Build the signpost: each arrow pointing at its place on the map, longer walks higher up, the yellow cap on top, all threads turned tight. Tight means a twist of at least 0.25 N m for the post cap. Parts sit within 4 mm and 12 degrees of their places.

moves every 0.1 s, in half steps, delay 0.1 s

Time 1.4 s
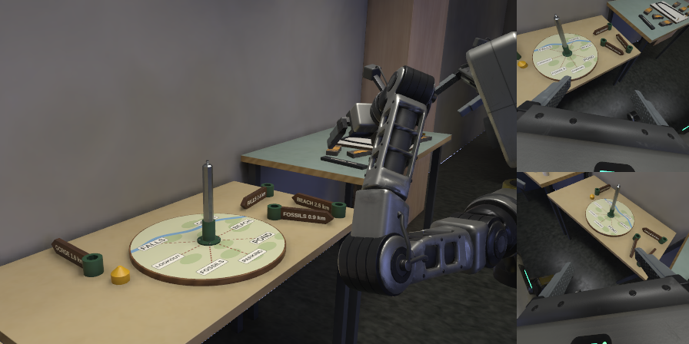C516 R624535545422563501476469592110e707553575 L552549476482560578598505519110e542573394

hold
R500496500 L500496500
R500484500e500484500 L500484500e500484500
R500468500e500468500 L500468500e500468500
R500454500e498456500 L500454500e500456500
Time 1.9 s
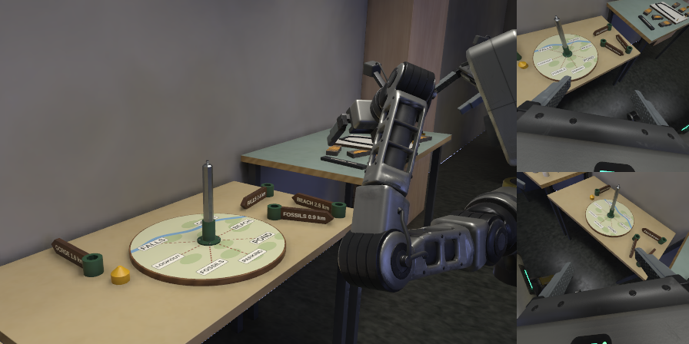C516 R624532546422563501476469592110e707551575 L552546476482560578598505519110e542572394

R500450500e496452500 L500450500e500450502
R500450500e498452500 L500452500e500452500
R500452500e498452500 L500452500e500452500
R500454500e500454500 L500454500e500454500
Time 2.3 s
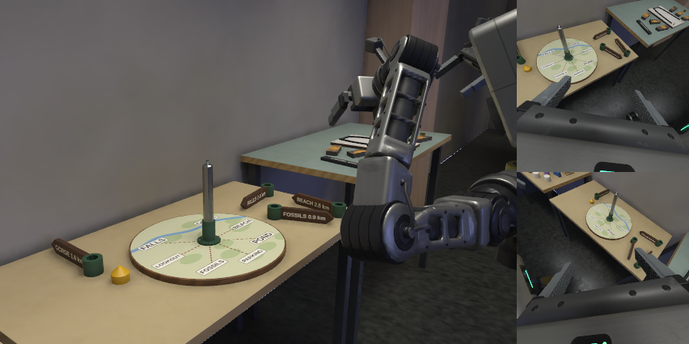C516 R624522546422563501476469592110e707541575 L552536476482560578598505519110e543561394

R500456500e500456500 L500456500e500456500
R500458500e502458500 L500458500e500458500
R500462500e502460500 L500460500e500460500
R500470500e506464500 L500470500e500468498
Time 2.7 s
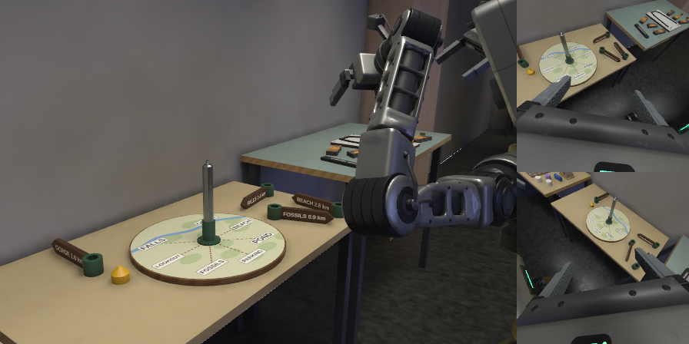C516 R624513546422563501476469592110e706532575 L552527476482560578598505519110e542552394

R500484500e506478500 L500484500
hold
hold
hold
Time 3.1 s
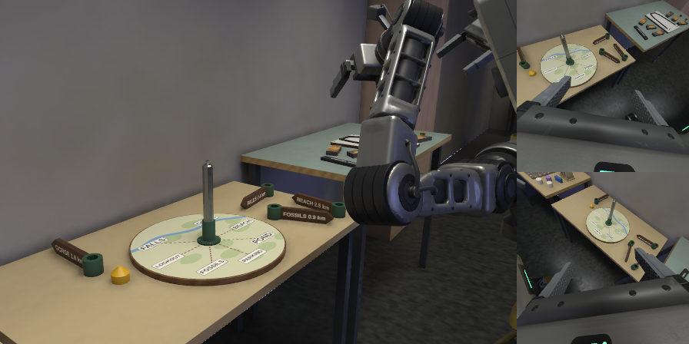C516 R624509545422563501476469592110e708527575 L552523476482560578598505519110e542547394

hold
B501500501
B507500503
B516500508
B527500513
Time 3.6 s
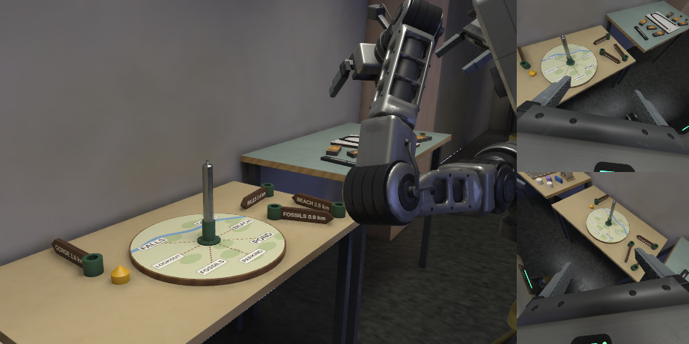C516 R624509546422563501475469592110e706527576 L552523476482560578598505519110e542547394

B537501518
B546501522
B553501526
B560501529
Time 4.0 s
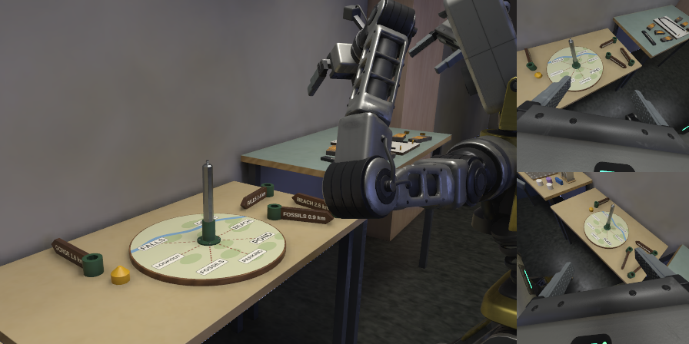C516 R607509557422563496470469590110e691527589 L539523483477560577597505525110e536547400

B564502532
L498500500 B567502533
B568502534
B569502533
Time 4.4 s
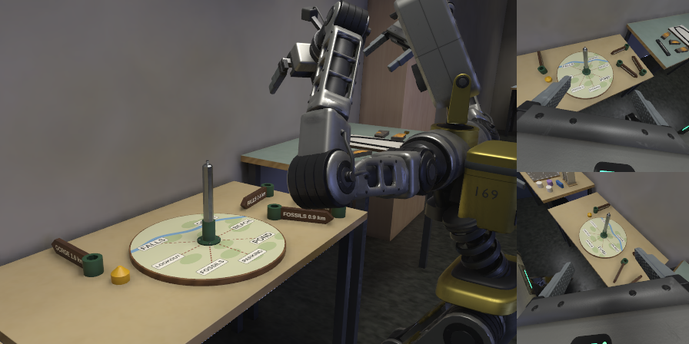C516 R579509573423563488461469587110e661527612 L519523493470560574594505534110e524547409

B567502533
B563502531
B558502529
L502500498 B552502526
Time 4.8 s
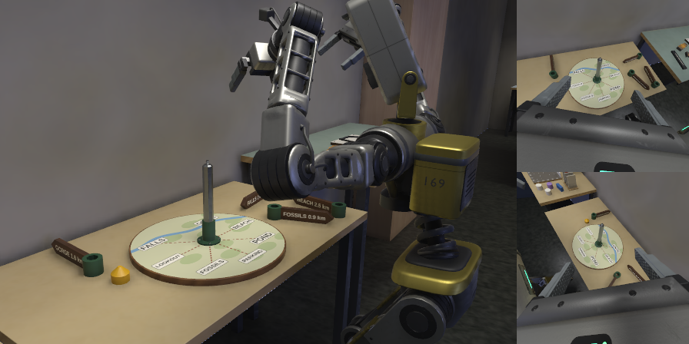C516 R550509587425563481453469583110e627527634 L498523501463560571590505543110e511547418

B545501522
B536500517
B526500513
L502498500 B515500508
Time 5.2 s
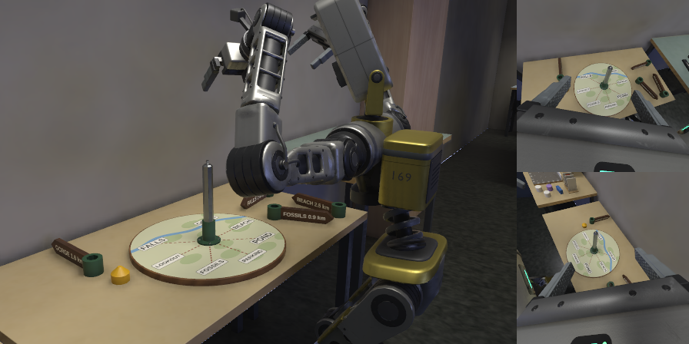C516 R530509594426563476448469580110e602527646 L483523505459560569587505548110e501547423

B506500503
hold
hold
hold
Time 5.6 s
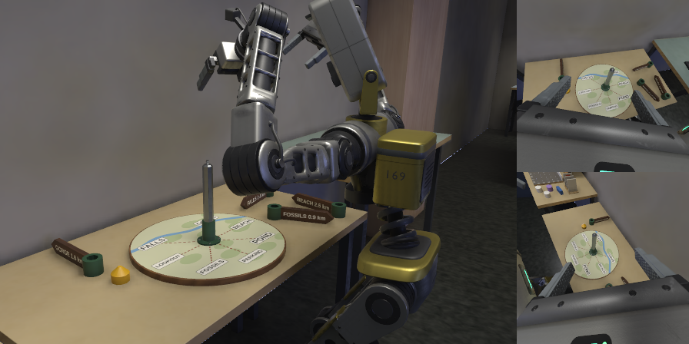C516 R528509594426563476447469579110e597527649 L482523505458560568587505549110e499547424

hold
R474522500498500500500 L498518504500508500500
R448544498494500500500 L494536506500516500500
R428560497492500497500 L491552511502524498500
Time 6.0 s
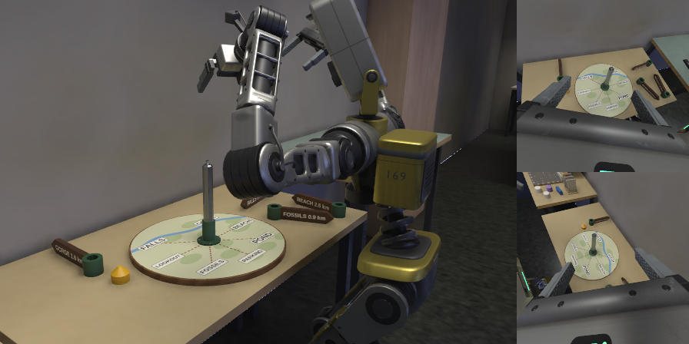C516 R525512594426563475447470579110e597527649 L481525506461560570589505546110e499549424

R422564496492500499500 L495558516502528498500
R420566496492500499500 L501560520502528500500
R420566498492500499500 L502560526500528500500
R420566498492500499500 L508562533500528498500
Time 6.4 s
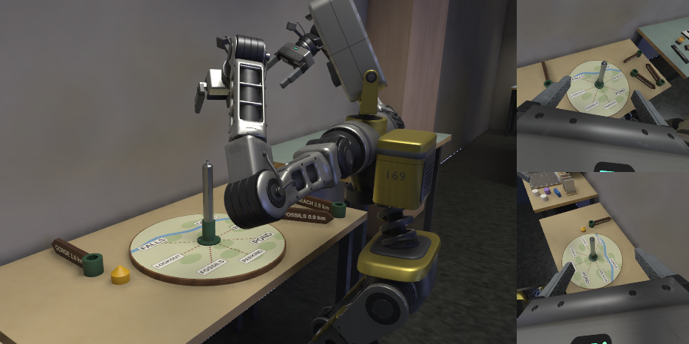C516 R508526594427562471447475581110e590533651 L480537510475559577596504528110e500560423

R420568498490500499500 L511562537500530498500
R420566498490502499500e462522499 L517560541502530498500
R420564498492502501500 L521560546502528498500
R420564498492500501500 L523560548500528500500
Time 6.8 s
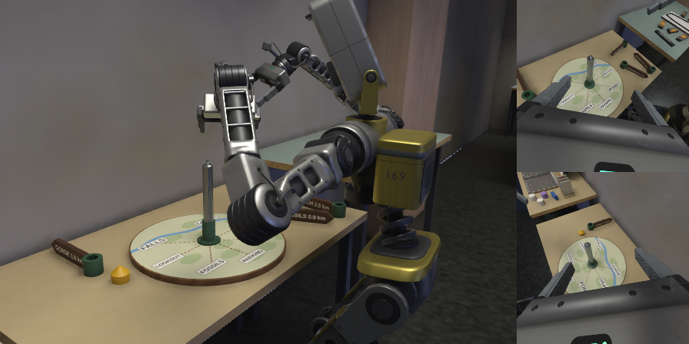C516 R492539593427561468447481583110e581539652 L483549517492559580600503508110e501567422

R418566498492500499500 L523560548500528500500
R418566498492500499500 L525560548500528498500
R420566496492502499500 L527560548500528498500
R422570498492502499500 L527560548500528498500
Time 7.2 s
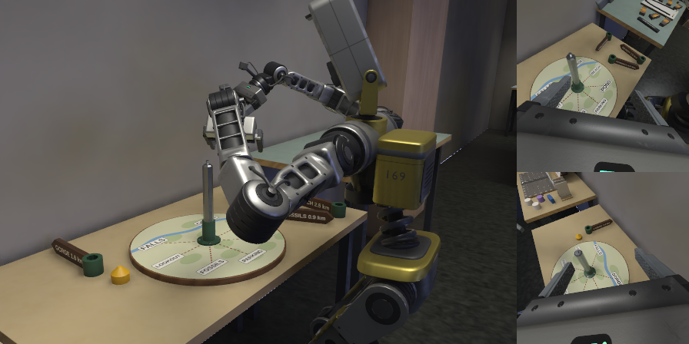C516 R475553593428559464447486584110e571545650 L488562527509559581599502487110e501565423

R424570498492502501500 L527560546502528498500
R426572499492500501500 L527560546502528500500
R428574499492500499500 L527560546500528500500
R430576499490502499500 L527560546500528498500e450434551
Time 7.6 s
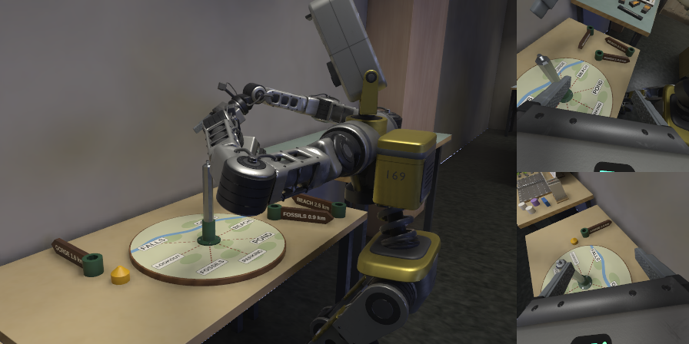C516 R458568592427557461448491585110e560554646 L494575537526558577594501467110e496555426

R430576499490502501500 L527558546500528498500e443448562
R434574497492502501500 L525554542500526498500
R438570498492502499500 L523548538500524500500
R450558498494502500500 L520538530500520500500e462476559
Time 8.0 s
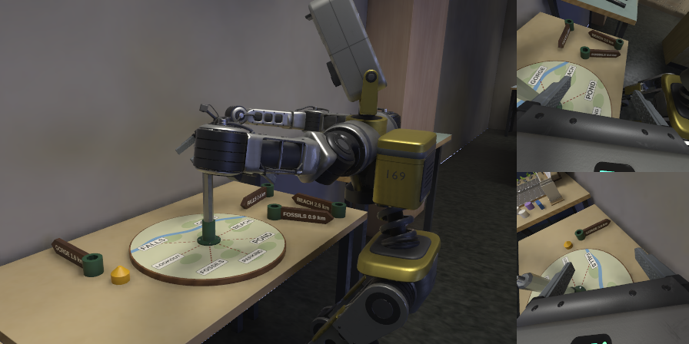C516 R442587592427554458448497586110e550564640 L500589548544558569584500446110e484543438

R464544499496502500500 L514528523500514500500e472478548
R482522501 L507516513e486488527
L502506504500502500500e495496508
hold
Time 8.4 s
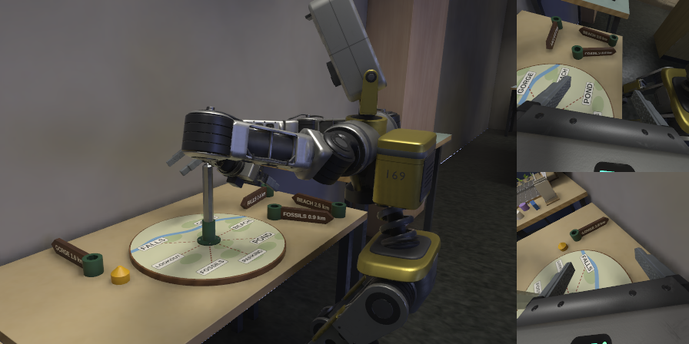C516 R435595591427553457449500586110e545570634 L503594552550558565579500439110e478539448

R500498502
hold
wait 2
R500500502 B499500501
R502500506 L500500498 B499500504
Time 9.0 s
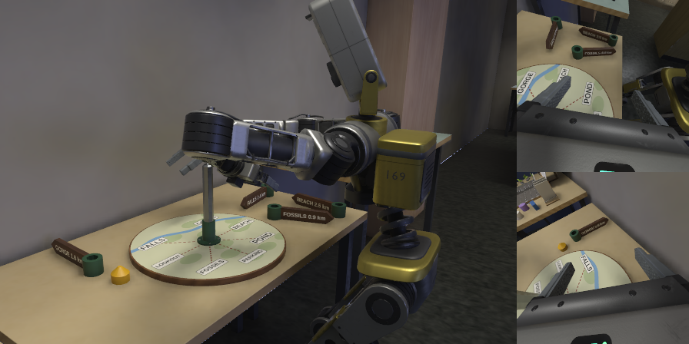C516 R435594592427553457449500586110e545570634 L503594552550558565579500439110e478539448

R503500510498502500500 L498500494500498500500 B499500508
R503500512 L497500492 B499500512
R503500516500502500500 L497500492500496500500 B498500516
R504500522502504500500 L499500490 B497500519
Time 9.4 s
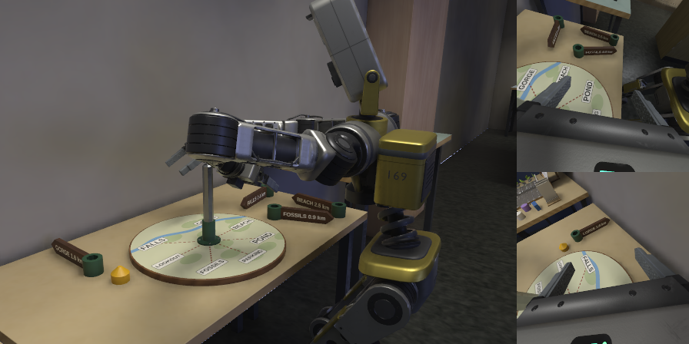C516 R435594591427553456448500586110e544570634 L502594550548558566581500441110e481539445

R506500529500506500500 L499500492502496500500 B497500520
R510500533500506500500 L498500494 B498500521
R511500537500506500500 B498500520
R511500537500508500500 B498500519
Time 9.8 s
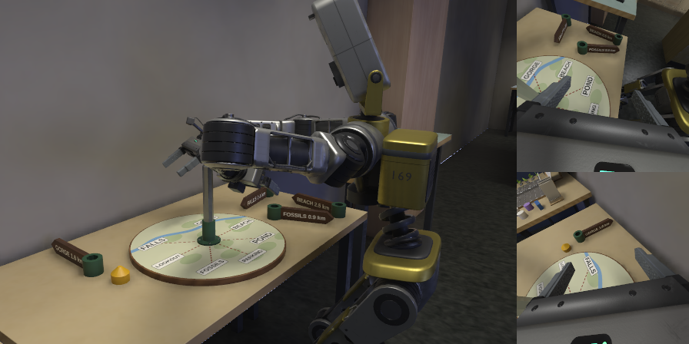C516 R433594587429553454446500584110e541570634 L502594542542557571586500449110e488541436

R511500539500508500500 L502500502 B498500516
R511500537500506500500 L502500504498502500500 B498500513
R510500531500506500500 L501500508 B499500510
R510500525 L501500508500502500500
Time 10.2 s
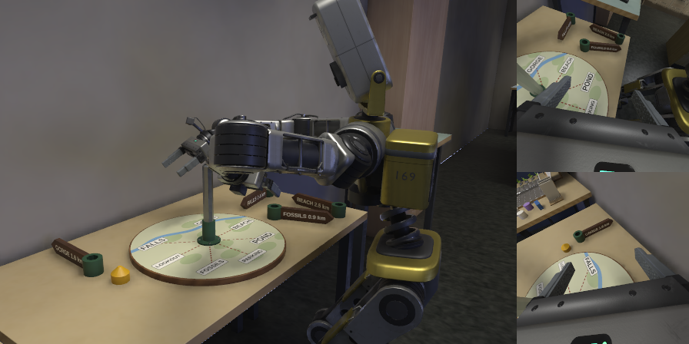C516 R433594587428553454446500584110e541570636 L502594538539557572588500453110e493540432

R509502521500504500500 L499500508500504500500
R507502519500504500500e511494511 L499500510500504500500
R505500512e509492509 L501500508
hold
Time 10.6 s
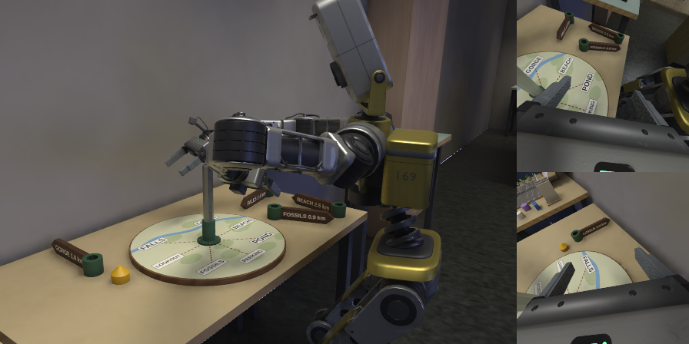C516 R435595591427553456448500586110e543569638 L502594540540558571587500451110e492539433

hold
hold
R522508526500504498500 L487504479500490500500
R544516551502510496496 L473508454500478500496
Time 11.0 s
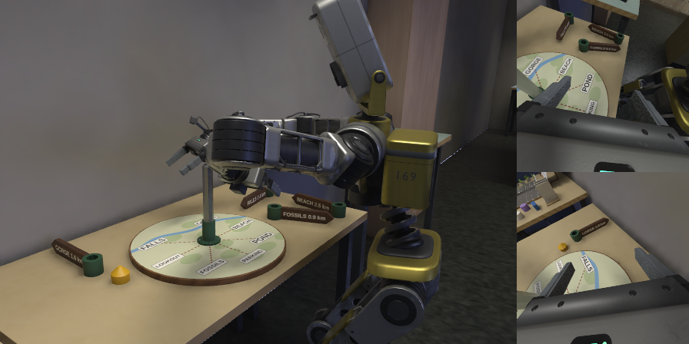C516 R435594592427553457449500586110e543569639 L502594540540558571587500451110e492539434

R561520569502514496500 L462508437502470500500
R567520573502514496497 L459508431502468500500
R570524579502514494500 L457510427502466498500
R570522579502516494500 L459510427500466498495
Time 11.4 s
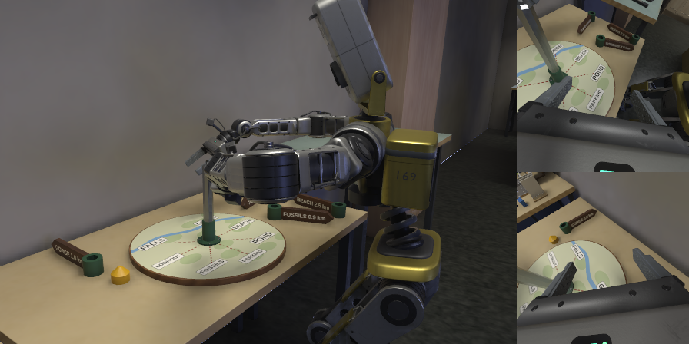C516 R449599607425556465458500591103e556569648 L494596526523556579596500472106e505549419

R571522577502516494500 L457512427500466500500e601640467
R571522577500514494495 L453514426500464500500
R570522579500514494500 L455524427500464500500
R568522579502514494500e575488513 L459532431500466500496
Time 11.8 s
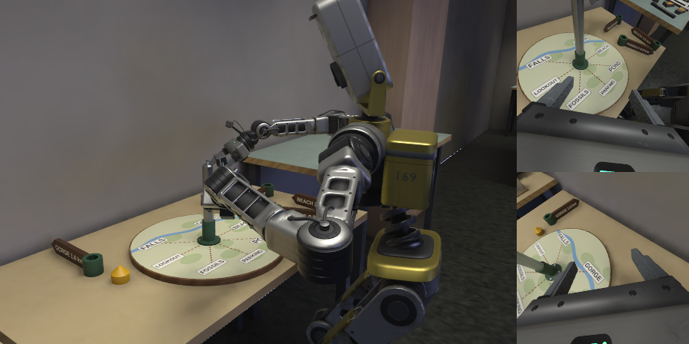C516 R464603624424559474468500595098e574568654 L484599511502555584600500498101e527577410

R569522577502514494500e576486509 L463538435500466500500
R571522577500516494495e576486505 L466540443500468500500
R570522579500516494500 L473536456500474500500
R570522579500514494500 L480526466498482500500
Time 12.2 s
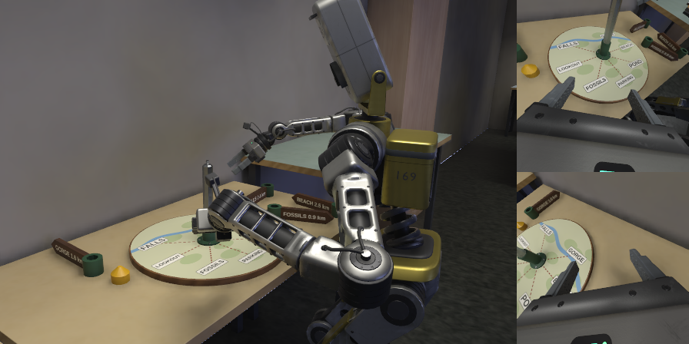C516 R477607638424562483478500598093e591566656 L478606499484554582598500519097e544588411

R571526577502514494500 L489514481498490500500
R571528577502516494495
R569532575500516494500
R569536575500516494500
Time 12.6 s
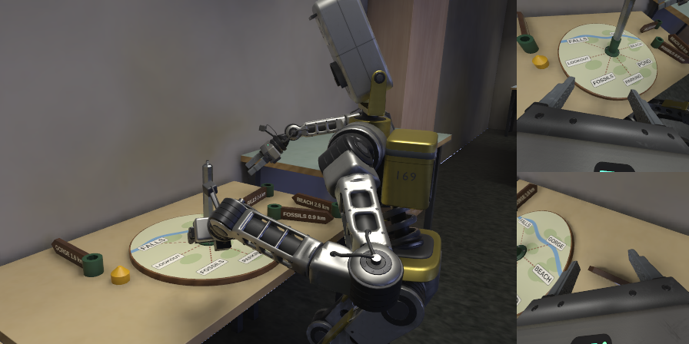C516 R494614657425566493491500600088e605563655 L475609494477555580596500528097e548590412

R567540575500516494500
R567540575500514496495
R565542571500514494500
R559542566500514494500
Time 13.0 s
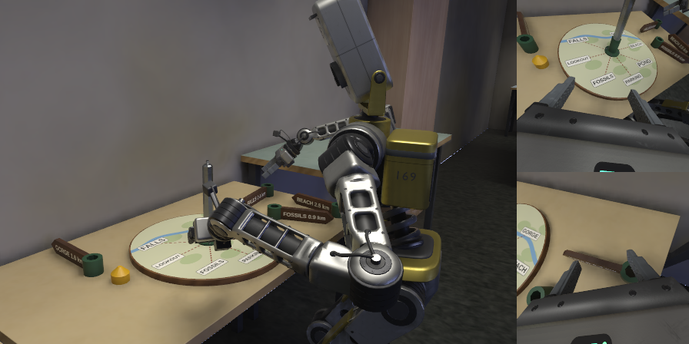C516 R509622673427568501502500600083e614561653 L475609495477555580596500527097e548590412

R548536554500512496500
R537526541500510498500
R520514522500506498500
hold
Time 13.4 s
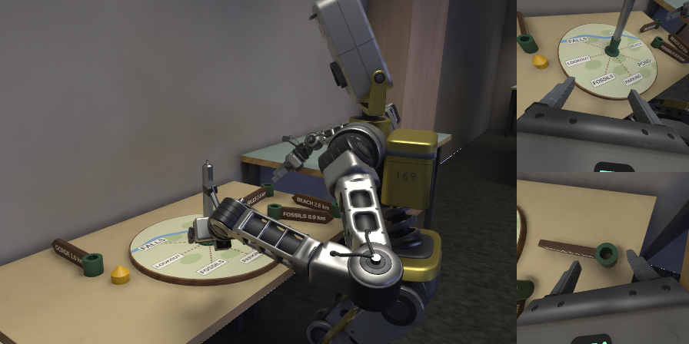C516 R519629684429570507510500600083e617560652 L475609495477555580596500527097e548590412

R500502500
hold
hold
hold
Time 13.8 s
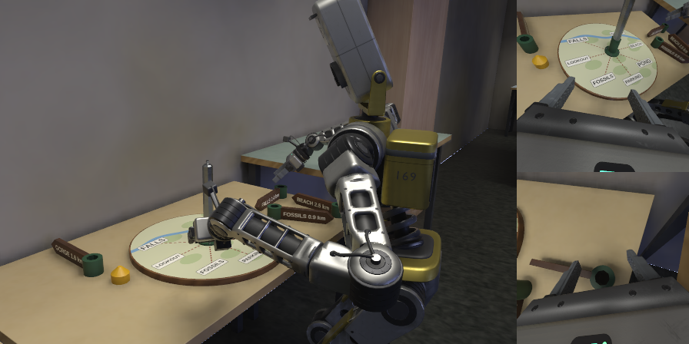C516 R519629684430571507510500599083e617560652 L475609495477555580596500527097e548590412

hold
R502498498498488494500
R504498496499478490500
R506496496501472488500
R508496495501468486500
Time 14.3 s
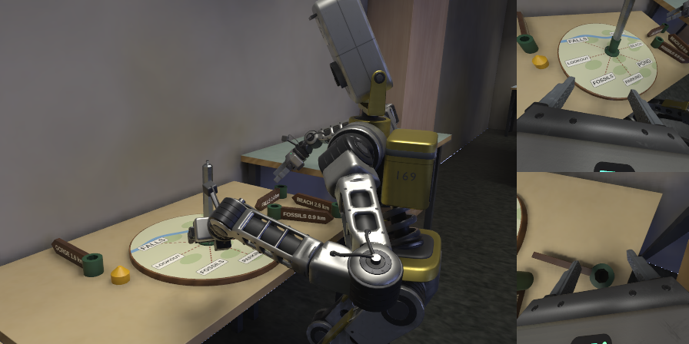C516 R519629683432573501502500600083e616561652 L475609495477555580596500527097e548590412

R510496495501466484500
R510496495503466484500
R510496497503466484500
R510498497505466484500
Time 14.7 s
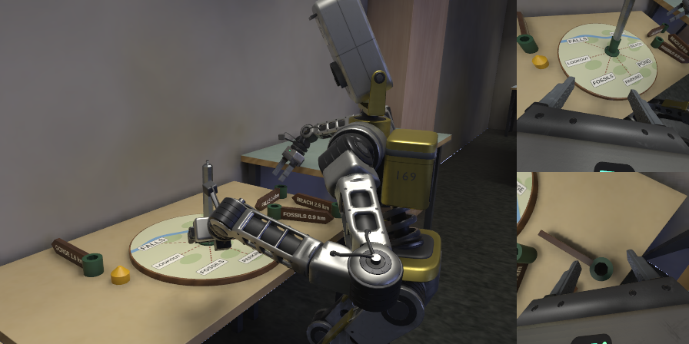C516 R522628682444581486475500597083e612562654 L475609495477555580596500527097e548590412

R510502497505466484500
R510504497507466484500
R510506499507468486500
R508508499507470488500
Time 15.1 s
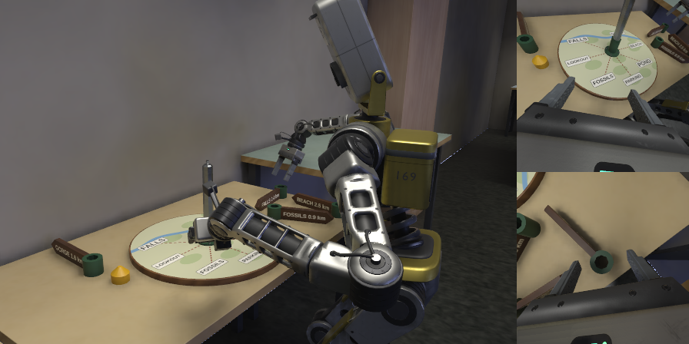C516 R524628682458588477451500587083e606564655 L475609495477555580596500527097e548590412

R506508500507474490500e473498506
R506506500507480492500
hold
R502502500500498498500
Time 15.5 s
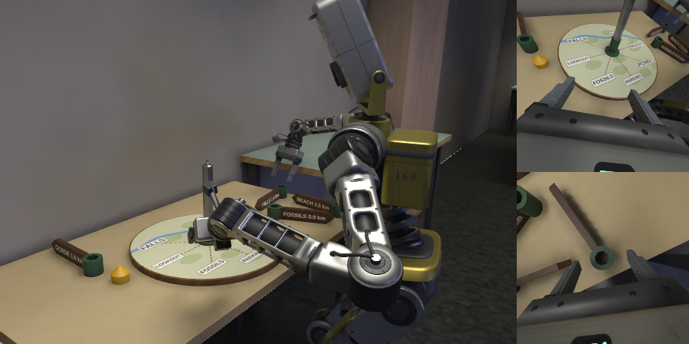C516 R525630682468591474437500577083e601564656 L475609495477555580596500527097e548590412

hold
hold
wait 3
R500524496
R503548492
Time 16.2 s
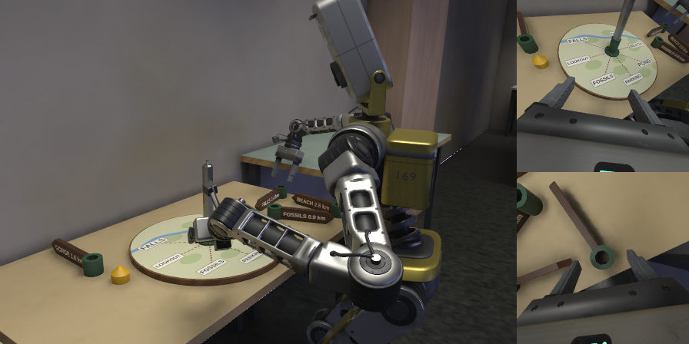C516 R525630682468591474437500577083e601564656 L475609495477555580596500527097e548590412

R499558490
R495556492
R494548494
R496536498
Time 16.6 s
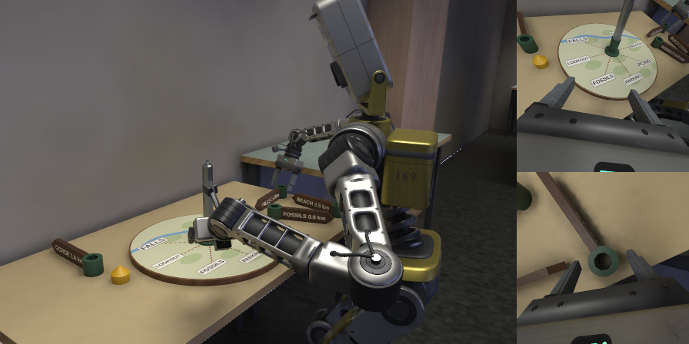C516 R525639680468591474437500577083e599567656 L475609495477555580596500527097e548590412

R496518498
hold
hold
R500498502500500500460
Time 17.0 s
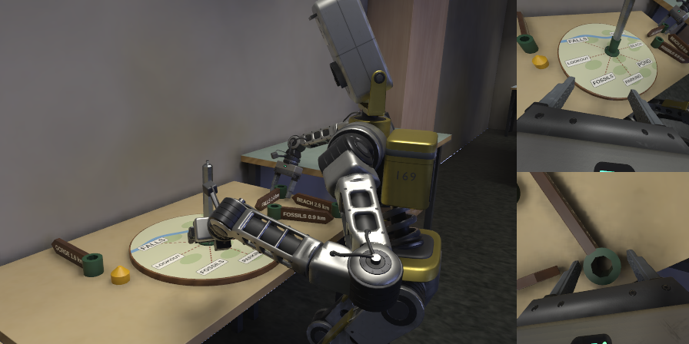C516 R524646679469591474437500577083e597569656 L475609495477555580596500527097e548590412

R500500502500500500460
R500500500500498500460
R500500500500498500460
R500500500500500500490
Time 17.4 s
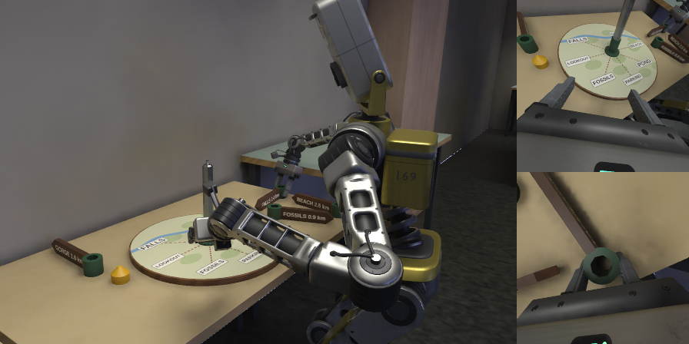C516 R524645680468591474437500577048e597569656 L475609495477555580596500527097e548590412

R500500500500500500490
R500500500500500500490
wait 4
R498472500500504500500
R492450497500508500500
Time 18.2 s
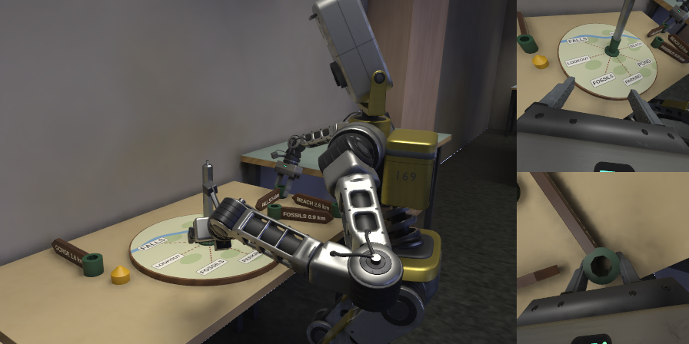C516 R524645679469591474436500577048e597569656 L475609495477555580596500527097e548590412

R469456484500518500500
R444482466500528500500
R427492451500534500500
R420488444500534502500
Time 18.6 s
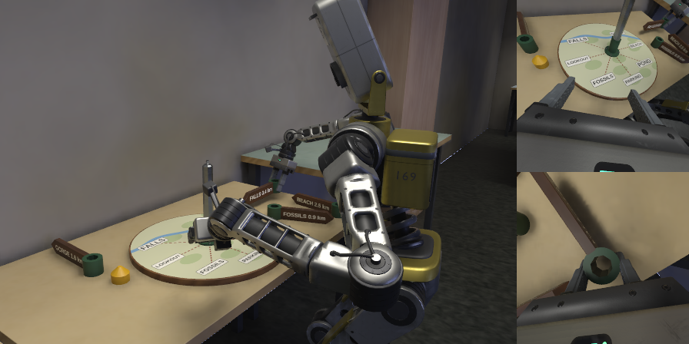C516 R516638675465592480450500586048e598567656 L475609495477555580596500527097e548590412

R418476444500534502500
R420468446498534500500
R424458446498534500500
R426456446500534502500
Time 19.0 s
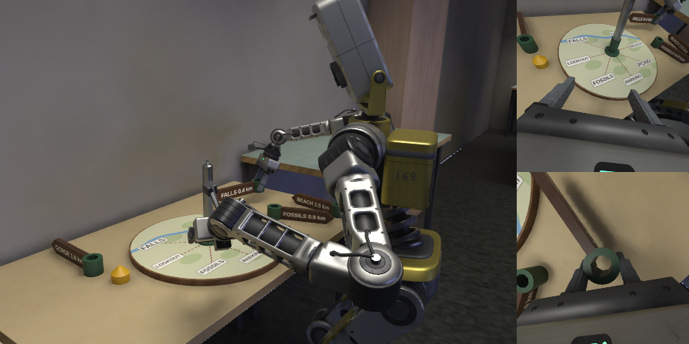C516 R499633663462592489473500596048e591567656 L475609495477555580596500527097e548590412

R424470446500536502500e440490496
R422492446498536500500
R424520448498534500500
R431542453500532502500
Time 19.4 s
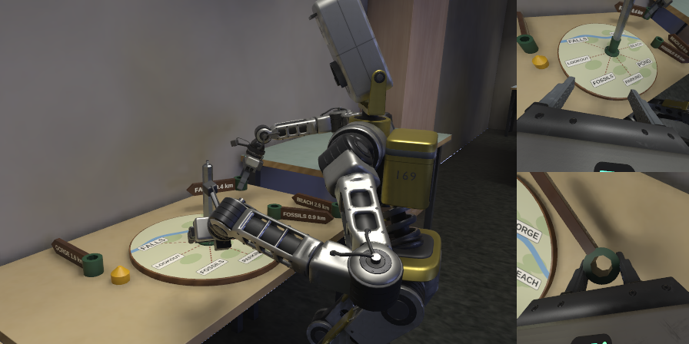C516 R482629652460592499498500600048e577566655 L475609495477555580596500527097e548589412

R448558464500524502500
R468564476500516500500 L500500500
R485558489
R494542496500504502500
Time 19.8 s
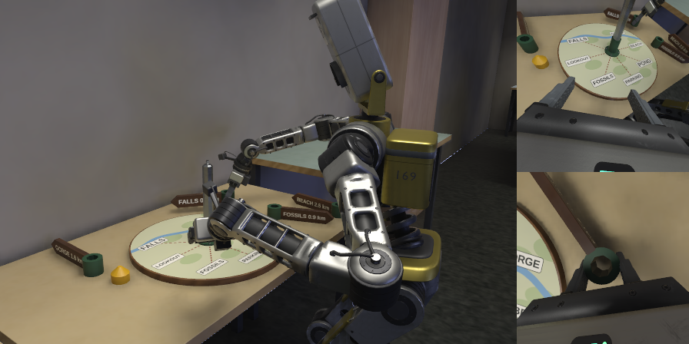C516 R473640645460592505513500599048e564571651 L475610495477555580596500527097e548589412

R500520500
hold
hold
R500500500500500500534
hold
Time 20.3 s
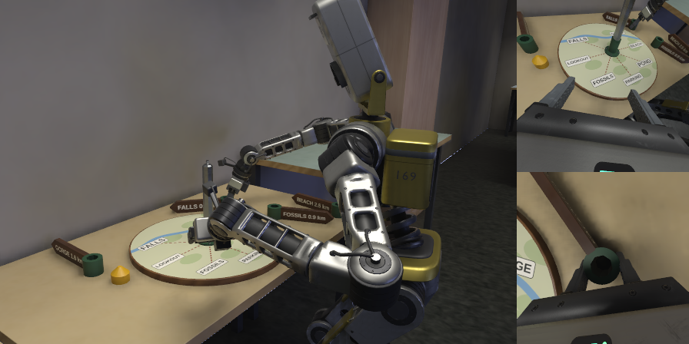C516 R472645644460591506515500599048e562574649 L475610495477555580596500527097e548589412

hold
hold
hold
hold
R520472497500496502500
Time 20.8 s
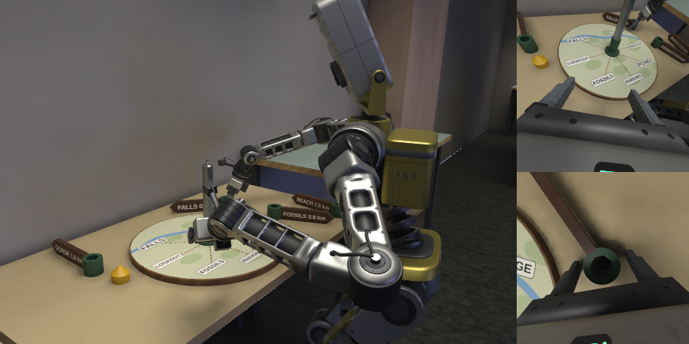C516 R472645644460591506515500599082e562574649 L475609495477555580596500527097e548589412

R539444493500492504500
R540436495501484512500
R528448496501474518500
R514466499501470520500
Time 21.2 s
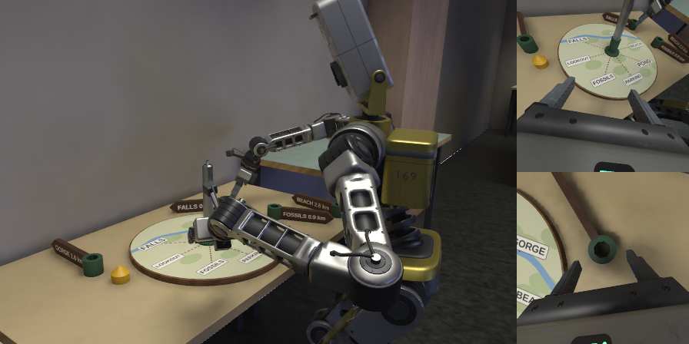C516 R479635643454589503506500600082e571570653 L475609495477555580596500527097e548589412

R502478500498468522500
R494488500496468522500
R492492503496468522500
R490490503494468522500
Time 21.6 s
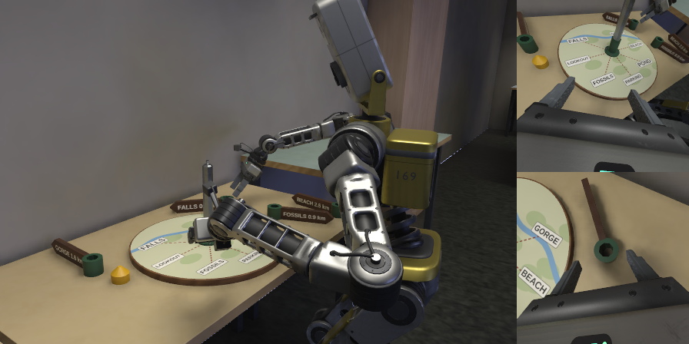C516 R479630643441580489482500598082e581569655 L475609495477555580596500527097e548589412

R489488507494468522500
R489488507492468522500
R489492507492468522500
R492496505490468521500
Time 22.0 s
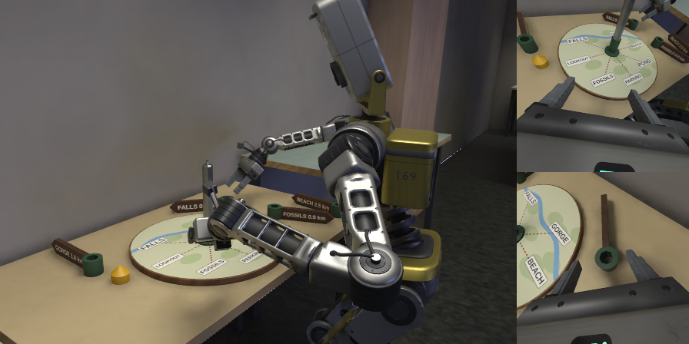C516 R477628645434569471460501592082e583573655 L475609495477555580596500527097e548589412

R494502504491470519500
R494504502491476515500
R496504500493482512500
R498502500495490508500
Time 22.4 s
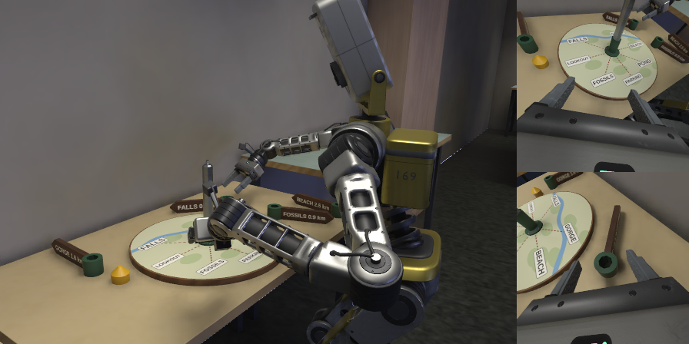C516 R475628646433558453443501582082e580579653 L475609495477555580596500527097e548589412

R500502500
hold
hold
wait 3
R494522496502498500500
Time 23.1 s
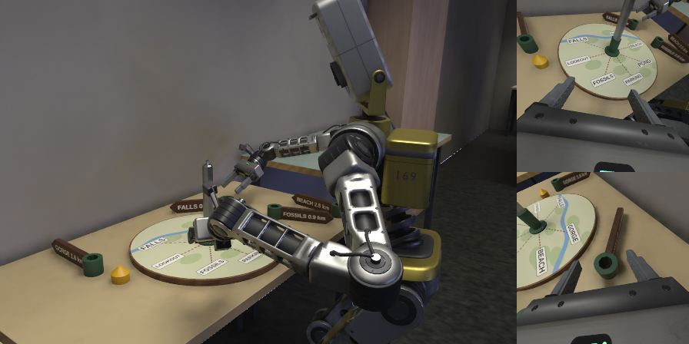C516 R475629645433556451441500581082e579581652 L475609495477555580596500527097e548589412

R487546491
R483560487500498500500
R483558487
R485546489
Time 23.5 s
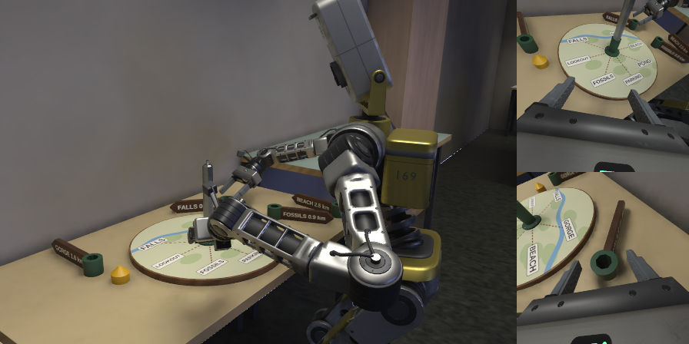C516 R473637644434556450440500580082e575585650 L475610495477555580596500527097e548589412

R490534493
R494518498
R498506498
hold
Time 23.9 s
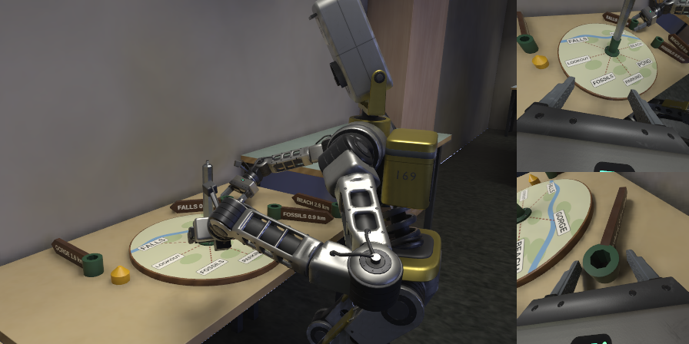C516 R471644642434556450440500580082e571590647 L475609495477555580596500527097e548589412

R502500500500500498460
R500500500500500498460
R500500500500500500460
R500500500500500500490
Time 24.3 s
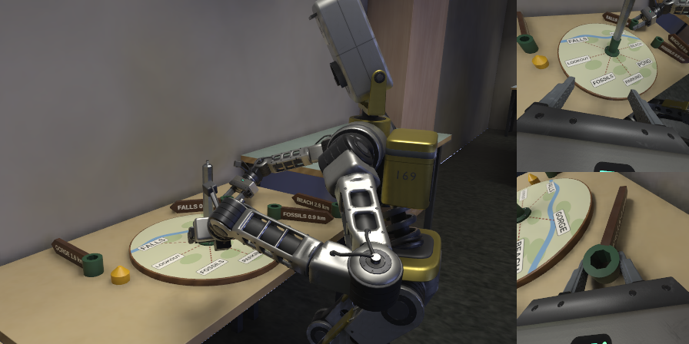C516 R471644642434556450440500580047e571589647 L475609495477555580596500527097e548589412

R500500500500500500490
R500500500500500500490
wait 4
R500470500e505480512
R500440500e515464521
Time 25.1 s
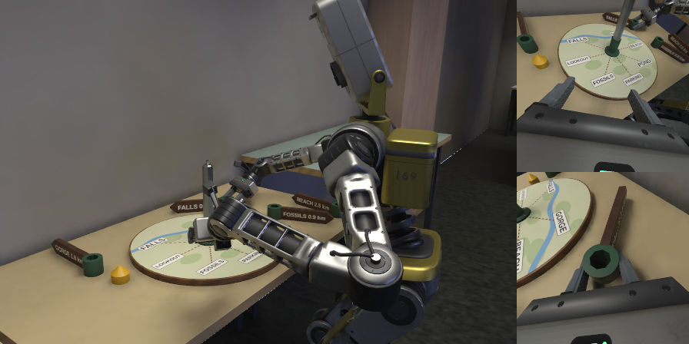C516 R471644642434556450440500580048e571589647 L475609495477555580596500527097e548589412

R498410502
R500400498500502502500
R499394490
R498398476498502500500
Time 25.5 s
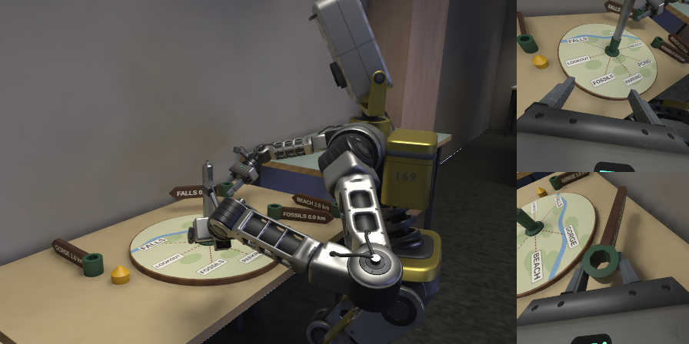C516 R470631642434557450440500580048e575581652 L475609495477555580596500527097e548590412

R495404462498502500500
R494410449500502502500
R494414441500502502500
R493418435500502500500
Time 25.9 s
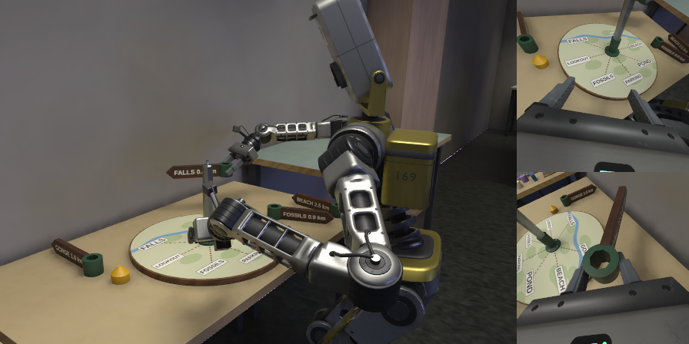C516 R470608635433556452442500581048e578572655 L475609495477555580596500527097e548590412

R493422431500502500500
R493426425498502500500e488464501
R492428423498502502500e480464499
R492432419500502502500e474468496
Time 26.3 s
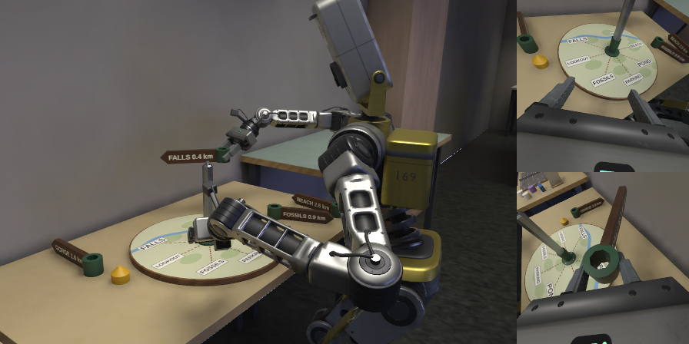C516 R468593622432557453443500582048e577565655 L475609495477555580596500527097e548590412

R492438415e468470496
R492444413498502500500e461466489
R490452413498502500500
R492460415
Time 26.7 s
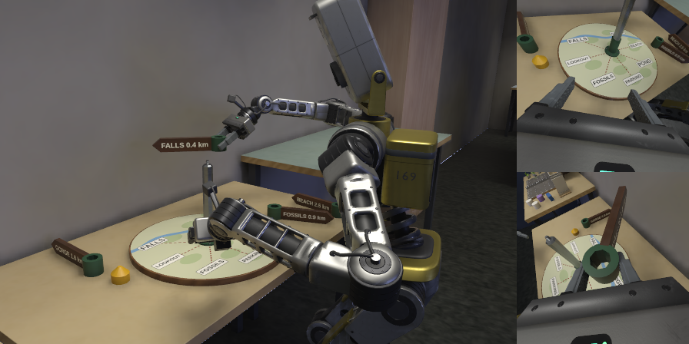C516 R466578602431556454444500583048e570557654 L475609495477555580596500527097e548589412

R493472425500502502500
R494482443
R498490470
R501496490
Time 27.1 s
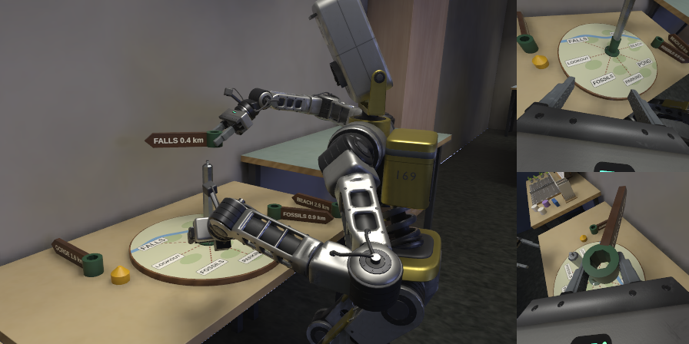C516 R465571586430556455446499584048e562552651 L475610495477555580596500527097e548589412

hold
hold
hold
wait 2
R496500472500502500500
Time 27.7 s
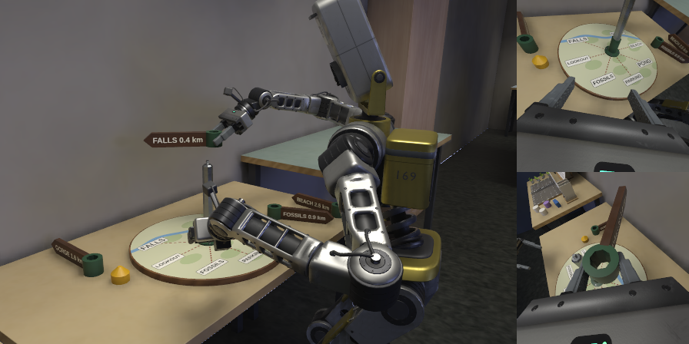C516 R465571585430556455445500584048e561552650 L475610495477555580596500527097e548589412

R494500441
R492500421500502500500
R492500421e452482470
R493506425
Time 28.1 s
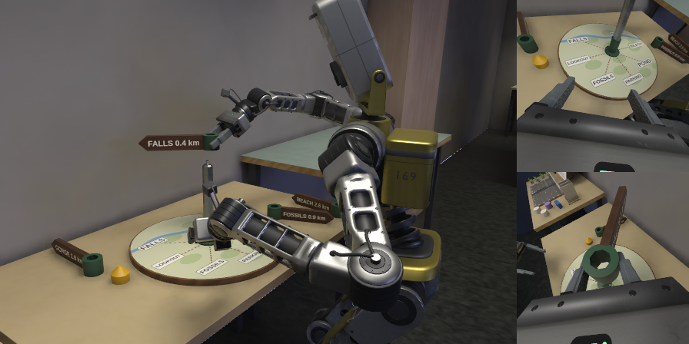C516 R463571573430556456447500585048e555550647 L475610495477555580596500527097e548589412

R495512433500502502500
R497524458
R499532484
R500532498
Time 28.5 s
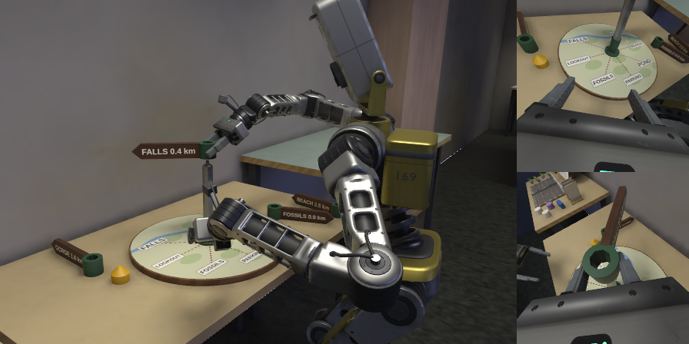C516 R462575561429556457448500585048e546549641 L475610494477555580596500527097e548590412

R500528500
R500526500
R502526502
R502530502
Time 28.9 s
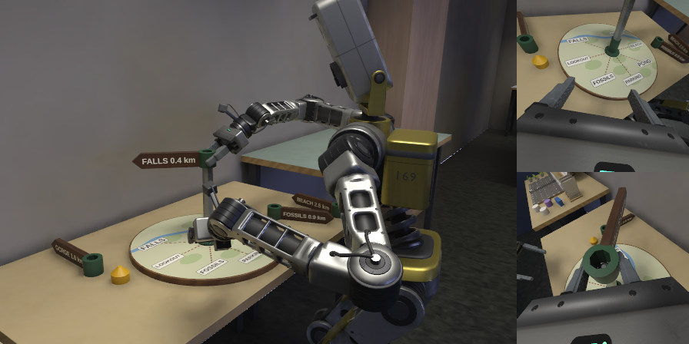C516 R462582561429556457448500585048e546553641 L475609495477555580596500527097e548590412

R500532500
R500542500e500520502
R500552500e500524500
R502566500e500538498
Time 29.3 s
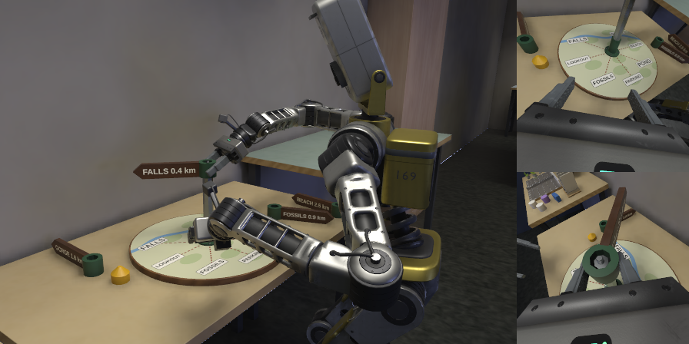C516 R462588561429556457448500585048e545558641 L475609495477555580596500527097e548589412

R500576500e500546498
R500578500
R502582500
R502578500
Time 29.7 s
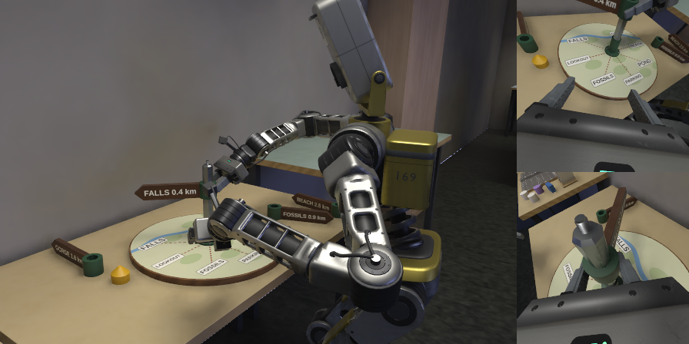C516 R462604561429556457448500585048e546567641 L475610495477555580596500528097e548590412

R500576500
R500562500
R502546500e502522494
R500524500e500510496
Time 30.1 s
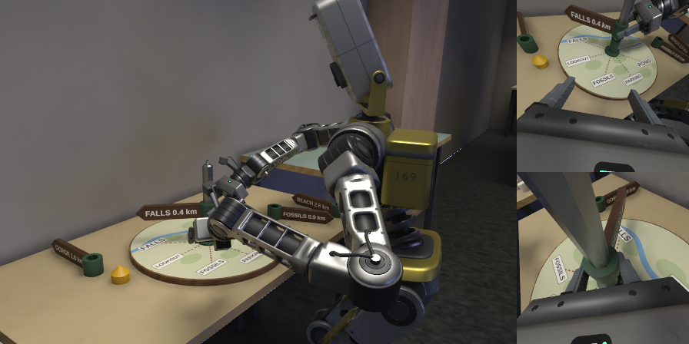C516 R462621561429556457448500585048e547578639 L475609495477555580596500527097e548590412

hold
R502500502
hold
R500502500500500500534
hold
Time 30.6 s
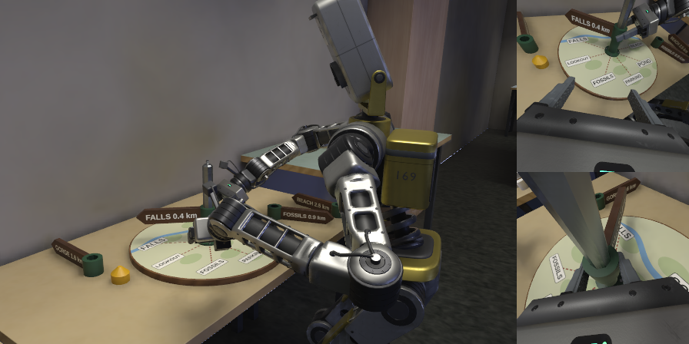C516 R462623561429556457448500585048e547579639 L475610495477555580596500527097e548589412

R500500500
hold
hold
hold
R525484516500498498500 L469490512506496502500
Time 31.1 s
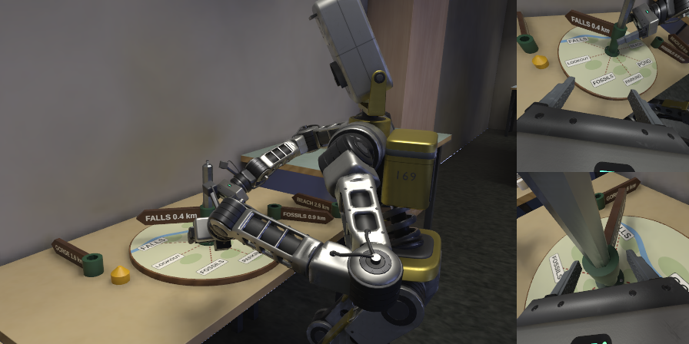C516 R462623561429556457448500585082e547580639 L475609495477555580596500527097e548589412

R552468534500496498500 L436480523512494503497
R567464547502488496500 L415472534514492505500
R567468549507478490500 L407470535516488505500
R557478548511474487500e534392531 L407474535514486505500
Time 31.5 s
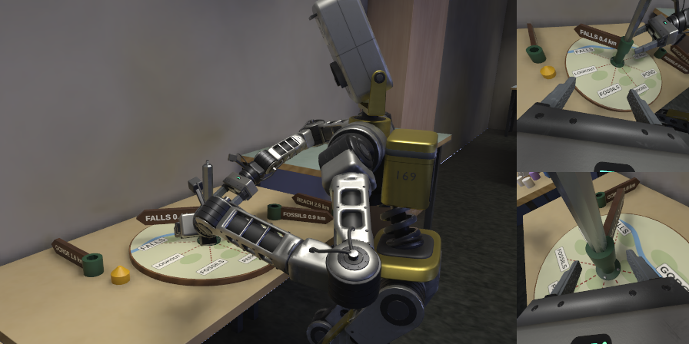C516 R471618567432557454444500583082e555573646 L464606499473549583595500531094e537588412

R543488547513474485500 L413478534514488505500
R531494544513476485500e521436510 L420482530512488505500
R525496538511478487500e523472510 L428488525508488505497
R526498534511480489500e522490508 L434490521506488504500e454506523
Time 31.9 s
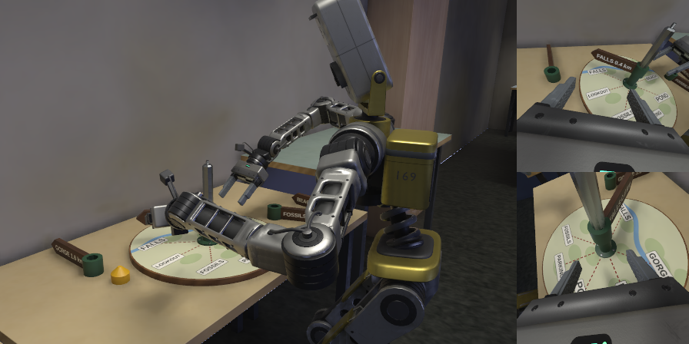C516 R481615577447567449430499572082e561555651 L445601506465540585592499539094e520580414

R527496540513478491500 L428494525506486504500e457546539
R536498553515472489500 L413498534506482502500e450562555
R543498565513468489500 L405506541502478502500e441554566
R549498574513464491500 L403518541498474500500
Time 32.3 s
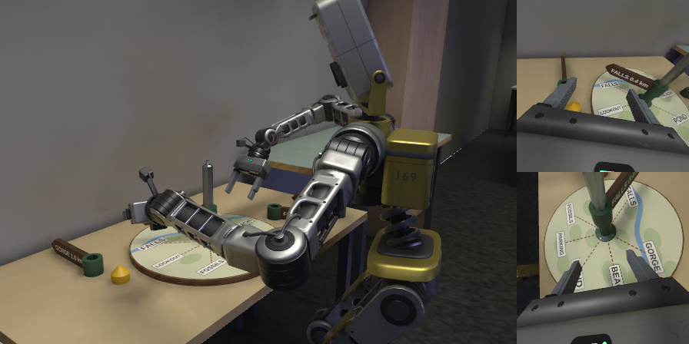C516 R487614586462576448419499559082e567554653 L429600512455535582588500548091e510587422

R552500580508462495500 L409532538494470496497
R556506584504462498500 L421546534491468491500
R556514584498462502500 L434554527487466489497
R551520578492462503500 L445556518485466487500
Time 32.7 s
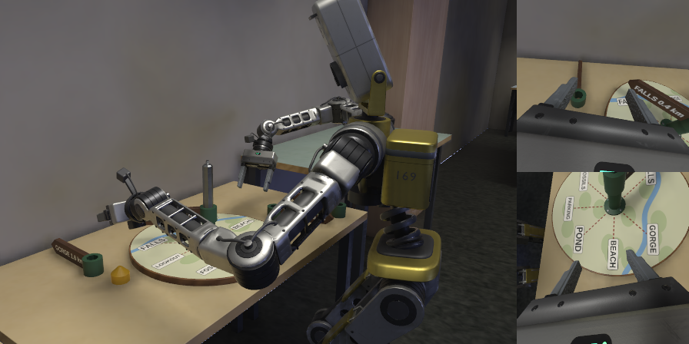C516 R498614603479581445406500535082e577556655 L410606520441540570576499565088e498595437

R545528569486464503500 L453554511487468485500
R544534561482466503500 L462550505487468483500
R540538555480468503500 L468546500487468483497
R536538551478470500500e476520496 L474542494489468483500
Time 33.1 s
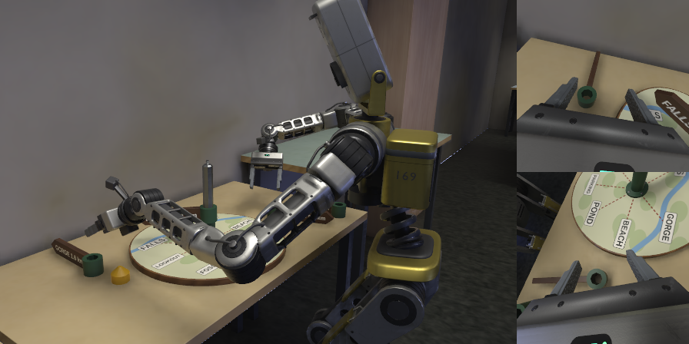C516 R509620618493574433400500510082e582562656 L399617523432553550559500581087e492600451

R531536542480474499500 L481540491489468481500
R522528534484480499500 L485534489491470481500
R517522521488486499500 L489528489493474483500
L493524489495480488500
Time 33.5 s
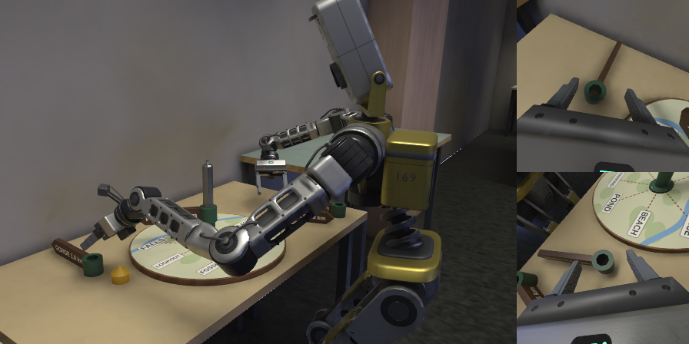C516 R515626627506564424400500493082e577566655 L395625522430564532541500591084e489601461

L497514492497486492497
R500500500 L500506496498494496497
L500502500
hold
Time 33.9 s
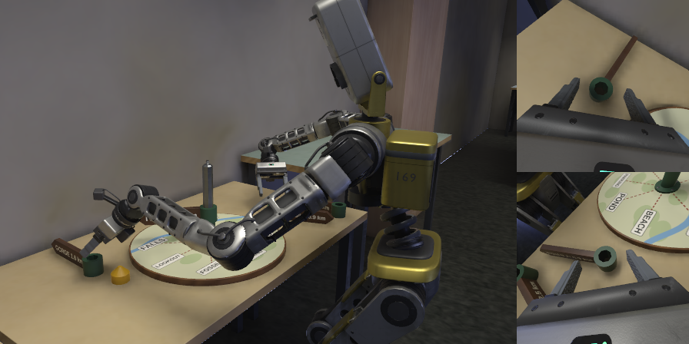C516 R516628629509561421401500488082e576567655 L394629520432571520528500596081e487601465

hold
hold
R500522494
R499546488500498500500
R499558484
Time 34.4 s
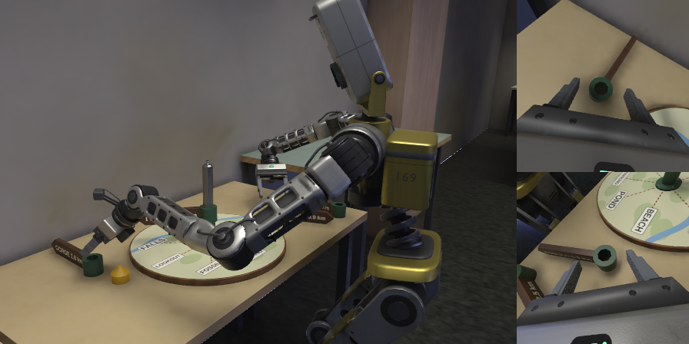C516 R517630629509561422401500488082e576568655 L394629520432571520529500596081e487601465

R501556482
R503548484
R501534486
R500518494
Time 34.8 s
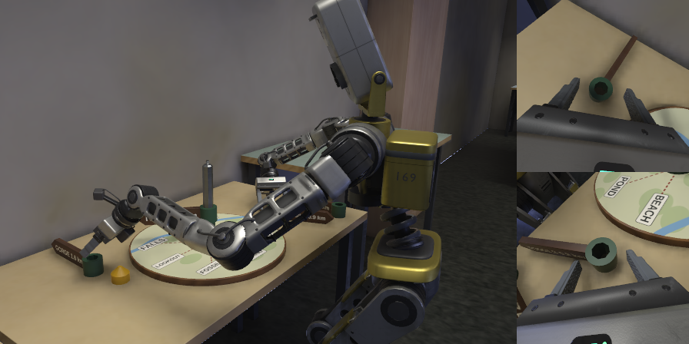C516 R517642625510561422401500487082e573573653 L394629520432571520529500596081e487601465

hold
hold
R500500500500500500460
R498500500500500500460
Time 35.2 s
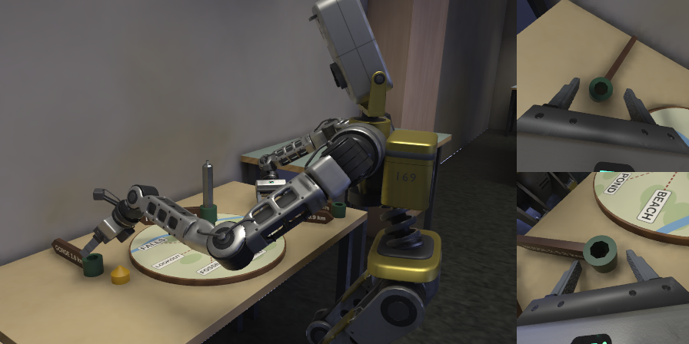C516 R517644624510561422401500487082e572575653 L394629520432571520529500596081e487601465

R500500500500500500460
R500500500500500500460
R500500500500500500490
R500500500500500500490
R500500500500500500490
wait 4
R500468498500504500500
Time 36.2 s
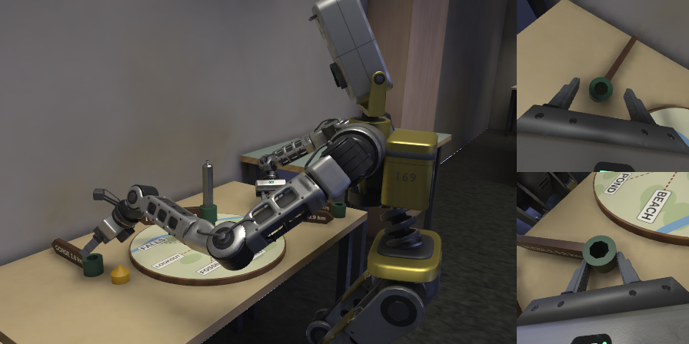C516 R517644624510561422401500487048e572575653 L394629520432571520529500596081e487601465

R498436498500508500500
R496408500500516500500e547452515
R494396498500522500500
R487390489500528500500
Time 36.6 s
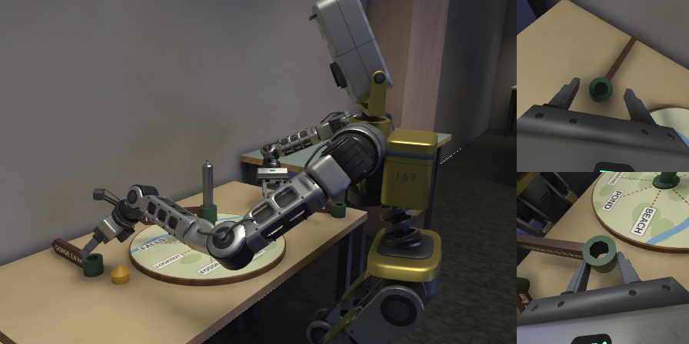C516 R516633624505562422400500494048e578569655 L394629520432571520529500596081e487601465

R480394476498530500500
R471400464498530500500
R463406457498530500500
R457410451498530500500
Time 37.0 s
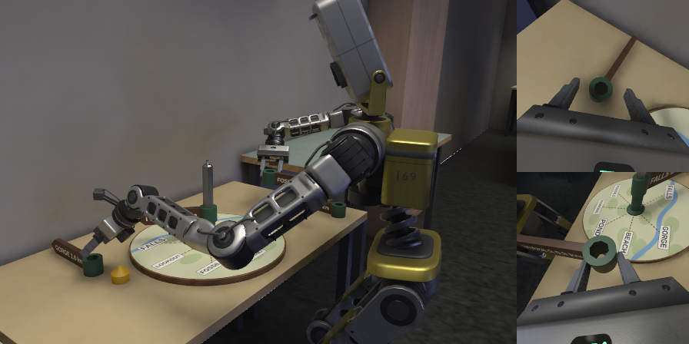C516 R512610619488562423401500515048e589561657 L394629520432571520529500596081e487601465

R454414445498528500500e498472498
R452418440498528500500
R450422438498530500500
R448428436500530500500
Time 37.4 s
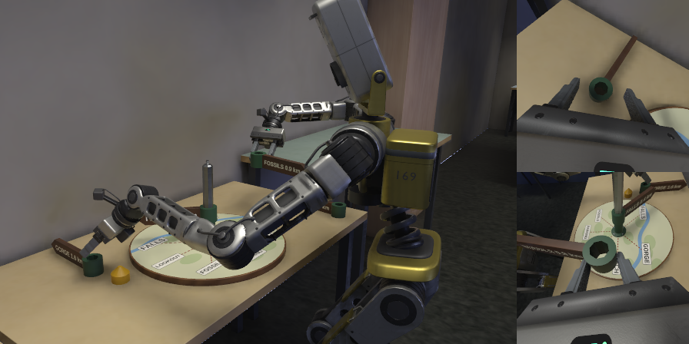C516 R501590606469562428408500539048e590556657 L394629520432571520529500596081e487601465

R449432434500528500500
R447438430498528500500
R449446430498528500500e449454486
R456460441498524500500e455454485
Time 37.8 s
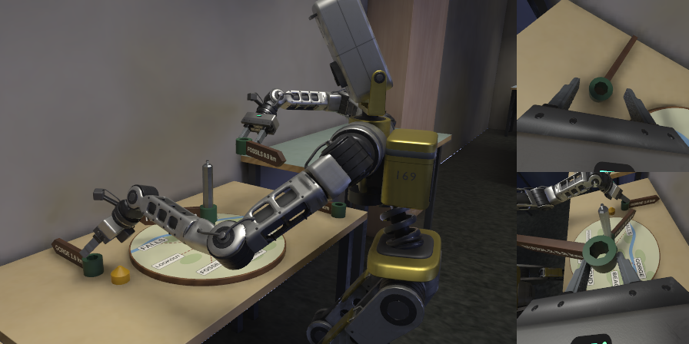C516 R490576592454562436418499558048e582549656 L394629520432571520529500596081e487601465

R467474454498518500500
R482488475498510500500
hold
hold
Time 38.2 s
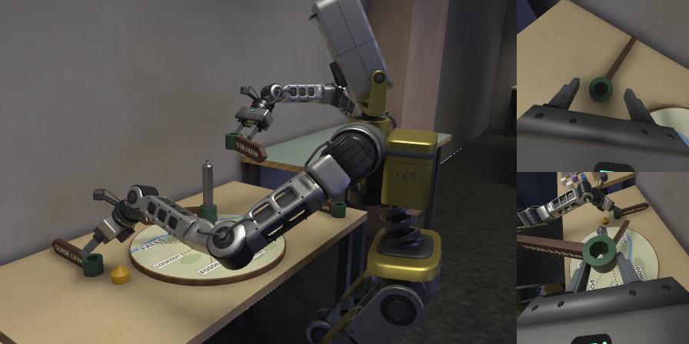C516 R484571583448562441425500566048e574541653 L394629520432571520529500596081e487601465

R500500502
hold
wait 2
R481498479500510500500
R461496455500520500500
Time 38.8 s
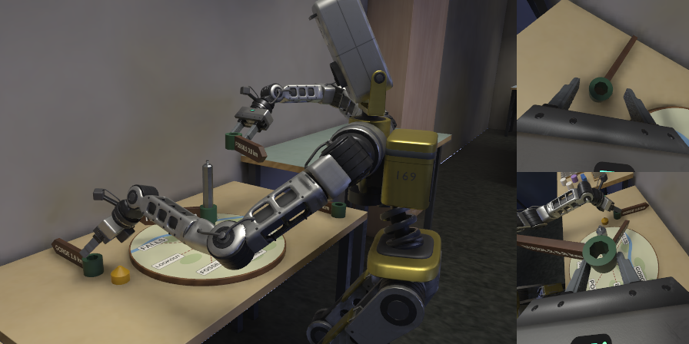C516 R484571584448562441425500566048e574542653 L394629520432571520529500596081e487601465

R450494440500524500500
R448494438498524500500e439434451
R448498440498524500500e438430439
R450506444500524502500e442438436
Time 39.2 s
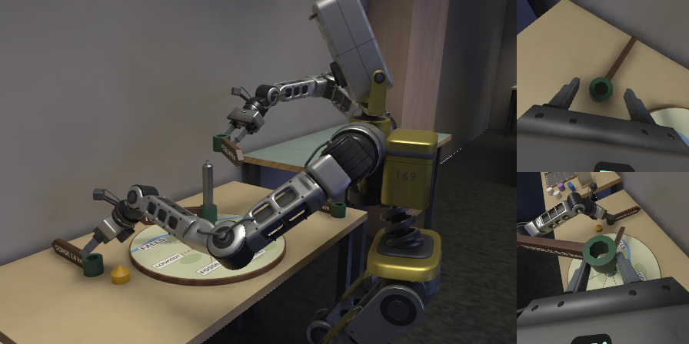C516 R474571572439562450437500577048e563531646 L394629520432571520529500596081e487601465

R465520461500518502500
R481532481498510500500
R492534495498504500500
R498530498
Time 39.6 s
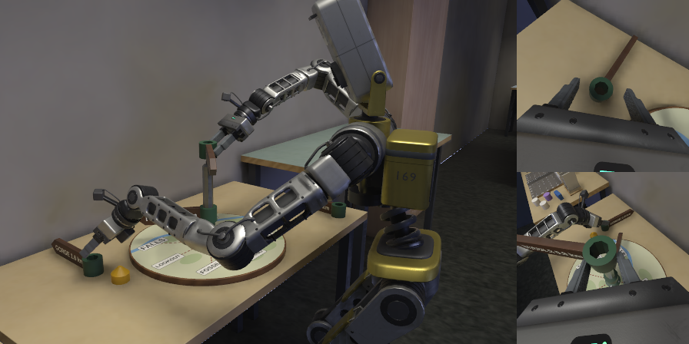C516 R467574564433562458447500585048e553523635 L394629520432571520529500596081e487601465

R500526498
R500524500e492508499
R502526502e492508499
R500530502
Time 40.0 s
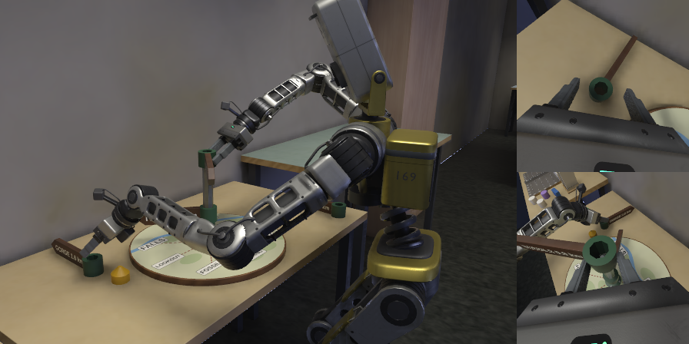C516 R466581563433561458447500585048e551525635 L394629520432571520529500596081e487601465

R500538502
R500546502
R500560502
R500572502e481562511
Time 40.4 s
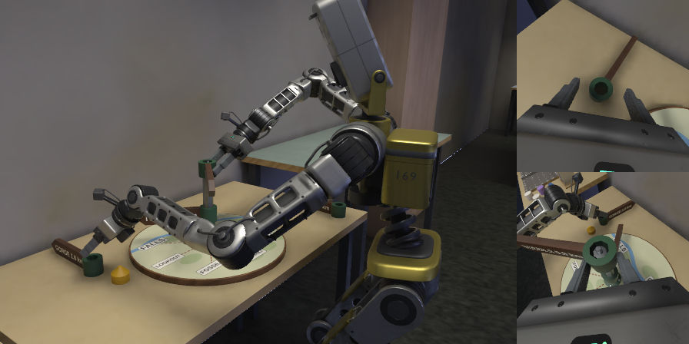C516 R466588563433561458447500585048e548531637 L394629520432571520529500596081e487601465

R500578502e483568511
R500576502e485570509
R500564502e490558505
R500548502
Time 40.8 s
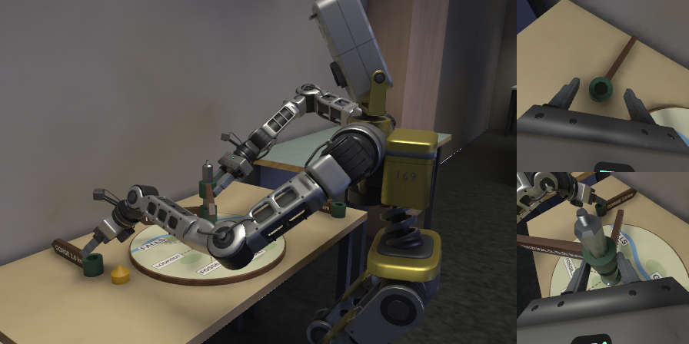C516 R466603564433562458447500585048e544545639 L394629520432571520529500596081e487601465

R500524502
R500506502
hold
hold
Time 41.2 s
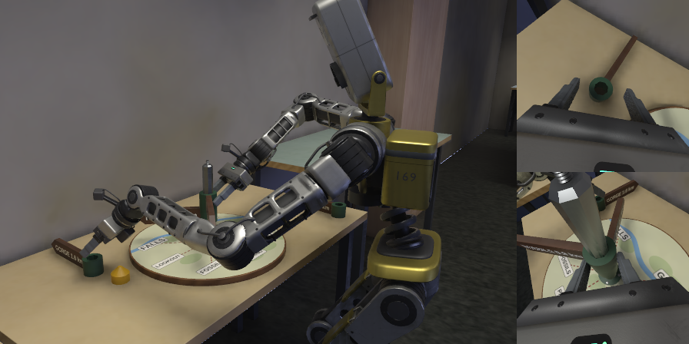C516 R466612564433561458447500585048e544551639 L394629520432571520529500596081e487601465

R500502500500502500534
hold
hold
hold
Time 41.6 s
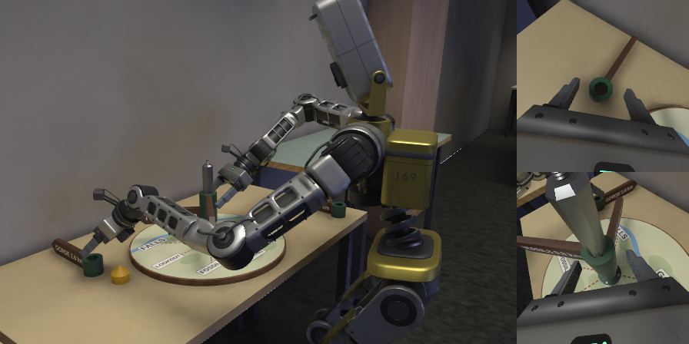C516 R466612564433561459448500585082e544552639 L394629520432571520529500596081e487601465

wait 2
R525484516500498500500 L496522502
R552468532502498498500 L490546503
R566462535505496492500 L486558505
R564466527509494485500e544410505 L484556505
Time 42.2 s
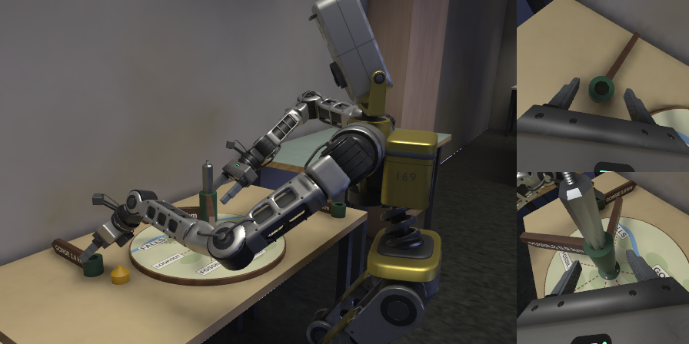C516 R471609567433562459447500585082e549548643 L393634520432571521529500596081e488602466

R553476514516492477500e520398479 L486548503
R542488503520492471500e500418468 L490534503500500500460
R542498501520488471500e498450474 L494518502500500500460
R550502506520482473500e508480495 L498506502500500500460
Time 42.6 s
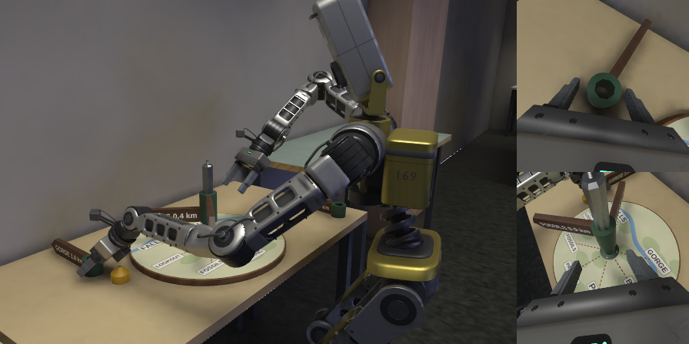C516 R483603570445575462443500582082e554531641 L390644521432571520529500596076e488603471

R567506517513474483500 L502498500500498500460
R578512528507466490500 L502498500500498500490
R583518538500464498500 L500498500500500500490
R581520540496462502500 L500498500500500500490
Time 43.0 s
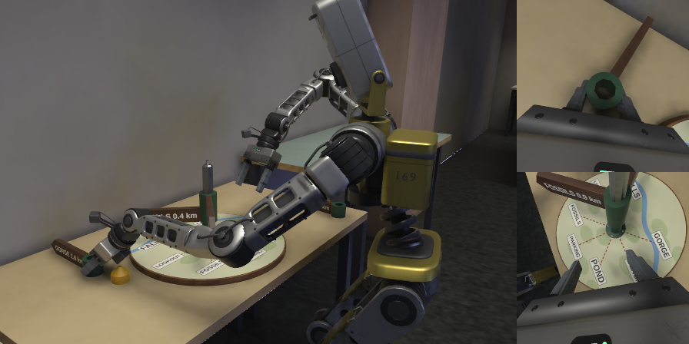C516 R496605574462585463429500571082e561531645 L390645521432571520528500596048e488603472

R579520540494462506500
R577520540491464507500
R575520540490464505500
R569520539490464505500
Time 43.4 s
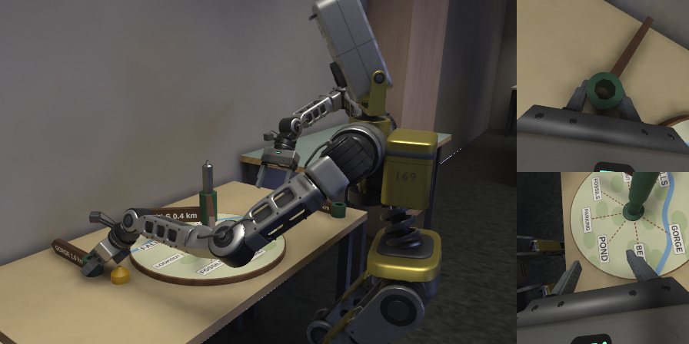C516 R513609582471582450413500550082e582544655 L390645521432571520528500596048e488603472

R564518537490462505500
R562516537490462503500
R558514536492462501500
R554514536492462501500
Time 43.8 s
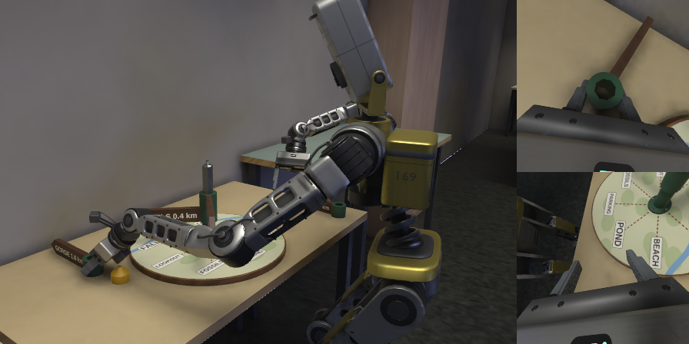C516 R528613591484576437403500525082e600554656 L390645521432571520528500596048e488603472

R552514534492462501500
R550514534494462500500
R548512534494462500500
R544512533494462500500
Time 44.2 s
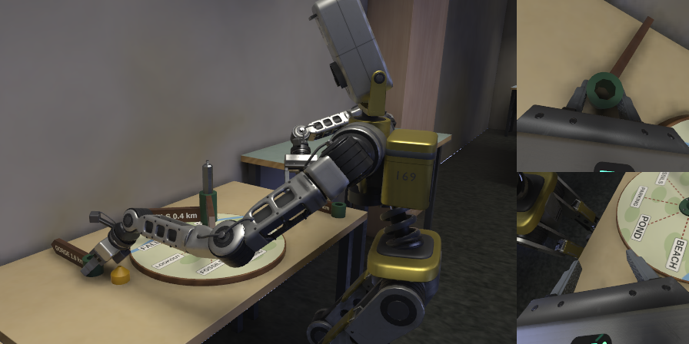C516 R538615597499572431400500501082e605557655 L390645521432571520528500596048e488603472

R544512533494464500500
R542512535496464498500
R540510535496462498500
R540510533496462498500
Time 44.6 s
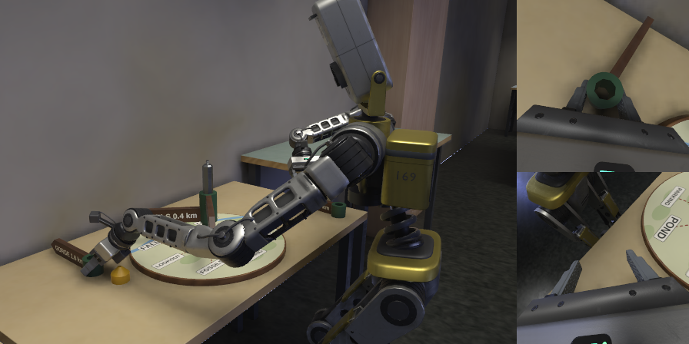C516 R548618605521569431404500471082e604558655 L390645521432571520528500596048e488603472

R538510533496462498500
R538510535496462498500
R536510535498462498500
R536510535498462498500
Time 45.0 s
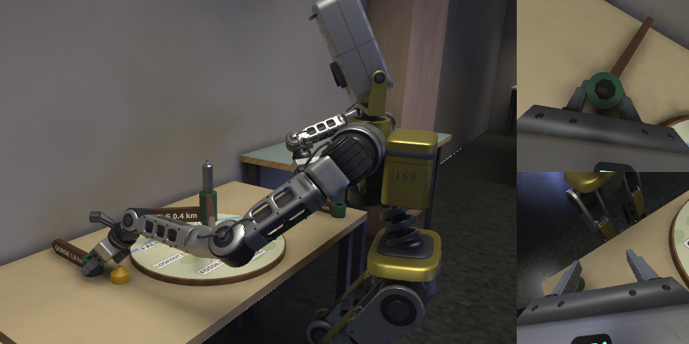C516 R557620613541566437417500445082e601558656 L390645521432571520528500596048e488603472

R534510535498462498500e480494501
R532510534498464496500e482494503
R530508534498464496500e480494501
R530508534498462498500
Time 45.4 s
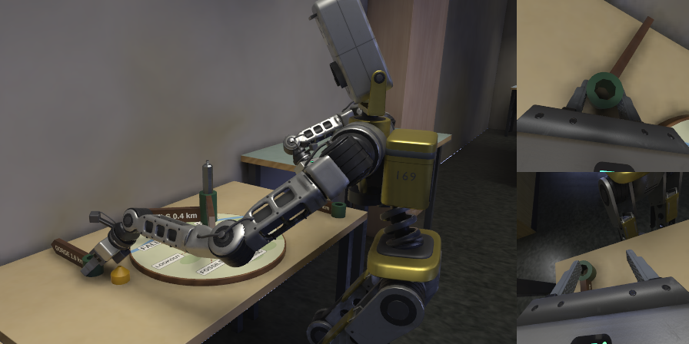C516 R564622620558564450435500424082e597557656 L390645521432571520528500596048e488603472

R528508534498462498500
R528508532498466498500
R522506528500472498500
R517506519500478498500
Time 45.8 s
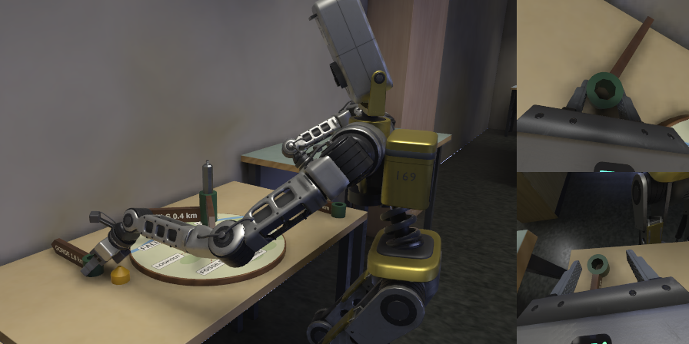C516 R570624627571562466457500410082e595557657 L390645521432571520528500596048e488603472

R509504511500488498500
hold
hold
hold
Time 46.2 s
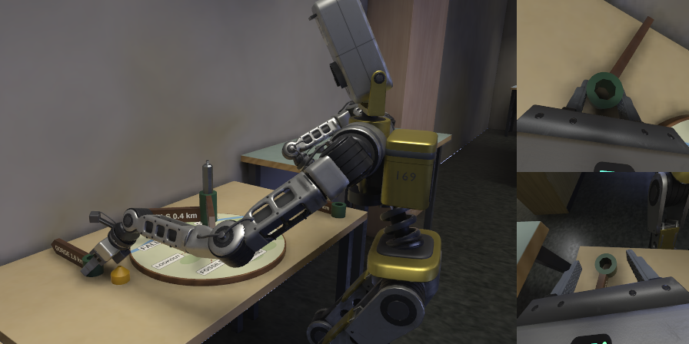C516 R572625630574562474467500406082e594557657 L390645521432571520528500596048e488603472

L500472500500502500500
L500442500500504500500
L498414502500508502500
L502404502500512500500
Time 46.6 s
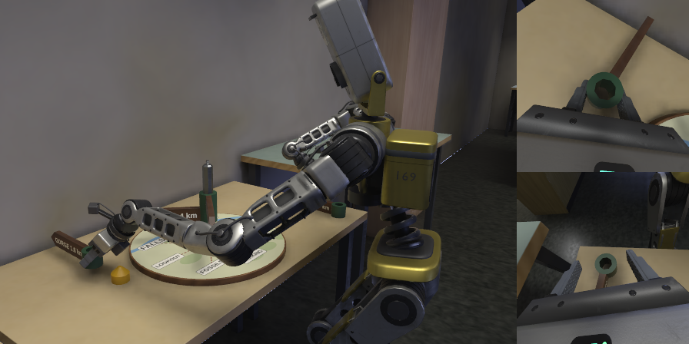C516 R572625630574562474467500406082e594557657 L390637521433571521530500595048e487601470

L512398505500516500500
L522400508500518500500
L533406516500518500500
L544412523502518500500
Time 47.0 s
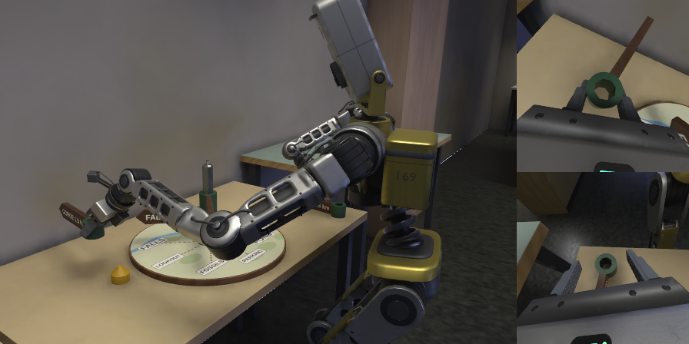C516 R572625630574562474466500406082e594557657 L393616523436571529541500591048e484595465

L554418528502518500500
L558420530500518502500e496488494
L562424535500516500500
R500500500 L566428537502516500500
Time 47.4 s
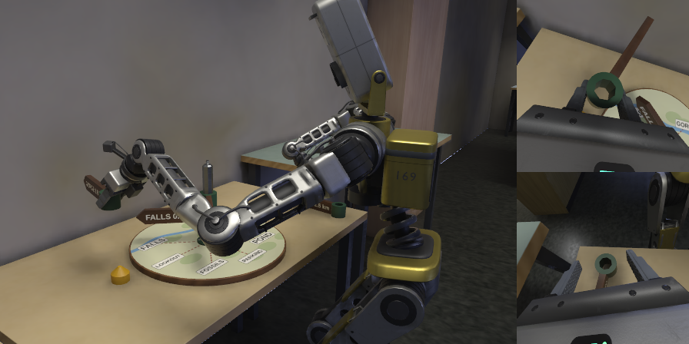C516 R572625630574562474466500406082e594557657 L404598529440571537553501585048e483591462

L568430537502516500500
L569434539500516500500
L573438541500516500500
L577444544502518500500
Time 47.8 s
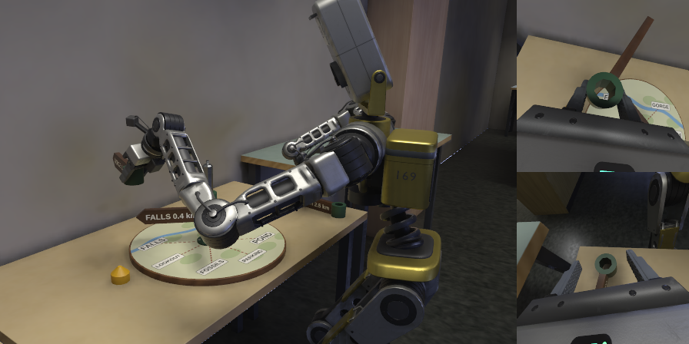C516 R572625630574562474466500406082e594557657 L419584537445571544562501578048e481588463

L577450542502518500500
L573458541500516498500
L562468537500512500500
L548480528500510500500
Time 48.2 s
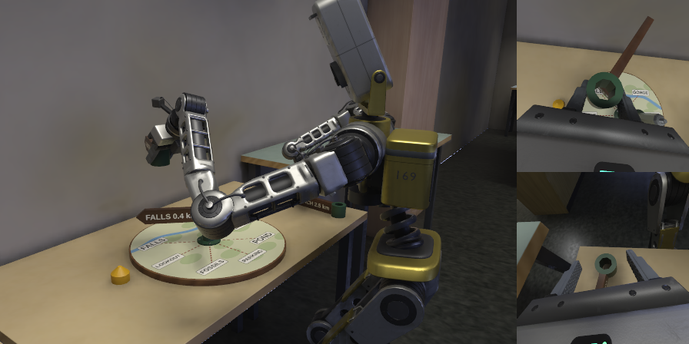C516 R572625630574562474466500406082e594557657 L435574545451571550572500570048e478584467

L527490514
hold
hold
hold
L500498500
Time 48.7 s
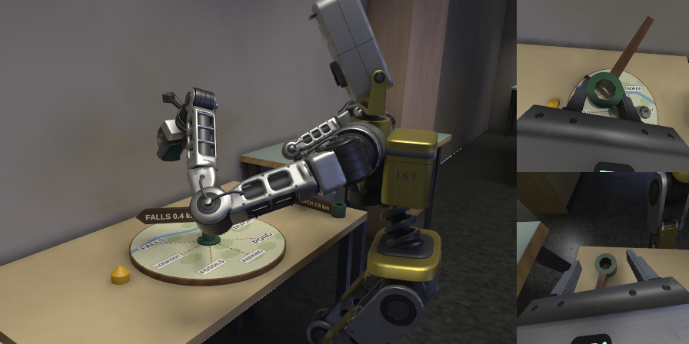C516 R572625630574562474466500406082e594557657 L440572548453571552574500568048e478583469

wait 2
L525498518502506500500
L550496536502512500500
L565494547500514502500
L569494549500516500500
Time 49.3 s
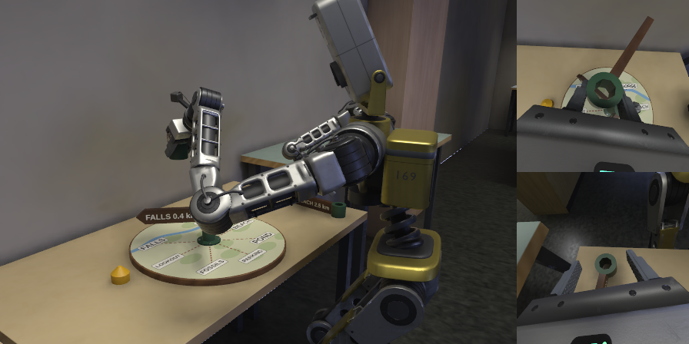C516 R572625630574562474466500406082e594557657 L447572553455571555577500563048e478584471

L569498549500516500500e499508542
L565504547502516500500
L550518536502512500500
L531530520500506500500
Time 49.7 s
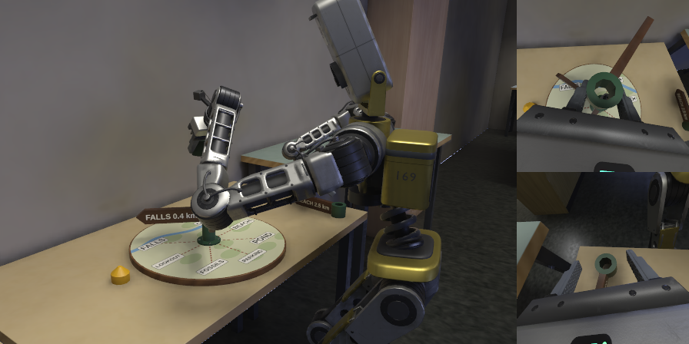C516 R572625630574562474466500406082e594557657 L461572563462571560584500554048e477585479

L515534509500504500500
L506532504
L500526500
L500526498
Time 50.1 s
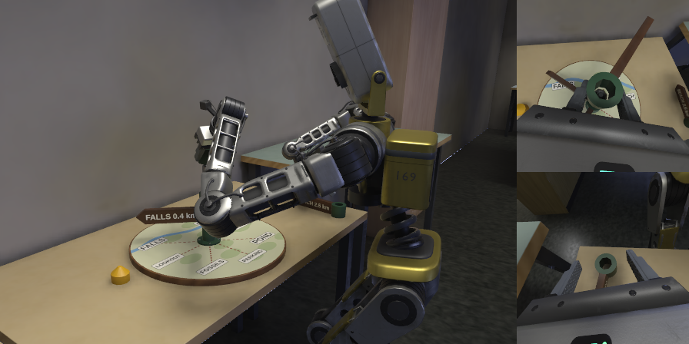C516 R572625630574562474466500406082e594557657 L464579565463571560585500552048e479589479

L500524498
L500528500
L500532500
L500540500
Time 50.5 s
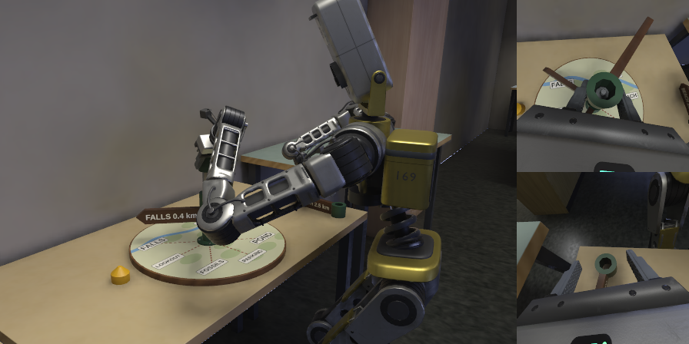C516 R572625630574562474466500406082e594557657 L464585565463571560585500552048e481592477

L500552500
L500562500
L500558500
L500544500
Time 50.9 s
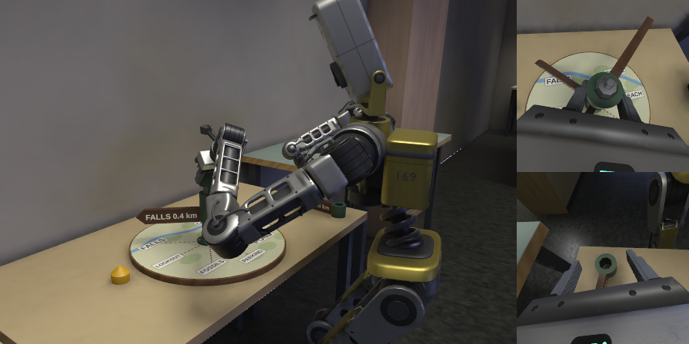C516 R572625630574562474466500406082e594557657 L463597565463571560585500552048e484598473

L500524498
hold
hold
L500500500
L500500500500500500534
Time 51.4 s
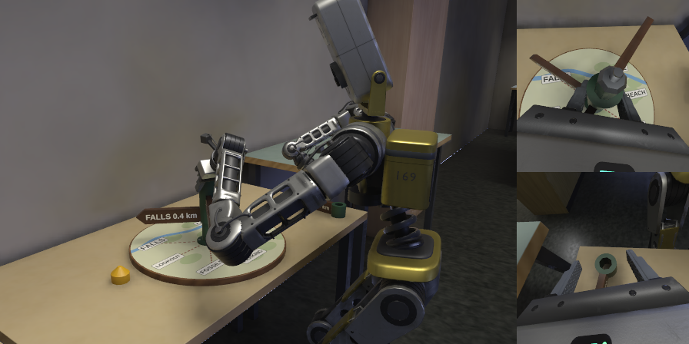C516 R572625630574562474466500406082e594557657 L463602565463571560585500552048e486601470

hold
hold
hold
hold
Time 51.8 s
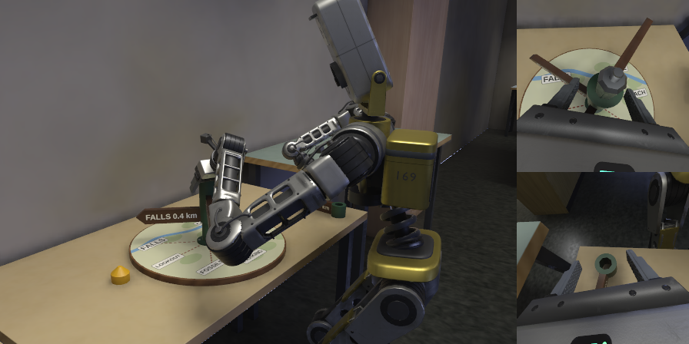C516 R572625630574562474466500406082e594557657 L463602565463570560585500552082e486601470

hold
R506522498 L516486475
R514546497 L528468450496498498500
R518558495 L519458429490498493500
R518556495 L500460424485498489500
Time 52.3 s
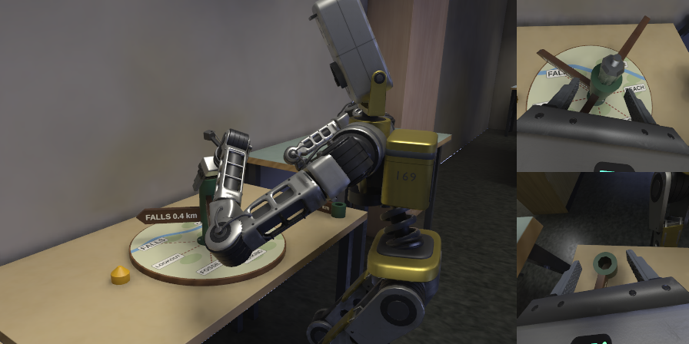C516 R574629630574561474466500406082e593559657 L466598560463571560585500553082e486600467

R514546495 L463468425479496486500
R510534497500500500460 L433476431475494484497
R506518498500500500460 L416490436473494482500
R502506498500500502460 L412502439475496484500e483448483
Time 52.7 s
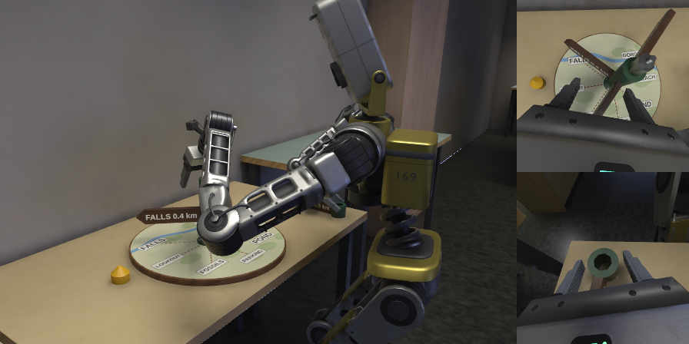C516 R577640629575561474467500406055e591562657 L458591542470584546583500555079e482591461

R500500500500500502460e508508499 L412512441479496486500
R500500500500500500490e506504500 L416522442479494486500
R500500500500502500490e502500500 L420540444479496486500
R498500500500500502490e502498500 L424550446481496487500
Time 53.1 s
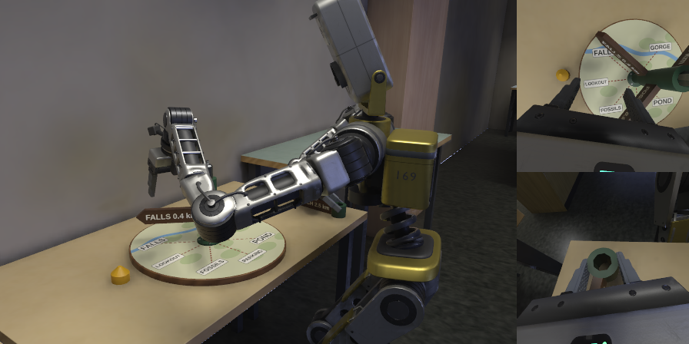C516 R577640629574561474467500406048e592562657 L439595530479593530581500558079e480582459

R500500500 L431564451481496487500
R500500500500500500500 L437572455481496487497
L443580460481496489497
L447584462481496489500
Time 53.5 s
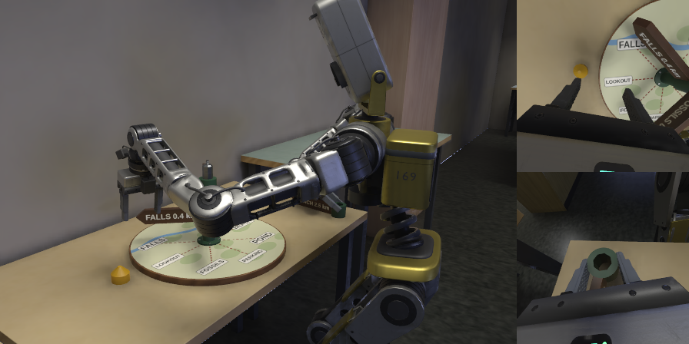C516 R577640629574561473466500406048e592562657 L425609519489598516580499560076e478581462

L452586466481496489500
L458582471483496489500
L468568476487496491500
L475550482490496493500
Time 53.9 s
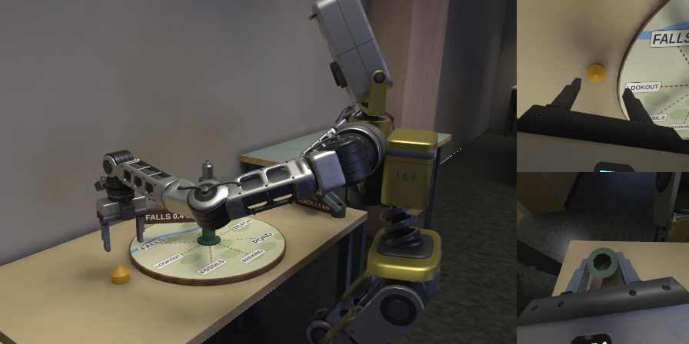C516 R577640629574561473466500406048e592562657 L416624513497600505578499562076e476580470

L487528491
hold
hold
hold
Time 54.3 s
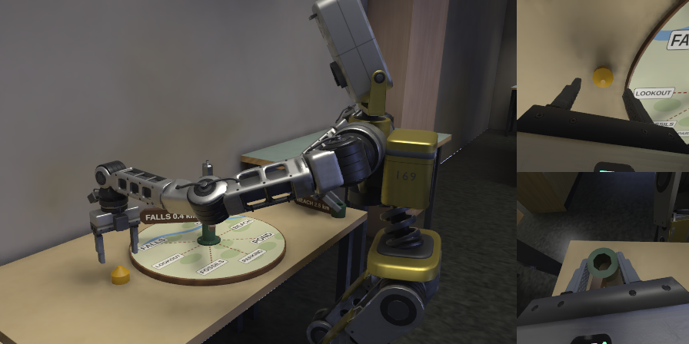C516 R577640629574561473466500406048e592562657 L413631511500600500577499563076e476580476

R500470500500504500500
R500436498500508500500
R498410496500514500500
R495396492500522500500
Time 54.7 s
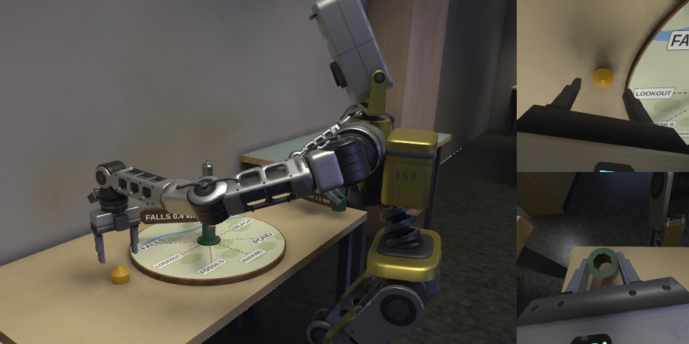C516 R577634629573562471464500407048e596561657 L413631511500600500577500563076e476580476

R481394483500528500500
R466400473500530498500
R448410464500532498500
R435418459500532498500
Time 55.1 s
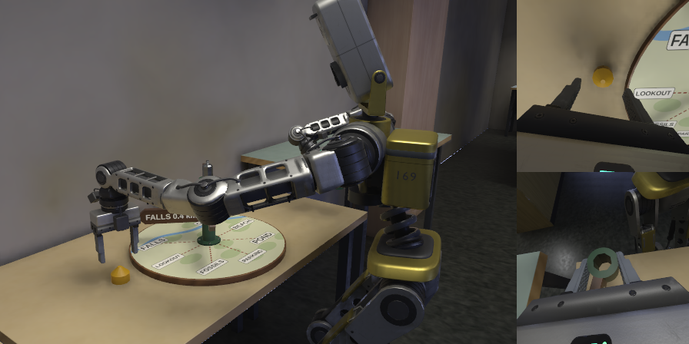C516 R572610624565562456444500417048e606558655 L413631511500600500577500564076e476580476

R427426455500530500500
R423430450498528500500e458472505
R422434448498528500500e454468503
R417438450500528500500e450468500
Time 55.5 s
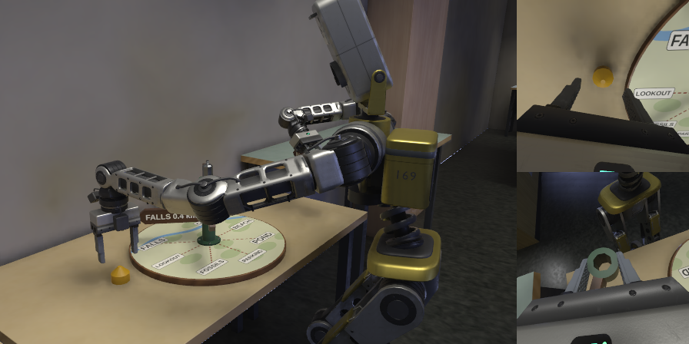C516 R556594614554562443427500431048e599554656 L413631511500600500577500564076e476579476

R415444450500528500500e450472498
R414446448500530500500e444466494
R412450445500530500500
R410454445500528500500
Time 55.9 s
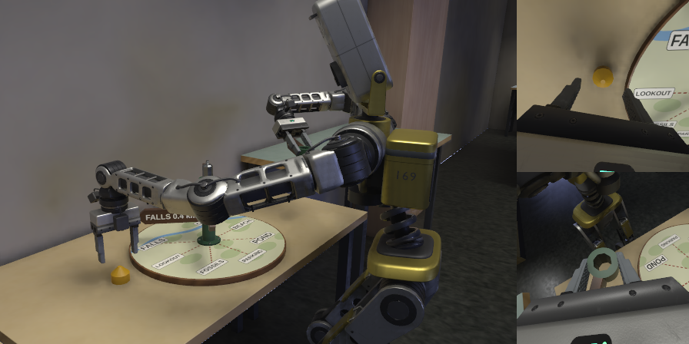C516 R538582603541562433415500448048e587547656 L413631511500600500577500564076e476580476

R408458445500528502500
R406462445500530502500
R404466445500530500500e443474480
R404472445500528500500e438470473
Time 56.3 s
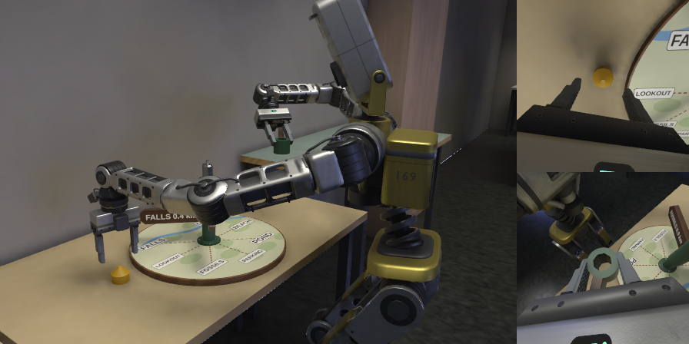C516 R521573593528562426407500464048e575541653 L413631511500600500577500564076e476580476

R402476443500528502500
R402480443500530502500
R404484445500530500500
R407488449502528500500
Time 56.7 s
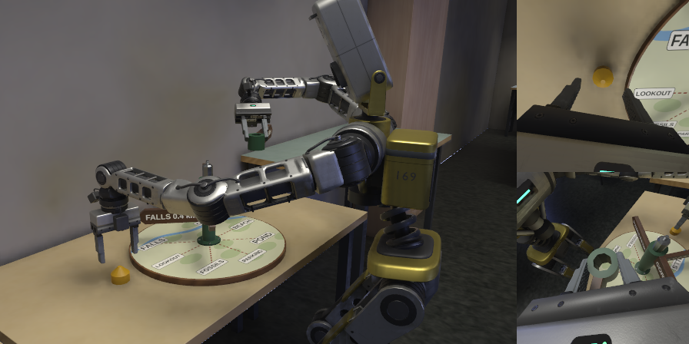C516 R498567579510561422401500487048e561536647 L413631511500600500577500564076e476580476

R421494458502524502500e454482467
R440498470500518502500
R467502486500512502500 L500500500
R488502497
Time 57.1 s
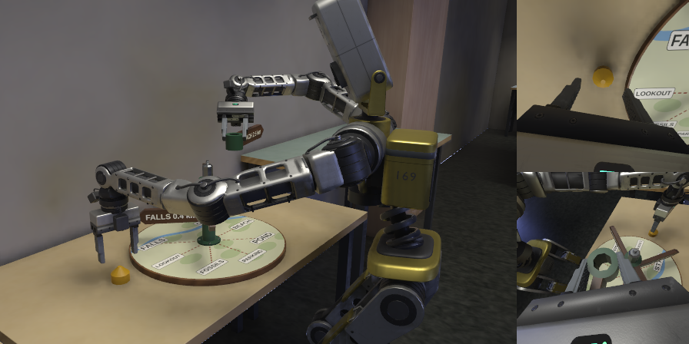C516 R483566570498561421400501502048e552533640 L413631511500600500577500564076e476580476

hold
R500500500
R500500500
hold
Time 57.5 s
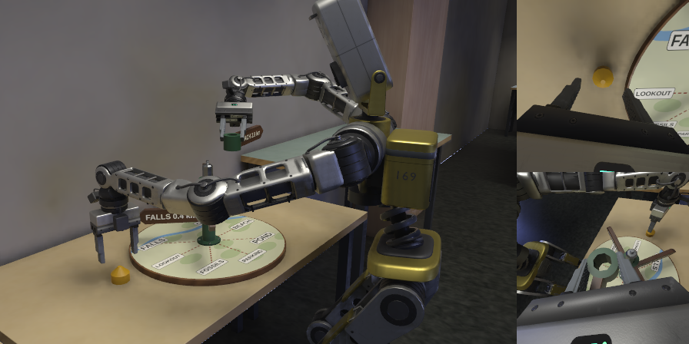C516 R482566570497561421400500504048e551533640 L413631511500600500577500563076e476580476

hold
R475502488500508500500
R450502472500516500500
R434504463500520500500
R434504465500520500500
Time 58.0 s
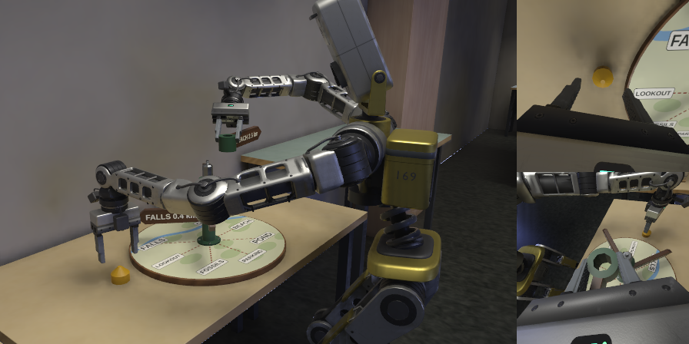C516 R477567568493561421400500509048e548533637 L413631511500600500577500563076e476580476

R444514472500518500500
R459524479500514500500
R479528488500508500500e489502489
R492530497
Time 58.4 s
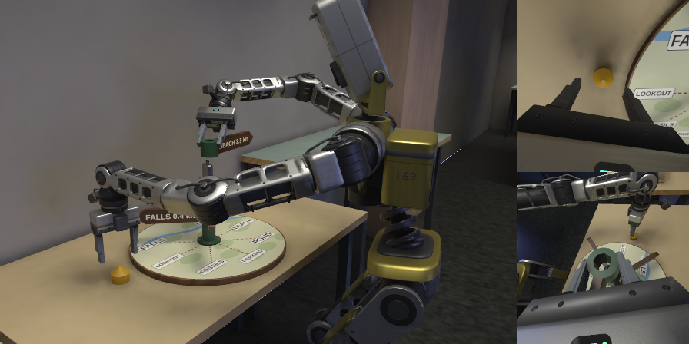C516 R466569562484562423402500521048e541534632 L413631511500600500577500564076e476580476

R500528500
R502526500
R502522500
R500522500
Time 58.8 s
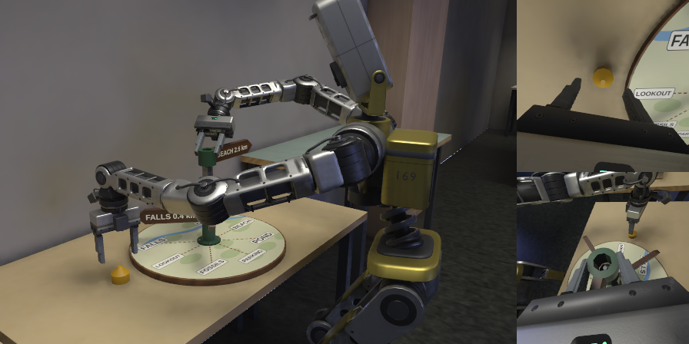C516 R464576561482561423403500523048e540535631 L413631511500600500577500563076e476580476

R500526502
R500530502
R500532500
R500532500
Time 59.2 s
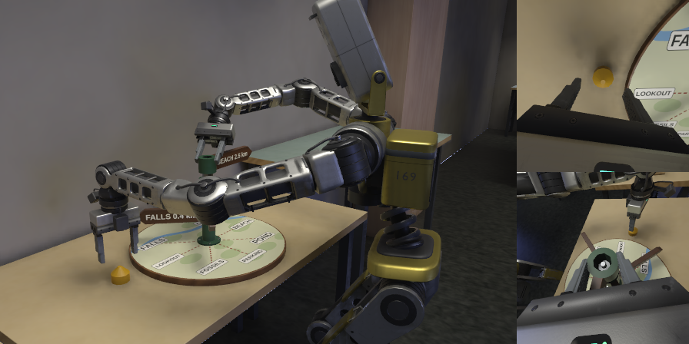C516 R464581561482561423403500523048e539538632 L413631511500600500577500564076e476580476

R500520500
hold
hold
R500502500500502500534
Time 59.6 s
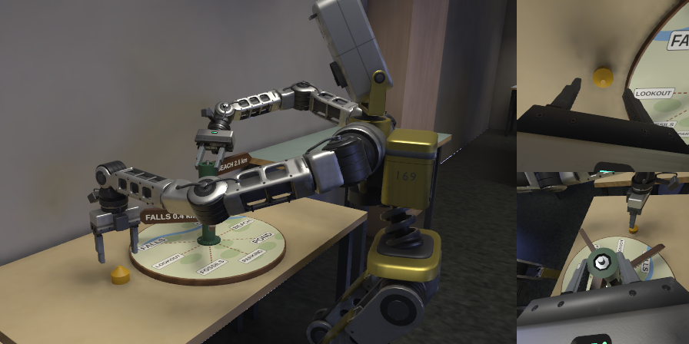C516 R464586561482561423403500523048e539541632 L413631511500600500577500564076e476580476

hold
hold
hold
hold
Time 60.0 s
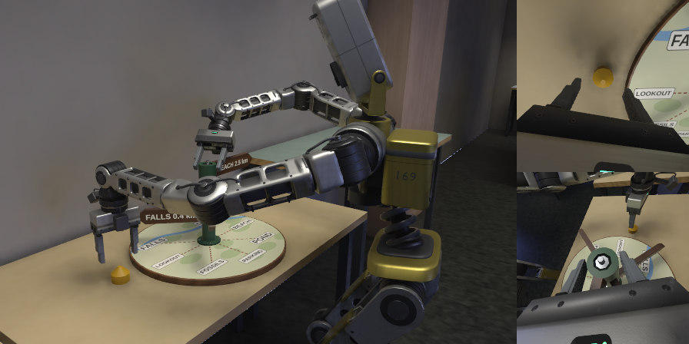C516 R464586561481561423403500524074e539541633 L413631511500600500577500564076e476580476

hold
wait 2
R506484527 L502520500498508500500
R512468555500502500500 L502542500498516500500
R517456573500508500500 L502558500500514500500
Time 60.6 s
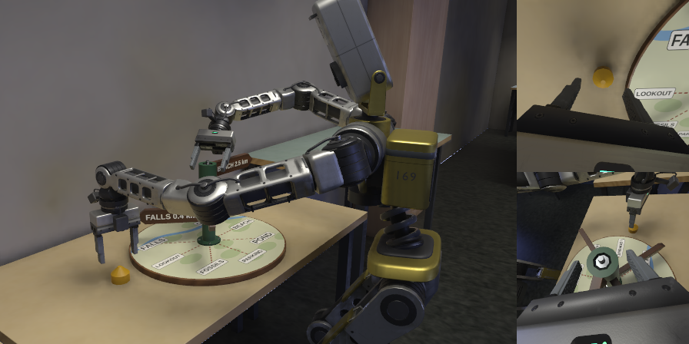C516 R464586561482562423403500523082e540540634 L413631511500600500578500563076e476580476

R520450578500516500500e558470536 L502558500
R523442576500524500500e570462535 L500550500
R523436570498532500500 L500536500500500500460
R523434566498534500500 L500518500500500500460
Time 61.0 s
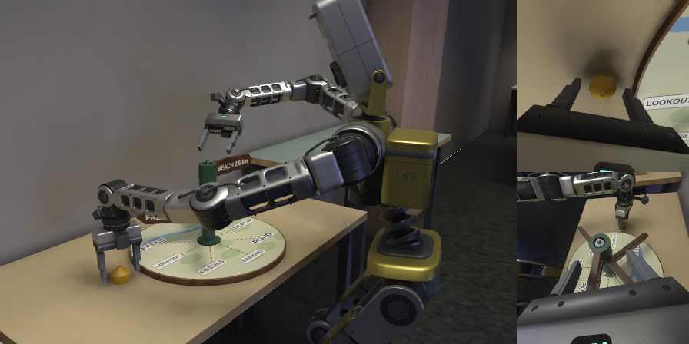C516 R468576577475561425405500532082e552535641 L413643511500600500582500557076e477584478

R523430566498532500500 L500504500500500500460
R525428566500530500500 L500500502500500500490
R527432566500528500500 L500500500500500500490
R527442568500528502500e567482511 L500500500500500500490
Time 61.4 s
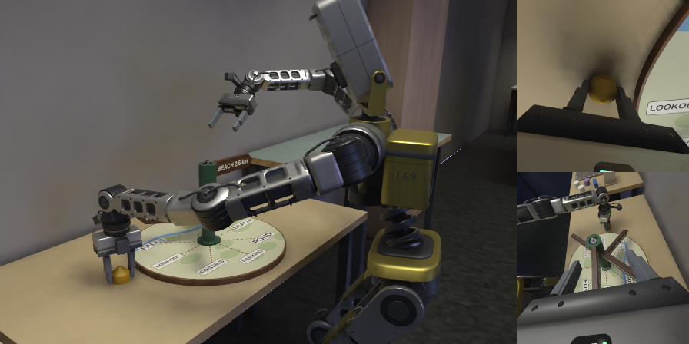C516 R474559593455560434417500556082e569528646 L413647511500600500582500557047e477585479

R527454570498526502500e564488509
R526470562498522500500
R520484550500518500500
R510494527500510500500
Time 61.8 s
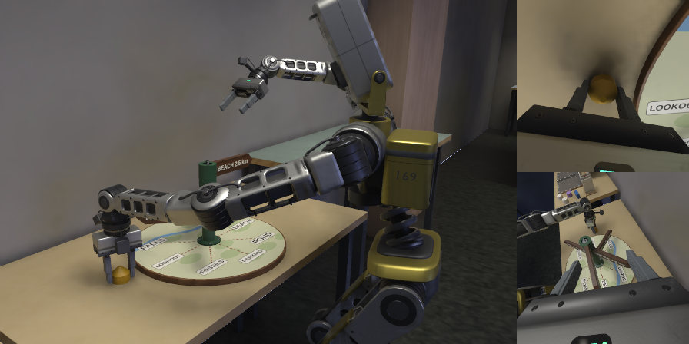C516 R480549607443559443429500571082e582526649 L413647511500600500582500557047e477585479

R503498508500504500500
hold
hold
L500470498500498500500
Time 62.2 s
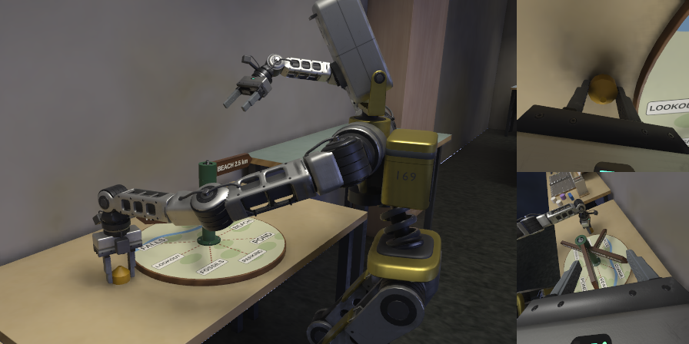C516 R481548611440559446433500574082e585527649 L413647511500600500582500557047e477585479

L500436496500496500500
R500500500 L501408492500492502500
L503396488500488500500
L507390484500486500500
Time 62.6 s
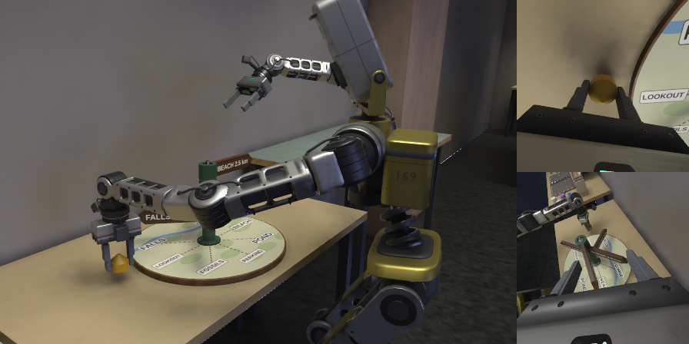C516 R481548611440559446433500574082e585527649 L413638510500600500581500559047e476581475

L511390487500486500500
L517392493500482500500e495470488
L524392500500478498500e495462490
L532394506500474498500e495452486
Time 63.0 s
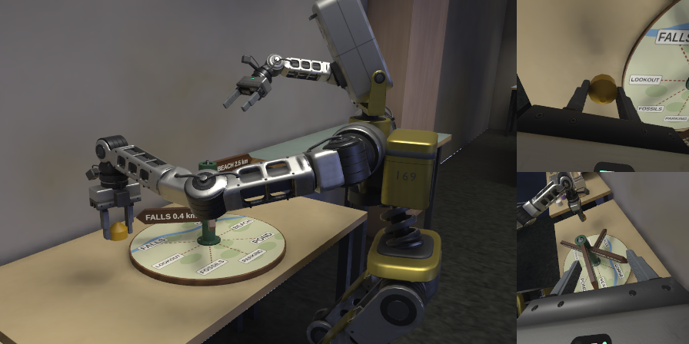C516 R481548611440559446433500574082e585527649 L415612507499600500573501568047e475574470

L537396511500472500500e495438480
L543400517500472500500e497436484
Re498498500 L547402519500470498500e501432488
L551404522500468498500e505426488
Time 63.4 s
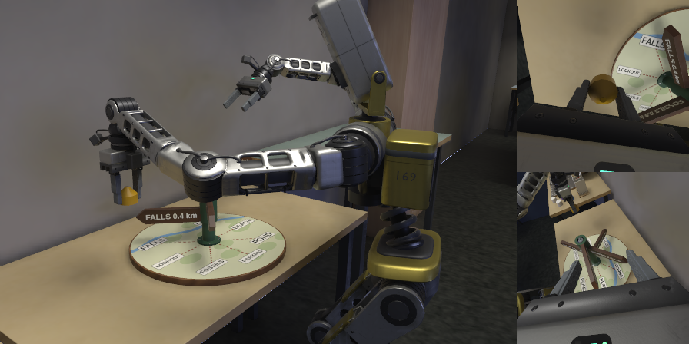C516 R481548611440559446433500574082e585527649 L423589509499600500558501582047e474562466

L552408526500466500500e511420487
L560414530500464500500e513422493
L568422535500462498500e514428499
L575434540500462498500e514440503
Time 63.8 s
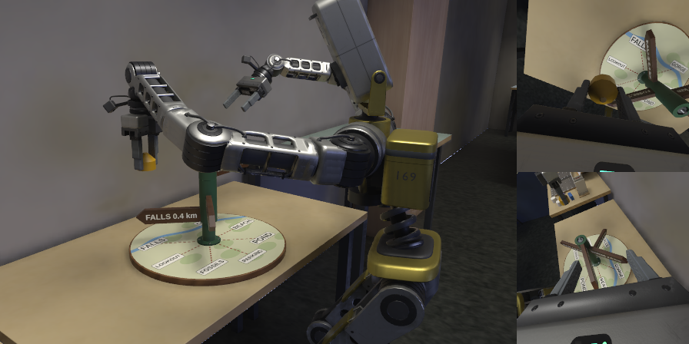C516 R481548611440559446433500574082e585527649 L435570515499600500536501593047e476545464

L583446544500462500500e516446501
L589462551500462500500e520444501
L592476555502462500500e522440506
L590492563502462498500e525438514
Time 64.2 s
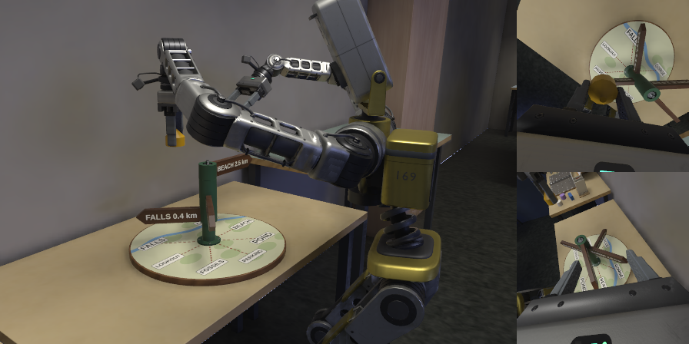C516 R481548611440559446433500574082e585527649 L452558524500600499509501600047e479533464

L581502572500462498500e520446532
L558512586500462500500e510464559
L533518599500464500500e502480580
L503520602502468500500
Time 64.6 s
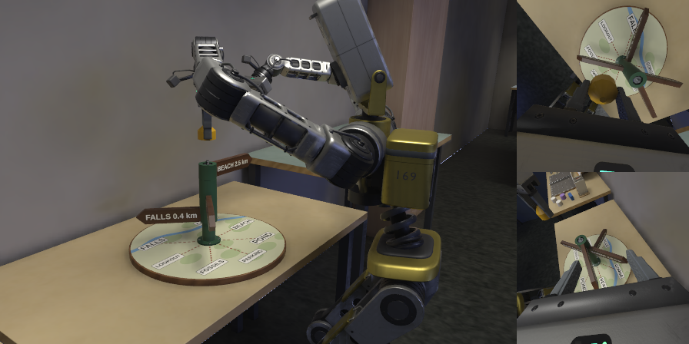C516 R481548611440559446433500574082e585526649 L469558539500600499481501598047e483522471

L483520597502474500500
L472518578502480500500
L472514558502488500500
L482508531502494500500
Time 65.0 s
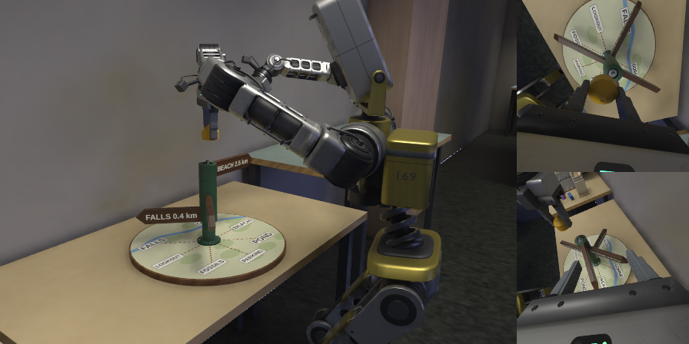C516 R481548611440559446433500574082e585526649 L468562557500600499463501593047e483522490

hold
L498498500
hold
hold
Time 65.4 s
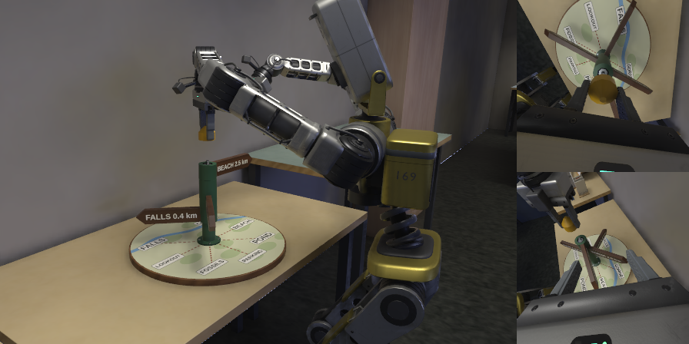C516 R481548611440559446433500574082e585526649 L465563563500600500459500591047e484523494

L500500500
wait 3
L502524500
L502548500
L500554500
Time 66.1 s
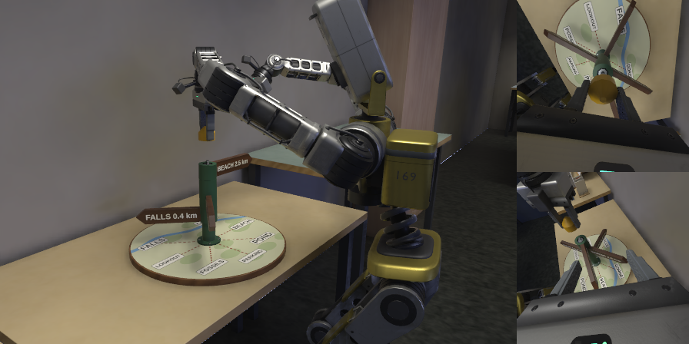C516 R481548611440559446433500574082e585527649 L465565563500600500459500591047e483523494

L500544500
L500536500
L502528500
L500522500
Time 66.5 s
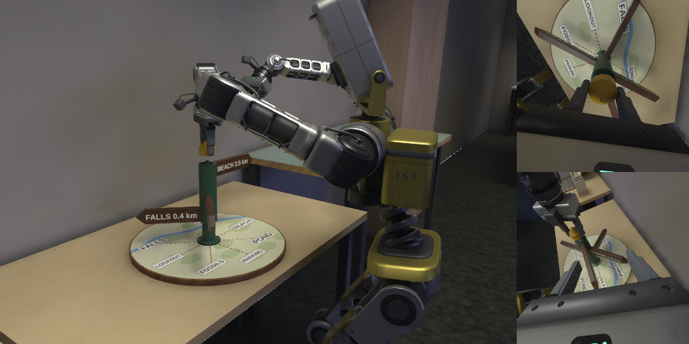C516 R481548611440559446433500574082e585527649 L465574563500600500459500591047e481527493

L500518500
L500514500
L500510500
L500506500
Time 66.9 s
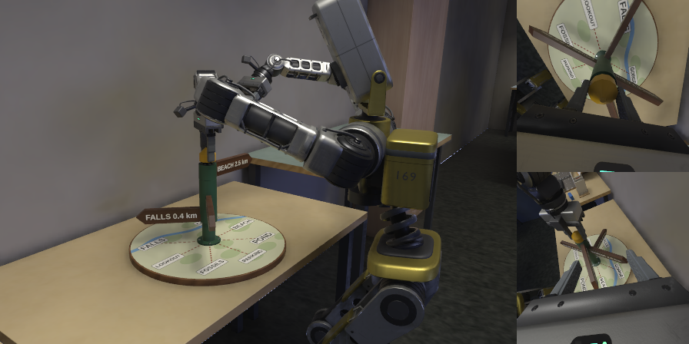C516 R481548611440559446433500574082e585527649 L465579563500600500459500591047e480529492

hold
hold
L500502500500544500500
L500502500500590500500
L500502500500608500500
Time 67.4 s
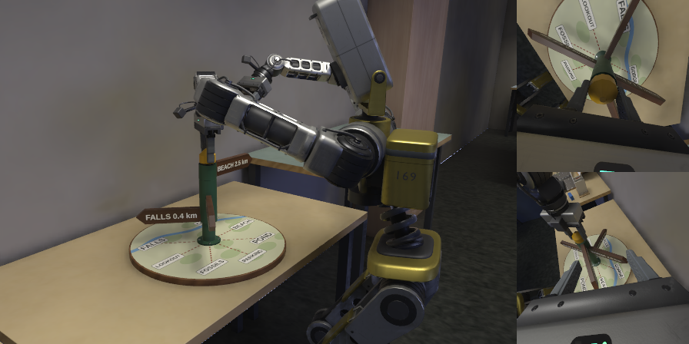C516 R481548611440559446433500574082e585527649 L465580563500600500470500595047e480530492

L500502500500610500500
L500502502500610500500
L500502502500610500500
L500502502500610500500
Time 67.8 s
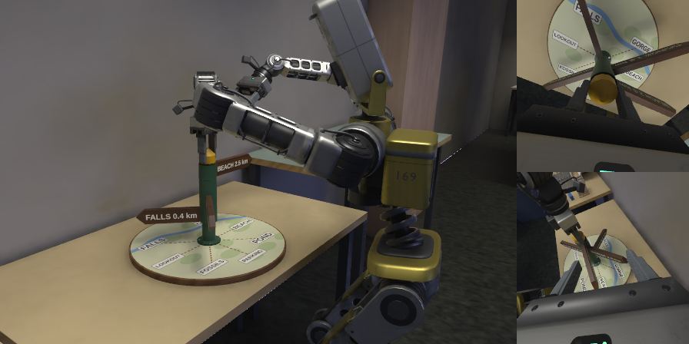C516 R481548611440559446433500574082e585527649 L465580563500600500547500588047e478533492

L500502502500610500500e498506500
L500502502500608500500
L500502504500608500500
L500502504500610500500
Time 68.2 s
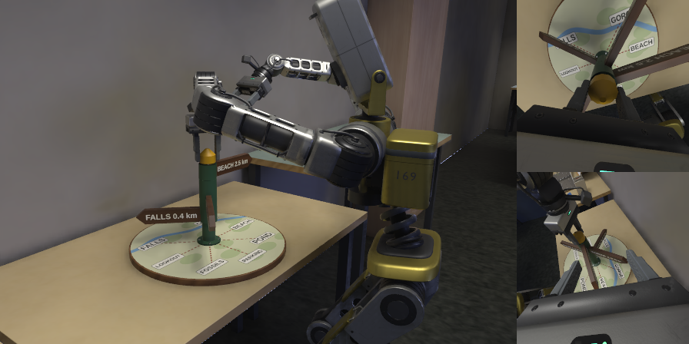C516 R481548611440559446433500574082e585526649 L465580562500600500596500527047e478535492

L502502504502610500500
L502502504502610500500
L502502504500610500500
L502500504500610500500
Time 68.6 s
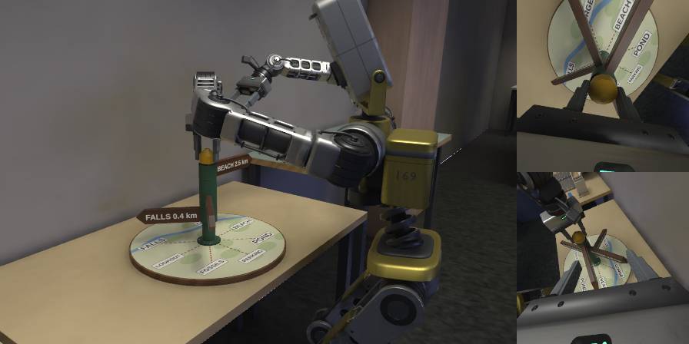C516 R481548611440559446433500574082e585526649 L465580562500600500587500450047e477538493

L502500504500610500500
L504500504500610498500
L504500502500610498500
L504500502500610498500
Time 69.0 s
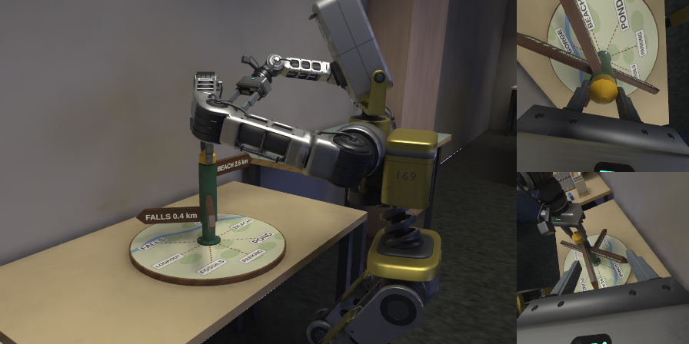C516 R481548611440559446433500574082e585526649 L465580563499600500524500403047e476540493

L504500502500610498500
L504500502500610498500
L504500502500610500500e500502502
L504500500500610500500
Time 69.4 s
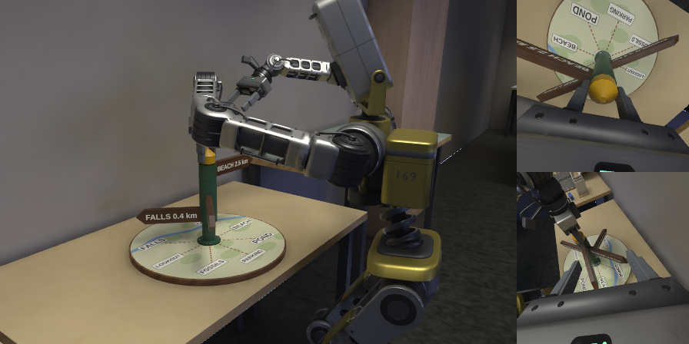C516 R481548611440559446433500574082e585526649 L465580563500600500455500410047e476542494

L504500500500602500500
L504500500498566500500
hold
hold
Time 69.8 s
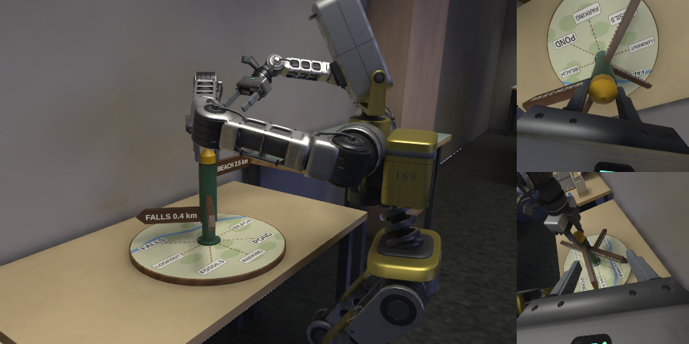C516 R481548611440559446433500574082e585527649 L465580563500600500406500467047e476543494

L502500500500500500500
L502500500500500500515
hold
hold
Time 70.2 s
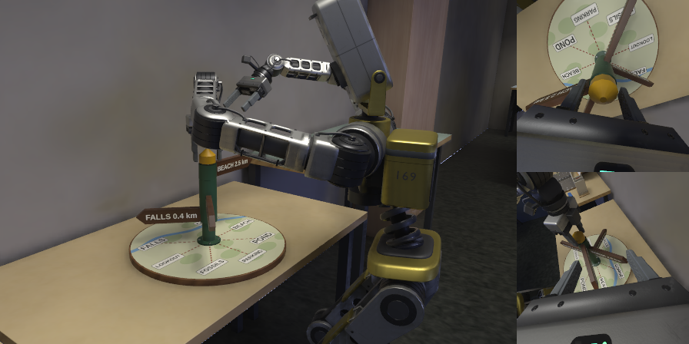C516 R481548611440559446433500574082e585526649 L465580563500600500405500469062e476543494

hold
L500500500500492500500
L500500500500456500500
L500500500500416500500
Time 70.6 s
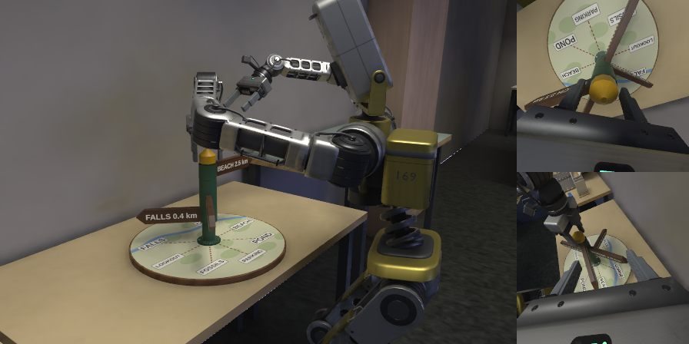C516 R481548611440559446433500574082e585526649 L465580563500600500407500463062e476543494

L500500500500396500500
L500500500500390500500
L500500500500390500500
L500500500500390500500
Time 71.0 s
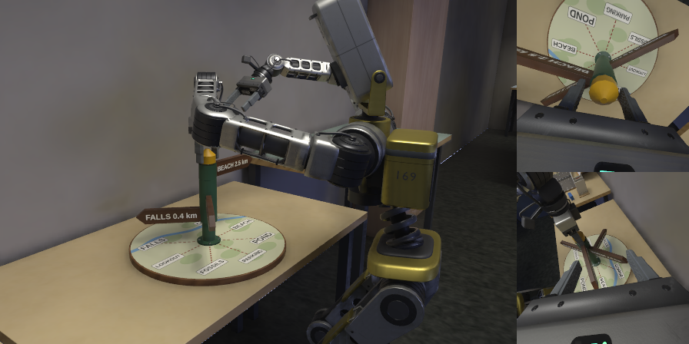C516 R481548611440559446433500574082e585526649 L465580563500600500449500414062e476542494

L500500500500392500500e504484496
L500500500500392500500
L500498500502390500500
L500500500500390500500
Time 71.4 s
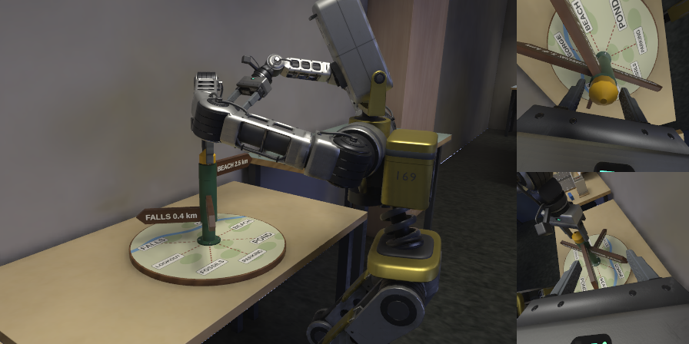C516 R481548611440559446433500574082e585527649 L465580563500600500536500407062e477539493

L500500500500390500500
L500500500500392500500
L500500500500392500500
L500500500500390500500
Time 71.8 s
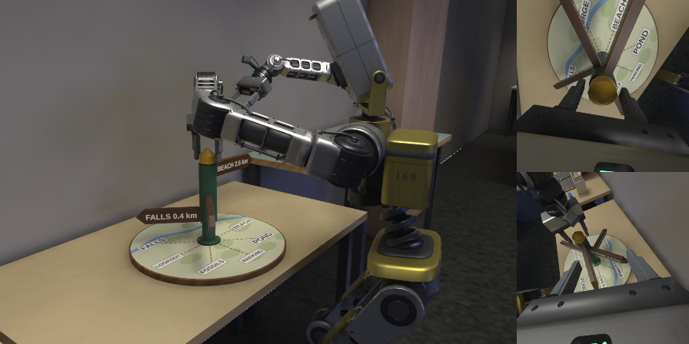C516 R481548611440559446433500574082e585527649 L465580563500600500592500461062e477538493

L500500500500390500500
L500500500500390500500
L500500500500392500500
L500500500500392500500
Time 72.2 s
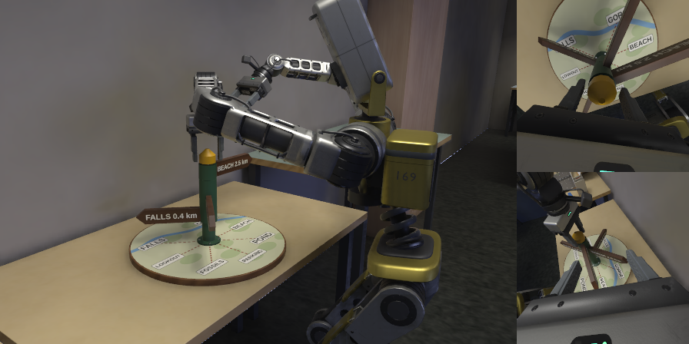C516 R481548611440559446433500574082e585527649 L465580563500600500592500540062e477536493

L500500500500390502500e506480496
L500500500500390502500
L500500500500392500500
L500500500500392500500
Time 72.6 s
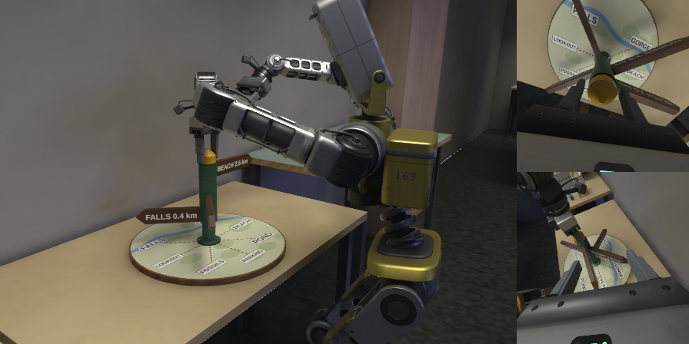C516 R481548611440559446433500574082e585526649 L465580563500600500535500594062e479533493

L500500500500390500500
L502500500500390500500
L500500500500392500500
L500500500500398500500
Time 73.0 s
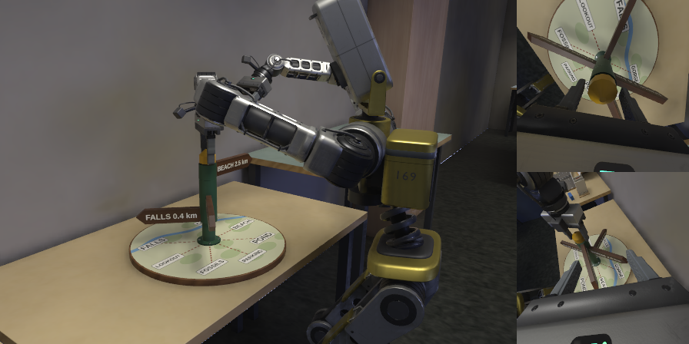C516 R481548611440559446433500574082e585526649 L465580563500600500456500590062e480530492

L500500500500436500500
L500498500500476500500
L500500500
hold
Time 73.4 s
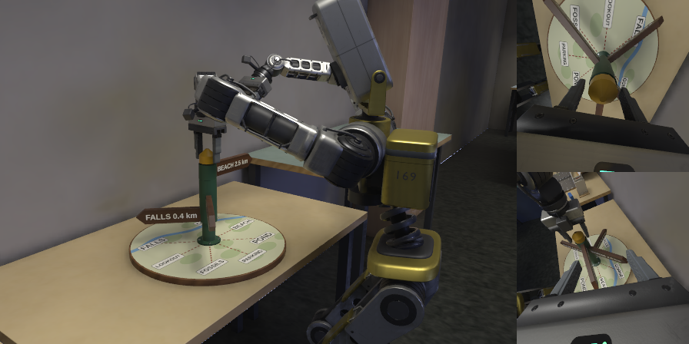C516 R481548611440559446433500574082e585526649 L465580563500600500425500567062e480528493

L500500500500502500479
L500500500
L500500500500500500500
hold
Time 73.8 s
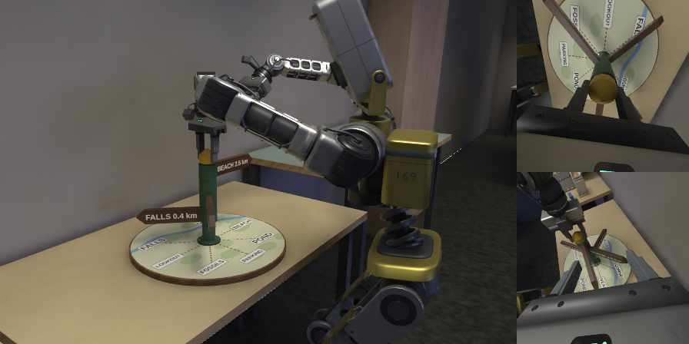C516 R481548611440559446433500574082e585526649 L465580563500600500426500567046e480528493

L500500500500506500500
L500500500500544500494
L500500500500586500500
L500500500500606500500e496510500
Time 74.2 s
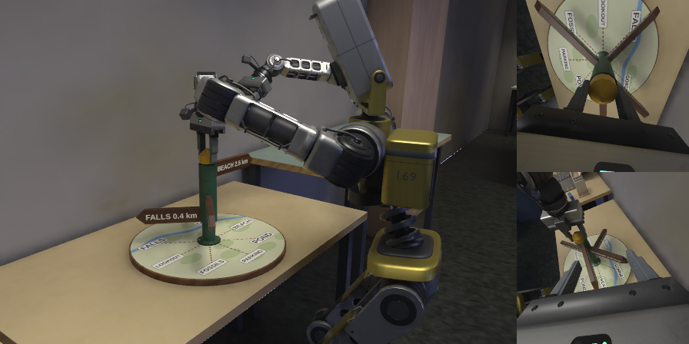C516 R481548611440559446433500574082e585526649 L465580563500600500435500576046e480529493

L500500500500608500500
L500500502500610500500
L500500502500610500500
L500500502500610500500
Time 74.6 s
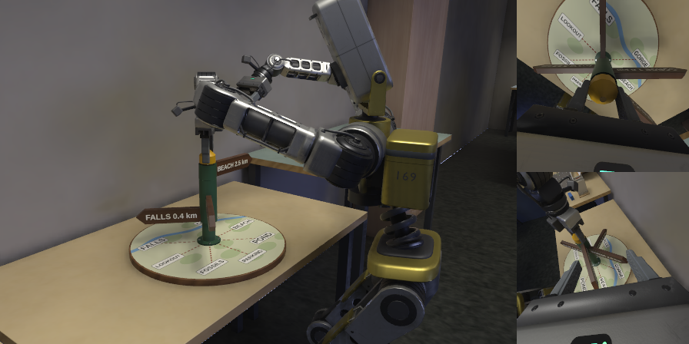C516 R481548611440559446433500574082e585527649 L465580563500600500508500600046e479532492

L500500502500610500500
L500500504500610500500
L500500504500608500500
L500500504500608500500
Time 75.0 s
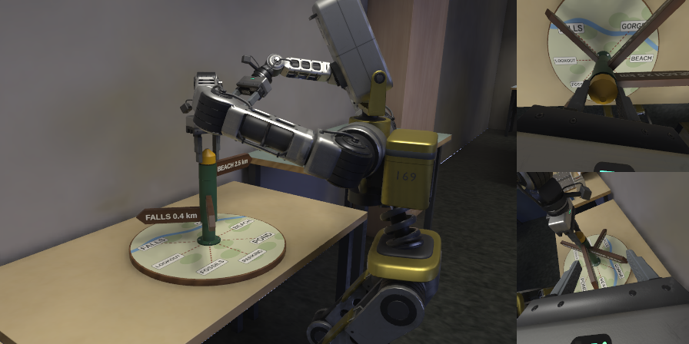C516 R481548611440559446433500574082e585527649 L465580562500600500584500555046e478535492

L500502504500610500500
L502502504500610500500
L502502504500610500500e498506504
L502502504500610498500
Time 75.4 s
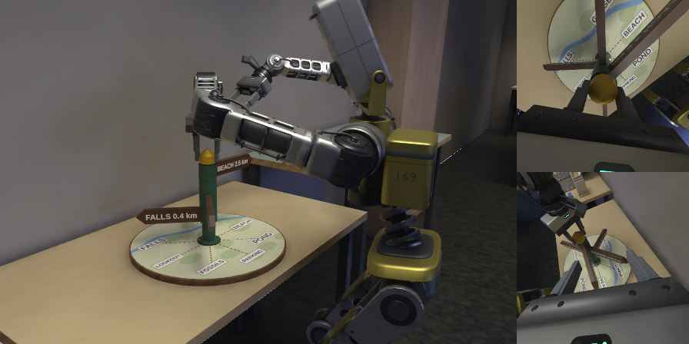C516 R481548611440559446433500574082e585527649 L465580562500600500599500488046e477538493

L504502504500610498500
L504502504500610498500
L504502504500610498500
L504502504500610498500
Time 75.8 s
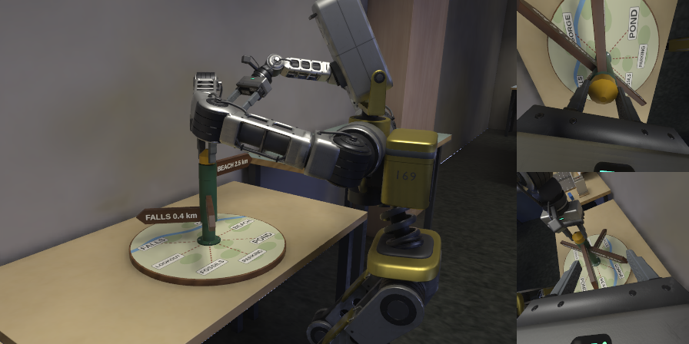C516 R481548611440559446433500574082e585526649 L465580563499600500560500420046e476539493

L504502502500610500500
L504502502500610500500
L504502502498610500500
L504502502498610500500
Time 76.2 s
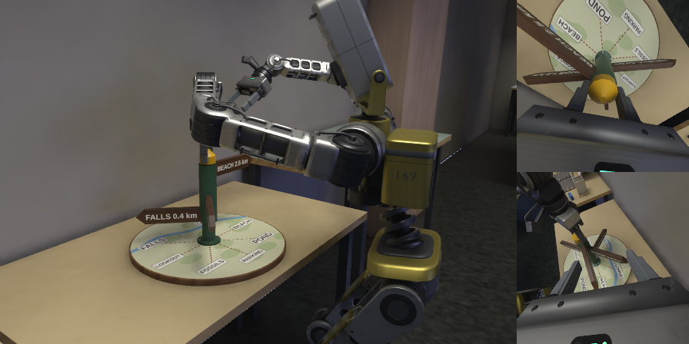C516 R481548611440559446433500574082e585526649 L465580563499600501475500403046e476542493

L504502500498610500500
L504502500498610500500
L504502500498604500500
L504502500498566500500
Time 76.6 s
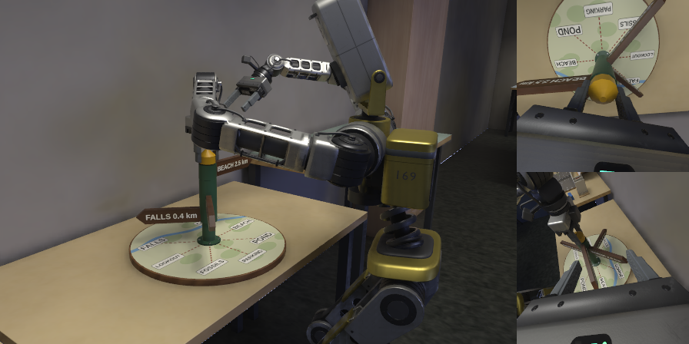C516 R481548611440559446433500574082e585526649 L465581563500600501413500451046e475543493

hold
L502500500500504500500
hold
hold
L502500500500500500516
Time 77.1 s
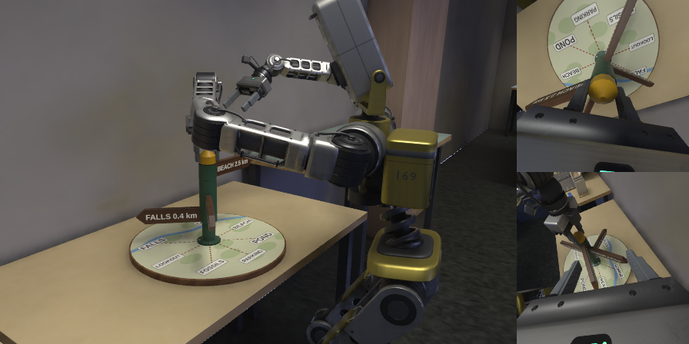C516 R481548611440559446433500574082e585526649 L465581563500600501405500469046e475544494

hold
hold
hold
L500502498500492500500
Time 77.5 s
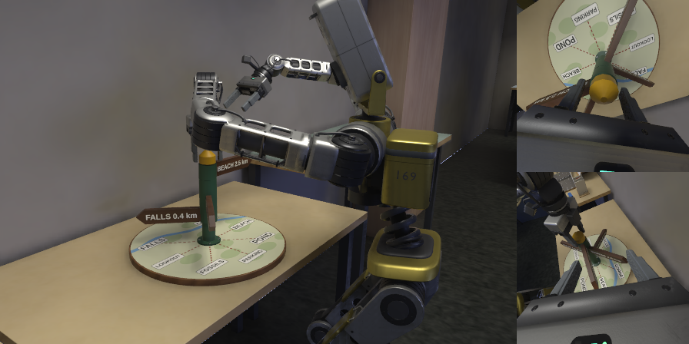C516 R481548611440559446433500574082e585526649 L465581563500600501405500469062e475544494

L500500498500456500500e502488498
L500500500498416500500
L500500502500394500500
L500500500500390500500
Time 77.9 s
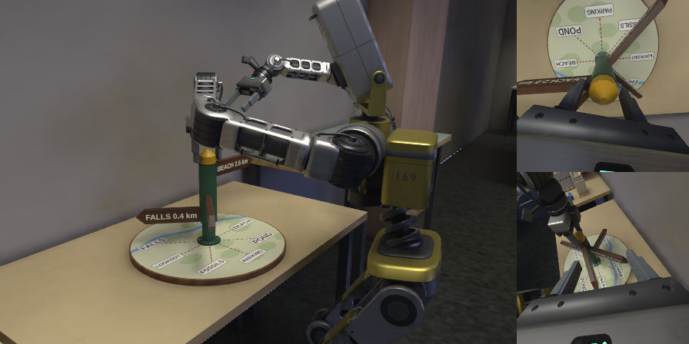C516 R481548611440559446433500574082e585527649 L465581563500600500425500434062e476542494

L498500498500390500500
L500500500500392500500
L500500500500392500500
L500500500500390500500
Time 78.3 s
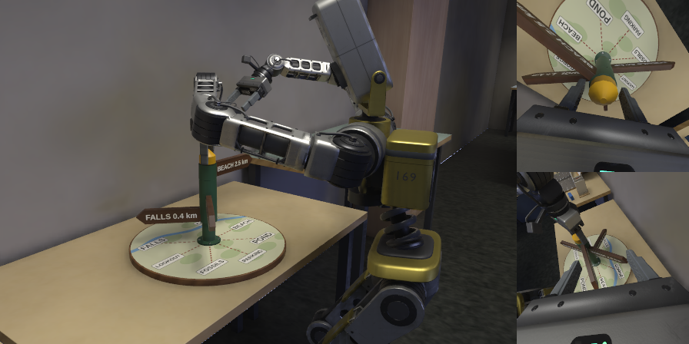C516 R481548611440559446433500574082e585527649 L465581563500600500496500400062e476541493

L500500500500390500500
L500500500500390500500
L500500500500392500500
L500500500500392500500
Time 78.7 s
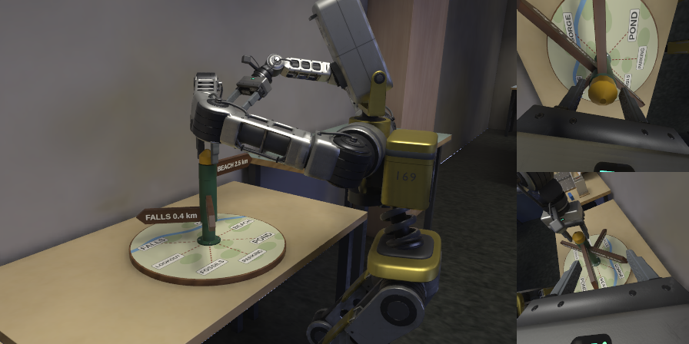C516 R481548611440559446433500574082e585527649 L465581563500600500562500422062e476540493

L500500500500390500500e504482498
L500500500500390500500
L500498500500390500500
L500500500500392500500
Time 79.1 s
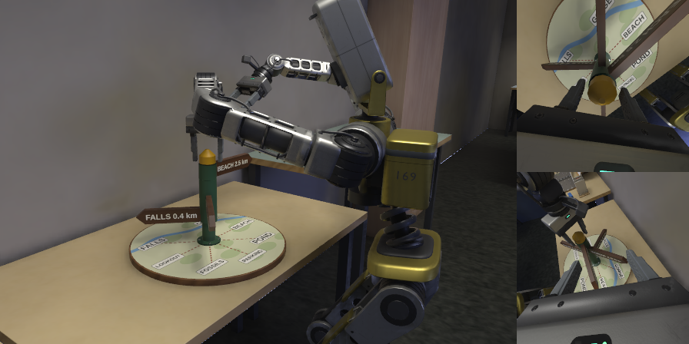C516 R481548611440559446433500574082e585526649 L465581563500600500600500501062e477537493

L500500500500392500500
L500500500500390500500
L500500500500390502500
L500500500500392500500
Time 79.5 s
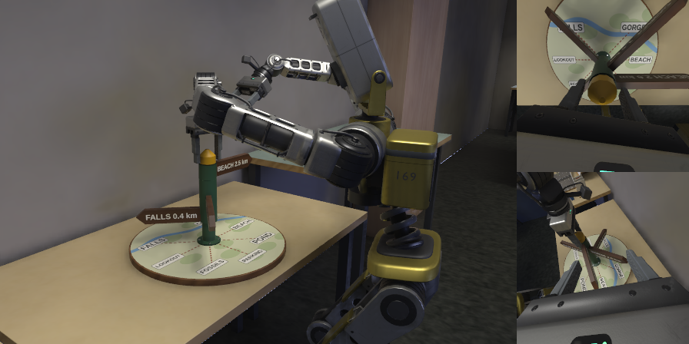C516 R481548611440559446433500574082e585527649 L465581563500600500569500573062e478535492

L502500500500392500500
L500500500500390500500
L500500502500390500500
L500500500500392500500e508480501
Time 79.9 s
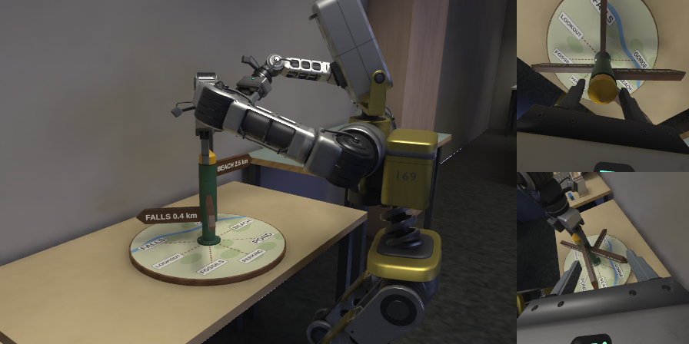C516 R481548611440559446433500574082e585527649 L465581563500600500495500600062e479532492

L500500500500392500500
L500498500500398500500
L500500500500434500500
hold
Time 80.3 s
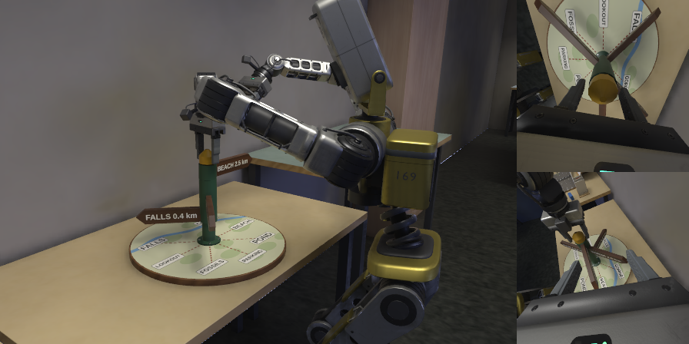C516 R481548611440559446433500574082e585527649 L465581563500600500429500570062e480529492

hold
hold
L500500500500500500479
hold
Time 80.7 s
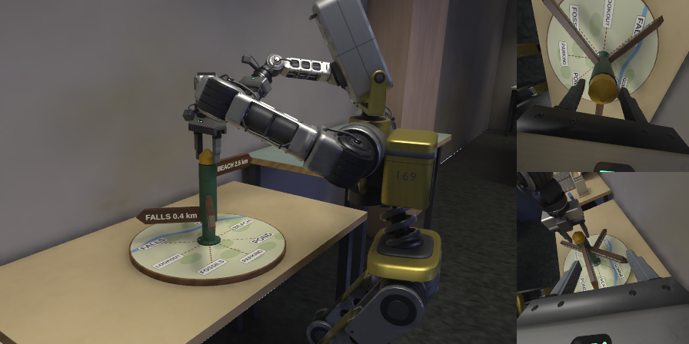C516 R481548611440559446433500574082e585527649 L465581563500600500426500567062e480528492

hold
hold
L500500500500524500500
L500500500500568500493
L500500500500598500504
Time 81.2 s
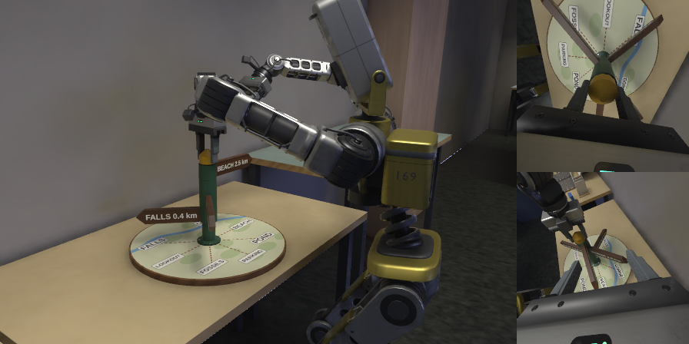C516 R481548611440559446433500574082e585527649 L465581563500600500430500571046e480528492

L500500500500608500500
L500500500500610500500
L500500502500610500500
L500500502500608500500
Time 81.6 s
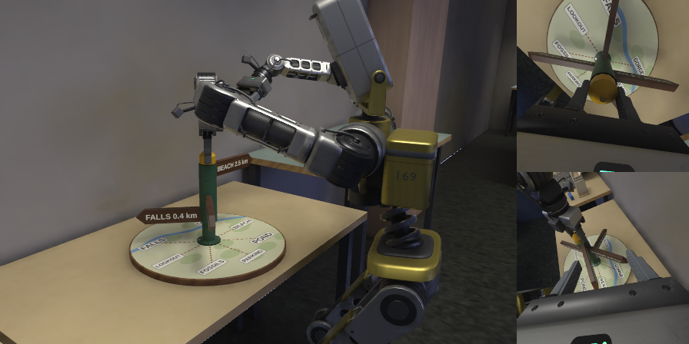C516 R481548611440559446433500574082e585527649 L465581563500600500498500600046e479532492

L500500502500608500500
L500500502500610500500
L500500504500610500500
L500500504500610500500e500504504
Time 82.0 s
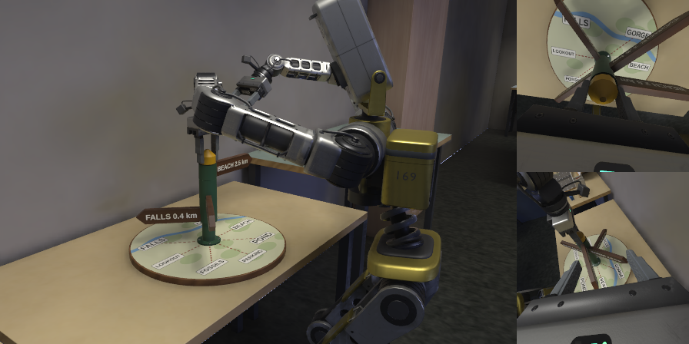C516 R481548611440559446433500574082e585527649 L465581562500600500563500578046e478535492

L500500504500610500500
L502500504500610500500
L502500504500610500500
L502500504502610500500
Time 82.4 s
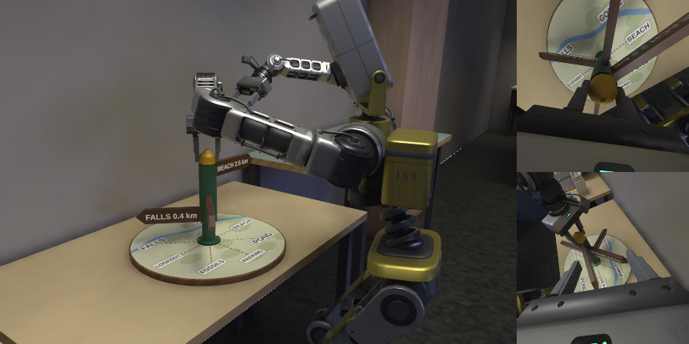C516 R481548611440559446433500574082e585527649 L465581562500600499600500498046e477537492

L502500504502610500500
L504500504500610500500
L504500504500610500500
L504500504500610500500
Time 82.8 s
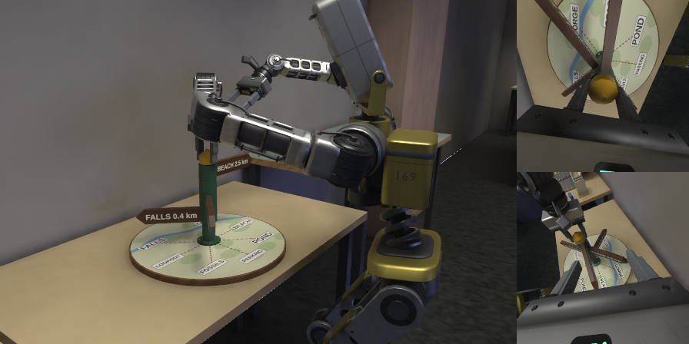C516 R481548611440559446433500574082e585527649 L465581562500600500568500427046e476539493

L504500504500610498500
L504500502500610498500
L504500502500610500500
L504500502500610500500
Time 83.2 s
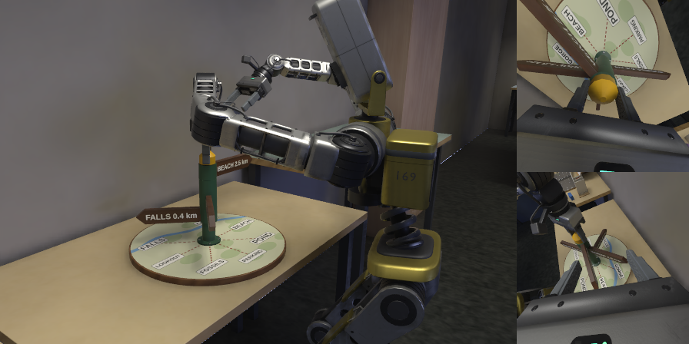C516 R481548611440559446433500574082e585527649 L465581563500600500494500400046e476542493

L504500502500610498500
L504500500500610498500
L504500500500610500500e500498500
L504500500500586500500
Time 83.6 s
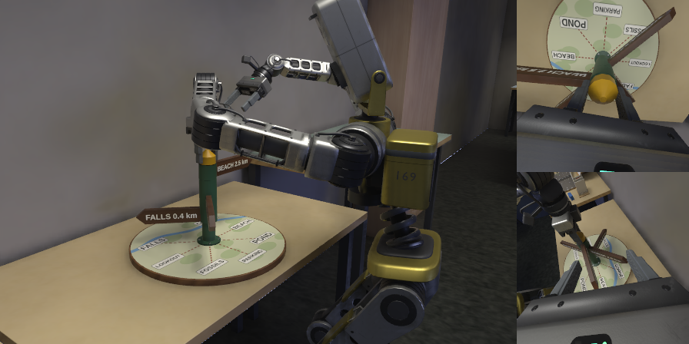C516 R481548611440559446433500574082e585527649 L465581563500600500424500435046e476544494

L504500500500544500500
hold
hold
L502500500500500500516
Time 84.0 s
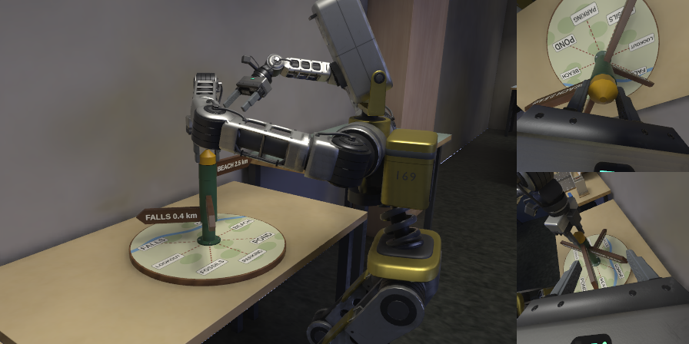C516 R481548611440559446433500574082e585527649 L465581563500600500405500469046e476543493

hold
hold
hold
L500500500500492500500
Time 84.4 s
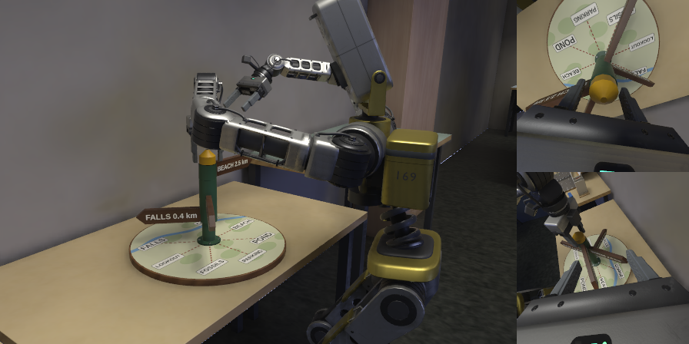C516 R481548611440559446433500574082e585527649 L465581563500600500405500470062e476543494

L500500498500454500500
L500500500500414500500
L500500500500396500500
L500500500500392500500
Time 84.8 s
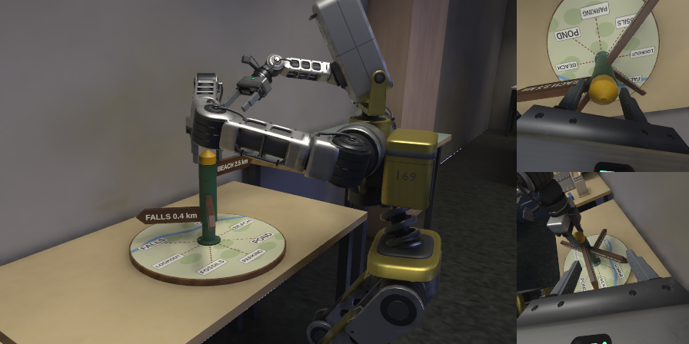C516 R481548611440559446433500574082e585527649 L465581563500600500419500441062e476543493

L500500500500390500500
L500500500500390498500
L500500500500392498500
L500500500500392500500
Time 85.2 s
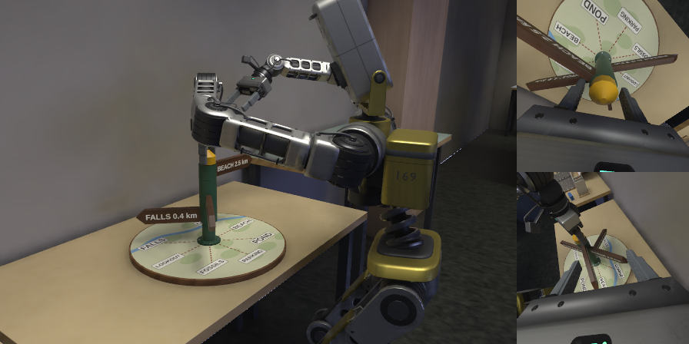C516 R481548611440559446433500574082e585527649 L465581563500600500486500401062e476542493

L500500500500390500500
L500500500500390500500
L500500500500390500500e504484496
L500500500500390500500
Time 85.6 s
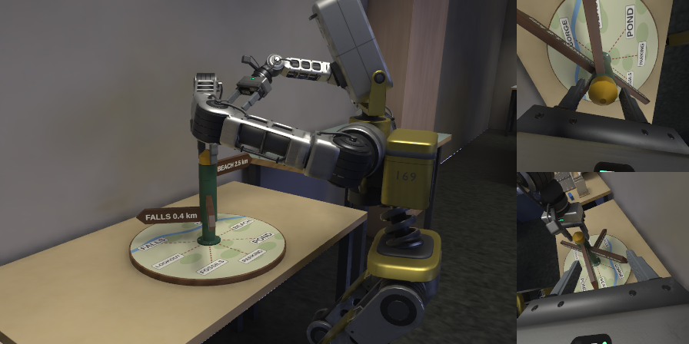C516 R481548611440559446433500574082e585527649 L465581563500600500562500421062e476540493

L500500500500392500500
L500500500500392500500
L500500500500390500500
L500500500500390500500
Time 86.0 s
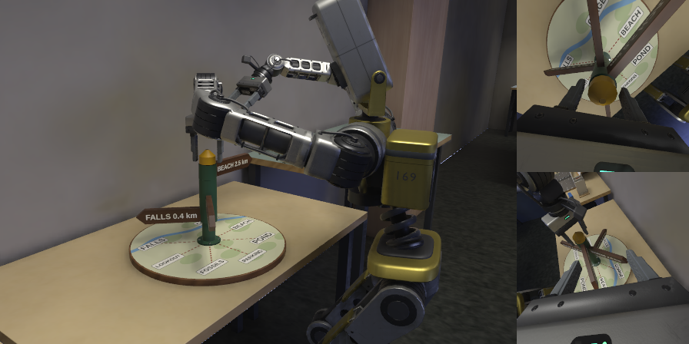C516 R481548611440559446433500574082e585527649 L465581563500600500600500490062e477537493

L500500500500392500500
L500500500500392500500
L500500500500390500500
L500498500500390500500
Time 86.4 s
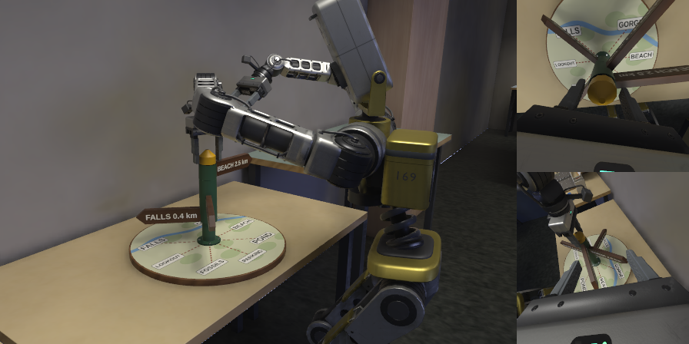C516 R481548611440559446433500574082e585527649 L465581563500600500576500565062e478535492

L502500500500392500500
L502500500500392500500e506480500
L500500500498390500500
L500498500500390500500
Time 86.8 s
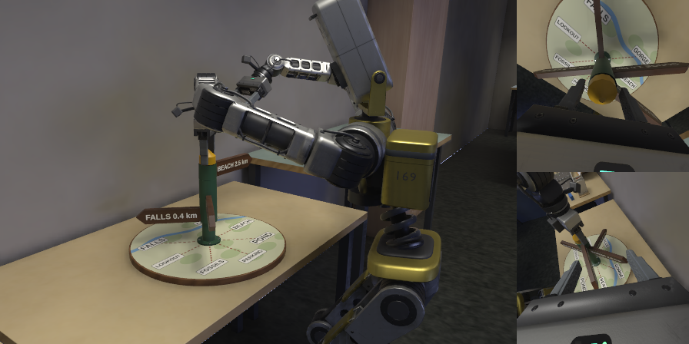C516 R481548611440559446433500574082e585527649 L465581563500600500506500600062e479533492

L500500500500392500500
L500500500500398500500
L500500500500436500500
L500500500500476500500
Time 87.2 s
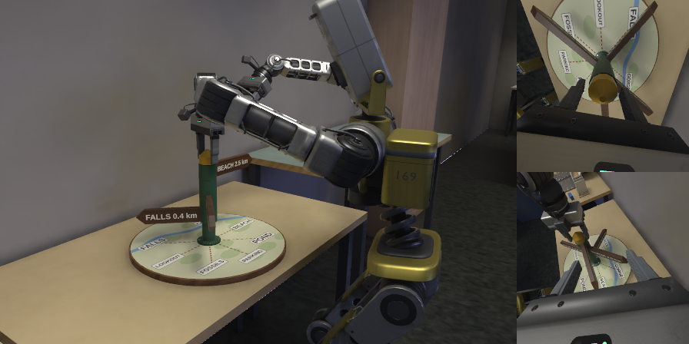C516 R481548611440559446433500574082e585526649 L465581563500600500433500575062e480529492

hold
hold
L500500500500500500479
hold
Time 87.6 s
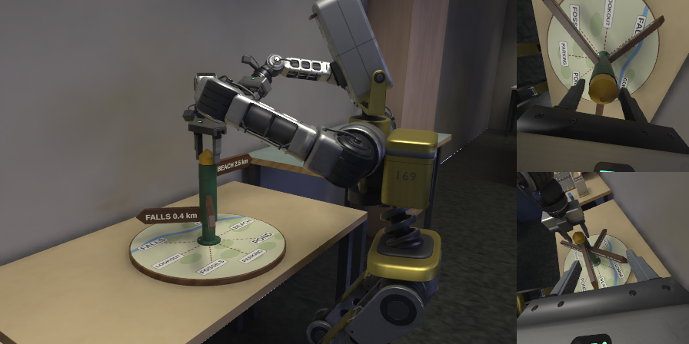C516 R481548611440559446433500574082e585526649 L465581563500600500426500567062e480529492

hold
hold
L500500500500508500492
L500500500500546500500
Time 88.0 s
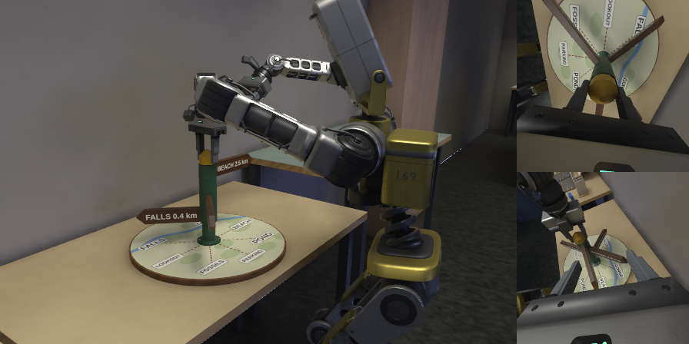C516 R481548611440559446433500574082e585526649 L465581563500600500426500567047e480529492

L500500500500586500500
L500500500500606500500
L500500500500608500500
L500500500500608500500
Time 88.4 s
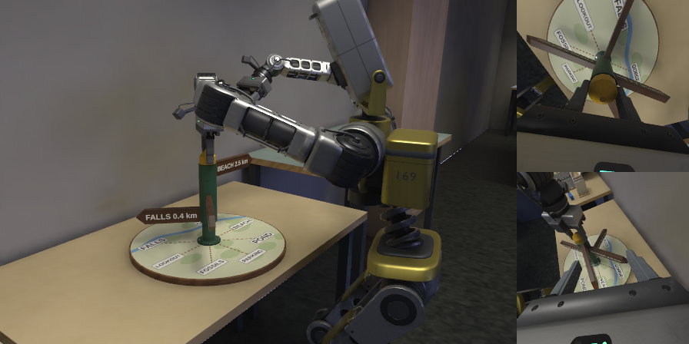C516 R481548611440559446433500574082e585526649 L465581563500600500479500598047e479531492

L498500502500610500500
L498500502500610500500
L500500502500610500500e498506502
L500500504500610500500
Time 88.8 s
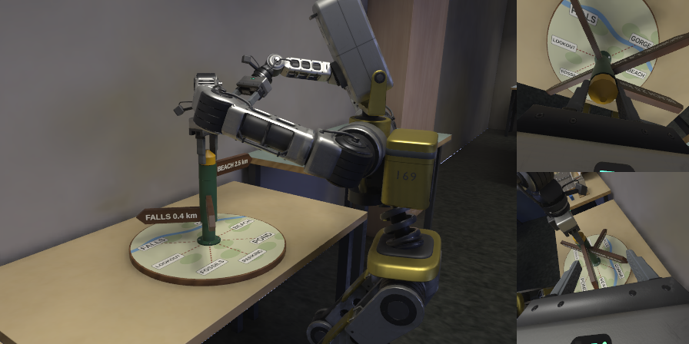C516 R481548611440559446433500574082e585526649 L465581562500600500555500583047e478535492

L500500504500610500500
L500500504500610500500
L500500504502610500500
L502500504502610500500
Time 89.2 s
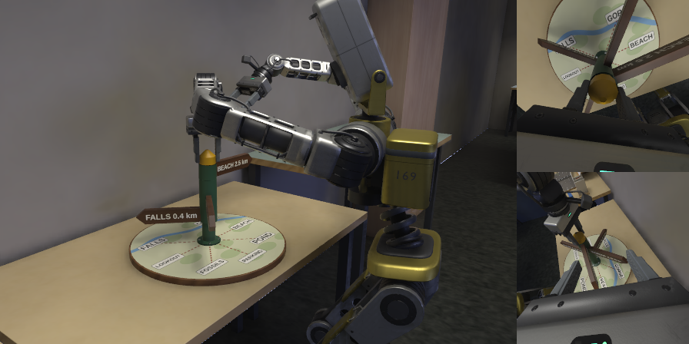C516 R481548611440559446433500574082e585526649 L465581562500600499596500527047e477537492

L502500504502610500500
L502500504500610500500
L504500504500610500500
L504500504500610500500
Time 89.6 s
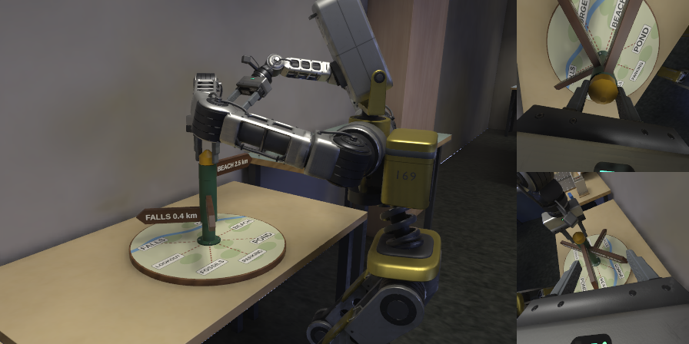C516 R481548611440559446433500574082e585526649 L465581562500600499581500441047e476539493

L504500504500610498500
L504500504500610498500
L504500504500610498500
L506500502500610498500
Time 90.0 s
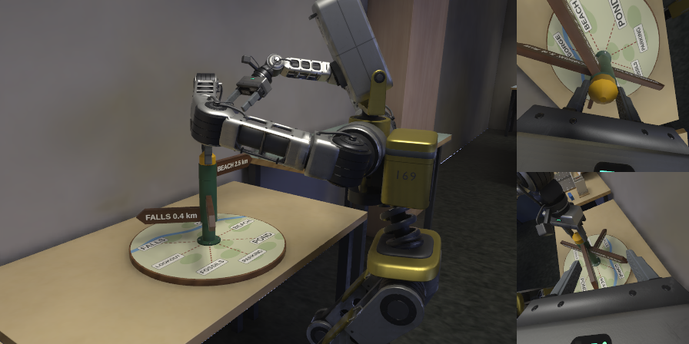C516 R481548611440559446433500574082e585526649 L464581563499600500524500403047e476541493

L506500502500610498500
L506500502500610498500e500502502
L504500500500610498500
L504500500498610500500
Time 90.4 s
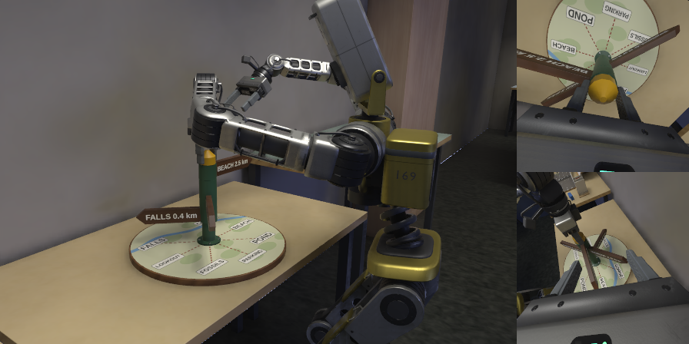C516 R481548611440559446433500574082e585526649 L465581563500600500438500421047e476543493

L504500500498604500500
L504500500498566500500
hold
L502500500500504500500
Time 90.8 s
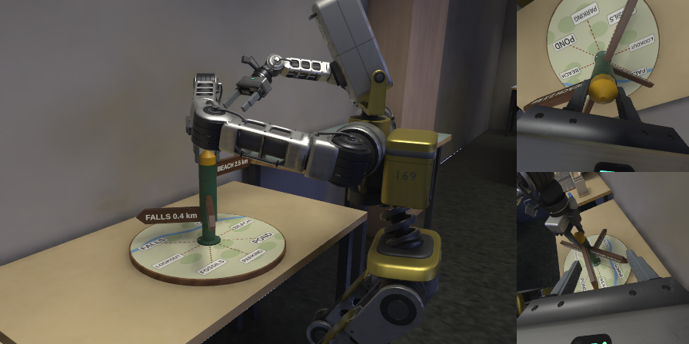C516 R481548611440559446433500574082e585526649 L465581563500600500405500469047e475544494

hold
hold
L502500498500500500515
hold
hold
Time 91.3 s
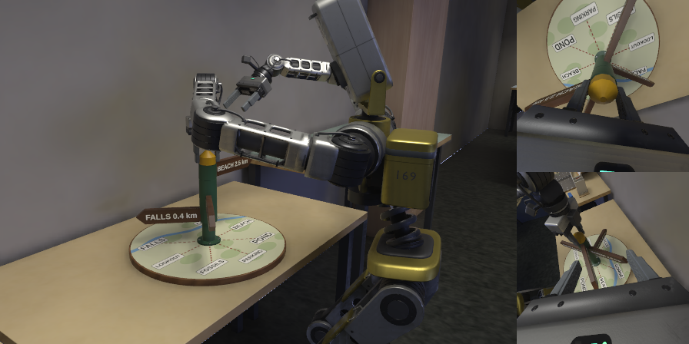C516 R481548611440559446433500574082e585526649 L465581563500600501405500470049e475544494

hold
L500500502500492500500
L500500500500454500500
L500500500500414500500
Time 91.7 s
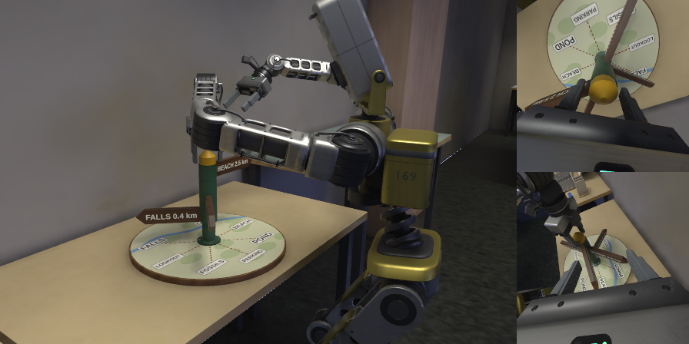C516 R481548611440559446433500574082e585526649 L465581563500600500405500468062e475544493

L500500500500396500500
L500500500500392500500
L500500500500390500500
L500500500500390500500e502490498
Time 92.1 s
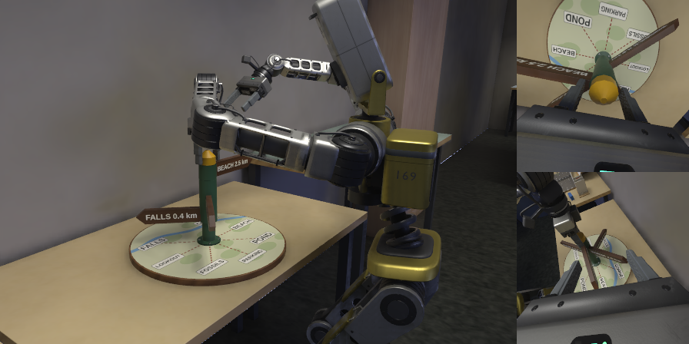C516 R481548611440559446433500574082e585526649 L465581563500600500440500420062e476543493

L500500500500392500500
L500500500500392500500
L500500500500390500500
L500500500502390500500
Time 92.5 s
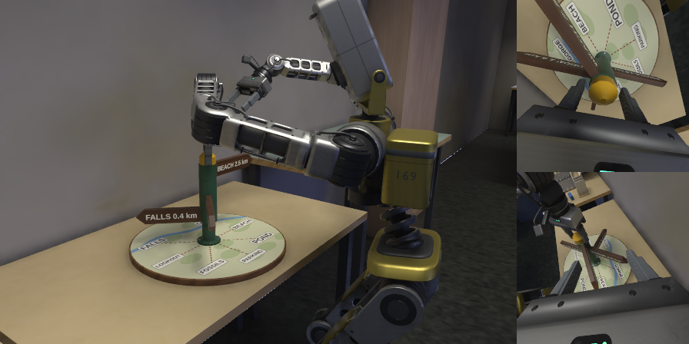C516 R481548611440559446433500574082e585526649 L465581563500600500525500403062e476541493

L500500500502392500500e502488496
L500500500500392500500
L500500500500390500500
L500500500500390500500
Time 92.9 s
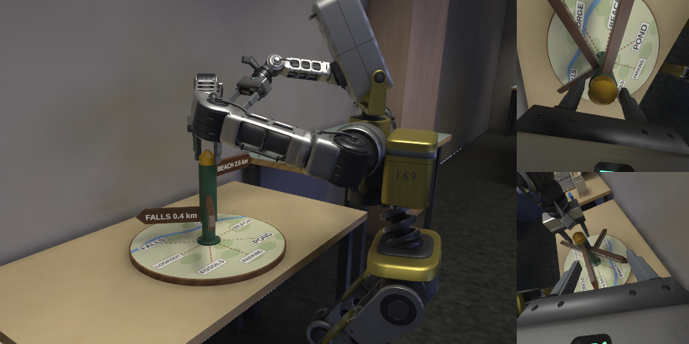C516 R481548611440559446433500574082e585526649 L465581563500600500587500451062e476539493

L500500500500390500500
L500500500500392500500
L500500500500392500500e506482498
L500500500500390500500
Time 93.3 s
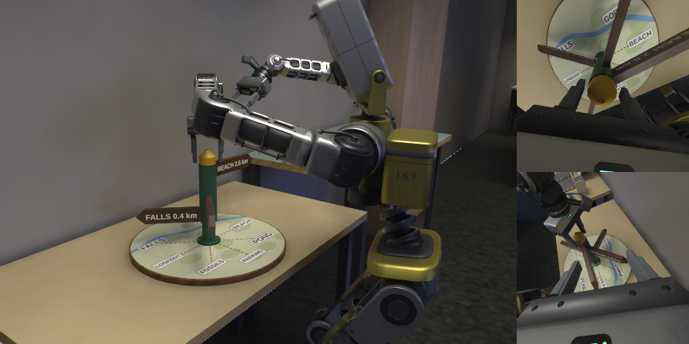C516 R481548611440559446433500574082e585526649 L465581563500600500596500530062e477537493

L500498500500390500500
L500500500500392500500
L500500500500392500500
L500500500500390500500
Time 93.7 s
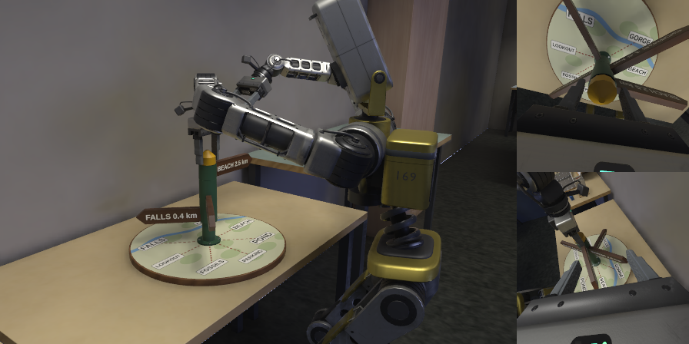C516 R481548611440559446433500574082e585527649 L465581563500600500553500585062e478534492

L500500500500390500500
L500500500500392500500
L500500500500392500500
L502500500500398500500
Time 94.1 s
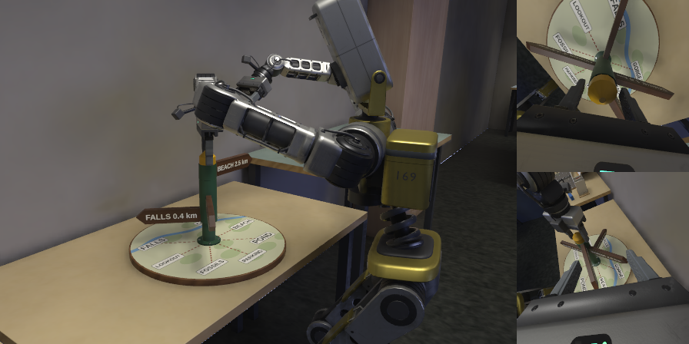C516 R481548611440559446433500574082e585527649 L465581563500600500467500594062e479532492

L500500500500434500500
L500500500
hold
hold
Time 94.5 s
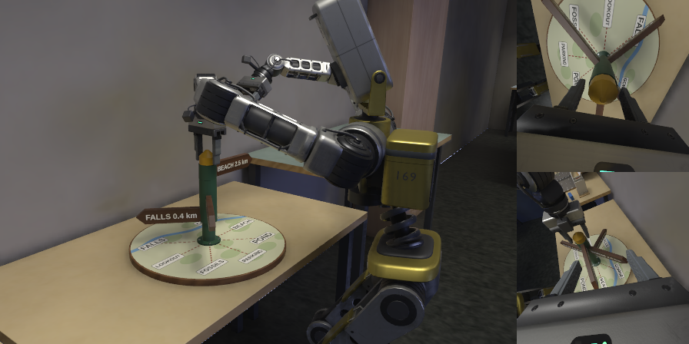C516 R481548611440559446433500574082e585527649 L465581563500600500426500567062e480530492

L500500500500500500460
L500500500500500500460
L500500500500500500460
L500500500500500500490
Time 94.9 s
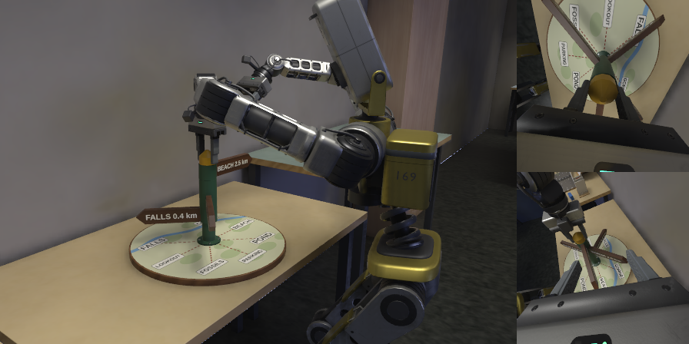C516 R481548611440559446433500574082e585527649 L465581563500600500426500567046e480530492

L500500500500524500490
L500500500500564500490
L500500500500594500500
L500500500500602500500
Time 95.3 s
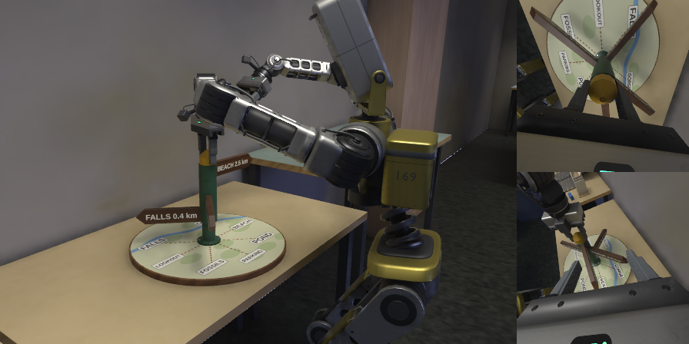C516 R481548611440559446433500574082e585527649 L465581563500600500450500586046e479531492

L500500500500604500500e496510500
L500500502500604500500
L500500502500604500500
L500500502500604500500
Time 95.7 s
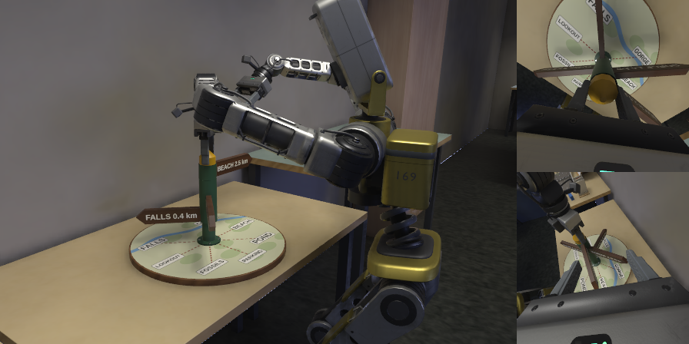C516 R481548611440559446433500574082e585527649 L465581563500600500514500599046e478533492

L500500502500604500500
L500500504500606500500
L500500504500606500500
L500500504500604500500
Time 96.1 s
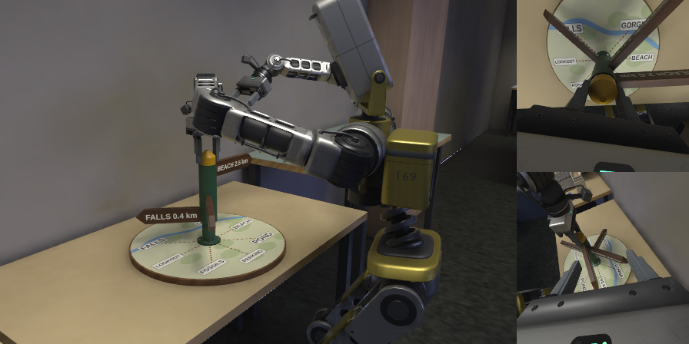C516 R481548611440559446433500574082e585527649 L465581562500600500585500553046e477536492

L500500504500604500500
L502500504500604500500e500504502
L502500504500606500500
L502500504500606500500
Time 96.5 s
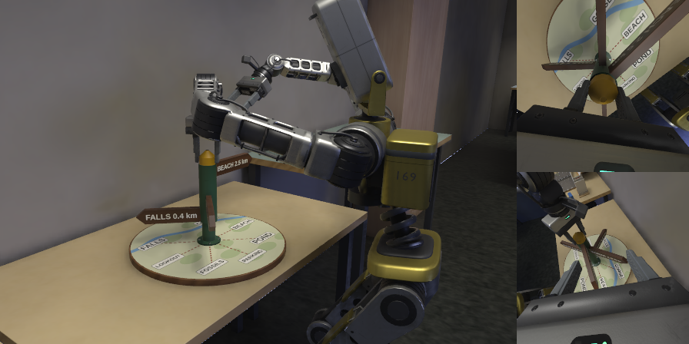C516 R481548611440559446433500574082e585527649 L465581562500600500599500490046e477538492

L502500504500604500500
L504500504500604500500
L504500504500606500500
L504500504500606500500
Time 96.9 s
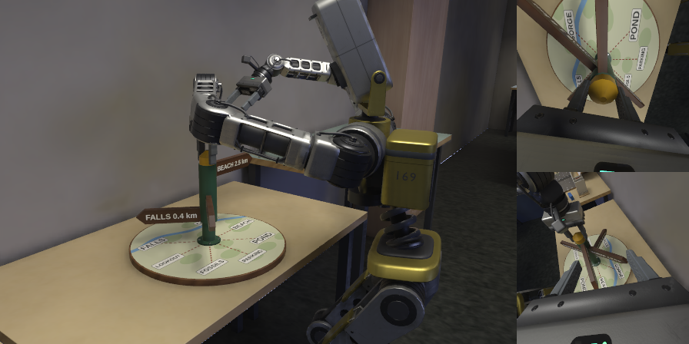C516 R481548611440559446433500574082e585527649 L465581563500600500557500418046e476540493

L504500504500604500500
L504500502500604500500
L504500502500606500500
L504500502500606500500
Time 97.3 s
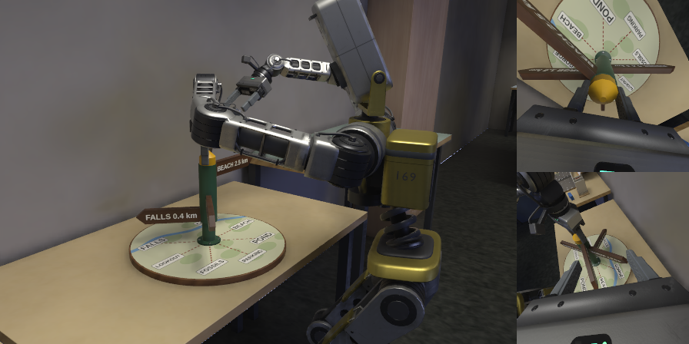C516 R481548611440559446433500574082e585527649 L464582563500600500493500400046e476542493

L504500502500594500500
L504500500500576500500
L504500500500558500500
L504500500500544500500
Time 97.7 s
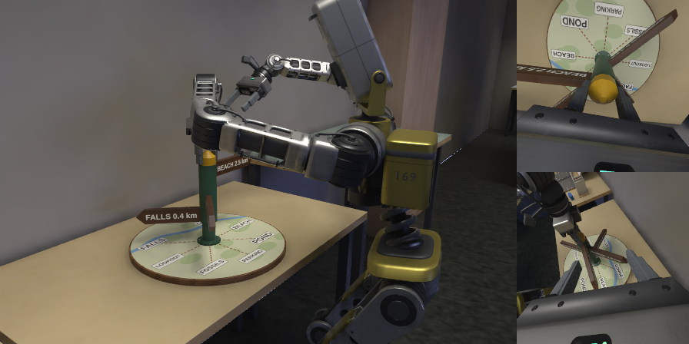C516 R481548611440559446433500574082e585527649 L465582563500600500429500429046e475544493

L504500500500530500500
hold
hold
L502500500498508500534
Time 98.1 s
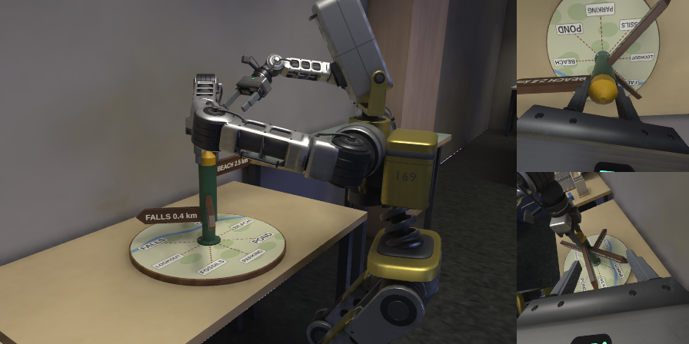C516 R481548611440559446433500574082e585527649 L465582563500600501421500439046e475544493

hold
L500500500500506500500
hold
L500496498
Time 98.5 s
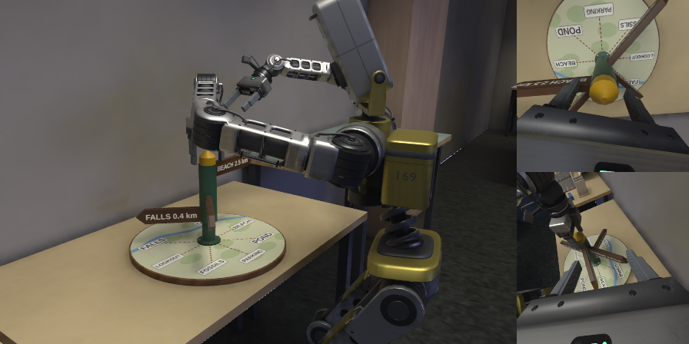C516 R481548611440559446433500574082e585527649 L465582563500600500419500442080e476544494

L500470494500496500500e504474494
L501444486500490500500e511448489
L504438466500480500500e512442469
L506448446500468500500e510450449
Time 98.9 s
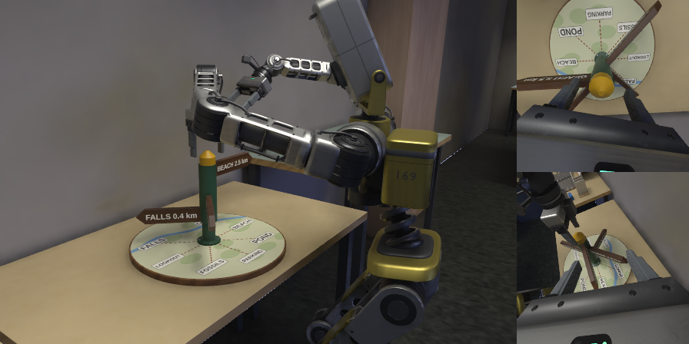C516 R481548611440559446433500574082e585526649 L465574561500600500421500438080e476539493

L507466436500462500500e506466438
L507482436500462500500
L507492436500462498500
L507494436500460498500
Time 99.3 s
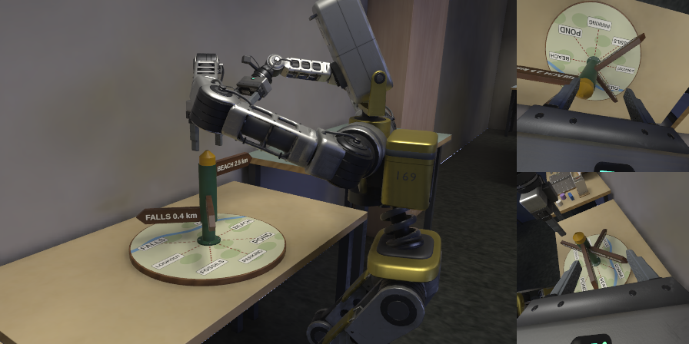C516 R481548611440559446433500574082e585527649 L467567548499600500441500419080e478531480

L507496436500462500500
L506498438498464500500
L506498446498468500500
L505500458500474500500
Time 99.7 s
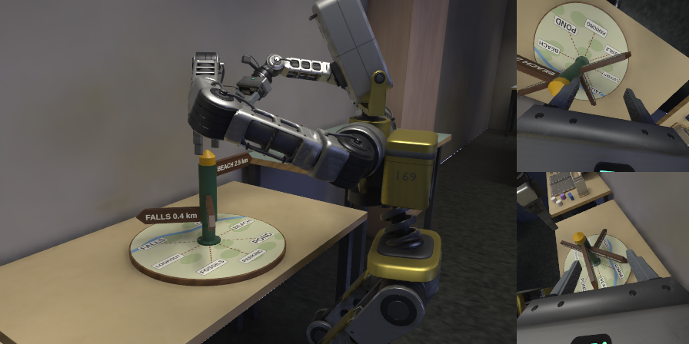C516 R481548611440559446433500574082e585527649 L468567534500600500466500406080e479532467

L502500476500484500500
L501500492
hold
hold
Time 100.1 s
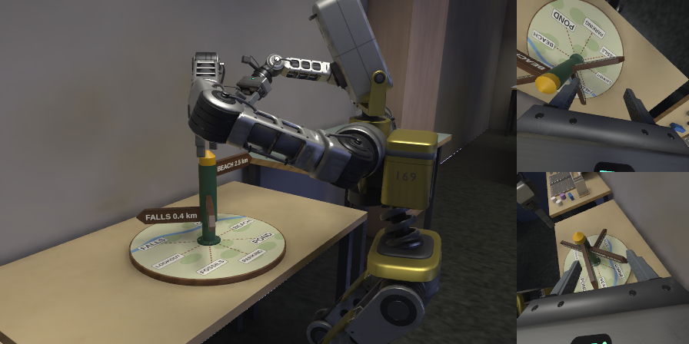C516 R481548611440559446433500574082e585527649 L469567530500600500475500403080e480532461

hold
hold
hold
hold
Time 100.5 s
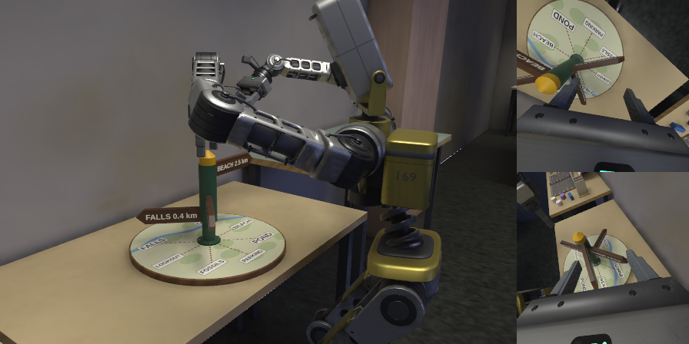C516 R481548611440559446433500574082e585527649 L469567530500600500475500403080e480532461

hold
hold
hold
hold
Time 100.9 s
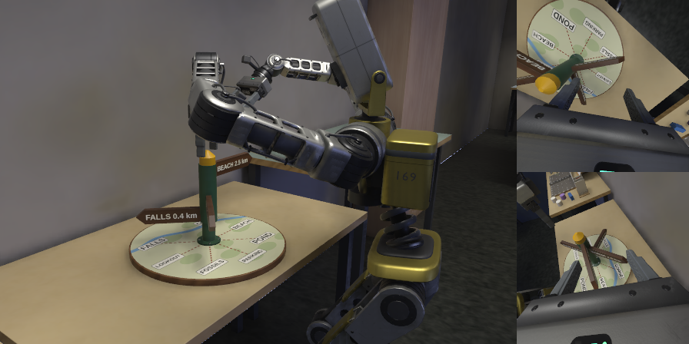C516 R481548611440559446433500574082e585527649 L469567530500600500475500403080e480532461

done
